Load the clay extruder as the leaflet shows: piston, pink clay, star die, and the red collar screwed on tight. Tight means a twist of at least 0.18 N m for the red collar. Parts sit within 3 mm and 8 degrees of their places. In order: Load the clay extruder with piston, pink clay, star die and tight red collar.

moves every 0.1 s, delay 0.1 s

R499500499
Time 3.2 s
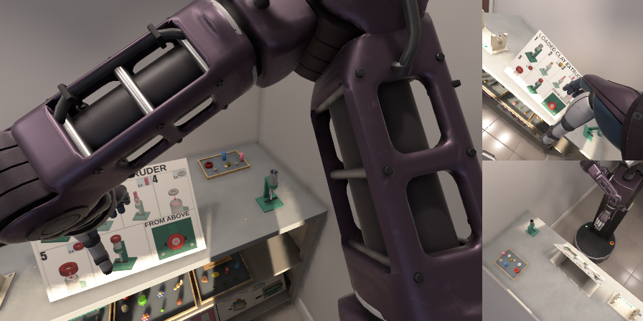C535 R450568297500600500452500588081t513490603i518589604m503590605r489590602l476588586e520499301

hold
Ri501500500r500491501l500498501
Rm501500500r500464495l502480506
Ri502500500m502500500r502446473l505455497
Rr502456456l506448473
Rl504466460
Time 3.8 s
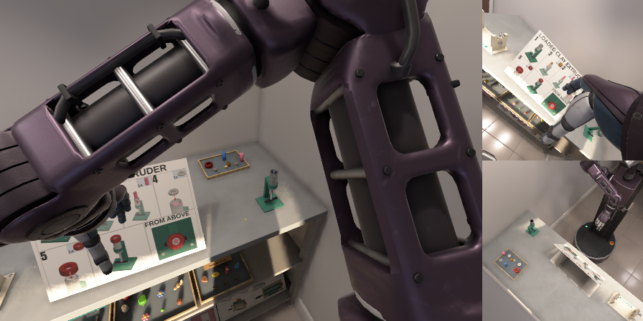C535 R450568297500600500452500588081t513490603i519589604m504590605r489554597l478566591e520499301

hold
Rl500500488
Rr500500498l501500497
Rr500500498l501500498 B503498504
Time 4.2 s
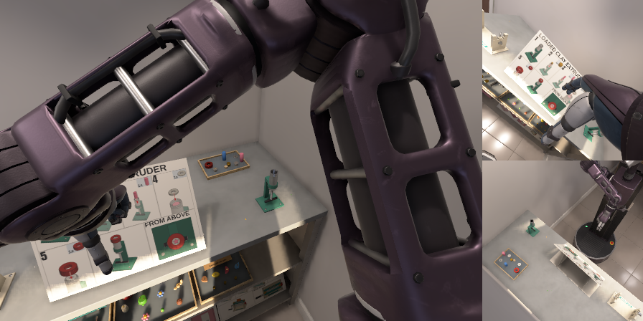C535 R450568297500600500452500588081t513489603i520589604m505590605r491533559l482532552e520499301

B511492515
Rr500500498 B522484531
Rl500501499 B532476546
B541471558
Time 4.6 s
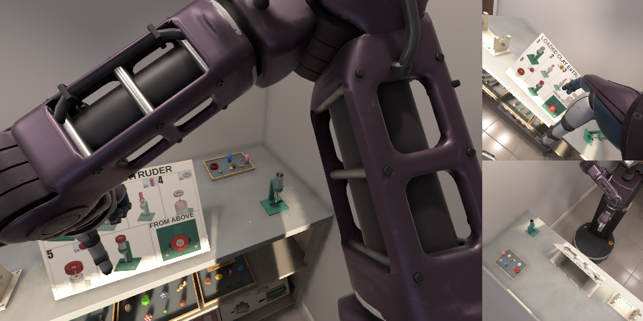C534 R450567298500600500452499588081t513489603i520589604m505590605r491533557l483532551e520499303

B548467566
Rr500501499 B552465571
B552465572
R498500499 B550466570
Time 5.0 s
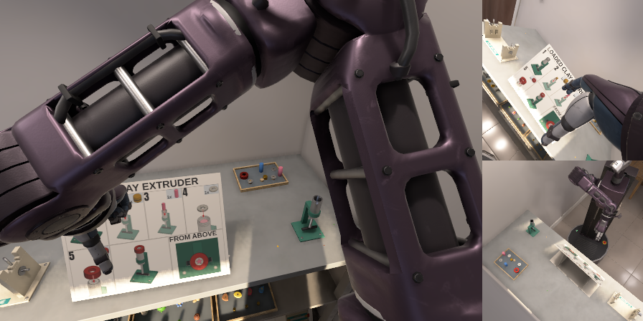C535 R450568297499600500452500588081t513489603i520589604m505590605r491533556l482533550e520499301

B546468564
B539473555
B530479543
B520486528
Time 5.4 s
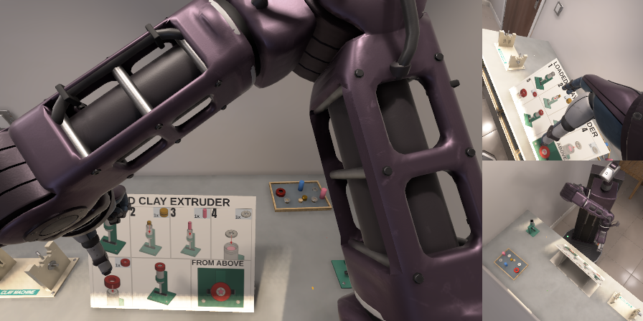C535 R450568297500600499452500588081t513489603i520589604m505590605r491534556l482533550e520499300

B509493513
hold
hold
hold
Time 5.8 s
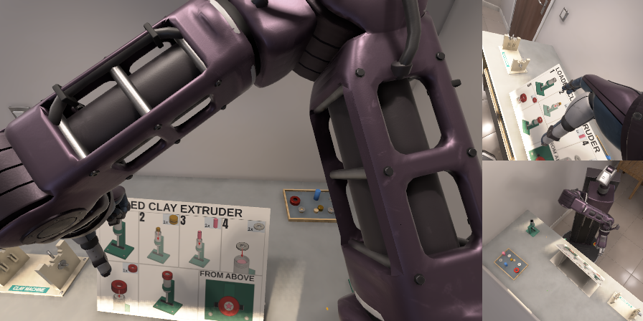C535 R450568297500600500452500588081t513489603i520589604m505590605r491534556l482533550e520498299

hold
hold
hold
hold
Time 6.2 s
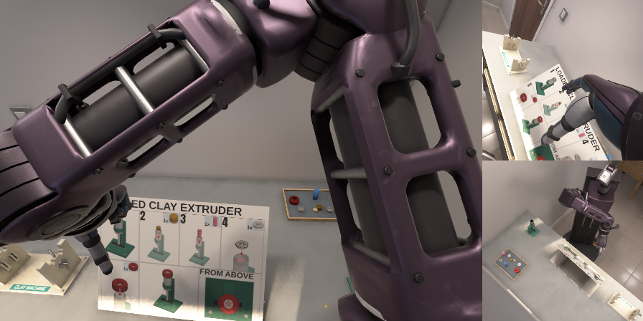C535 R450568297500600500452500588081t513489603i520589604m505590605r491534556l482533550e520499301

hold
hold
hold
R509500507t500504501i500495501m500495500
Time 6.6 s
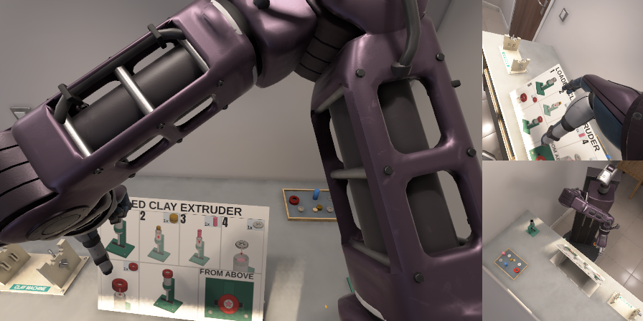C535 R450568297500600500452500588081t513489603i520589604m505590605r491534556l482533550e520499301

R521501515t500512501i500485501m500488500
R535501525t500511501m500488500
R543501531500499500500t500513500i500489500m500488500
R547501534t500511500i500489500m500488500e559515512
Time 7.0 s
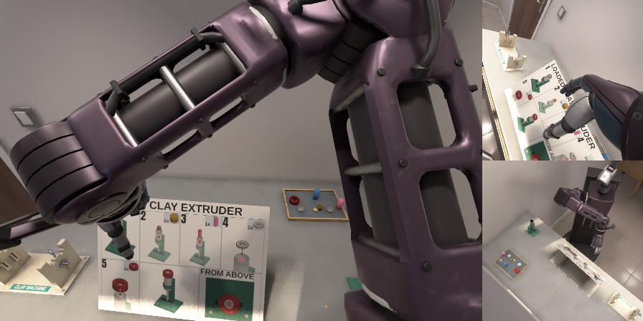C535 R458568303500600500452500588066t513499605i520576606m505580605r491534556l482533550e530500304

R548502535t500512500i500488500m500488500e562519508
R548502534t500508500i500494500e562523504
R548502534500499499500t500511499i500497499m500496499r500500499e561529501
R548501535t500502500i500498500m500496500r500500499e558532497
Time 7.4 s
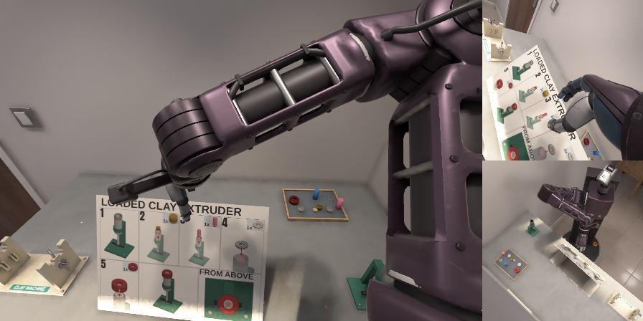C535 R474569315499600500451500587043t513511605i520565606m505567605r491534556l482533550e553508308

R547501535t500503500r501500500e555535494
R547501535t501509498i500494499m500494499r500500499l500500499e550537491
R547502535501500499500t500501500i500499500m500499500r500500501l500499500e545538489
R548503535501499499500t500510498i500494499m500495499r500500499l500500499e540542489
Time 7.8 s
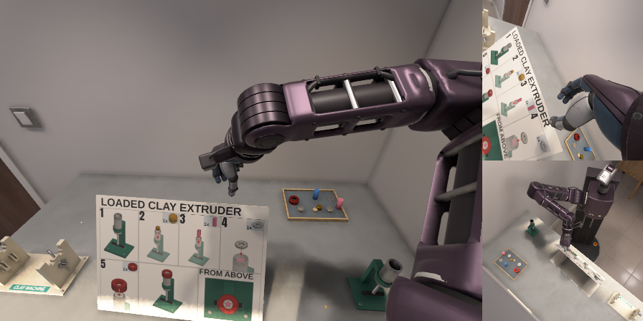C535 R495569331499600499450500587031t513518604i520561605m505562605r492534555l482533550e575522306

R548504535t499496501i500502501m500501501r500500501l500500501e534543489
R547507535
R547510534
R546514533500499499500
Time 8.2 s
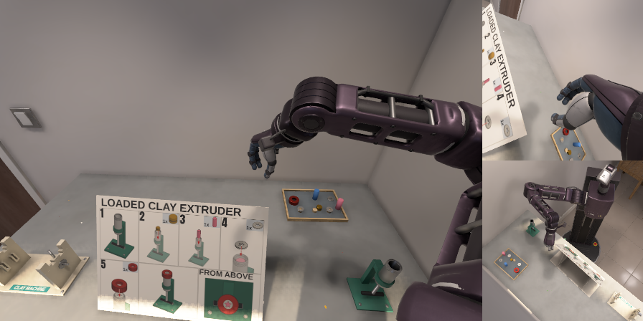C535 R515571346499600500449500586028t512520604i520560605m505560605r492534556l482533550e589538302

R546517533m500501500
R545520533
R543523532
R542527531501499499500
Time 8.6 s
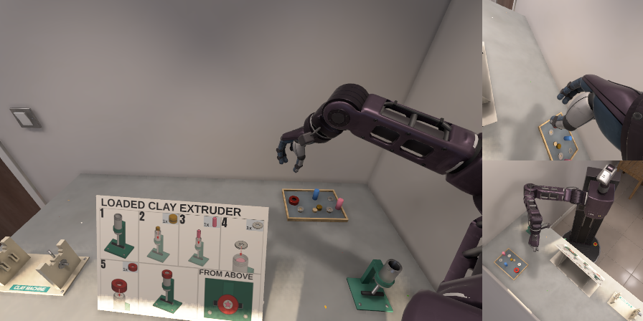C535 R533578359500600499449501586032t512517604i520561606m505562605r492534556l482533550e595549298

R541529530
R541531530
R540532529501500500500
R540533529501499500500
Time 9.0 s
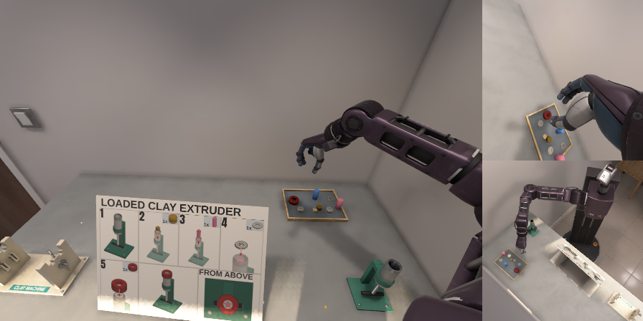C535 R550589372500600499448501585032t512517604i520561606m505562605r492534556l482533550e596553296

R539533529
R538531528e487500518
R535529526
R528524522
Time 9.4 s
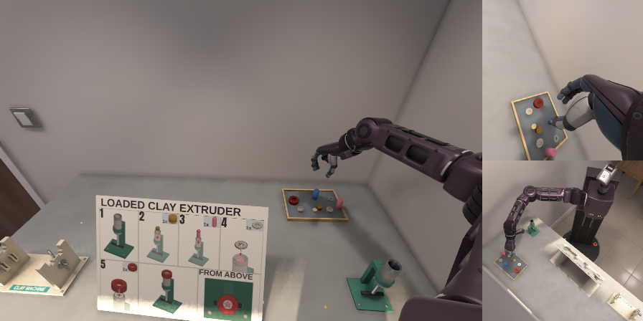C535 R566602383500600499447500585032t512517604i520561606m505562605r492534556l482533550e593553300

R520517517
R510509508501499499500
hold
R499499499
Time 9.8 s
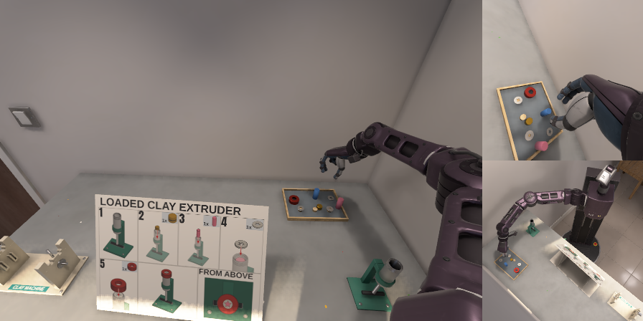C535 R576609390500600500447500584032t512517604i520561606m505562605r492534556l482533550e587553306

hold
hold
R499501499
R499507499e500509500
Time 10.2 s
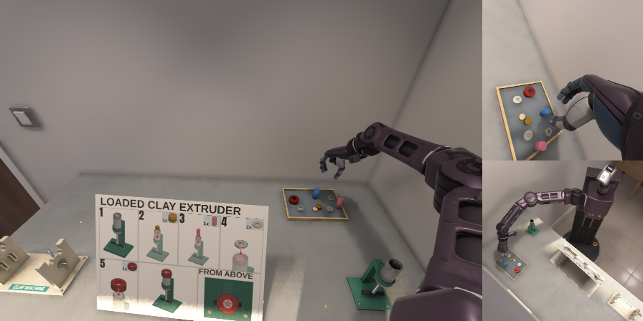C535 R576609391500600500446500584032t512517604i520561606m505562605r492534556l482533550e587553307

R499514499e500517500
R499522498e500523500
R499527499e499524501
R499525499e498523501
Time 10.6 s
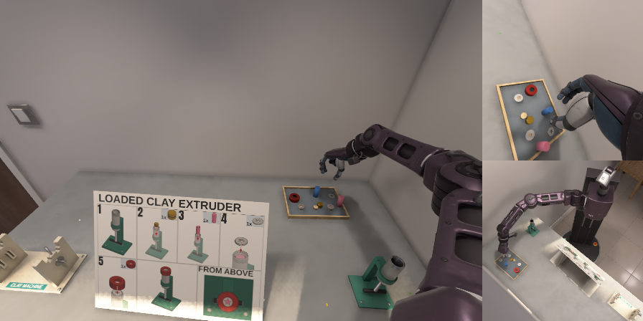C535 R576611391500600500446500584032t512517604i520561606m505562605r492534556l482533550e587555307

R499521499e499521501
R499517498e500520500
R499518498e500520500
R499519498e500520500
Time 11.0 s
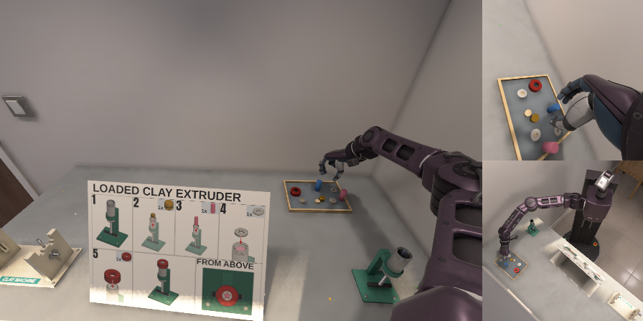C535 R576612391500600500446500584032t512517604i520561606m505562605r492534556l482533550e587556307

R499519499e499520501
R499518499e499519501
R499517499e499519501
R499516499e499519500
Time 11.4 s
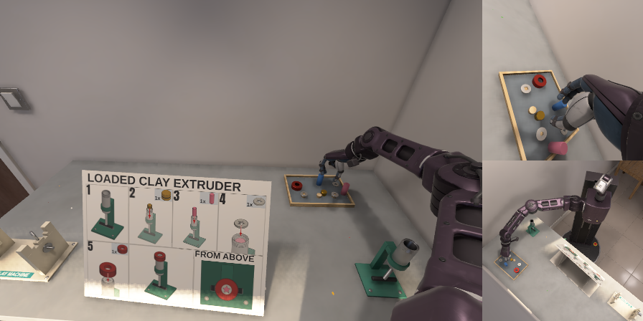C535 R576612391500600500446500584032t512517604i520561606m505562605r492534556l482533550e587556307

R499512499e500518499
hold
hold
R499499498
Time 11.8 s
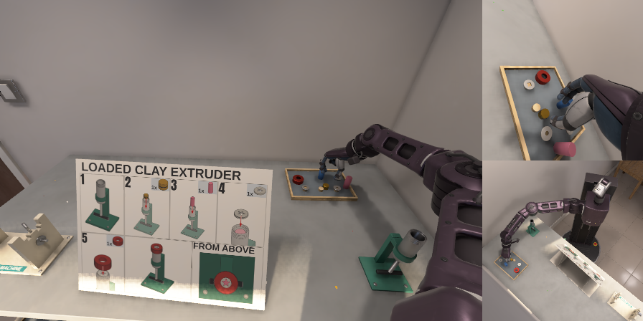C535 R576610391500600500446500584032t512517604i520561606m505562605r492534556l482533550e587555307

hold
hold
R499501499
R499509498
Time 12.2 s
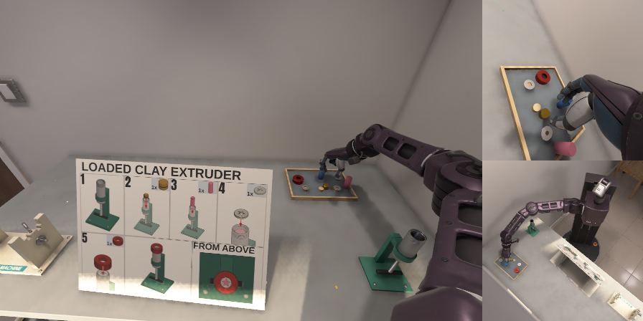C535 R576611391500600500446500584032t512517604i520561606m505562605r492534556l482533550e587555307

R498518498500501500500
R498524498
R498525498
R499521498
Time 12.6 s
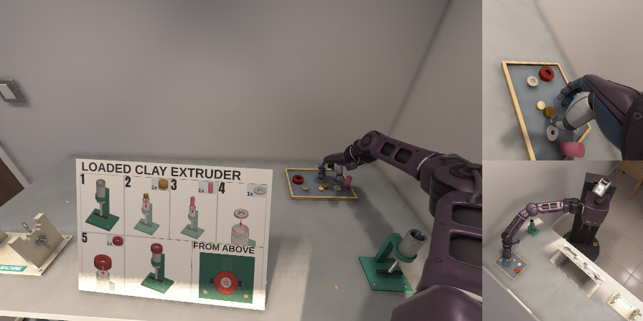C535 R575617391500600500447500585032t512517604i520561606m505562605r492534556l482533550e586557308

R499514499
R499507499
hold
hold
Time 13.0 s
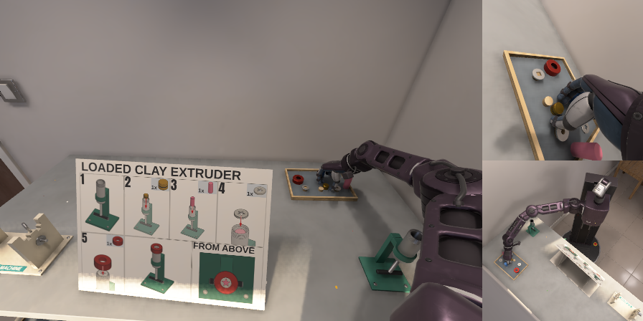C535 R575623390500600500447500585032t512517604i520561606m505562605r492534556l482533550e585559309

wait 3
R498498498
R498498497
hold
hold
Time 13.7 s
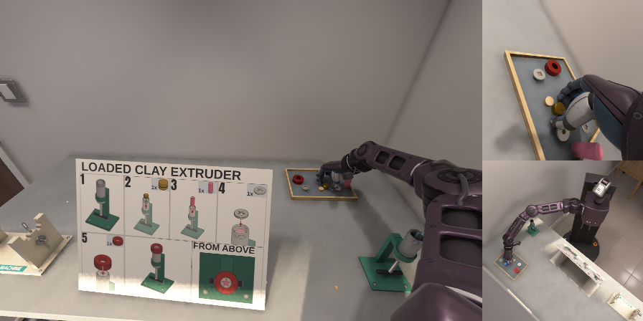C535 R575623390500600500447500585032t512517604i520561606m505562605r492534556l482533550e586559308

hold
Rt500506500i500494500m500494500
R499499499500499500500t500510500m500489500
Rt500505500i500493500m500494500
R499499499500500500500t500504500i500494500m500494500
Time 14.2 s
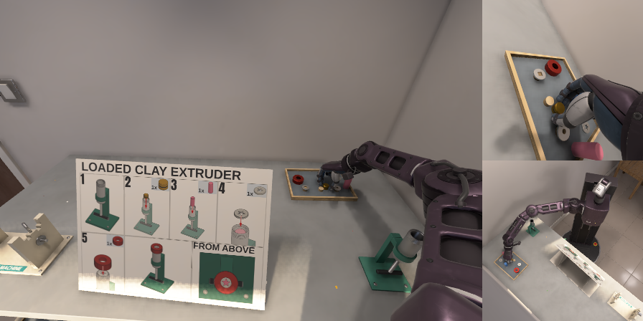C535 R575623390500600500446500584020t512523605i520556606m505555606r492534556l482533550e586559308

Rt501501499i500498499m500498499
Rt501506498i500497498m500496498r500500498l500500499
Ri500498499l500500498
Rt500507499r500500497l501500498
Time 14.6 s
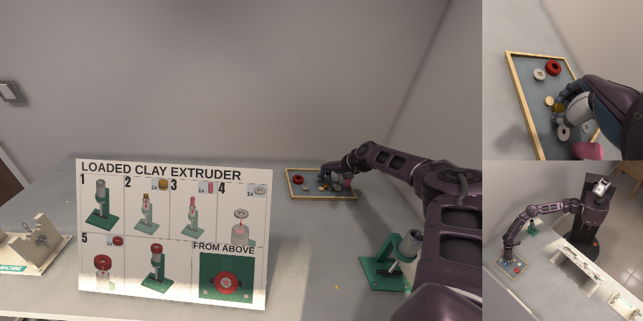C535 R575623390500600500447500585016t513524604i520553605m505553605r492534555l482533550e586559308

Rt500508498i499497499m500496498l501500498
Rt500509498i499496499m500495498r500500498l501500498
Rr500500498
Rm500494498r500500498l500500498
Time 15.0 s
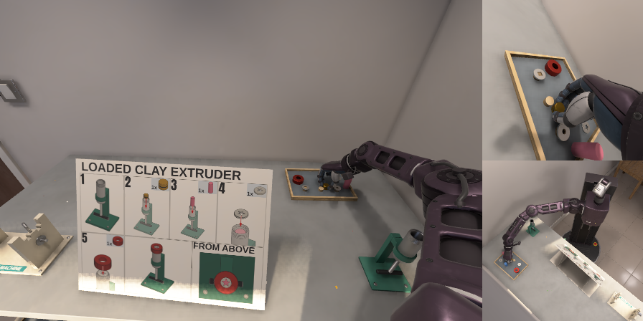C535 R575623390500600500447500585015t513525604i520553605m505553605r492534552l483533547e586559308

Rt500509498i499496499r500500498l500500498
R499492499r500500498
R499481499
R499466497r500500498l500501498
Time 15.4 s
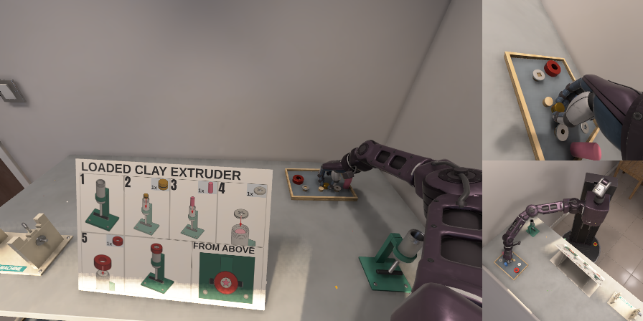C535 R575622390500600500447500585015t512525604i519552605m506553605r492533550l482533545e586559308

R500453494500501500500
R501449485
R503452471500502500500t500510497i500496499r499501499l500501499
R505460458500502500500t501512496i500495498m499494498
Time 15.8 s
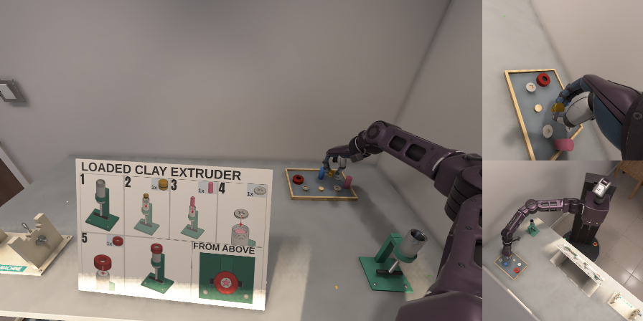C535 R576604387500600500447500585015t512525604i519552605m506553605r492533548l482534544e591555303

R507468450500502500500t501513496m499493498e528520456
R507474446t501513496i499494498r500501499e524527456
R506477445499502501500t501513496i499493498m500492497
R506478445r500501499e516518458
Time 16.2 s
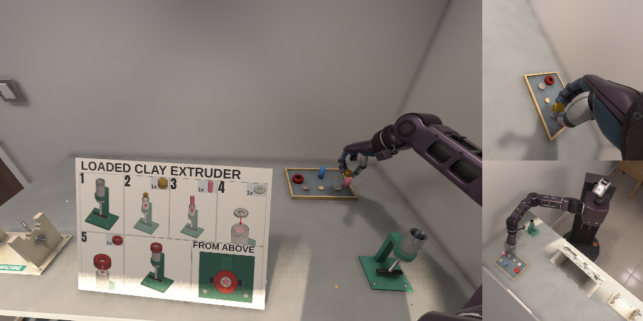C535 R578593370500600501449499586014t512526604i520552605m505553605r491534548l482535543e602561287

R507478445499502500500e514508458
R507478444e513499455
R506477444499501500500e511495453
R506481444498501500500e509488450
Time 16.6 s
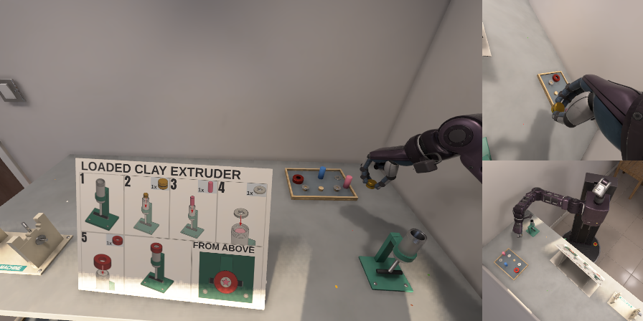C535 R582583346500600501452499588014t512526604i520552605m505553605r492535547l482535543e608566269

R506485444e506485446
R506492446499501500500e502484442
R505497450499501501500
R504502459e495482451
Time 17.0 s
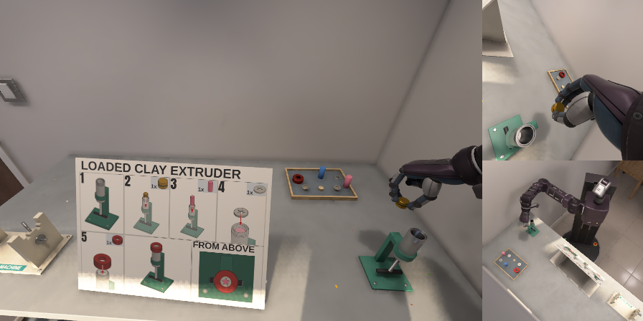C535 R585578325501600501455499589014t512526604i520552605m505553605r492535547l482535543e611561248

R503504469e493480459
R501503480499500500500
R499502490t500509498i499496499m500494498r500501500
R499501498
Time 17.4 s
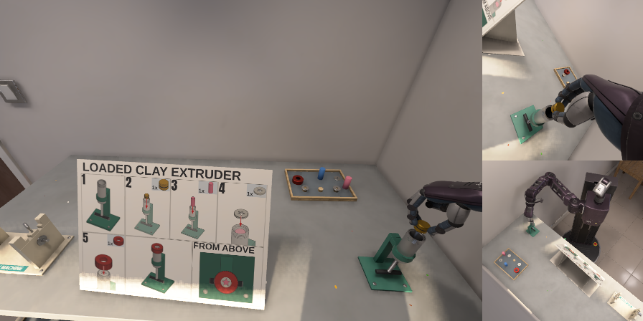C535 R586580314500600500455500589014t512526604i520552605m505553605r492535547l482535543e609557232

hold
Rt501510497
hold
hold
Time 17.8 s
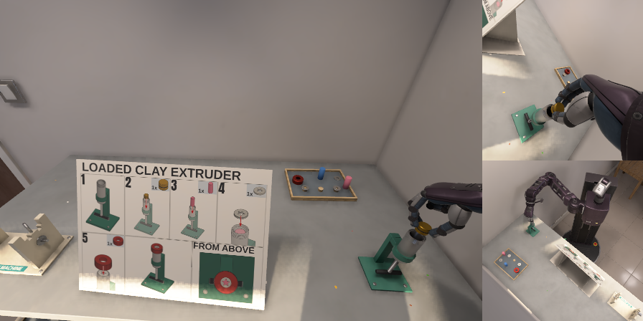C535 R587580313500600500455500589015t512525604i520552605m505553606r492536547l482535543e608557231

R498500501
R498500502e500496500
hold
hold
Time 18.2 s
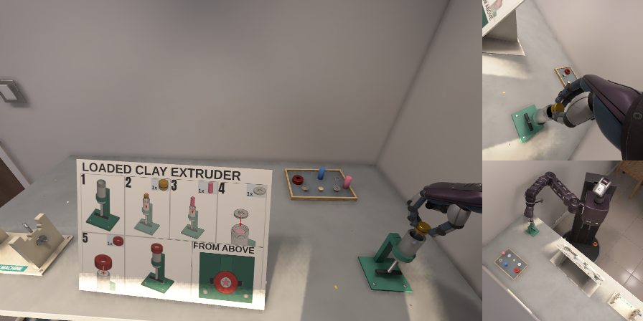C535 R586580314500600500455500589015t512525604i520552605m505553606r492536547l482535543e608556231

hold
R499503500
R499506500
R499508500
R498508501
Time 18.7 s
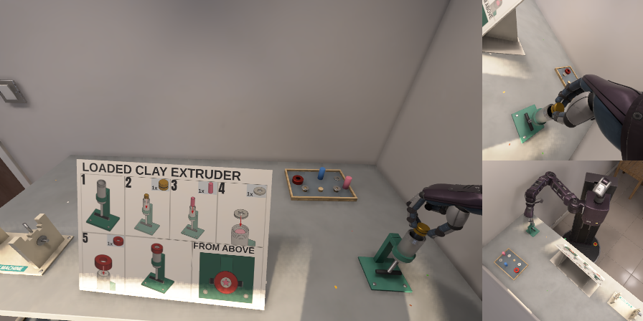C535 R587582314500600500455500589015t512525604i520552605m505553606r492536547l482535543e608556231

R498507501
R498506501
R499503500
hold
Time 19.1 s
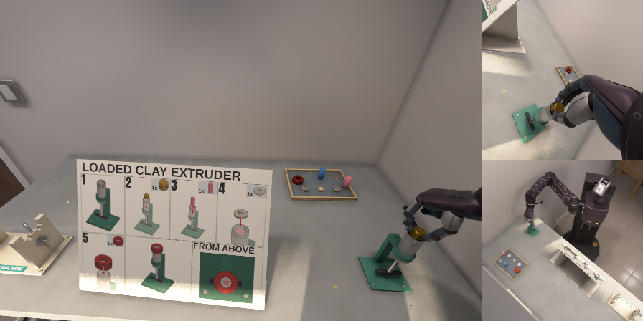C535 R586584314500600500455500589015t512525604i520552605m505553606r492536547l482535543e608557231

hold
hold
Rt501505499i499498500m500497499
Rt500499500i500499500m500499500
Rt500498500i500502500m500502500
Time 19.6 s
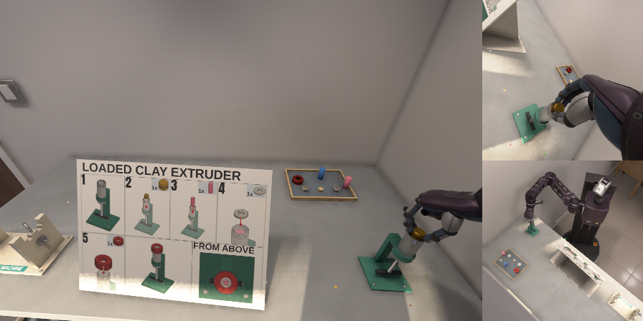C535 R587585314500600500455500589015t512525604i520552605m505553606r492536547l482535543e608557230

R498498501t500496500i500504500m500504500
R498489503t500492500i500510500m500510500r500500501l500500501
R499481509500502500500t500493500m500508499r500498503l501498502
R501485526500506500500t500496500r500498505l500498504
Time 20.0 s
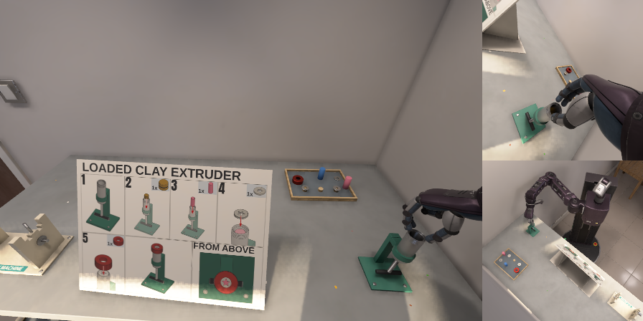C535 R587584314500600500455500589024t512520604i520557605m505557606r492536547l482535543e608556231

R503497544500511500500r500499503l500499503
R504507556500514500500r500500502l500500502
R504512559500515500500r500500502l500500501
R504513559501515499500l500500501e501499550
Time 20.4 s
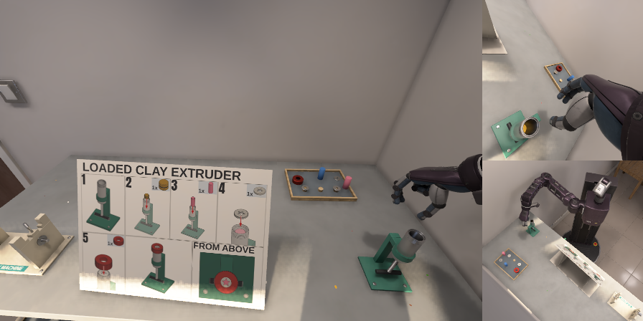C535 R588581328499600499466500594034t512516604i520562605m505563605r492534551l482533547e610552244

R504513558501514499500l500500501
R504513558501515499500r500500502l500500501
R505513558501515499500l501500501
R504513558501515499500r500500502l501500501
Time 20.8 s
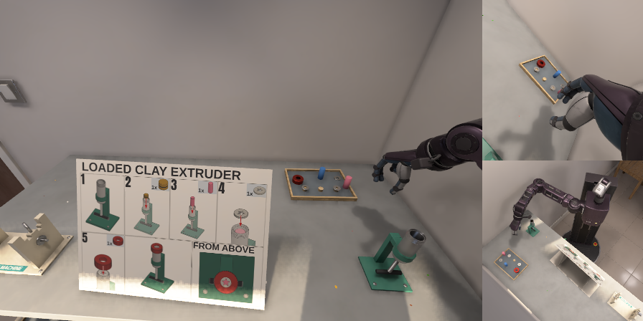C535 R590586351499600499485501599034t512516604i520562605m505563605r492534553l482533548e610551264

R504513558501515499500l500500501
R504514558501515499500l500500502
R505515557501515499500l500500501
R504521551501514499500
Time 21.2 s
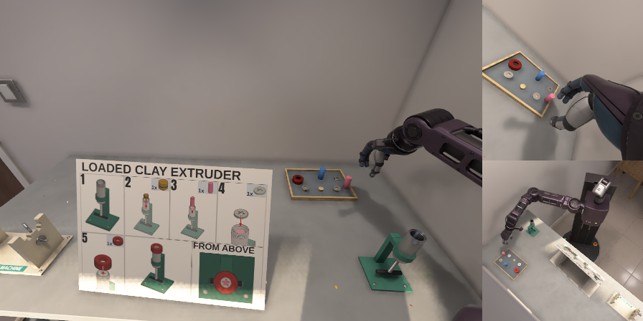C535 R592591374499600499505501600034t512516604i520562605m505563605r492534555l482533549e603554285

R503527542501513499500
R502529526501510498500
R501526512501506499500
R501516503501503499500
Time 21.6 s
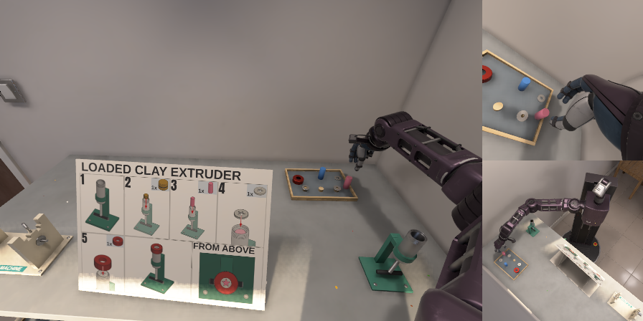C535 R593601390499600499522501598034t512516604i520562605m505563605r492534555l482533550e593558300

hold
hold
hold
hold
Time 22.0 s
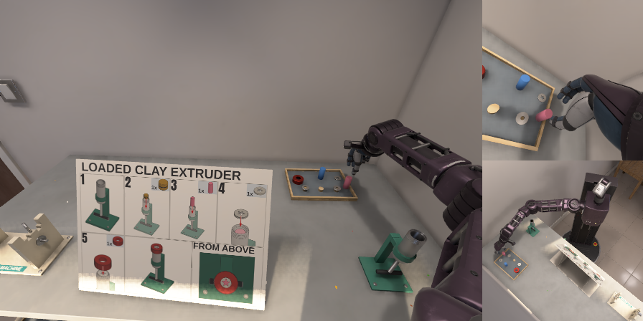C535 R594605392500600500525500597034t512516604i520562605m505563605r492534555l482533550e592560301

hold
R500499498
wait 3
R499508499
R499516499
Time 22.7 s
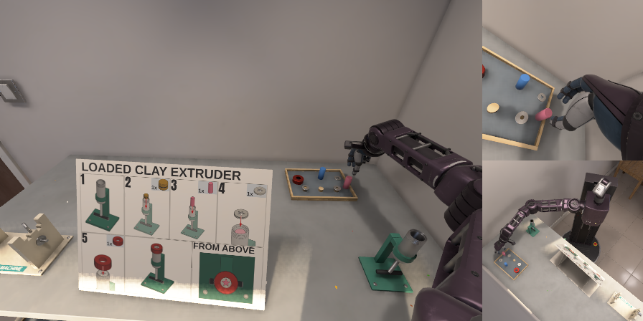C535 R594605391500600500525500597034t512516604i520562605m505563605r492534555l482533550e592559301

R499521498
R499520499
R499517499
R499512499
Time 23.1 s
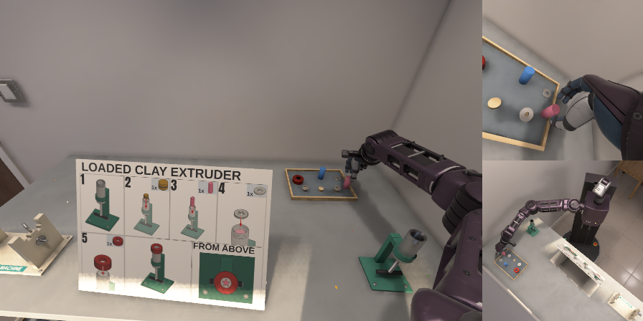C535 R594613391500600500525500597034t512516604i520562605m505563605r492534555l482533550e592561301

R499506499
hold
hold
hold
Rt500511500i499488500m500489500
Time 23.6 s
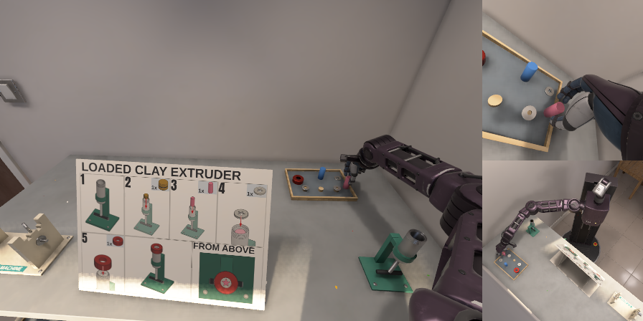C535 R594616391500600500525500597034t512516604i520562605m505563605r492534555l482533550e592562302

R499499499500499500500
Rt500504500i500496500m500497500
R500499499500500500500t501506498i500498499m500498499r500500499
Rt501511497i499496498m500497498r500500497l500500498
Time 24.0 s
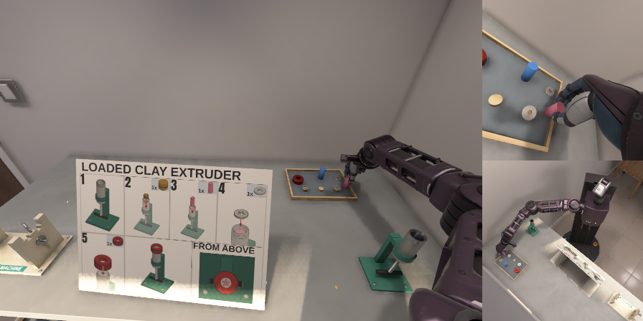C535 R594616391500600500524500597018t512524605i520554606m505555605r492534555l482533550e592562302

Rt502514496i499493498m500493498l501500498
Rt501510498m500495499
Rr500500498l501501498
Rt501509497r500500498
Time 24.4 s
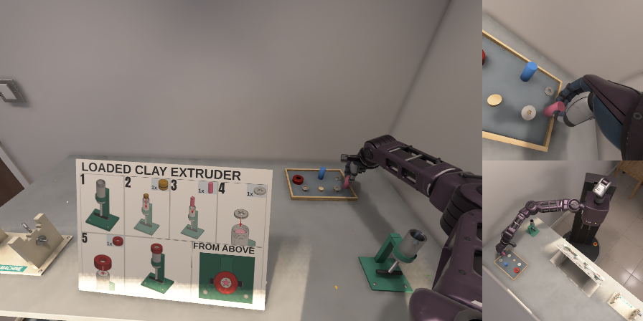C535 R594616391500600500524500597014t513527604i520553605m506553605r492534553l483533548e592562302

Rt501510497r500500498l500500498
Rr500500498l500500498
Rr500500498
Rt501511496r500500498l500500498
R499493499m499495498r500501498
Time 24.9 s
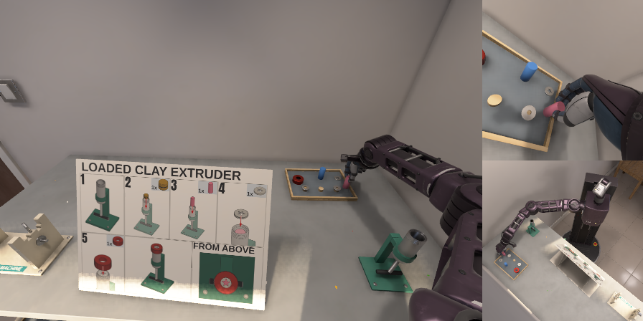C535 R594616391500600500524500597014t513527604i520553605m506553605r492534550l482534545e592562302

R499481499l500501498
R499466497500499500500
R498453495500497500500
R498449486500494500500i499493498r499501499
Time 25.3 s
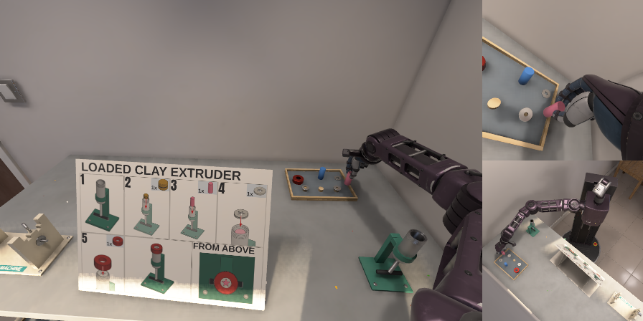C535 R594611391500600500524500597013t513527604i520553605m505553605r492535548l482534543e593560301

R497452472500491500500
R495460458500490500500
R495468449500489500500e526489456
R494474445500489500500e524492452
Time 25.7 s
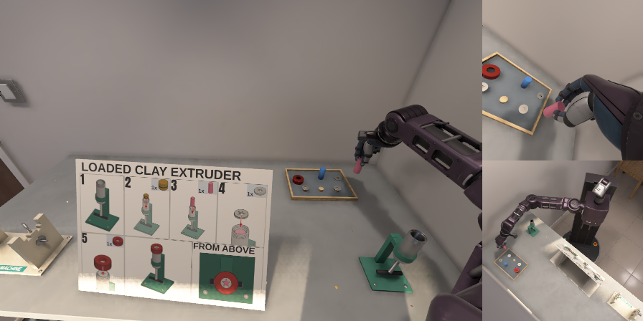C535 R594593384500600500515500599013t513527604i520553605m505553605r491536547l482535543e599555292

R494478444499489501500
R493479444499490501500
R493479444499490501500
R493478444499489500500e509489451
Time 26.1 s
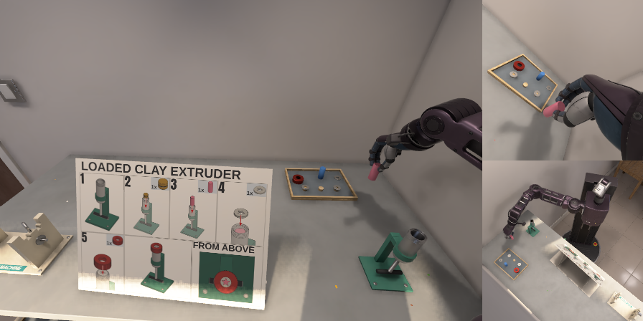C535 R592581361500600501500499600013t513527604i520553605m505553605r491536547l482535543e608551273

R493479443499489500500e505483449
R493482443499489501500e502485446
R493485443499489501500e499492448
R493491445499490501500e497502451
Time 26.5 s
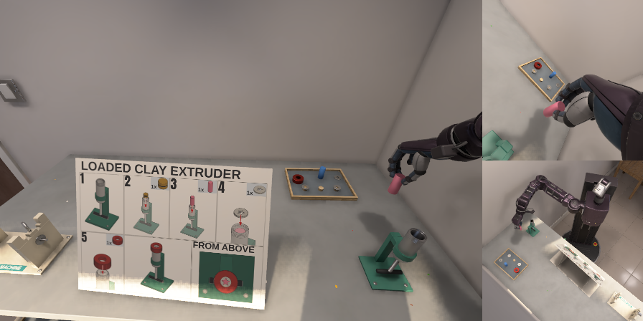C535 R590574341501600501487499599013t513527604i520553605m505553605r491536547l482535543e610546253

R493498450499491501500
R494503459499493501500t500510497
R495504468499495501500
R496504479499497500500
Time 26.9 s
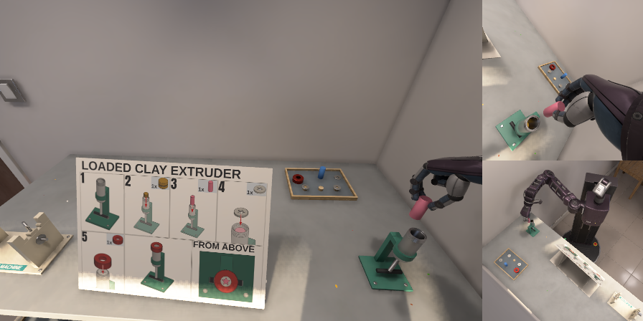C535 R588571319500600501474499596013t512527604i520553605m505553605r491536547l482535543e609548235

hold
R498501498
hold
hold
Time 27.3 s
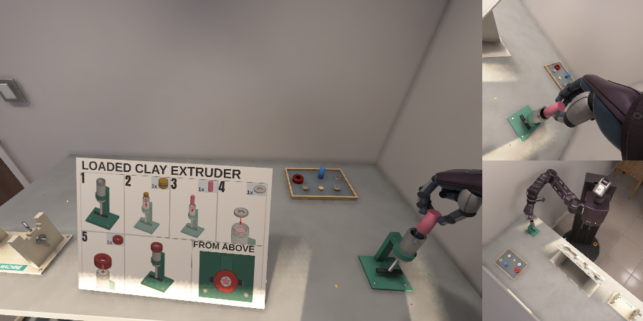C535 R587572313500600501471500596013t512527604i520553605m505553605r491536547l482535543e608549230

hold
hold
hold
R498500502
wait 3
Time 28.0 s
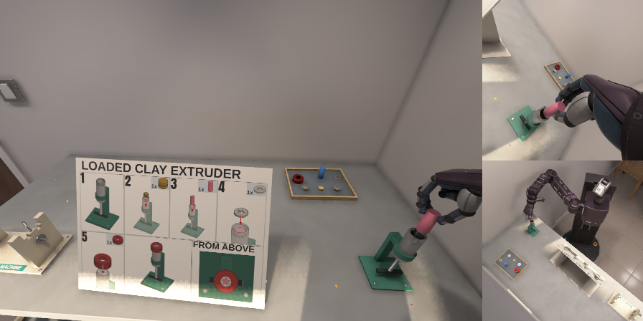C535 R587572314500600500471500596013t512527604i520553605m505553605r491536547l482535543e608549230

R498503499503500499500
R498507498506500499500
R498509498506500499500
R498510499
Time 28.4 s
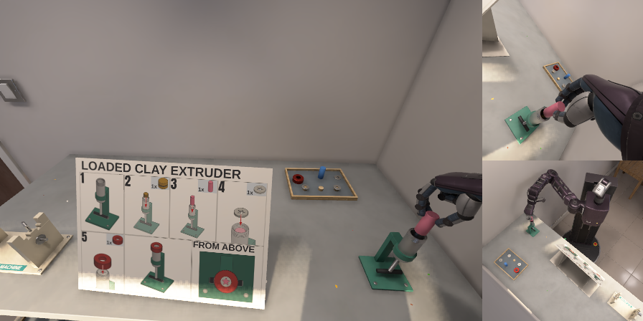C535 R587574313501600505471495596013t512527604i520553605m505553605r491536547l482535543e607551228

R498511500
R498513501
R498514500
R498514500
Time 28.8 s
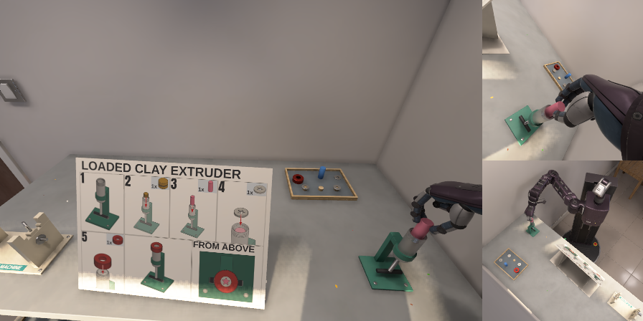C535 R587579313501600507471494595013t512527604i520553605m505553605r491536547l482535543e607554226

R498512500
R499510501
R499506500
hold
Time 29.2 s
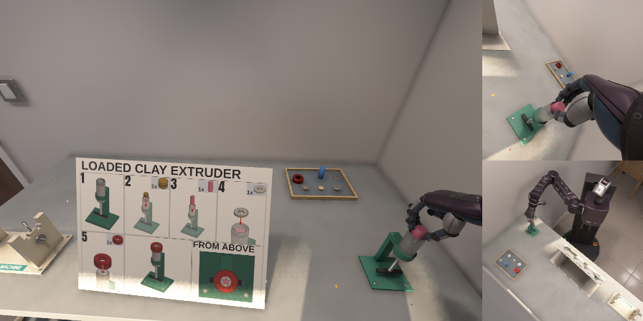C535 R587584313501600507471494596013t512527604i520553605m505553605r491536547l482535543e606555225

hold
hold
Rt501505499i499497499m500497499
Rt501500500i500499500m500499500
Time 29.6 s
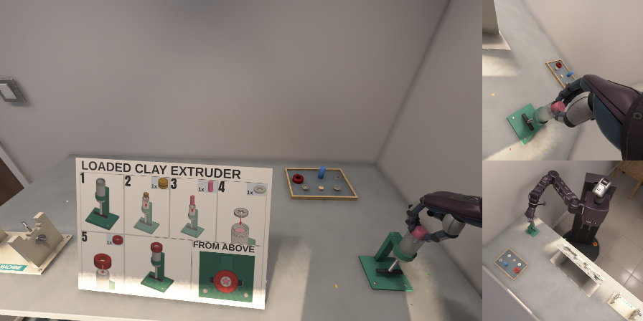C535 R587584313501600507471494596013t512527604i520553605m505553605r491536547l482535543e606556225

Rt500498500i500502500m500502500
Rt500496500i500504500m500505500
R498498501t500491500i500510500m500510500r500500501l500500501
R498496501t500490500m500509500r501497503l500499504
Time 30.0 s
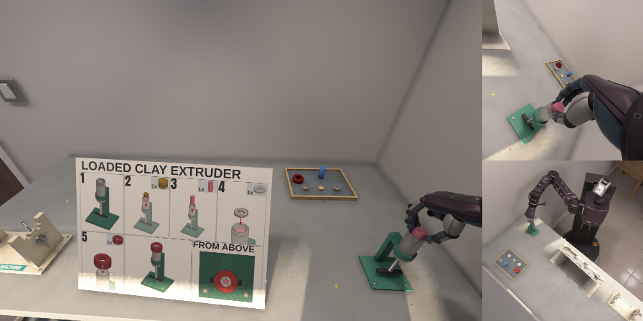C535 R587584313501600507471494596020t512524604i520556605m505556605r491536547l482535543e606556225

R499494501r500499505
R499493500t501497500i500502500r500499503l500499502
R498495500r500500502l501498503
Rr500501503l501499503
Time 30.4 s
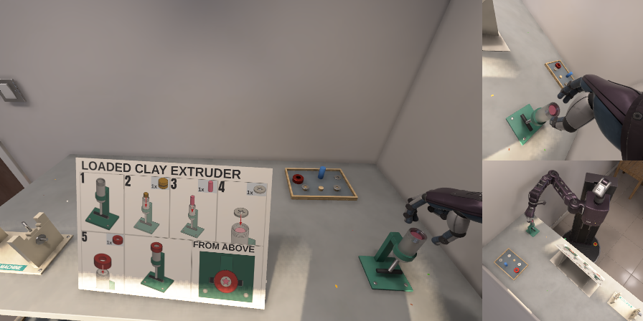C535 R587582313501600507471494596036t512515604i520564605m505564605r492534551l482533546e606555225

Rr500501503l501499502
Rl500500501
Rr500500501l500500501
Rt500499500i500501500m500499500
Rt500493501i499508501m500492497
Rt500484501i496517501m499479483
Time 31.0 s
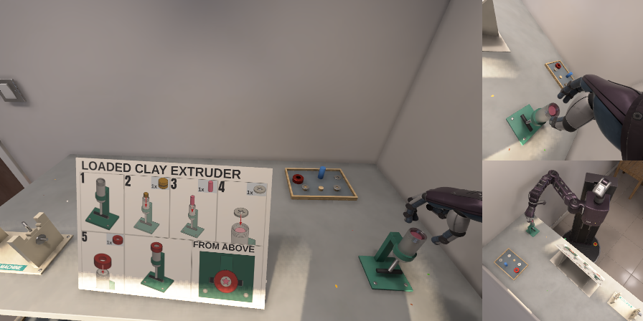C535 R587582313501600507471494596036t513515604i520564605m505564605r492535554l482532550e606554225

Rt500478500i495521499m500474466r500499501
Rt500480498i495517497m501482467
Rt500488498i496509498m501493476
Rm500498491
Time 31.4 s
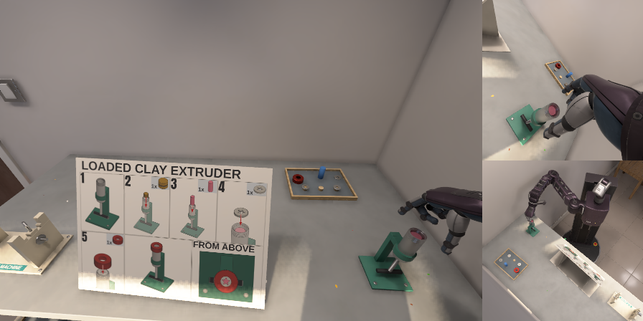C535 R587582313501600507471494596054t513494605i515585605m505537574r492534555l482532550e606554225

Rm500500495
hold
R499497505t500508501i499490499
R499493513t500512497i499484491m500500499
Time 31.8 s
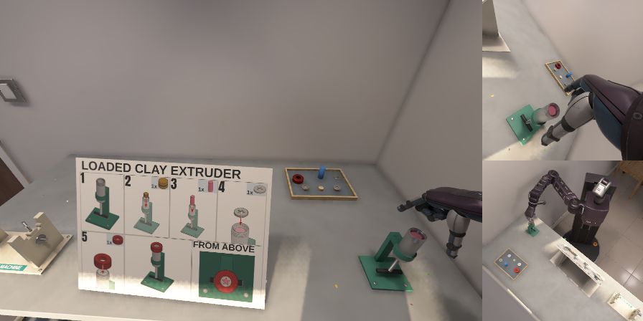C535 R587582313501600507471494596060t512490603i513588604m505536563r492534556l482532550e606554225

R500496526500503500500t500513493i500485488e508496526
R501505542499508500500t500512487i501489488e510493541
R502513553499511500500t500511489i501490494e510494549
R502517557499513500500t501511493i501491498
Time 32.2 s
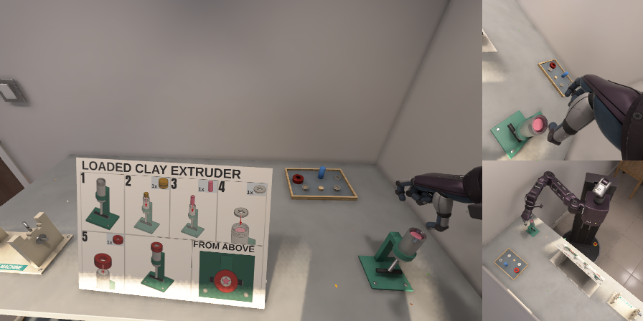C535 R587582325501600505477495597033t513506595i513568592m505536563r492534556l482532550e609552235

R501518558500514500500t501509497i501495500
R501518557500514500500i500498500
R502518558500514500500t500500499i500499500
R502517558500514500500t499501499i500496499m500500499r500500499l500501499
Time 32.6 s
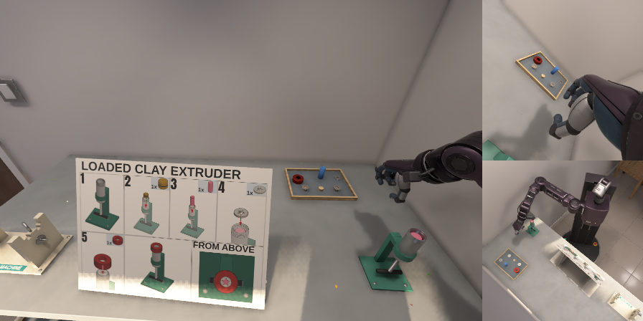C535 R588589347501600503495497600020t514516590i514562591m505536563r492534556l482532550e611551256

R502518558500514500500t499498500i500499500m500501500r500501500l500501500
R502518558500514500500t500501500i501497499m500500499r500500499
R502518558500514500500t501501501i500502501m500500501r500500501
R502517558500514500500
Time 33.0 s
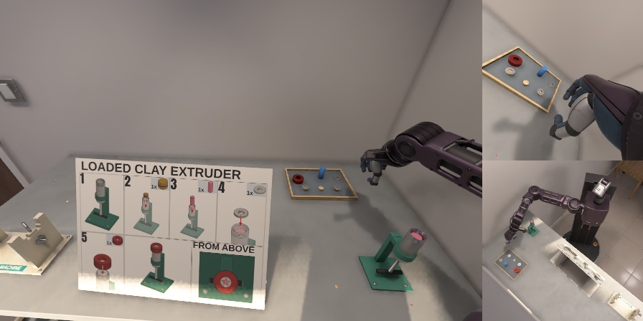C535 R590596370500600502514498599019t513516590i514559591m505537562r492534555l482533550e606553278

R502517558500514499500
R503518558500514499500
R502522553500513500500
R502528546500513500500
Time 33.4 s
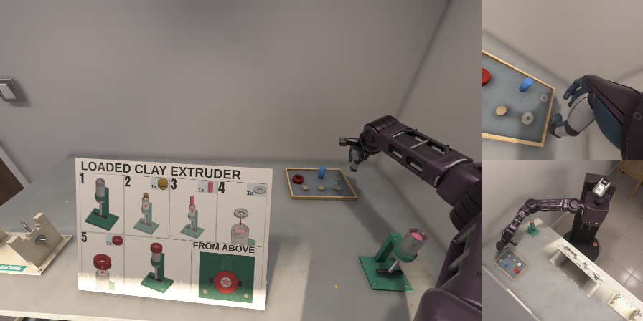C535 R591603393500600500532500595019t514517591i514561592m505536563r492534556l482533550e593558300

R501531532500511499500
R501529517501507499500
R501522506501504499500
R501510501
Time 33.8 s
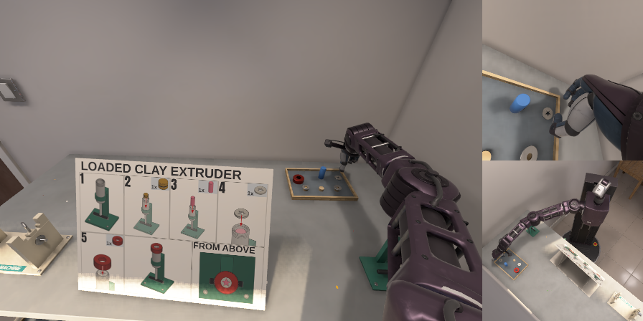C535 R591615404499600499543501590019t514517591i514561592m505536563r492534556l482533550e576564315

hold
hold
hold
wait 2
R500499497
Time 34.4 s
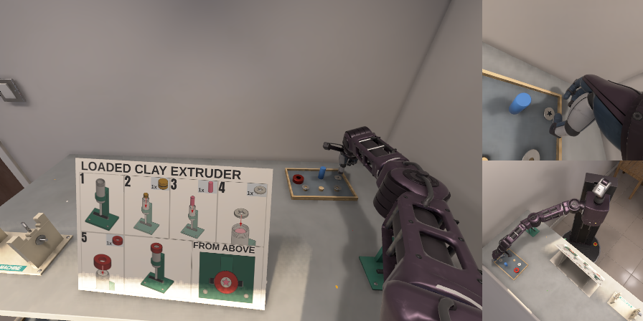C535 R592617405500600500544500590019t514517591i514561592m505536563r492534556l482533550e574566316

hold
hold
hold
R499507498
R500515498
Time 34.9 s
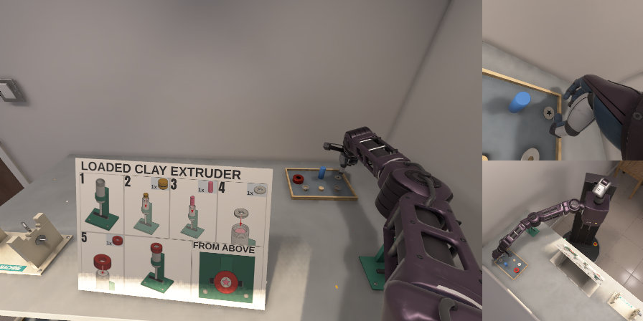C535 R592617404500600500544500590019t514517591i514561592m505536563r492534556l482533550e574566316

R500521498
R500521498
R499516498
R499511498
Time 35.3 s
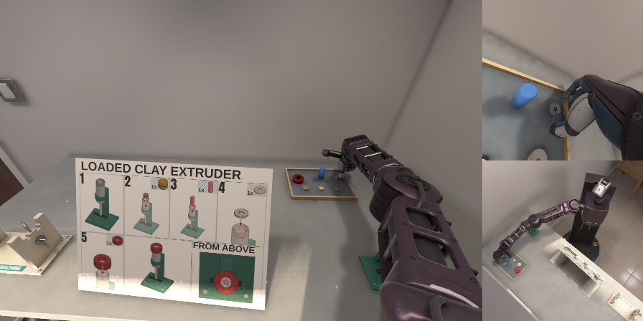C535 R592624404500600499544500590019t514517591i514561592m505536563r492534556l482533550e572569317

R499505498
hold
hold
hold
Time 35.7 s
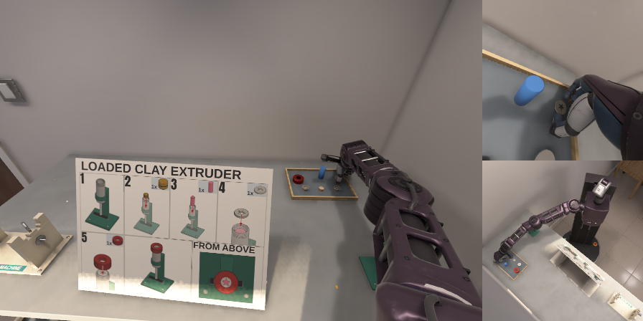C535 R592627404500600500544500590019t514517591i514561592m505536563r492534556l482533550e571571317

Rt500505500i500495500
hold
Ri500495500
R499499499i501495500
Rt501502500i501495500
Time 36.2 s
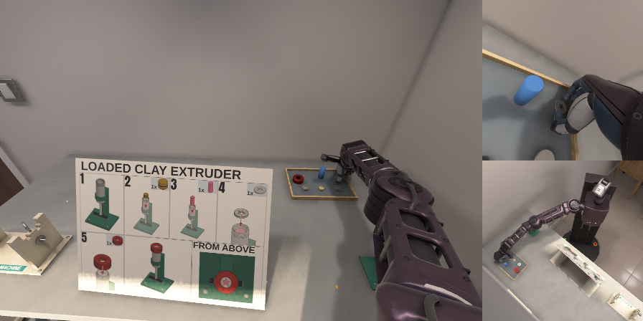C535 R592627404500600500544500590012t514522591i514556592m505536563r492534556l482533550e571571317

Rt500498500i501495500
Rt500500499i500498499m500500499r500500499
R499500498t500503498i500497498m500500498r500500498l500500499
Rt500505498m500500497r500500497l500500498
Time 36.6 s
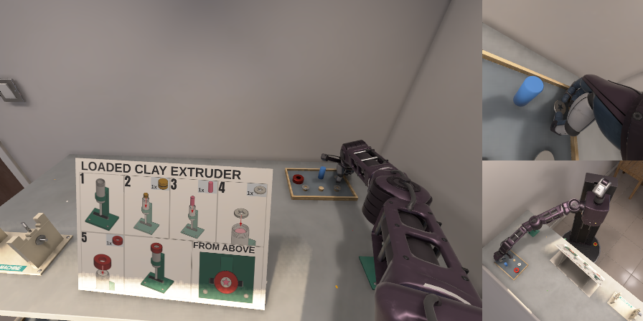C535 R592627404500600500544500590012t514520591i515553592m505536562r492534555l482533550e570571318

R499500498t501506498i501496498
Ri501494498m500500497r500500498l501500498
Rt500506498i501493498r500500498l501501498
Rm500500497r500500498
R499501498
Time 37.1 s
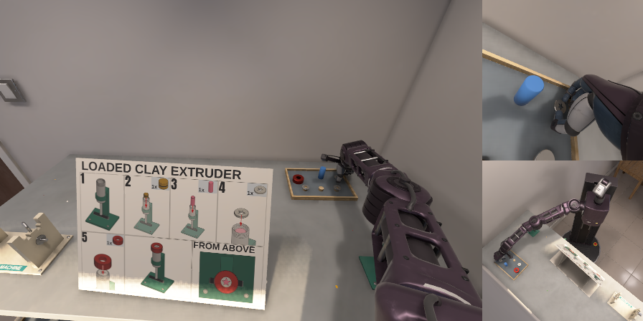C535 R592627404500600500544500590011t515522591i515554592m505536558r492534552l482533547e571571318

Ri501493497m500500497r500500498l500500498
hold
hold
R499494499m500500498r500501498l500500498
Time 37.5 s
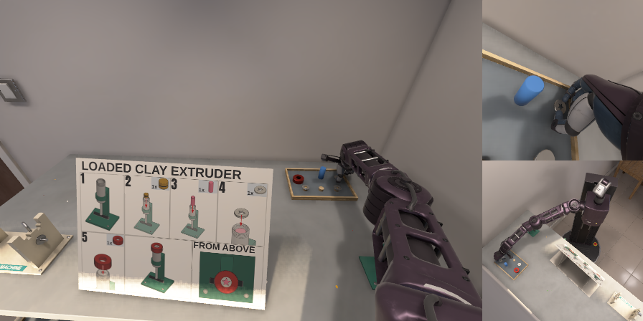C535 R592627404500600500544500590011t514522591i515554592m505537555r492534550l482534545e571571318

R499486499
R499476499
R500469497m500501499r500501499l500501499
R499462494501498500500
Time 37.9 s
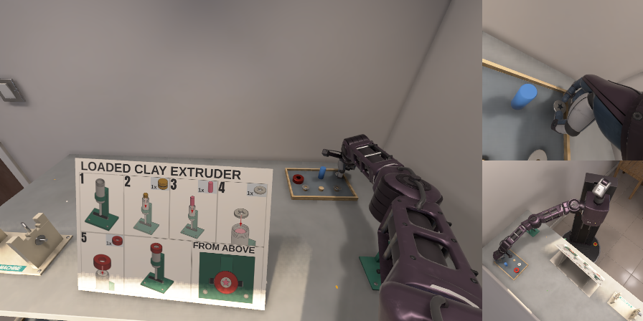C535 R592621404500600500544500590011t514522591i515554592m505537553r492535548l482534543e573569317

R499458489501496500500
R498457477500494500500
R497460464500493500500
R497468451500492500500
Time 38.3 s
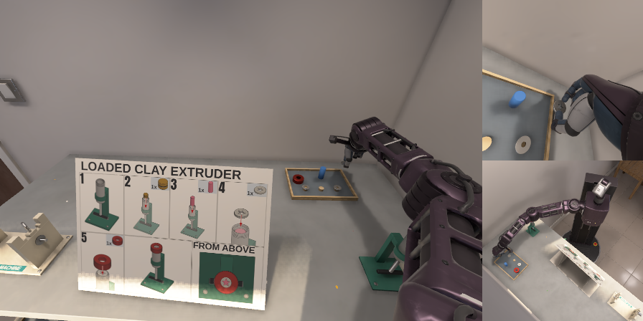C535 R592608400500600500540500592011t514522591i515554592m505537553r492535548l482535543e583562310

R496475445500492501500
R496480442499492501500
R495482443499492501500
R495483443498492501500e524486450
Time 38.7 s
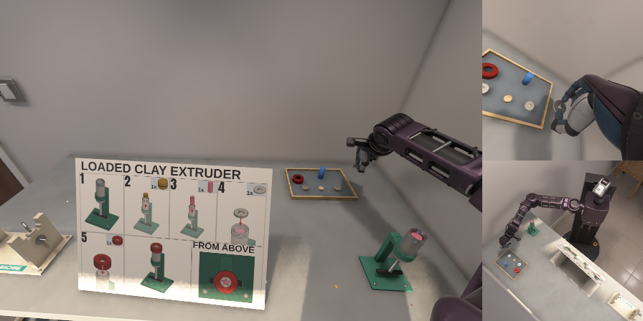C535 R591596378501600501529499596011t514522591i515554592m505537553r492535548l482535543e599555292

R495483443498492501500e520490449
R496482443499492501500
R496482443499492501500
R495482443499492501500
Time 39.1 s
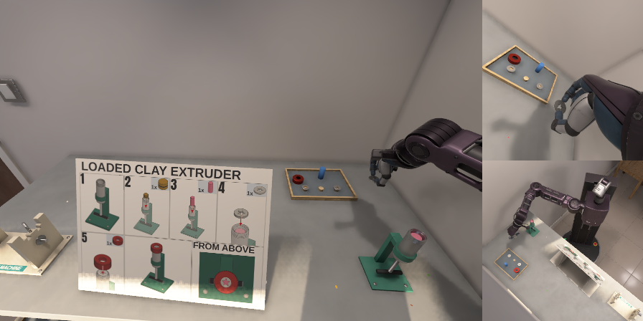C535 R589589356500600501519499598011t514522591i515554592m505537553r492535548l482535543e608551271

R495483443499492500500
R495487442499492500500
R496491444499492501500e498502444
R496497448499492501500e495507447
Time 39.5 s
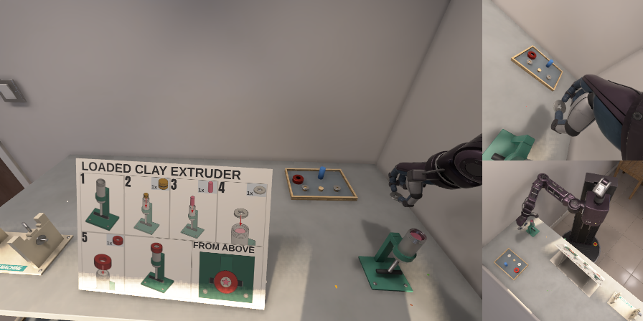C535 R588583333501600501508499600011t514522591i515554592m505537553r492535548l482535543e610547250

R496502455499493501500
R496505464
R497505474499497500500
R498503486
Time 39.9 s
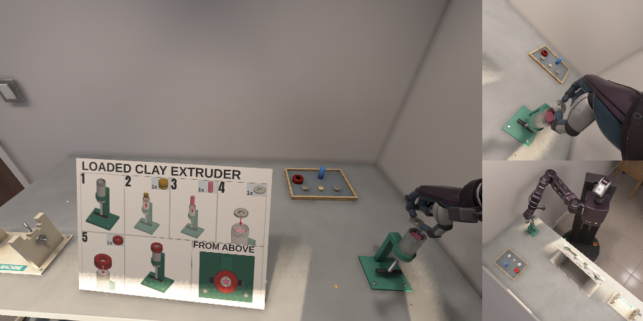C535 R587584316500600501501499600011t514522591i515554592m505537553r492535548l482535543e608550231

hold
hold
hold
hold
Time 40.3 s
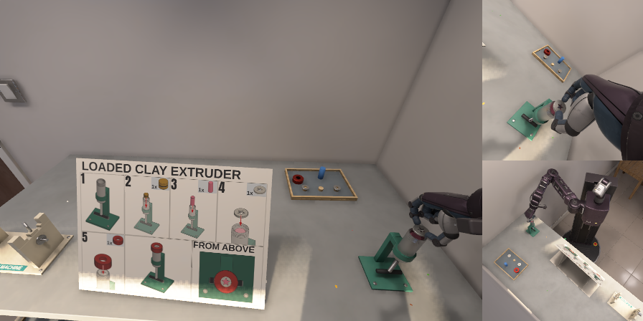C535 R587585314500600500500500600011t514522591i515554592m505537553r492535548l482535543e607550227

hold
R498500502
hold
hold
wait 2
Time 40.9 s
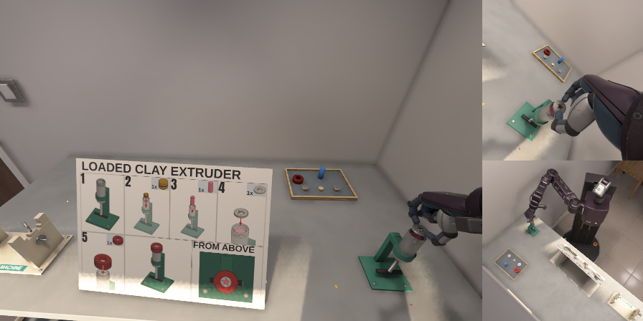C535 R587585314500600500500500600011t514522591i515554592m505537553r492535548l482535543e607550227

R500502500499501507500
R501505500499502512500
R501507500499501511500
R499506500
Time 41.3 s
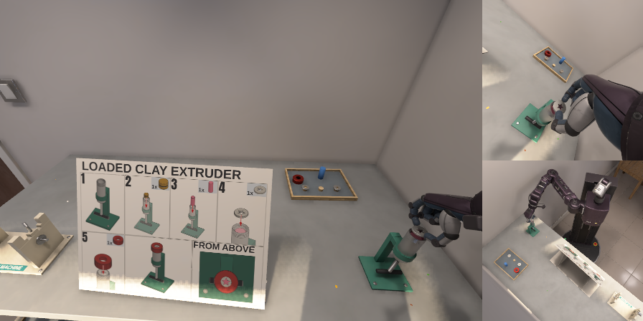C535 R587586314490600500501501600011t514522591i515554592m505537553r492535548l482535543e607552227

R498504501
R498503501
R499503501
R499502500
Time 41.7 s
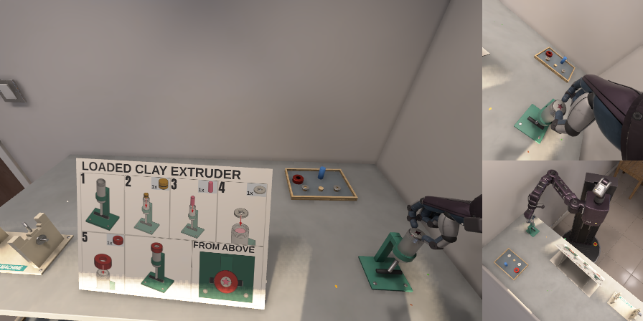C535 R587588314488599499501501600011t514522591i515554592m505537553r492535548l482535543e607553227

R499501500
hold
hold
Rt500503498i501497499
Rt499500500i500499500
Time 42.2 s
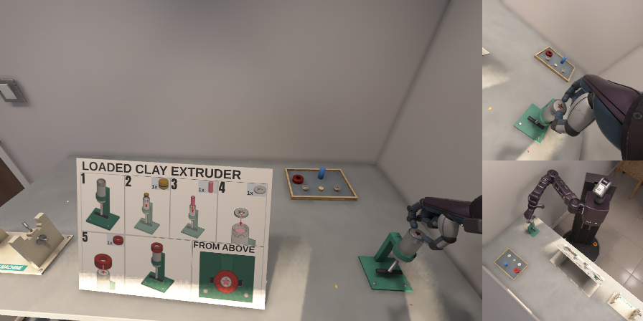C535 R587588314488599499501501600011t514522591i515554592m505537553r492535548l482535543e607553227

Rt500498500i500502500
Rt499495501i499504500
Rt499492500i499510500m500499502r500500501l500500501
Rt499491500i499510500m500500505r500500503l501498502
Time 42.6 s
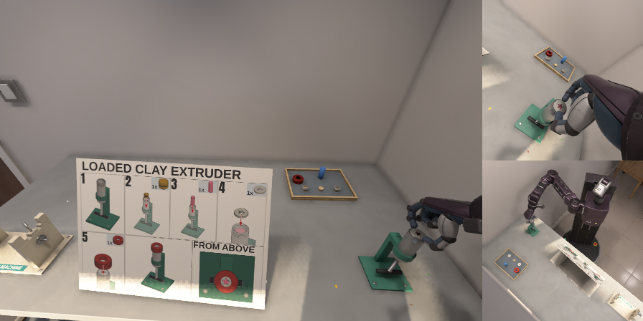C535 R587588314488599499501501600014t514520591i514556592m505537553r492535548l482535543e607553226

R498497500t499494500m500500505r500499503l500498504
R498492500t500500499i500501500m500500505r500499506l500499503
R500487500t500502500m500500505l500500502
R501485501i500498500l500500503
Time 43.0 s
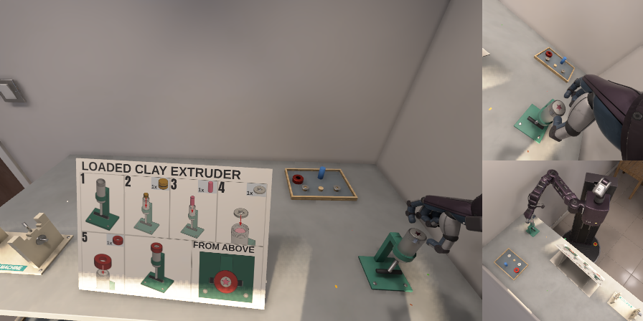C535 R587587314488599499501501600024t513514591i514564592m505537559r492534552l482533546e607553226

R500488501t500501500r500500502l500500502
Rt500501500m500500501e501503501
Rl501500502
hold
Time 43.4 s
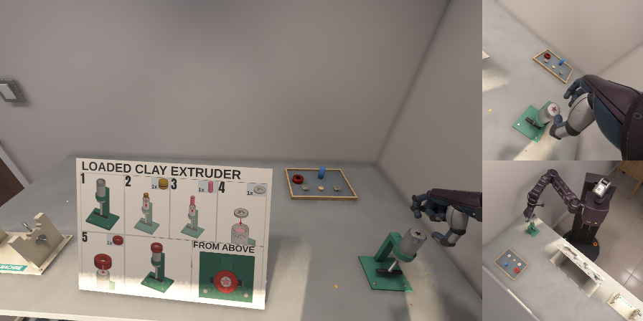C535 R588583314488599499501501600021t513516591i514563592m505537562r492534555l482533548e607551227

hold
Rt500499501i500501502m500500501
Rt501496507i500507508m500500510
Rt502487513i501516513m499508527
Rt500478512i503522510m499531540
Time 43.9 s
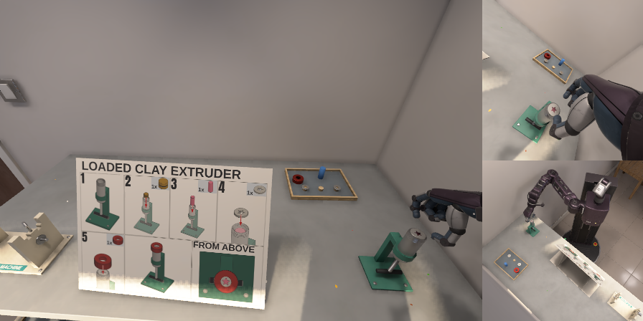C535 R588583314488599499501501600026t514514595i513567597m505536568r492534555l483533550e607552227

Rt500478506i505518504m500550532
Rt498486500i505509500m501539516
Ri504503499m501525501
Rt499498499m501511499
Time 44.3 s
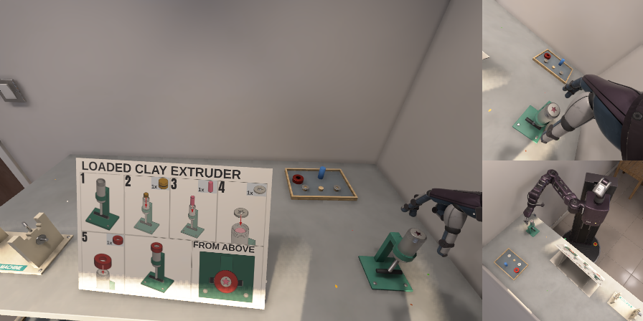C535 R588583314488599499501501600081t514491604i518589604m505581606r492534555l483533550e607552227

hold
R497497505t500511501i500490500m500487500
R494493512t500516501i500490500m500488500
R489495525500501499500t500515501i500490500m500488500
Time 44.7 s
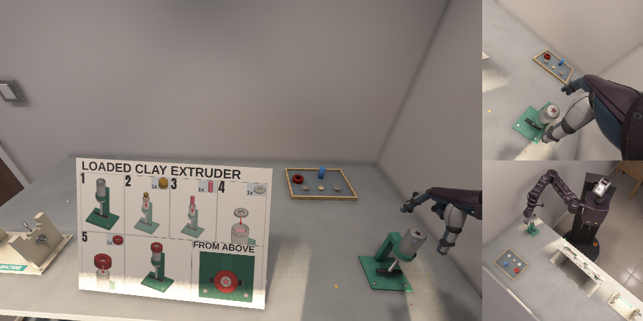C535 R587582315488599499501501600074t513495604i520581606m505582605r492534555l483533550e607552228

R483503539500503498500t500506500i500498499m500495500
R479510549500504498500t500503500i500496500m500495500
R477514554500504498500t500503500i500501500m500499500e506498560
R476515554501504498500t500508500i500498500m500498500r500500499l500500499e501503563
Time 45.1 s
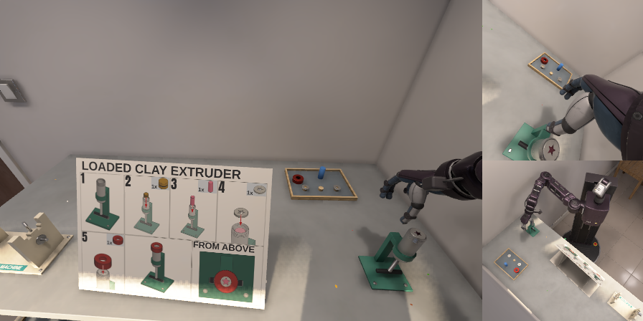C535 R581583331490599499505501600055t513506604i520574605m505573605r492534555l483533550e610548243

R476514554501504497500t500501500i500498500r499500500l500499500e496505564
R476514554501505497500t500503500m500497500e491508564
R476515555501505497500t500497500m500499500
R477516555501505498500
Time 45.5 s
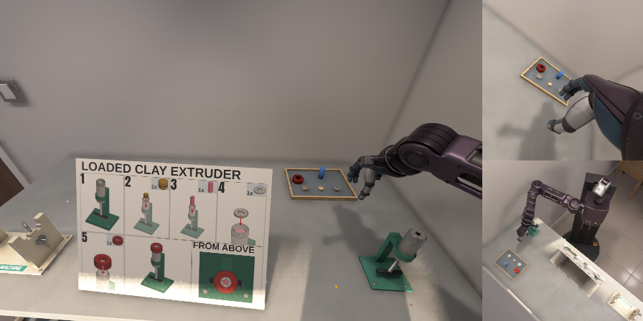C535 R573589352493600499510501599050t513510605i520572605m505571605r491534555l482532550e609550268

R477515555501504498500
R477514554500504497500
R477514553500504497500
R477515554501505497500
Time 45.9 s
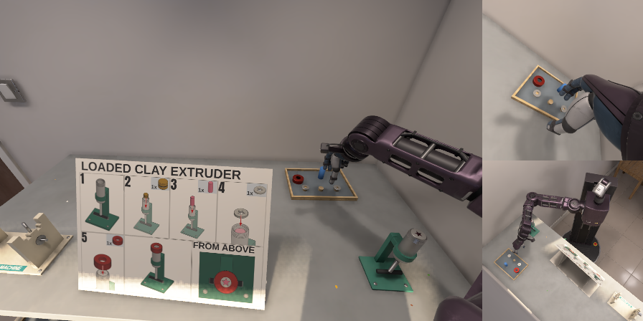C535 R564595373495600499516502599052t513508605i520572605m505571605r491534555l482532550e600555290

R477515554501505497500
R479519550501505497500
R481525543501504497500
R487530532501503498500
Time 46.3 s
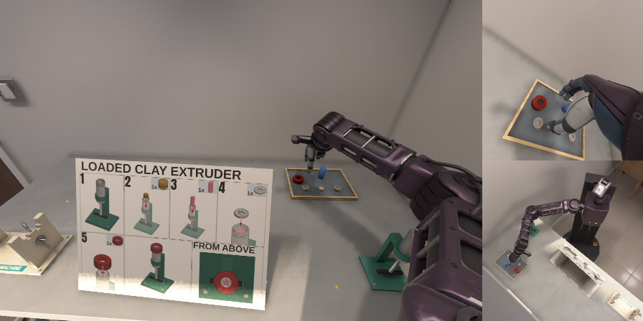C535 R555602393498600499522501598052t513508605i520572605m505571605r491534555l482532550e585561309

R493529518
R498522507502501499500
hold
R500502499
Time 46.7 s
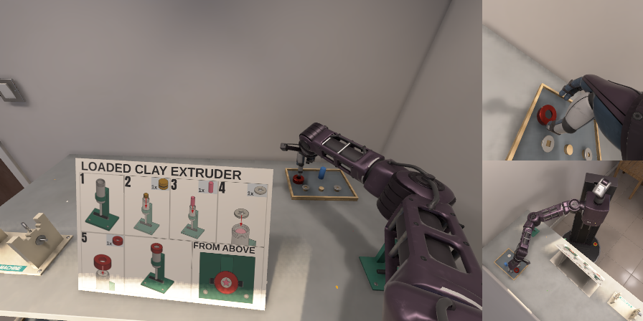C535 R553613400500600500524500597052t513508605i520572605m505571605r491534555l482532550e575567315

hold
hold
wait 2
R501499498
hold
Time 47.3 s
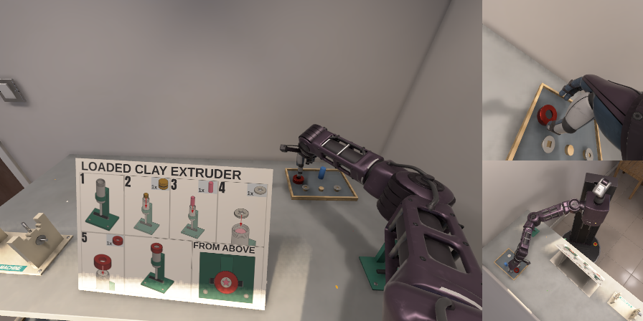C535 R553613400500600500524500597052t513508605i520572605m505571605r491534555l482532550e575567315

R500499498
hold
hold
R500507498
R500515498e500501500
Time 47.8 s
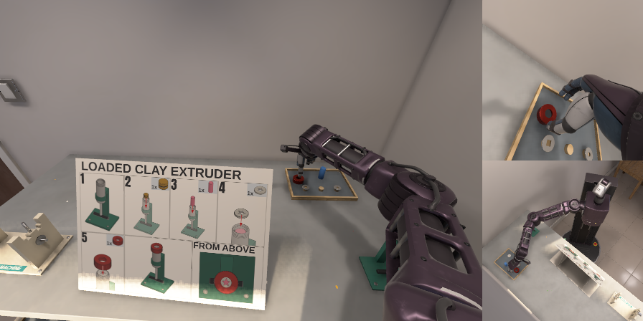C535 R553613400500600500524500597052t513508605i520572605m505571605r491534555l482532550e576567315

R500521498
R500520499
R500517498
R500512499
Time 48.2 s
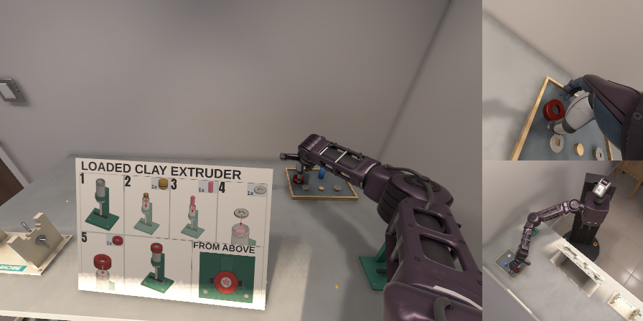C535 R553620400500600500524500597052t513508605i520572605m505571605r491534555l482532550e575568315

R499505499
hold
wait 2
Rt500510500i500489500m500490500
Rt500505500i500498500m500498500l500501500
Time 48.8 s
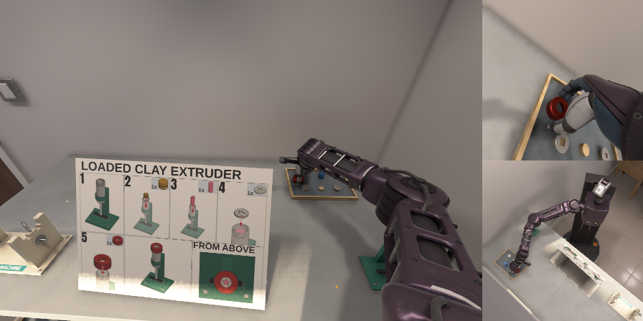C535 R553623400500600500524500597052t513508605i520572605m505571605r491534555l482532550e575569315

Ri500497500m500496500
Rt500504500i500495500m500495500
Ri500495500m500495500
Ri500495500m500495500
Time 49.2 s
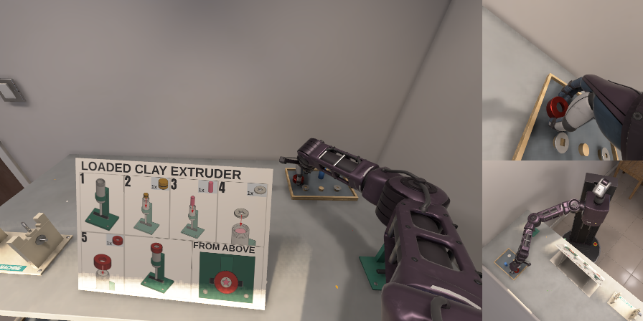C535 R553623400500600500524500597042t513513605i520568606m505567605r491534555l482533550e575569315

Rt500503499i500498499m500498499
Rt500510498i500495499m500495498r500500498l500500498
Rt501517496i499492498m500493497
Rt501518496m500492498r500500497l501500498
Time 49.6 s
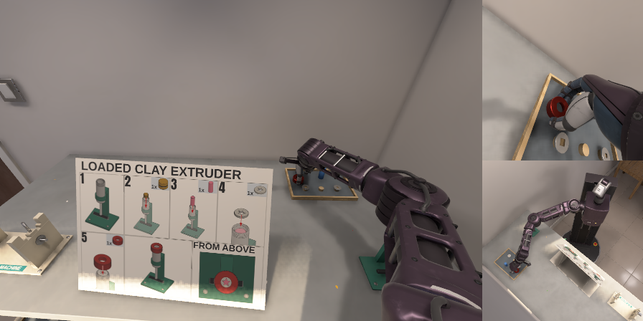C535 R553623400500600500524500597036t513514605i520563605m505562605r491534555l482533550e575569315

Rt501518496i499491498m500491498l501501498
Rr500500498
Rr500500498l500500498
R499493499r500500498l500500498
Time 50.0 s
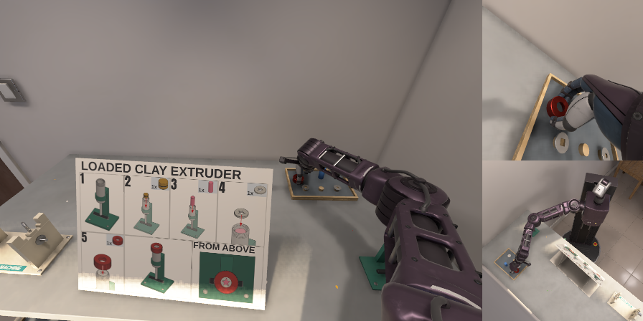C535 R553623400500600500524500597033t513516604i520562605m505562605r491534552l482534547e575569315

R499481499
R500465497500498500500m500492498r500501498l500500498
R502452494500494500500
R505448485500488500500
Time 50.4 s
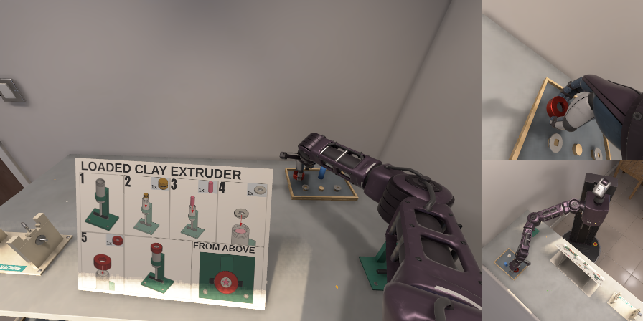C535 R553617400500600500524500597033t513516604i520562605m505561605r491534550l482534545e576567315

R510452472500483500500i499492499r500501498l500501499
R515462459499480500500
R519472450499479500500t502517497l500501499
R520478446499479500500
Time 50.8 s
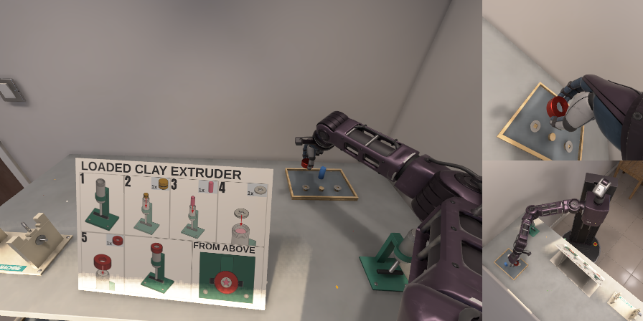C535 R557599390500600500503500600033t513516604i520563605m505562605r491535548l481535544e587560307

R521481444499479500500t502515497m500492498r500501499
R520481444499479501500t501514497i500492499m500493498
R520481444499479501500t501513497i500493499m500494498e526487449
R520482445499479501500t500512498
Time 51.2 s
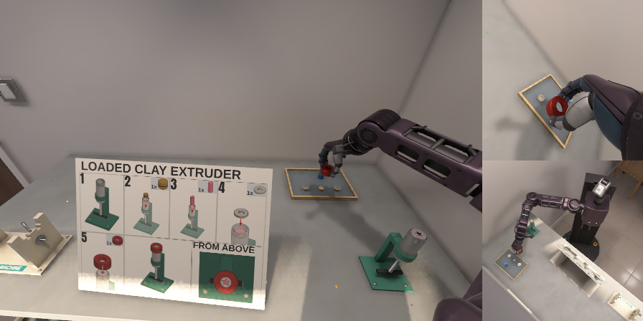C535 R565591370501600501475500597034t514516604i520563605m505562605r491536547l481535543e602554288

R520482445499478500500t500511498i499494499
R520482445499478500500m500495499
R520482446499479500500
R520485446499479501500
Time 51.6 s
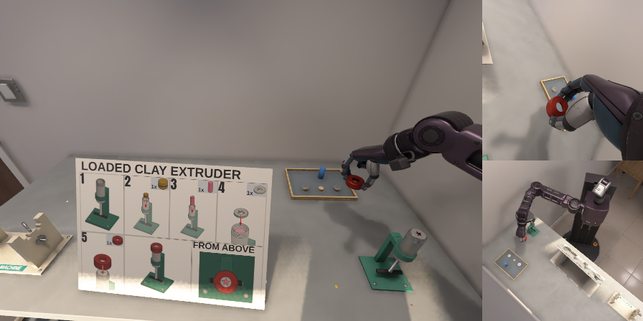C535 R573584348501600501449500586034t513516604i520563605m506562605r492536547l481535543e609550268

R521489445499479501500e503497454
R520494447499480501500e499489456
R518499451499481500500e497486459
R514502459499485500500e495485467
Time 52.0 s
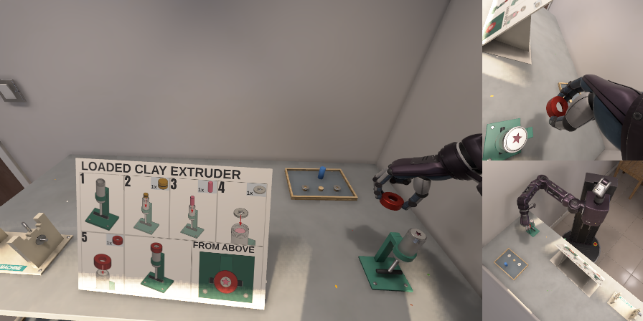C535 R581579330500600501429499571034t513516604i520563605m506562605r492536547l481535543e610549249

R510505469499490500500e495487474
R507505480e495488483
R503502491499498500500e498495493
Re499497500
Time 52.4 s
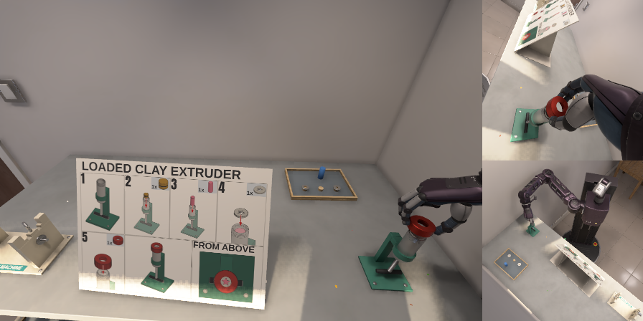C535 R587581314500600501418499557034t513516604i520563605m506562605r492536547l481535543e609544238

hold
hold
hold
R498502501
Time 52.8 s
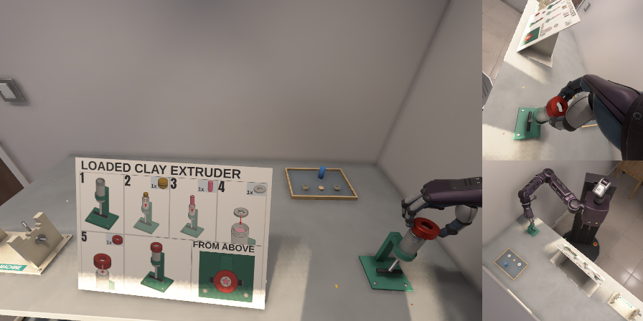C535 R587580313500600500417500556034t513516604i520563605m506562605r492536547l481535543e608542237

R499504502
R499506503
R499506502t502512498m499494498
R498505501
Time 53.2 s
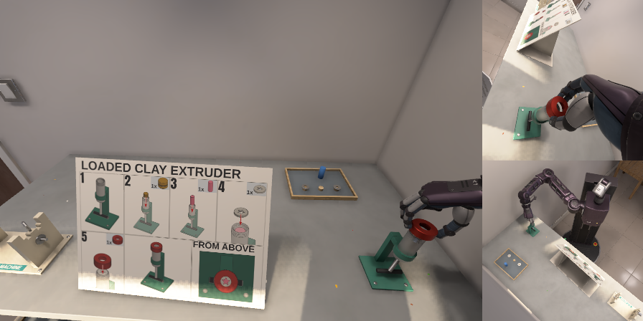C535 R587582314500600500417500556034t513516604i520563605m506562605r492536547l481535543e608543238

R498505500
R498505500
R499504500
R499503500t500513498i499493499
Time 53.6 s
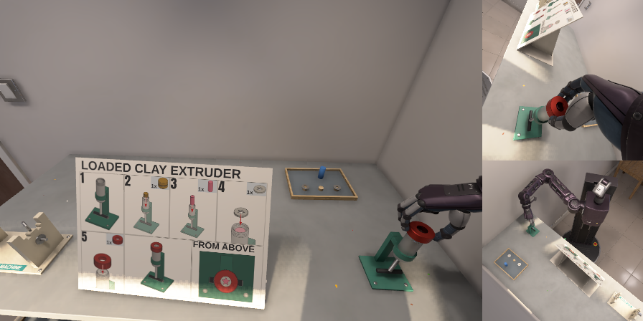C535 R587584314500600500417500556034t514516604i520563605m505561605r492536547l481535543e609544238

hold
hold
R499500500500508500500
R499500500500518500500
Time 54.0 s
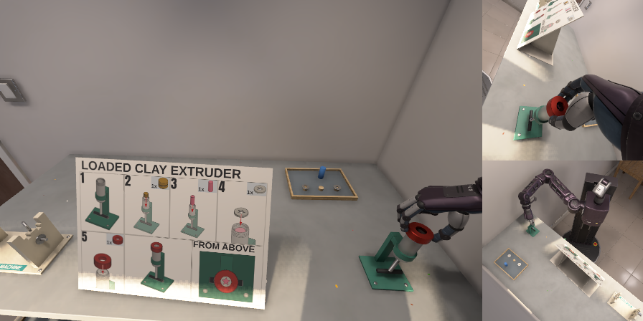C535 R587585314500600500418500557034t514516605i520563606m505562605r492536547l481535543e609544237

R499500500500535499500
R499500500500548499500t500511498
R499500500500551499500e480454480
R498500500500547500500e487474487
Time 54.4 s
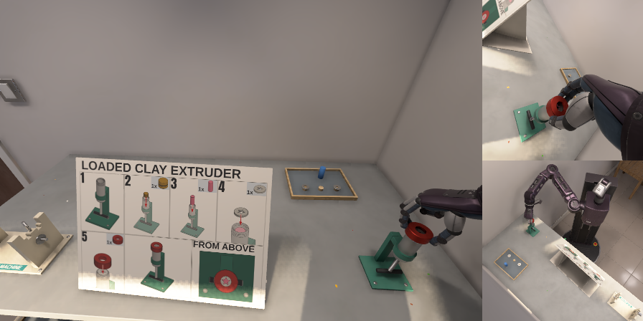C535 R587585314500600499455501589034t514516605i520563606m505562605r492536547l481535543e605536230

R498500500500545500500e496494493
R499500501501546500500e504511499
R499500501501549499500e510516510
R499500501501553499500
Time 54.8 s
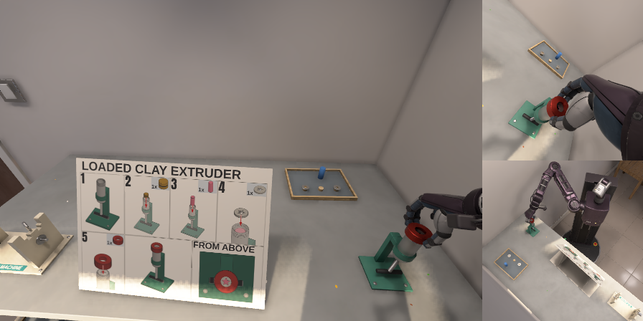C535 R587585314500600499516501599034t513516605i520563605m505562605r492536547l481535543e602530227

R499499501501557499500e501475541
R499499501500559499500e488448555
R499500501500560499500i500495499m500495499e475437565
R499500501500561499500e464438569
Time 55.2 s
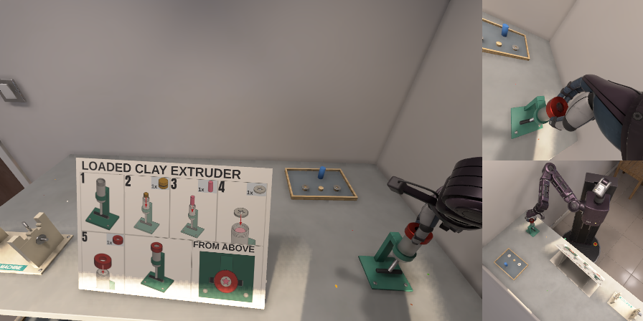C535 R587585314500600500573501568034t513515605i520562605m505561605r492536547l481535543e603523241

R499500500500561499500t501512498m501496499e453444568
R499500500500561500500i499496499e445453563
R499500500500561500500t502512498e449468556
R499500500500561500500e459484548
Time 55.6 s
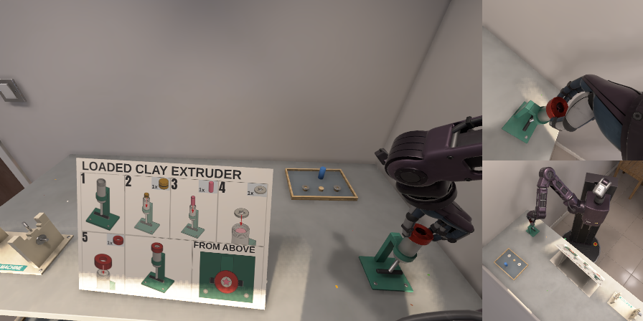C535 R587586314500600500600500493034t512515605i520561605m506561605r492536547l481535543e586501266

R499500500500560500500t503513498e467494542
R499500500500561500500t504514498e475500536
R499500500500560500500t504515497i499495499e482505531
R499500500500560500500
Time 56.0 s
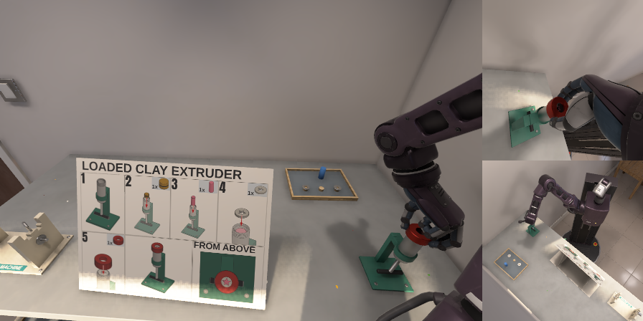C535 R587586313500600500555500416034t512515605i520562605m506561605r492536547l481535543e572497282

R499500500500559500500t503514497e495509520
R499500500500542500500t503514497m499494498e495506515
R499499500500521500500t503515497i500494499
Rt504516497i500493499m499493498
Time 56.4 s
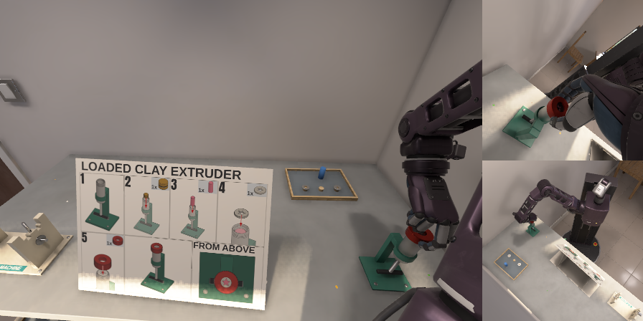C535 R587586314501600499492499400034t512516604i519562605m505562605r492536547l481535543e569499290

Rt503517497m500493498
Ri499492499
R500500499501499500500t502510498i499495499m500496499
Rt500501500i500499500m500499500
R500499499500491500500t500498500i500502500m500502500
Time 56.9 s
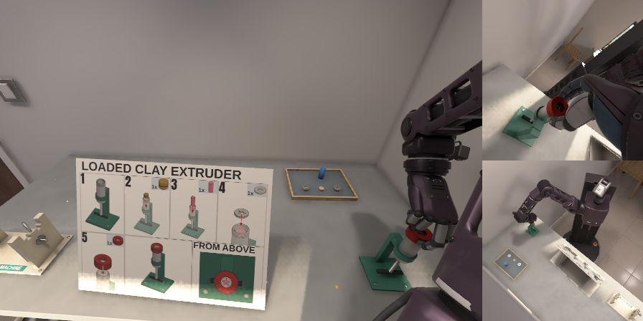C535 R587586314500600500490500401034t513516604i520562605m505562605r492536547l481535543e569500290

R500499499500472500500t500496500i500504500m500504500
R499500500500455500500
R498499500500448500500i500502500e500491485
R499499499500447500500m500501500r500498502l501499502e510493478
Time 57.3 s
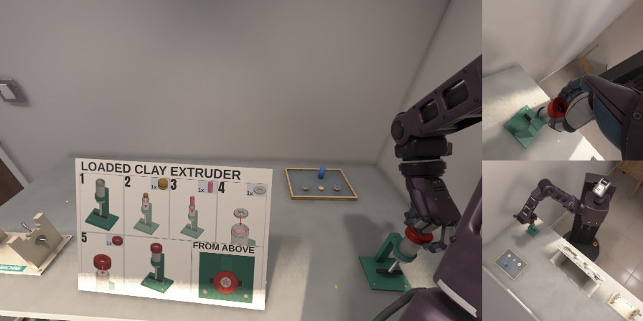C535 R587586314500600500523500403041t513512604i520566605m505565605r492536547l481535543e566497289

R500499499500447500500t500501500m500501500r500499502l501498503e515495473
R500500500500446500500t500501500r500498506l501498505e516496472
R499499500500446500500r500500504l500499504e520499468
R499499500500447500500r500500502e531507461
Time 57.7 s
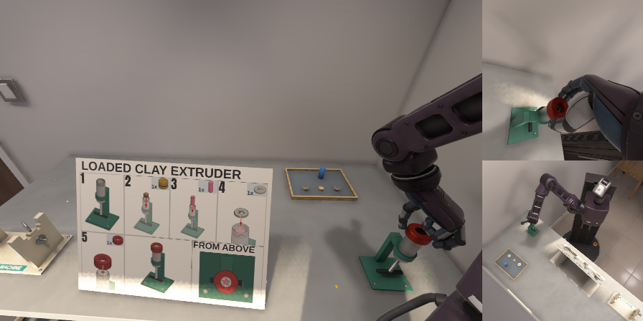C535 R587586314500600500582500443042t513512604i520566605m505566605r492535550l482533546e571495279

R499499500500447500500r500500502e539515455
R500500500500447500500l500500501e540521451
R499500500501447500500l500500501e539528446
R498500501501446500500r500500502l501500501e543542439
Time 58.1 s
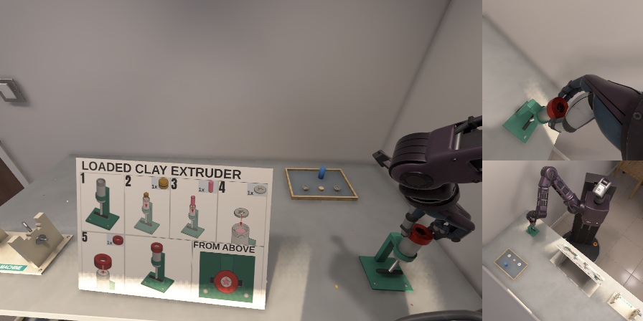C535 R587585314500600499599500512042t513512604i520566605m505566605r492534553l482533548e584499262

R498499501500446500500l501500501e542557436
R499499501500447500500e536567439
R499499501500447500500e527572447
R499499501501454499500e515556462
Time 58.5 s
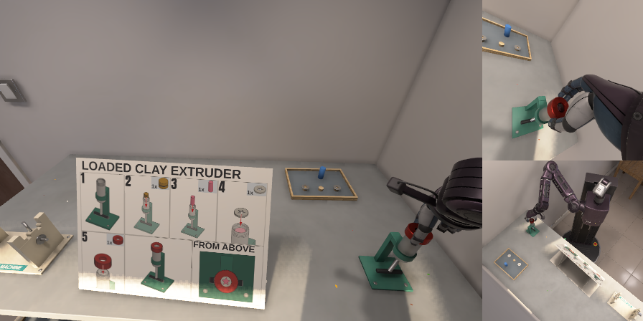C535 R587585314499600499572501569042t513512604i520566605m505566605r492534555l482533550e600519239

R498499501501472499500r500499500
hold
hold
hold
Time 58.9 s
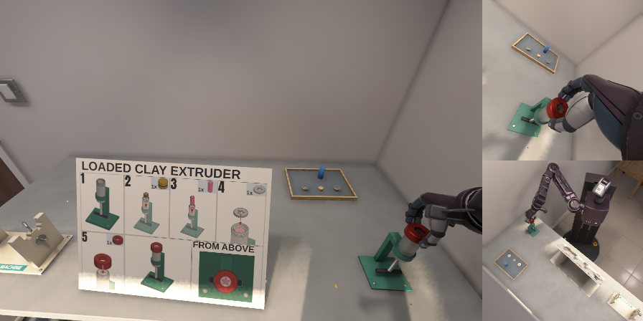C535 R587585314500600500528500596042t513512604i520566605m505566605r492534555l482533550e604533229

hold
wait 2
R498501501
hold
hold
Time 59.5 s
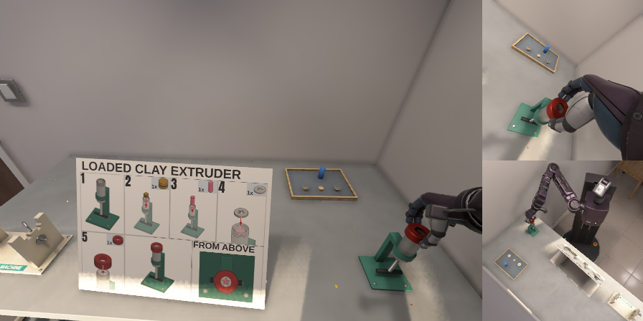C535 R587585314500600500529500596042t513512604i520566605m505566605r492533555l482533550e604533229

hold
R498500501500501500500t500505500i500495500m501495500
R498500501499502500500
R498500501499503500500t500501500i500499500m501500500
R499499501500508500500t501506499i500500499m500500499
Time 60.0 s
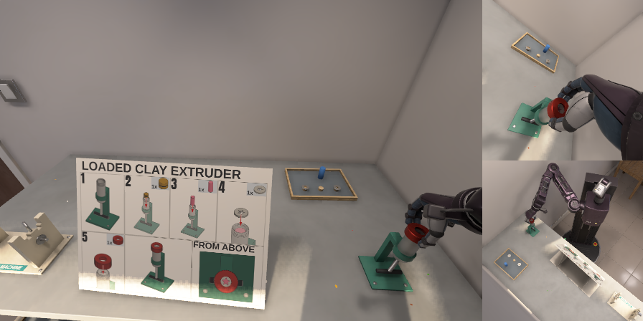C535 R587586314500600500530500596037t512514605i520563605m506563605r492533555l482533550e604533229

R499500500500526500500t501513498i500497499m499497499r500500498l500500498e503496517
R499500500500545500500t502519496i499493499m499493498e499476536
R498500501500557499500r500500497e490452554
R499500501500561499500t502518496i499491499m500491498l501500498e475437565
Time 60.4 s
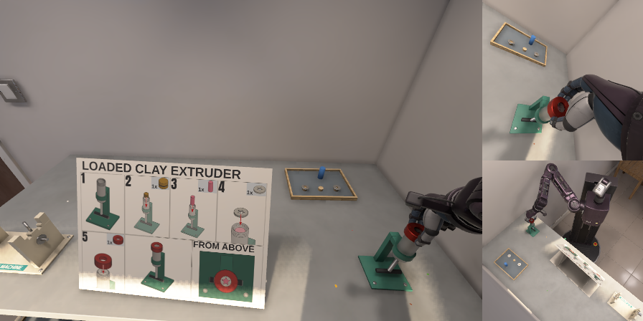C535 R586586314499600499558501582034t512516604i520563605m505563605r492533554l482533548e604530236

R499500501500561499500r500500498e464439568
R499500500500561499500m500492498r500500498l501500498e453444567
R499500500500561499500t502516497r500500498l500500498e445452563
R499500500500560499500t502514498i499493499m500494499r500500498e449468555
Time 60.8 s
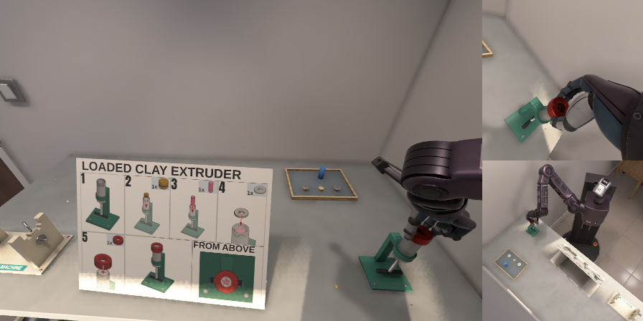C535 R587586314499600500599501513033t512516604i520562605m505562605r492533551l483533546e592506261

R499500500500560499500t502513498i499494499m500495499r500500498l500500498e459484547
R499500499500559500500t502511498r500501498l500501498e467493540
R499500499500559500500t502510498i499495499m500496499e472498536
R498500499500560500500t502509499e482504530
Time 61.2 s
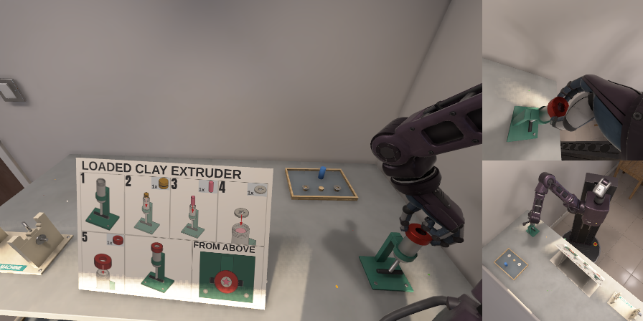C535 R587586314500600500577500437034t512516604i520562605m505562605r492533549l482533544e574497279

R498500500500560500500t502509499i499496499r500501499l500501499
R498500499500556500500i499495499e499510517
R498500499500536500500t501509498i499494499
R498500500500515500500t501510498m500495499r499501499l500501500
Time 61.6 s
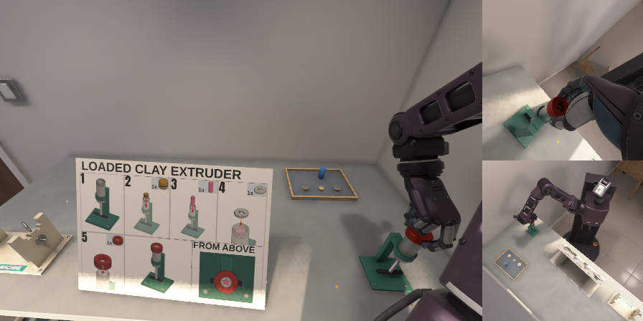C535 R587586314500600500508500400034t513516605i520563605m505563605r492535548l482534543e570499289

Rt501511498i499494499
Rt500512498i499493499
Rm500494499r500501500
Rt500506499i499496499m500497499
R498500499500499500500t500499500i500499500m500499500r500499500
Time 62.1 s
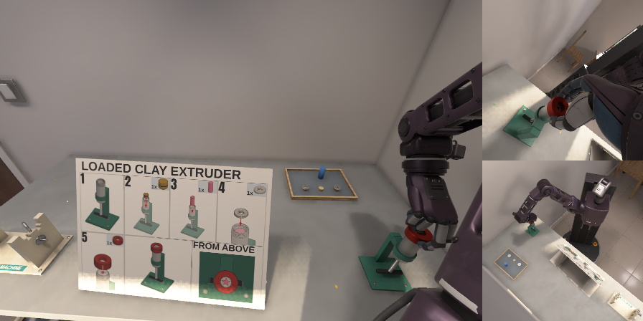C535 R586586314500600500494500400034t513516604i520563605m505563605r491536547l482535543e569500290

R498500499500486500500t500498500i500502500m500502500r500499500
R499500500500464500500t500497500i500504500m500504500
R499499500500447500500i500503500
R499499500500441500500m500502500e501489481
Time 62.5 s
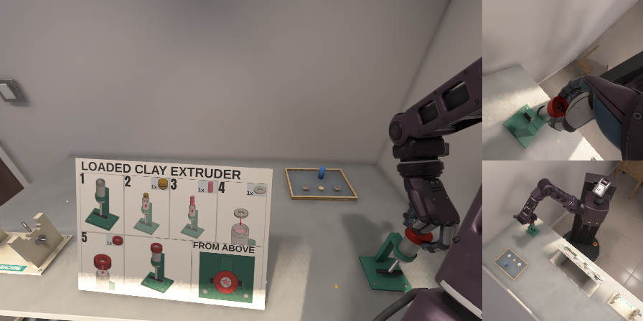C535 R587586314500600500525500403039t513513604i520566605m505565605r491535547l482535543e568499289

R499499499500440500500r500499502l500500502e511492473
R500499500500439501500r500499505l501498504e518495467
R500499500500440501500l501497504e527501461
R499499500500440500500l500498504e539510454
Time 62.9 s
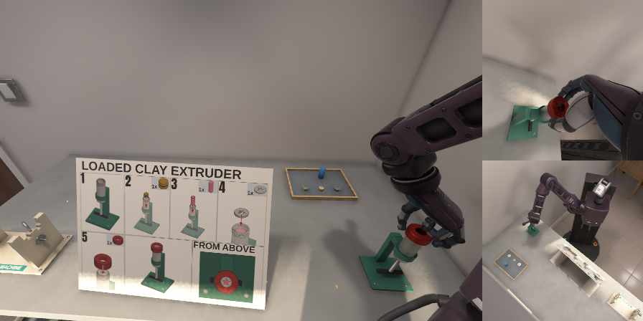C535 R587586314499600499588500452041t513513604i520566605m505566605r492534550l482534546e571495279

R499500500501440500500r500500502l500500502e544518448
R500500500501439500500r500500502l500500502e545526442
R499500500501439500500e546540435
R498499501501440500500r500500502e545555431
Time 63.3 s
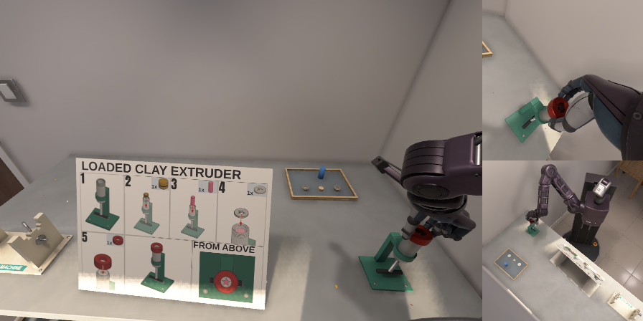C535 R587586314499600499595501533041t513513604i520566605m505566605r492534553l482533549e587501260

R498499501500441500500l500500501e538566432
R499499501500441499500e526565441
R499500501501452499500r500500501
R499499501501472499500e503519480
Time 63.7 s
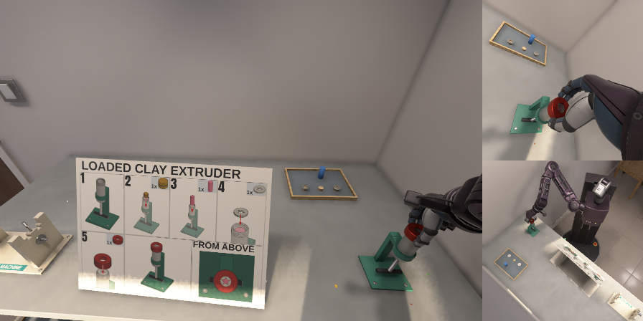C535 R586586314500600499543501590041t513513604i520566605m505566605r492534555l482533550e601523235

R498499501
hold
hold
R499500500500501500500t500505500i500495500m500495500e502504500
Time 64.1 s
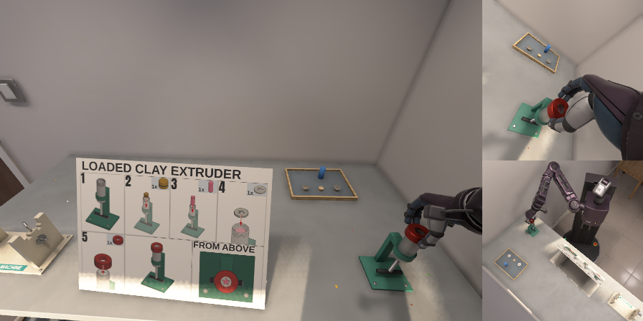C535 R587586314500600500528500596042t513512604i520566605m505566605r492534556l482533550e602528229

R499500500500502500500e503508500
R499500500500504500500t500502500i499500500m500499500e504510501
R499500501500508500500t500506499i499500500m500500499r500500499l501500499e504508504
R499500501500526500500t500513497i499496499m500496498r500500497l501500498
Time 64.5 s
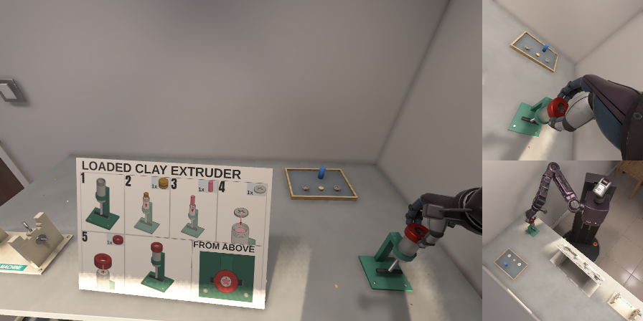C535 R587586314500600500531500595037t513514605i520563605m505563605r492534556l482533550e603531229

R498500501499545500500t501518496i500493499m500493498e503482537
R498499501500557499500l501500498e493459554
R499499501500560499500t502517497i499491499m500492499r500500498l500500498e478443564
R499499501500560499500r500500498e465440567
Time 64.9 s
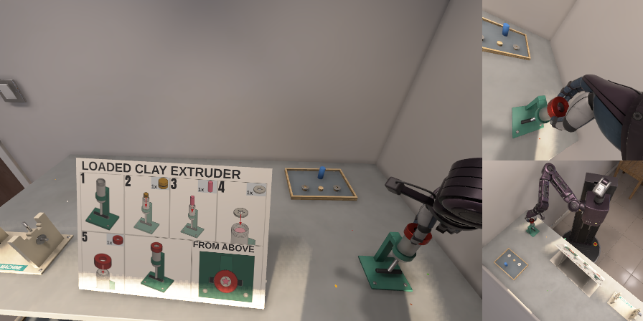C535 R587586314499600499580501560034t512516604i520562605m505563604r492534553l483533548e603524241

R499500501500561499500t503518496r500500498l500500498e454444567
R499500500500561499500t503516497i499493499m500493498r500500498e446452563
R499500500500560499500t503513498i499495499m500495499r500500498l500501498e448466556
R499500500500561499500t503511498i500496499m500496499r500500498e455480549
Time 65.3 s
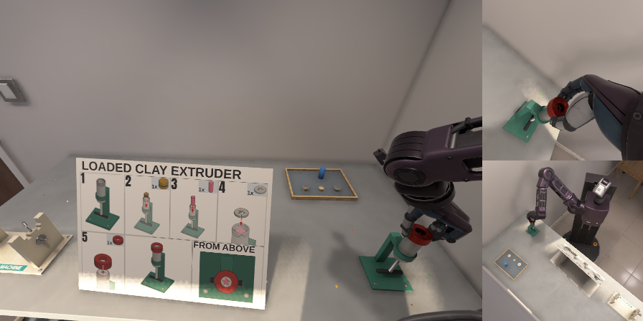C535 R587586314500600500599500483034t512516604i520562605m506562605r492534550l482533545e587502266

R499500500500561500500t502509499m500497499r500501498l500501498e464491542
R499500500500560500500t502508499i500496499e475500535
R499500499500560500500t502509499l500501499e481504531
R499500500500560500500t502510498r500501499
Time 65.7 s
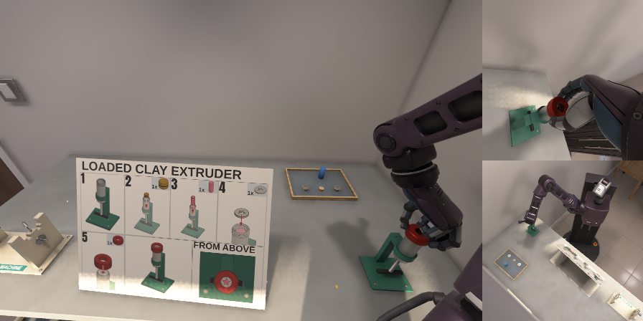C535 R587586314500600500563500422034t513516604i520562605m506563605r492534548l482534543e572497283

R499500500500556499500t502512498i499495499m499495499e498510517
R499500500500537500500
R499500499500516500500t502513498i499493499m500494499r499501499
Ri499493499m500494498
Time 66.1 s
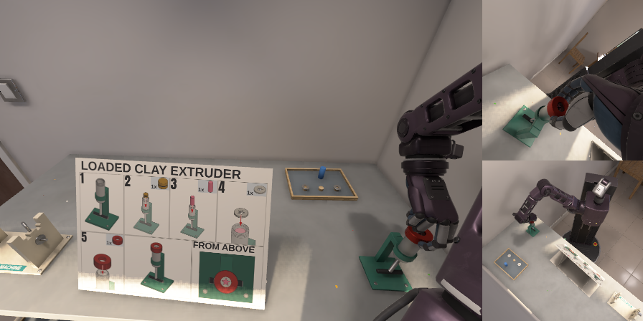C535 R587586314500600500495500400034t513516604i520563605m505563605r492535547l482535543e570500289

hold
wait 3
R499499499t501512498i499494499m500496499
Re497499502
hold
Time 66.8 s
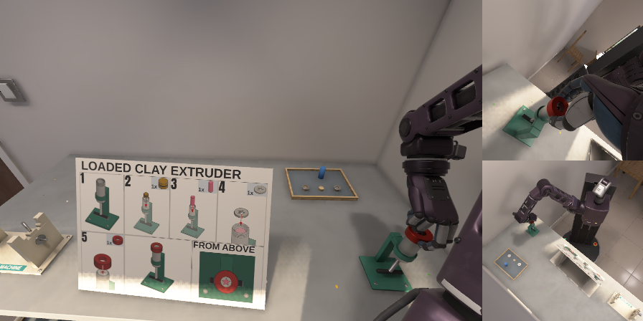C535 R587586314500600500494500400034t513516604i520562605m505562605r491536547l482535543e570500289

hold
hold
R499499499500499500500t501506499i499497499m500498499
R499499499500495500500t500501500i500501500m500499500
R500499499500476500500t500498500i500502500m500502500
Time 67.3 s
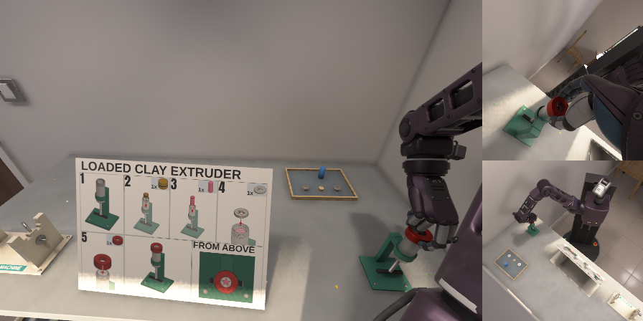C535 R587586314500600500495500400034t513516604i520563605m505562605r491536547l482535543e569500290

R500499499500455500500t500497500i500503500m500503500
R499500499500442500500m500503500e497489485
R498500499500440500500m500501500e507491477
R499499500500439500500e515493470
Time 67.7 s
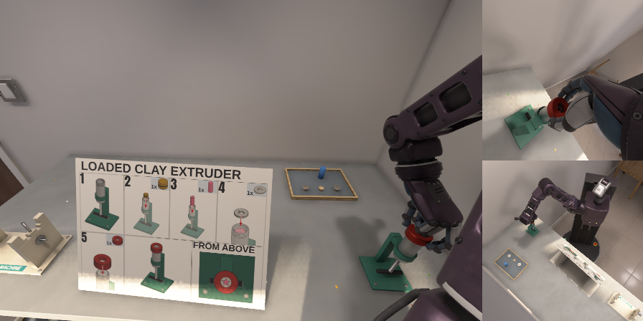C535 R587586313500600500543500410040t514513605i520566605m505565605r491536547l482535543e567497287

R500499500500439500500t500499500r500499501l500500501e522497465
R500499500500439500500t499499500m500501500r501498503l500499503e533505458
R499500500501440500500r500499505e540513451
R499500501501440500500t499500500r500499504l501498503e544522445
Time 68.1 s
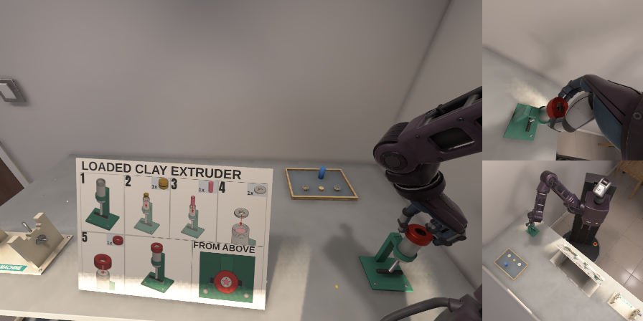C535 R587586314500600499596500472041t514512605i520566605m505565605r491535548l481535544e576495273

R499499500500440500500l501499503e545533438
R499499501500440500500r500500502e547548431
R499499500501440500500r500500502l500499502e541561429
R499500500501441500500l500500502e528560437
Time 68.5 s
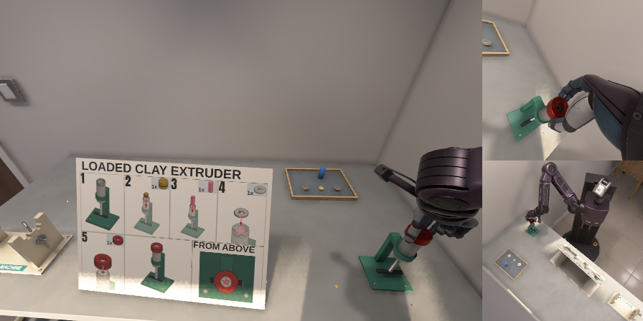C535 R587586314500600499591501542042t513512605i520566605m505566605r491534552l482533547e594508249

R498500501500444500500r500500502e512540452
R498499501500462499500
R499498502501483499500
R499499501
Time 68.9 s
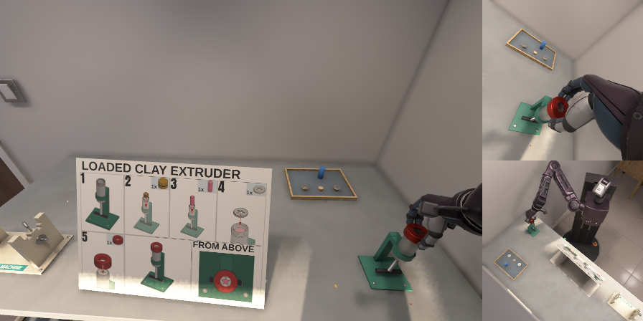C535 R587586314500600500532501595042t513512605i520566605m505566605r491534555l482533550e600524230

hold
hold
R498500500500501500500t500505500i500495500m500496500e502503501
R498500501499502500500e505508501
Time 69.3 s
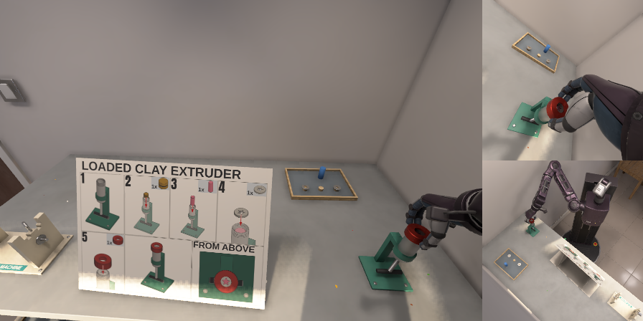C535 R587586314500600500528500596042t513512605i520566605m505566605r491534555l482533550e600524229

R498500501500504500500m500496501e505509502
R499500501500508500500t500504499i500499500m501500500e506512503
R499500500500526500500t501512498i500497500m500497499r500500498l500500498e510514515
R499500500499545499500t502518496i499494499m500494498l501500498e507495536
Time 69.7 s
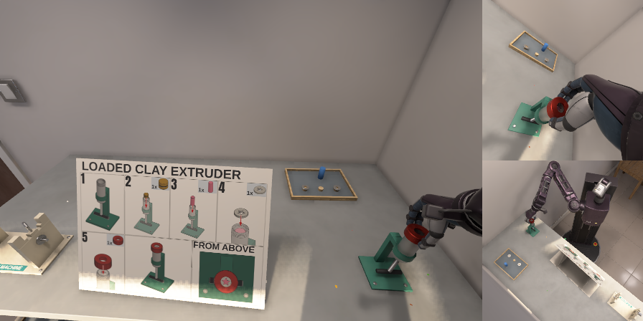C535 R587586314500600500534500594036t512514605i520563605m505563605r491534555l482533550e602527230

R499499501500557499500i499493499r500500498e495466554
R499499501500560499500t502518496i499490498m500491498r500500498l501501498e478444565
R499499501500561499500m500492498r500500498e466441568
R500500500500561499500t503516496i499491498m500493498r500500498l500500498e455445567
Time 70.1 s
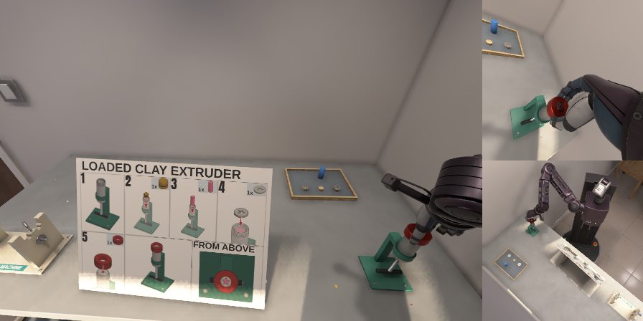C535 R587586314499600500585501552034t512516604i520562605m505562605r492534553l483533548e600518247

R500500500499561499500t503515497i499493499m500495499r500500498l500500498e446452564
R499499500500560499500t503514498i499494499m500496499r500500498e447465557
R499499500500561499500t502513498i499495499m500497499r500500498l500500498e454479550
R500500500500561499500t502512498r500501498l500501498e463491542
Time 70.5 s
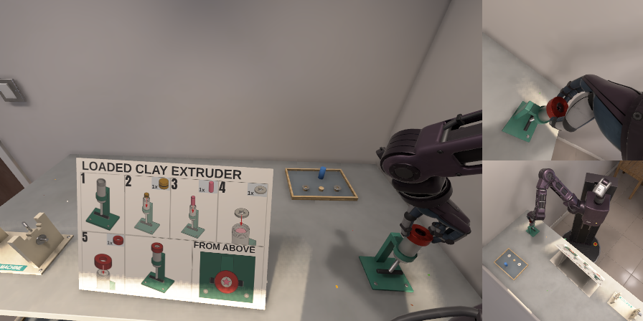C535 R587586313500600499596500473034t512515604i520562605m505561605r492534550l482534545e582499271

R500500500500561499500t502511498i499496499m500497499e475500535
R499500499500560500500r500501499e484505529
R499500499500560500500t503510498r500501499l500501499e492508524
R499499500500556499500t504512498i499495499
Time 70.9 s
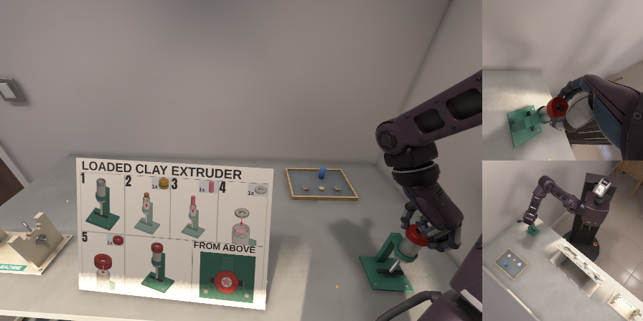C535 R587586313500600500546500411034t512515604i520562605m505562605r492535548l482534543e571498285

R499499500500537499500t504514498i499494499m500496499e501507509
R499500499501517500500t503515497i499493499m500494498r500501499
hold
hold
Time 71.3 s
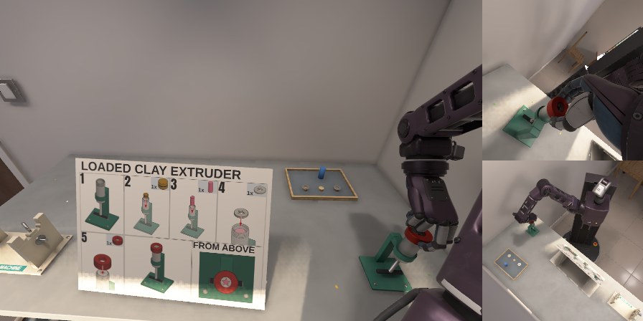C535 R586586314500600500495500400034t513516604i520562605m505562605r492536547l482535543e570500289

R500499499t502510499i499495500m500497500
R500499499499499500500t501505500i499498500m500498500
Rt500501500i500500499m500499500
R500500499500486500500t500498500i500502500m500502500
R500500499501465500500t500497500i500503500m500503500
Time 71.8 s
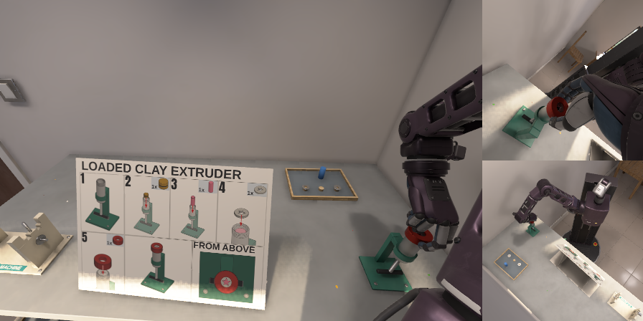C535 R587586314500600499495499400035t513515605i520563605m505562605r492536547l482535542e570500289

R499499499500447500500i500503500
R499499499500440500500e498488483
R499499500500439500500r500499501l500500501e508491475
R500499500500440500500m500501500e517495469
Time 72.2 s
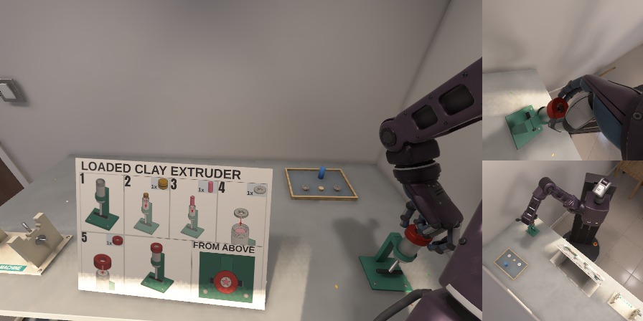C535 R587586313500600500544500410041t513512605i520565605m505565605r492536547l482535542e568496285

R500499500500440500500r500497503l501497503e527501462
R499500500500440500500m500501500r500499505l500499503e539510454
R499500500501440500500r500499504l501498503e543518448
R499500501501440500500l500500504e544526441
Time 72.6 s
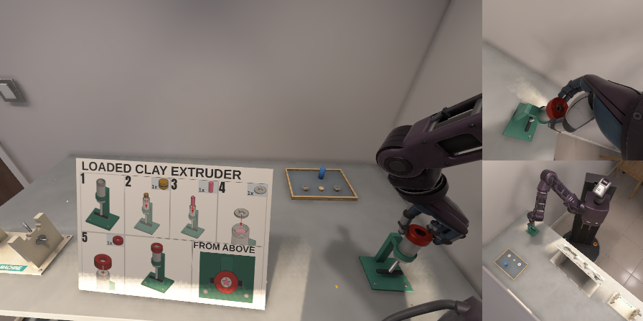C535 R587586313500600499598500481042t513512605i520566605m505566605r492534550l482533545e578496271

R498499501500440500500r500500502e546539434
R498499501500440500500l500500503e545554430
R499499501500441500500r500500502e537562432
R498500500500441500500r500500502e520550442
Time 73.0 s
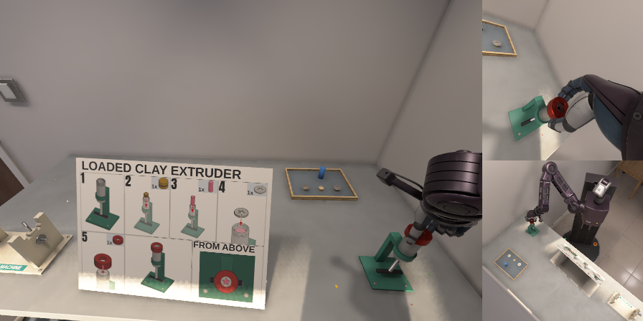C535 R587586314499600499581501559042t513512605i520566605m505566605r492534553l482533549e596510246

R499500500501452500500
R499499501501472499500
hold
hold
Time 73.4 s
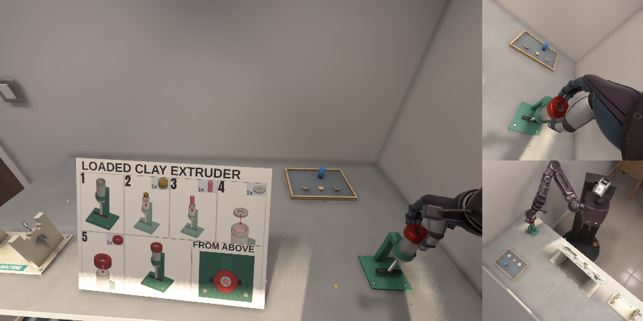C535 R587586314500600500530500596042t513512605i520566605m505566605r492534555l482533550e600523230

hold
R499499500500501500500t500505500i500496500m500495500e502504500
R498499500500502500500i500495500e504508500
R498500500500504500500t500501500i500500501m500499500e505510500
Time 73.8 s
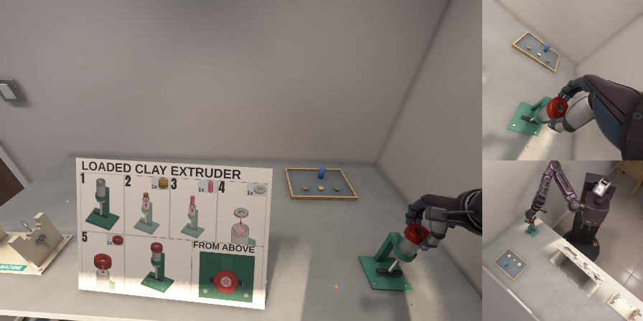C535 R587586314500600500529500596041t513512605i520565605m505565605r492534555l482533550e600524230

R498500501500508500500t501505499i500499500m500499499e507513503
R498500501500526500500t501511498i499496499m500496498r500500498l500500498e511515516
R499500501500545500500t501516496i499493498m500494498l501500498e507496535
R499500501500557499500t502517497i499493499m500493499r500500497e495466554
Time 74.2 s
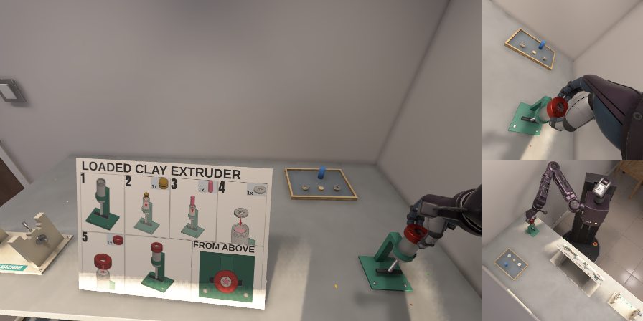C535 R587586314500600500537500593037t512514605i520564605m505563605r492534555l482533550e603529232

R499499501500560499500m500493499l501500498e479445565
R499500501500561499500t502518496i499492499m500492498r500500498e466441568
R500500500500561499500t502517496r500500498l500500498e454445568
R500500500499561499500t502515497i499494499m500493498r500500498l500500498e445452564
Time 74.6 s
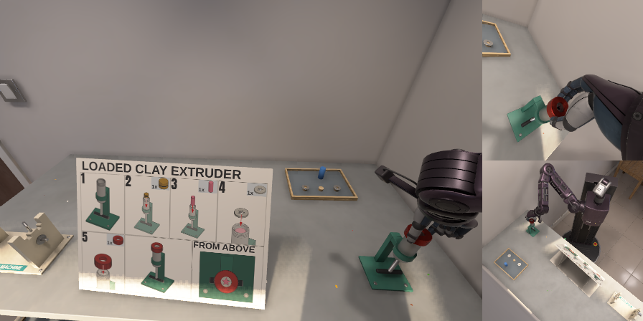C535 R587586314499600500594501534034t512516604i520562605m505562605r492534552l483533547e597512254

R499500500500561499500t502513497i499495499m500495499r500500498e448466557
R499500500500561499500t502512498i499496499m500496499r500500498l500500498e457482549
R500500499500561499500t502511498e468493541
R499500499500561500500r499501498l500501499e475499535
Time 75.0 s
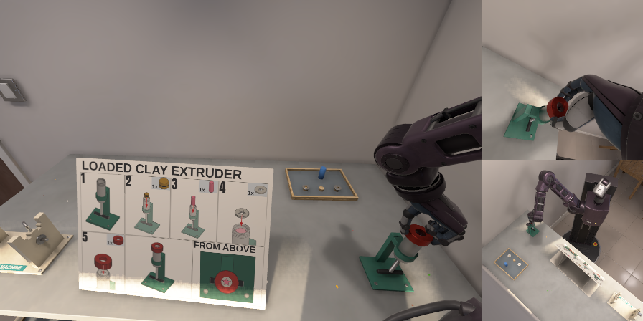C535 R587586314500600500589500454034t512515604i520562605m505562605r492533549l482533545e578498276

R499500499500560500500t502512498l500501499e481503530
R499500500500560500500t502514498e489507525
R499499500500557499500t502515498i499495500m500495499r500501499l500501499
R499500500500538499500t502515497
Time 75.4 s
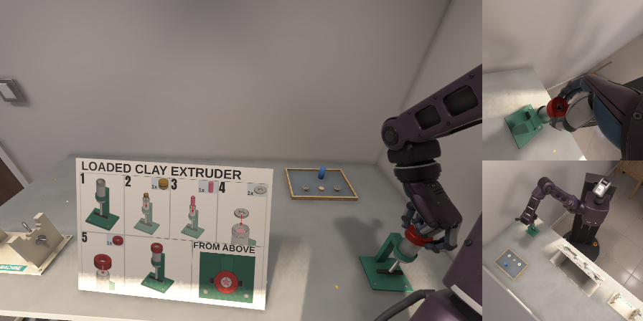C535 R587586313500600500527500404034t512515604i520562605m505562605r491534548l482534543e570498287

Rt502513497i499494499m499494498r500501499e501504504
Rt502511498m500494499r500501500
Rt502510499i500495499m500495499
Rr500501500
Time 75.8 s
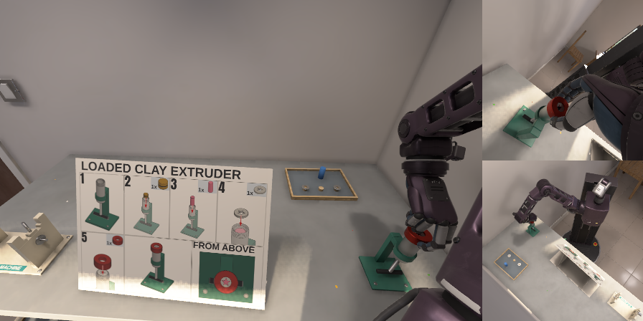C535 R587586314500600500494500400034t512516604i520562605m505562605r492535547l482535543e570500290

Rt501505499i500498499m500498499
R500500499500499500500t500501500i499500500m499500500r500499500
R500500499500486500500t500498500i499502500m500502500r500499500
R500500499500465500500t500497500i500504500m500503500
R499499499500447500500i500503500m500503500
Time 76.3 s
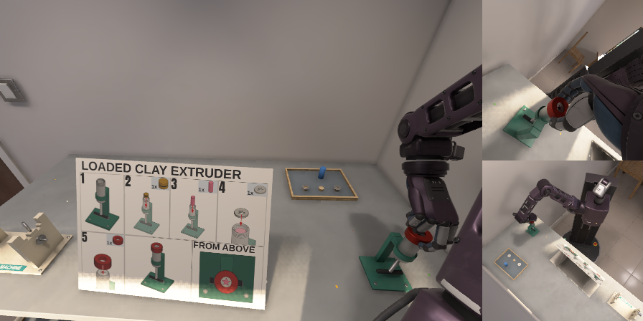C535 R587586314500600500500500400037t512514605i520563605m505563605r492535547l482535543e570500289

R498499499500440501500e498488482
R499499499500440500500m500501500r500500501l500500501e508491475
R500499500500440500500r500500503l500500502e516494469
R500499500500440500500r500499503l500499503e527500462
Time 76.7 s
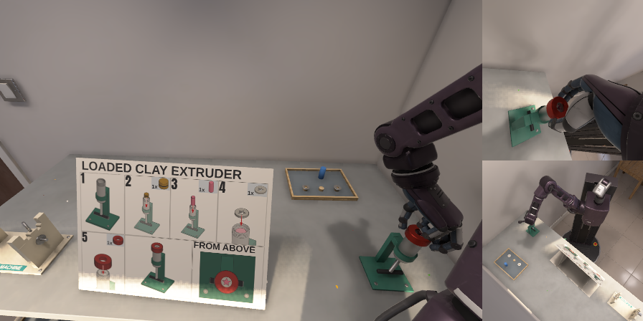C535 R587586313500600500569500428041t512512604i520566605m505566605r492535547l482535543e569495283

R499499500500440500500r500499506l501498505e539510454
R499500500501440500500r500499504e547520447
R499500501501439500500r500500504l500500502e547529440
R499500501501440500500r500500502l500500502e544538435
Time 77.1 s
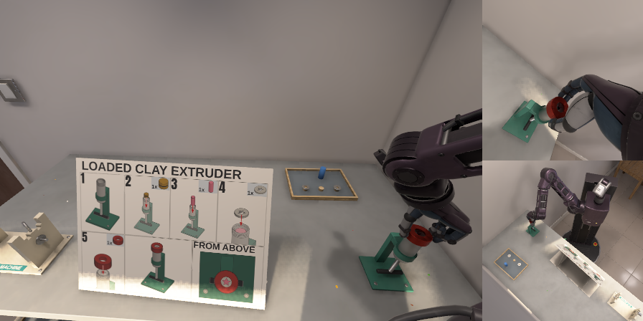C535 R587586314500600499600500491042t512512604i520566605m505566605r492534552l482533547e583498265

R499499501500440500500r500500502e541550431
R498499501500440500500e535560432
R498500500500442500500e519548443
R498500501501452500500
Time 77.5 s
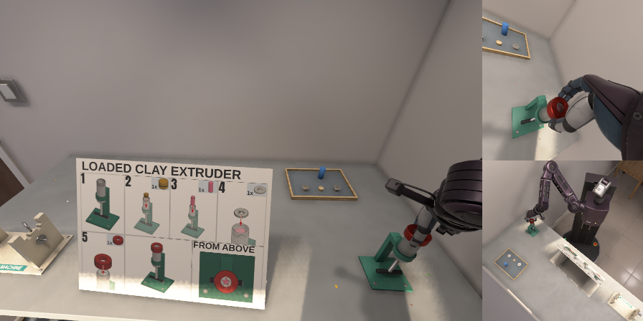C535 R587587314499600499567501575042t512512604i520566605m505566605r492534555l482533550e599516240

R499499501501473499500
hold
R499499501
hold
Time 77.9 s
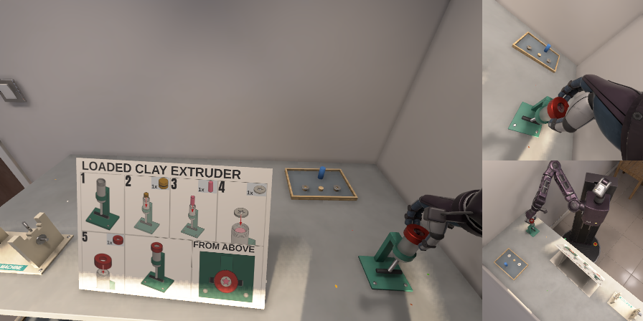C535 R587587314500600500528500596042t512512604i520566605m505566605r492534556l482533550e600523230

Rt500505500i500496500m500496500
R499500500500501500500t501504500i500498500m500498500e503506500
R499500500500502500500i500497500m500497500e505510499
R499500501500503500500t501505500e505511500
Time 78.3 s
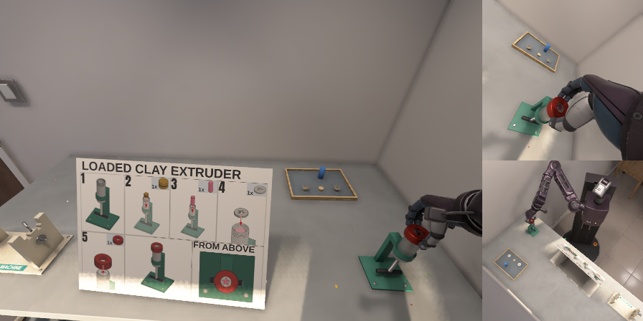C535 R587586314500600500529500596037t512514605i520564605m505564605r492534556l482533550e600523230

R498500501500507500500t501511498i500496499m500496499r500500498l500500498e506512503
R498500501499524500500t501510498l501500498e512517514
R498499501499543500500t501511498i500496500m500496499r500500497e508498534
R499499501500556499500t502512498i499495500m500495499l501500498e496469552
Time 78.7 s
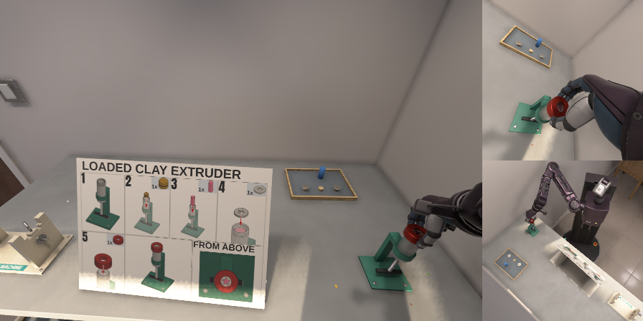C535 R587587314499600499549501587035t512516604i520563605m505563605r492534554l482533548e603528232

R499499501500560499500t502514497i499494499m500494498r500500498e480446564
R499500501500561499500t502516497i499494499r500500498l500500498e467442568
R499500500500561499500t502518496i499492498m500492498r500500498l500500498e456446568
R499500500500561499500t503517497i499492499r500500498e446452565
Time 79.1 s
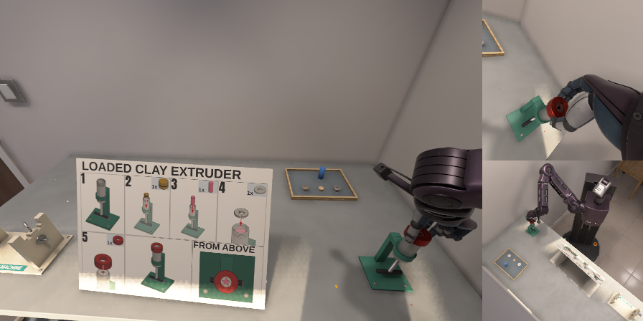C535 R587587314499600500597501526034t512516604i520562605m505562605r492534551l483533546e597512253

R499500500500561499500i499493499m500493499r500500498l500500498e447465558
R499499500500561499500t503516497m500494499r500500498l500501498e457481550
R500500500500561499500t503514497i499494499m500495499e468493542
R500500500500561500500t502512498i499495499r500501498e474499536
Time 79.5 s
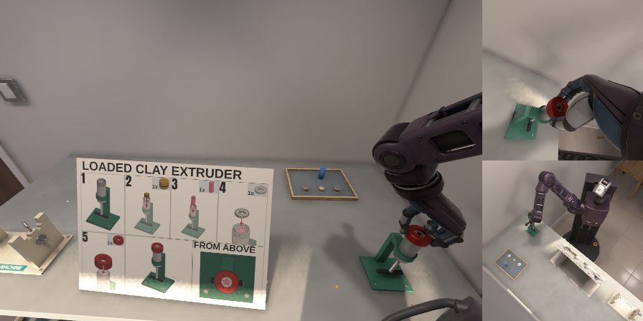C535 R587587313500600500585500447034t512516604i520562605m505562605r492534549l482533544e578498275

R500500499500560500500t502511498m500496499l500501499e480504531
R499500500500560500500i500496499e488508525
R499499500500558499500t503511499m500497499r499501499
R500499500500540500500m500496499l500501500e502508511
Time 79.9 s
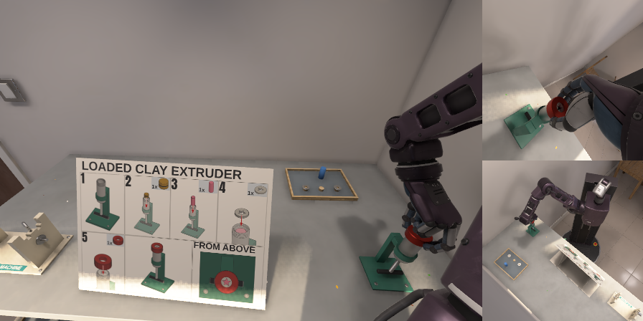C535 R587586314500600500520500402034t512515604i520562605m505562605r492534547l482535543e570498287

R500500500500518500500t503512498i499495499r499501500
R499499499500505500500m500494498r500501500
Rt503511498
Rt502509499m500495499
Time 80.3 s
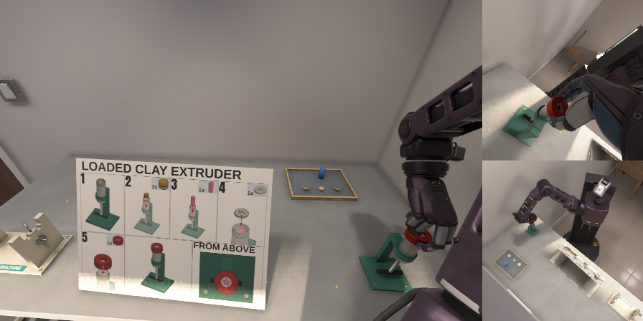C535 R587587314500600500494500400034t513516605i520563605m505562605r491536547l482535543e570500290

Rt501505500i500497500m500498500
R500500499500499500500t500501500i500499500m500499500
R500500499500488500500t500498500i500502500m500502500
R500500499500466500500t500497500i500504500m500504500
R499499499500449500500
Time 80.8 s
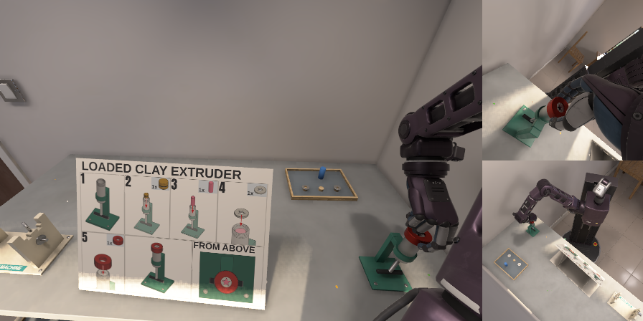C535 R587587314500600500499500400037t512514605i520563605m505563605r492536547l482535543e570500290

R498499499500441500500i500501500e497488483
R499499500500439500500r500500501l500499501e507491475
R500500500500440500500i499500500r500498503l500498502e516494469
R500500500500440500500i500501500r500498505l500498505e528501462
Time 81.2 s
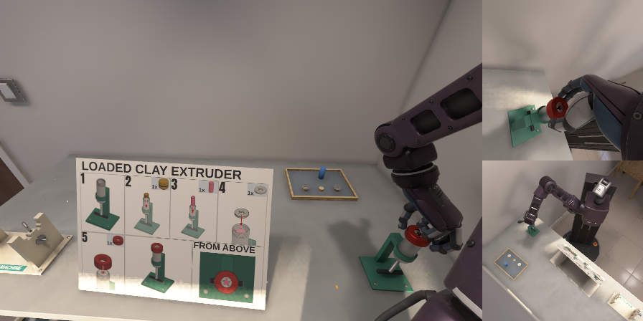C535 R587587313500600499567500426042t512512605i520566605m505566605r492536547l482535543e569496283

R499499500501440500500r500500504l500500503e538509455
R499499501501439500500r500500503l500500502e543517448
R499499501501439500500l500500501e545526441
R499500500500440500500r500500502l500500502e547540435
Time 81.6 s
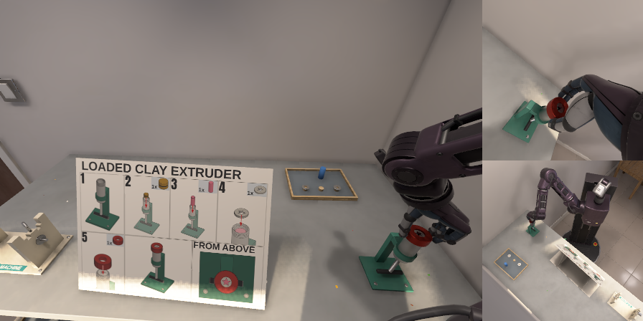C535 R587586314500600500600500500042t512512605i520567605m505567605r492535552l481534547e582498266

R498499500500440500500r500500502e546554429
R498500501501450500500e534553441
R499500501501472499500r500499502l501499502
hold
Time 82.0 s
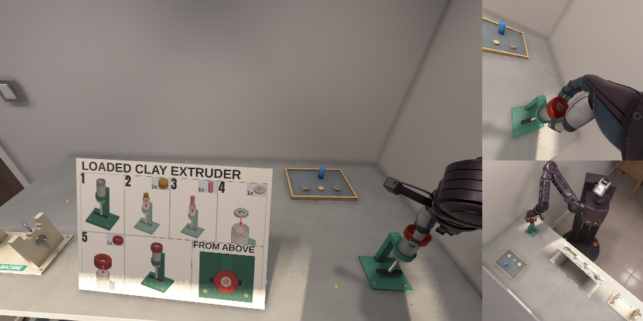C535 R587587314499600500571501571042t512512605i520567605m505567605r492534554l481534549e598516242

R498499502500499499500r500500501
R498499501500500500500
hold
hold
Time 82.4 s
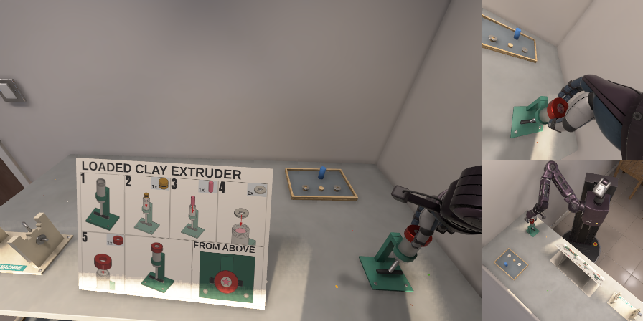C535 R587587314500600500564500576042t512512605i520567605m505567605r492534556l482533550e600518239

R499500500500501500500t500505500i500495500m500495500e504507500
R498500501500502500500e506510501
R498500501500504500500t500505500i500495500m500495500e505507503
R499499500500507500500t501500500i500495500m500495500
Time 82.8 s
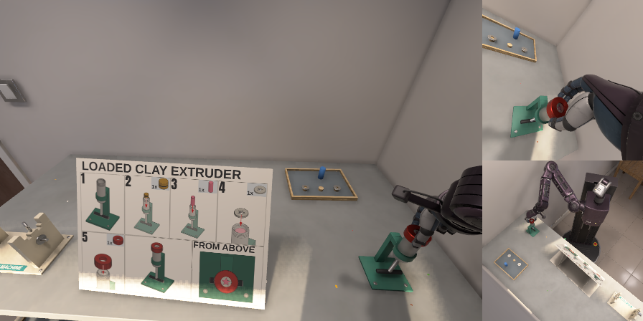C535 R587587314500600500565500576037t512514605i520563605m505563605r492534556l482533550e601520239

R499499500500521500500t501507499i500497500m500497499e497491522
R499500500500536500500t502522495i499491498m500491497r500500498l500500498e488474541
R498500500499546500500t504535488i498485496m500485494e476460554
R498500500499547499500t505537485i498483495m500483493r500500497l501500498e466456555
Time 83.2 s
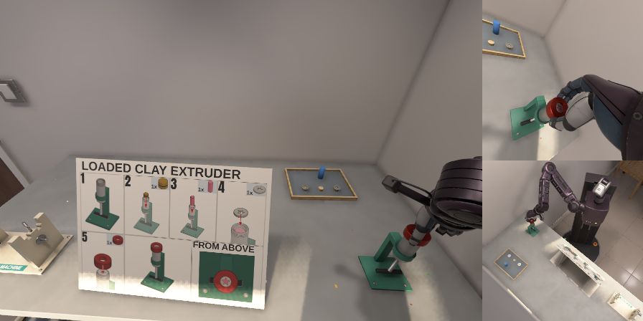C535 R587587314499600500583500556034t512515605i520562605m505561605r492534555l482533550e599516246

R498500501500540499500t505538485i498481495m500482493l501500498e465464546
R499499501500533499500r500500498e468474537
R499499501501529500500i497481494m499481493r500500498l500500498
R499500500500528500500t507537485r500500498l500500498e482490524
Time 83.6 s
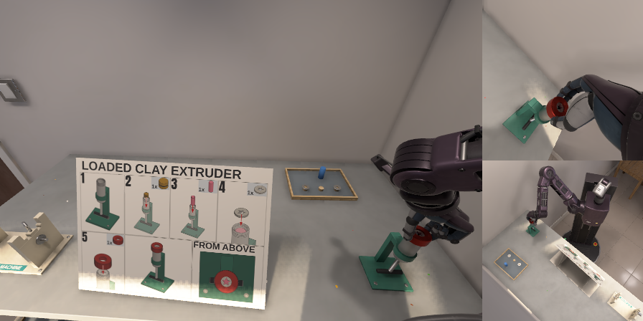C535 R587586314500600500600500503032t510517604i521561605m506561605r492534553l483533547e587501265

R499500500500528501500e481490523
R499499500500527500500t509537485r500500498l500500498
R499499500500527500500e489498518
R499500499500527500500e486497518
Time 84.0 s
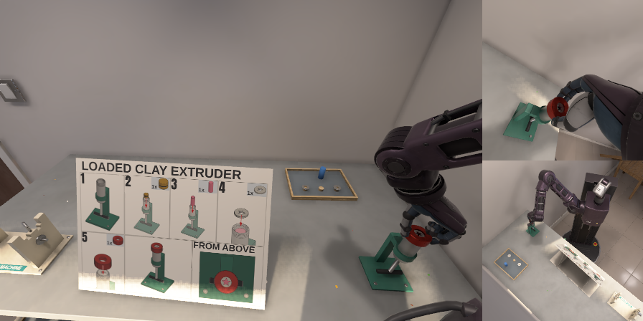C535 R587587314500600500595500470032t509517604i521561605m506561605r492534551l482533545e579498274

R499499500500528500500t511537485r500501498l500501499
R499499500500527500500e487499516
R499499499500521500500t514537485m499480492e488498513
R499499499500515500500
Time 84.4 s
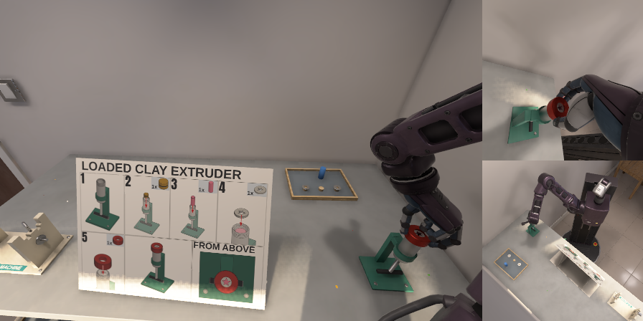C535 R587587314500600499576500435031t505517604i521560605m506561605r492534548l482534544e575498280

R499500500500494500500t518537485r499501499l500501499e506502496
R499500500
Rt519537484i496481494
hold
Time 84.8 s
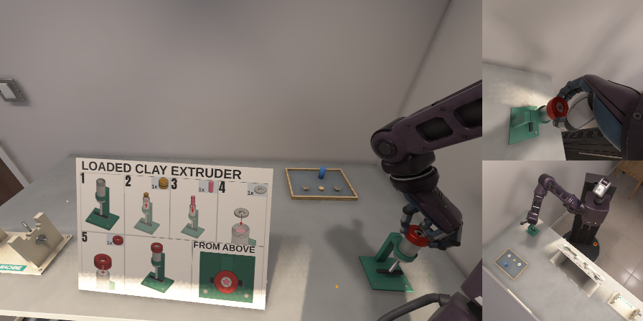C535 R587587314500600499575500434031t507517604i522560605m506561605r491535547l482535543e574497281

R500500501500501500500
R500500501500500500500t510522494i497489497m499489496
R500500501500498500500t501502500i500499500m500499500
R499499501500497500500t500498500i500502500m500502500
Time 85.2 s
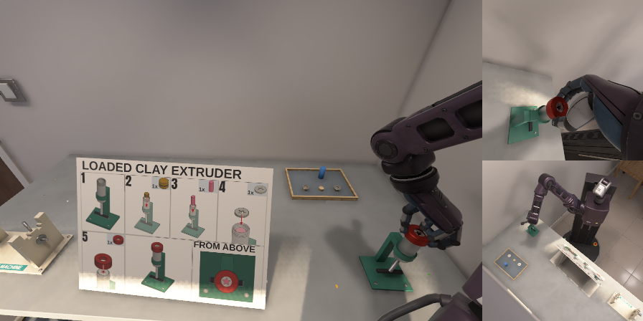C535 R587587314500600499575500434031t508517604i521560605m506560605r491535547l482535543e574497281

R499499501500497500500t500496500i500504500m500504500
R499494500t502491500i500509500m500508500r500500501l500500501
R499484500t505483499i499517500m500517499r500500503l500499503
R499480499t504489500i499511500m499513499r500499503
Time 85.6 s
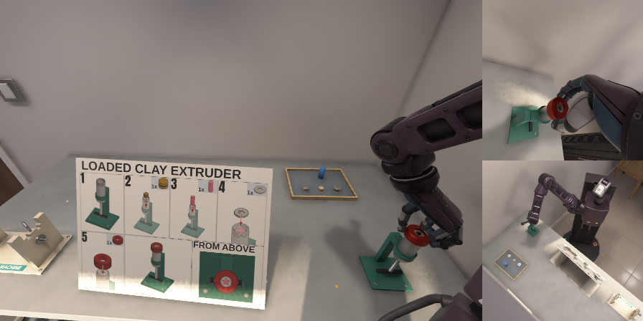C535 R587586314500600499578500437041t508512604i522565605m506565606r491535547l482535543e574497280

R499486499t503495500m499506500r500499506l501499504
Rt502501500i499499500r500499504l500500503
Rt501502500m500498500r500500504
Rl500500501
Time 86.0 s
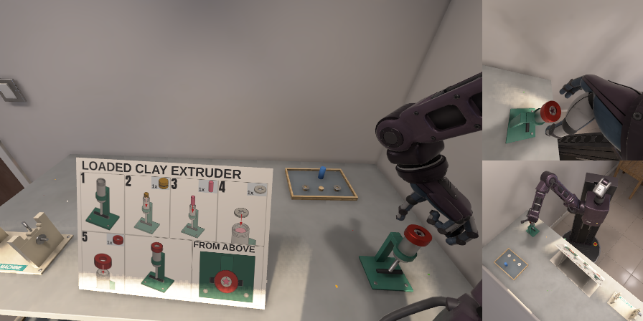C535 R587580314500600499578500437063t512501604i521576605m505577605r491534552l482534547e573495277

Rl500500501
Rr500500501
R498498499
R499493500l501500501e500493500
R499484500e501485500
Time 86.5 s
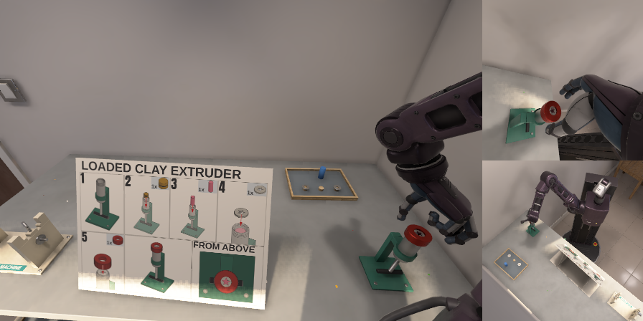C535 R587580314500600499578500437060t512503604i520575605m505576605r491534555l481534549e573495276

R499476500e501478499
R499473499l500499501e500476498
R499473499e500476498
R499475500e500477499
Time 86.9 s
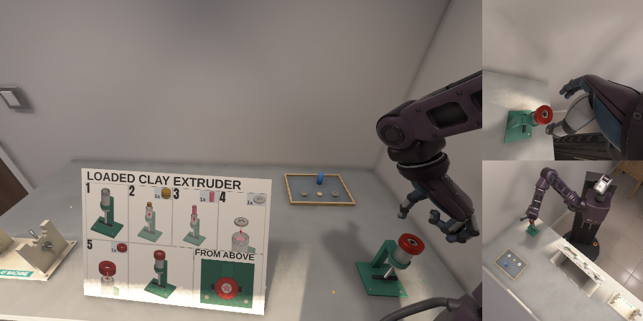C535 R587579314500600499578500437060t512503604i520575605m505576605r491534555l482533550e573495276

R499477500e501478500
R499478500e501478501
R499479499e501478501
R499482500e501480503
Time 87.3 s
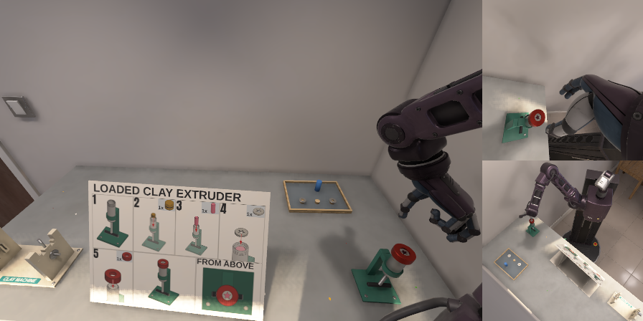C535 R587579314500600499578500437060t512503604i520575605m505576605r491534555l482533550e573494275

R499489500e502486504
hold
hold
hold
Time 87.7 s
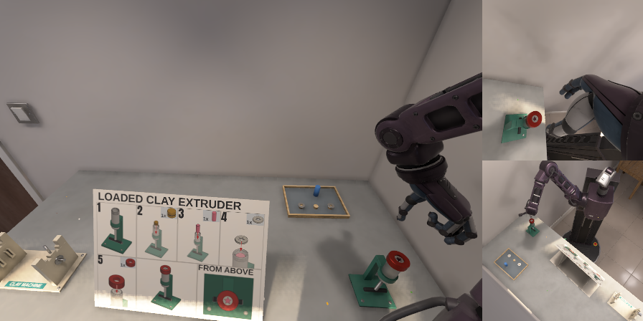C535 R587581314500600499578500437060t512503604i520575605m505576605r491534555l482533550e573495277

R498499499
hold
hold
hold
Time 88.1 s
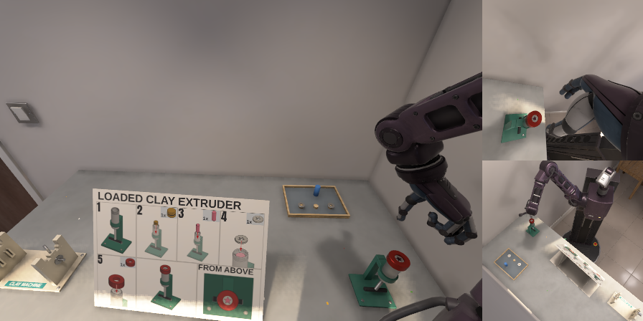C535 R587581314500600499578500437060t512503604i520575605m505576605r491534555l482533550e573495277

hold
hold
hold
hold
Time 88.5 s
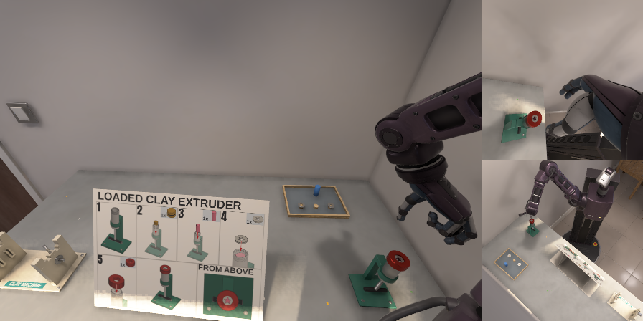C535 R587581314500600499578500437060t512503604i520575605m505576605r491534555l482533550e573495276

hold
hold
hold
hold
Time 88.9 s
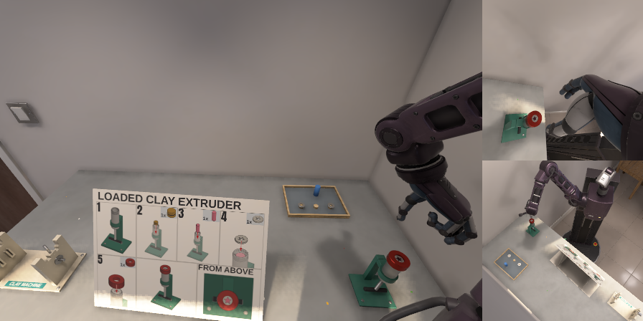C535 R587581314500600499578500437060t512503604i520575605m505576605r491534555l482533550e573495276

done
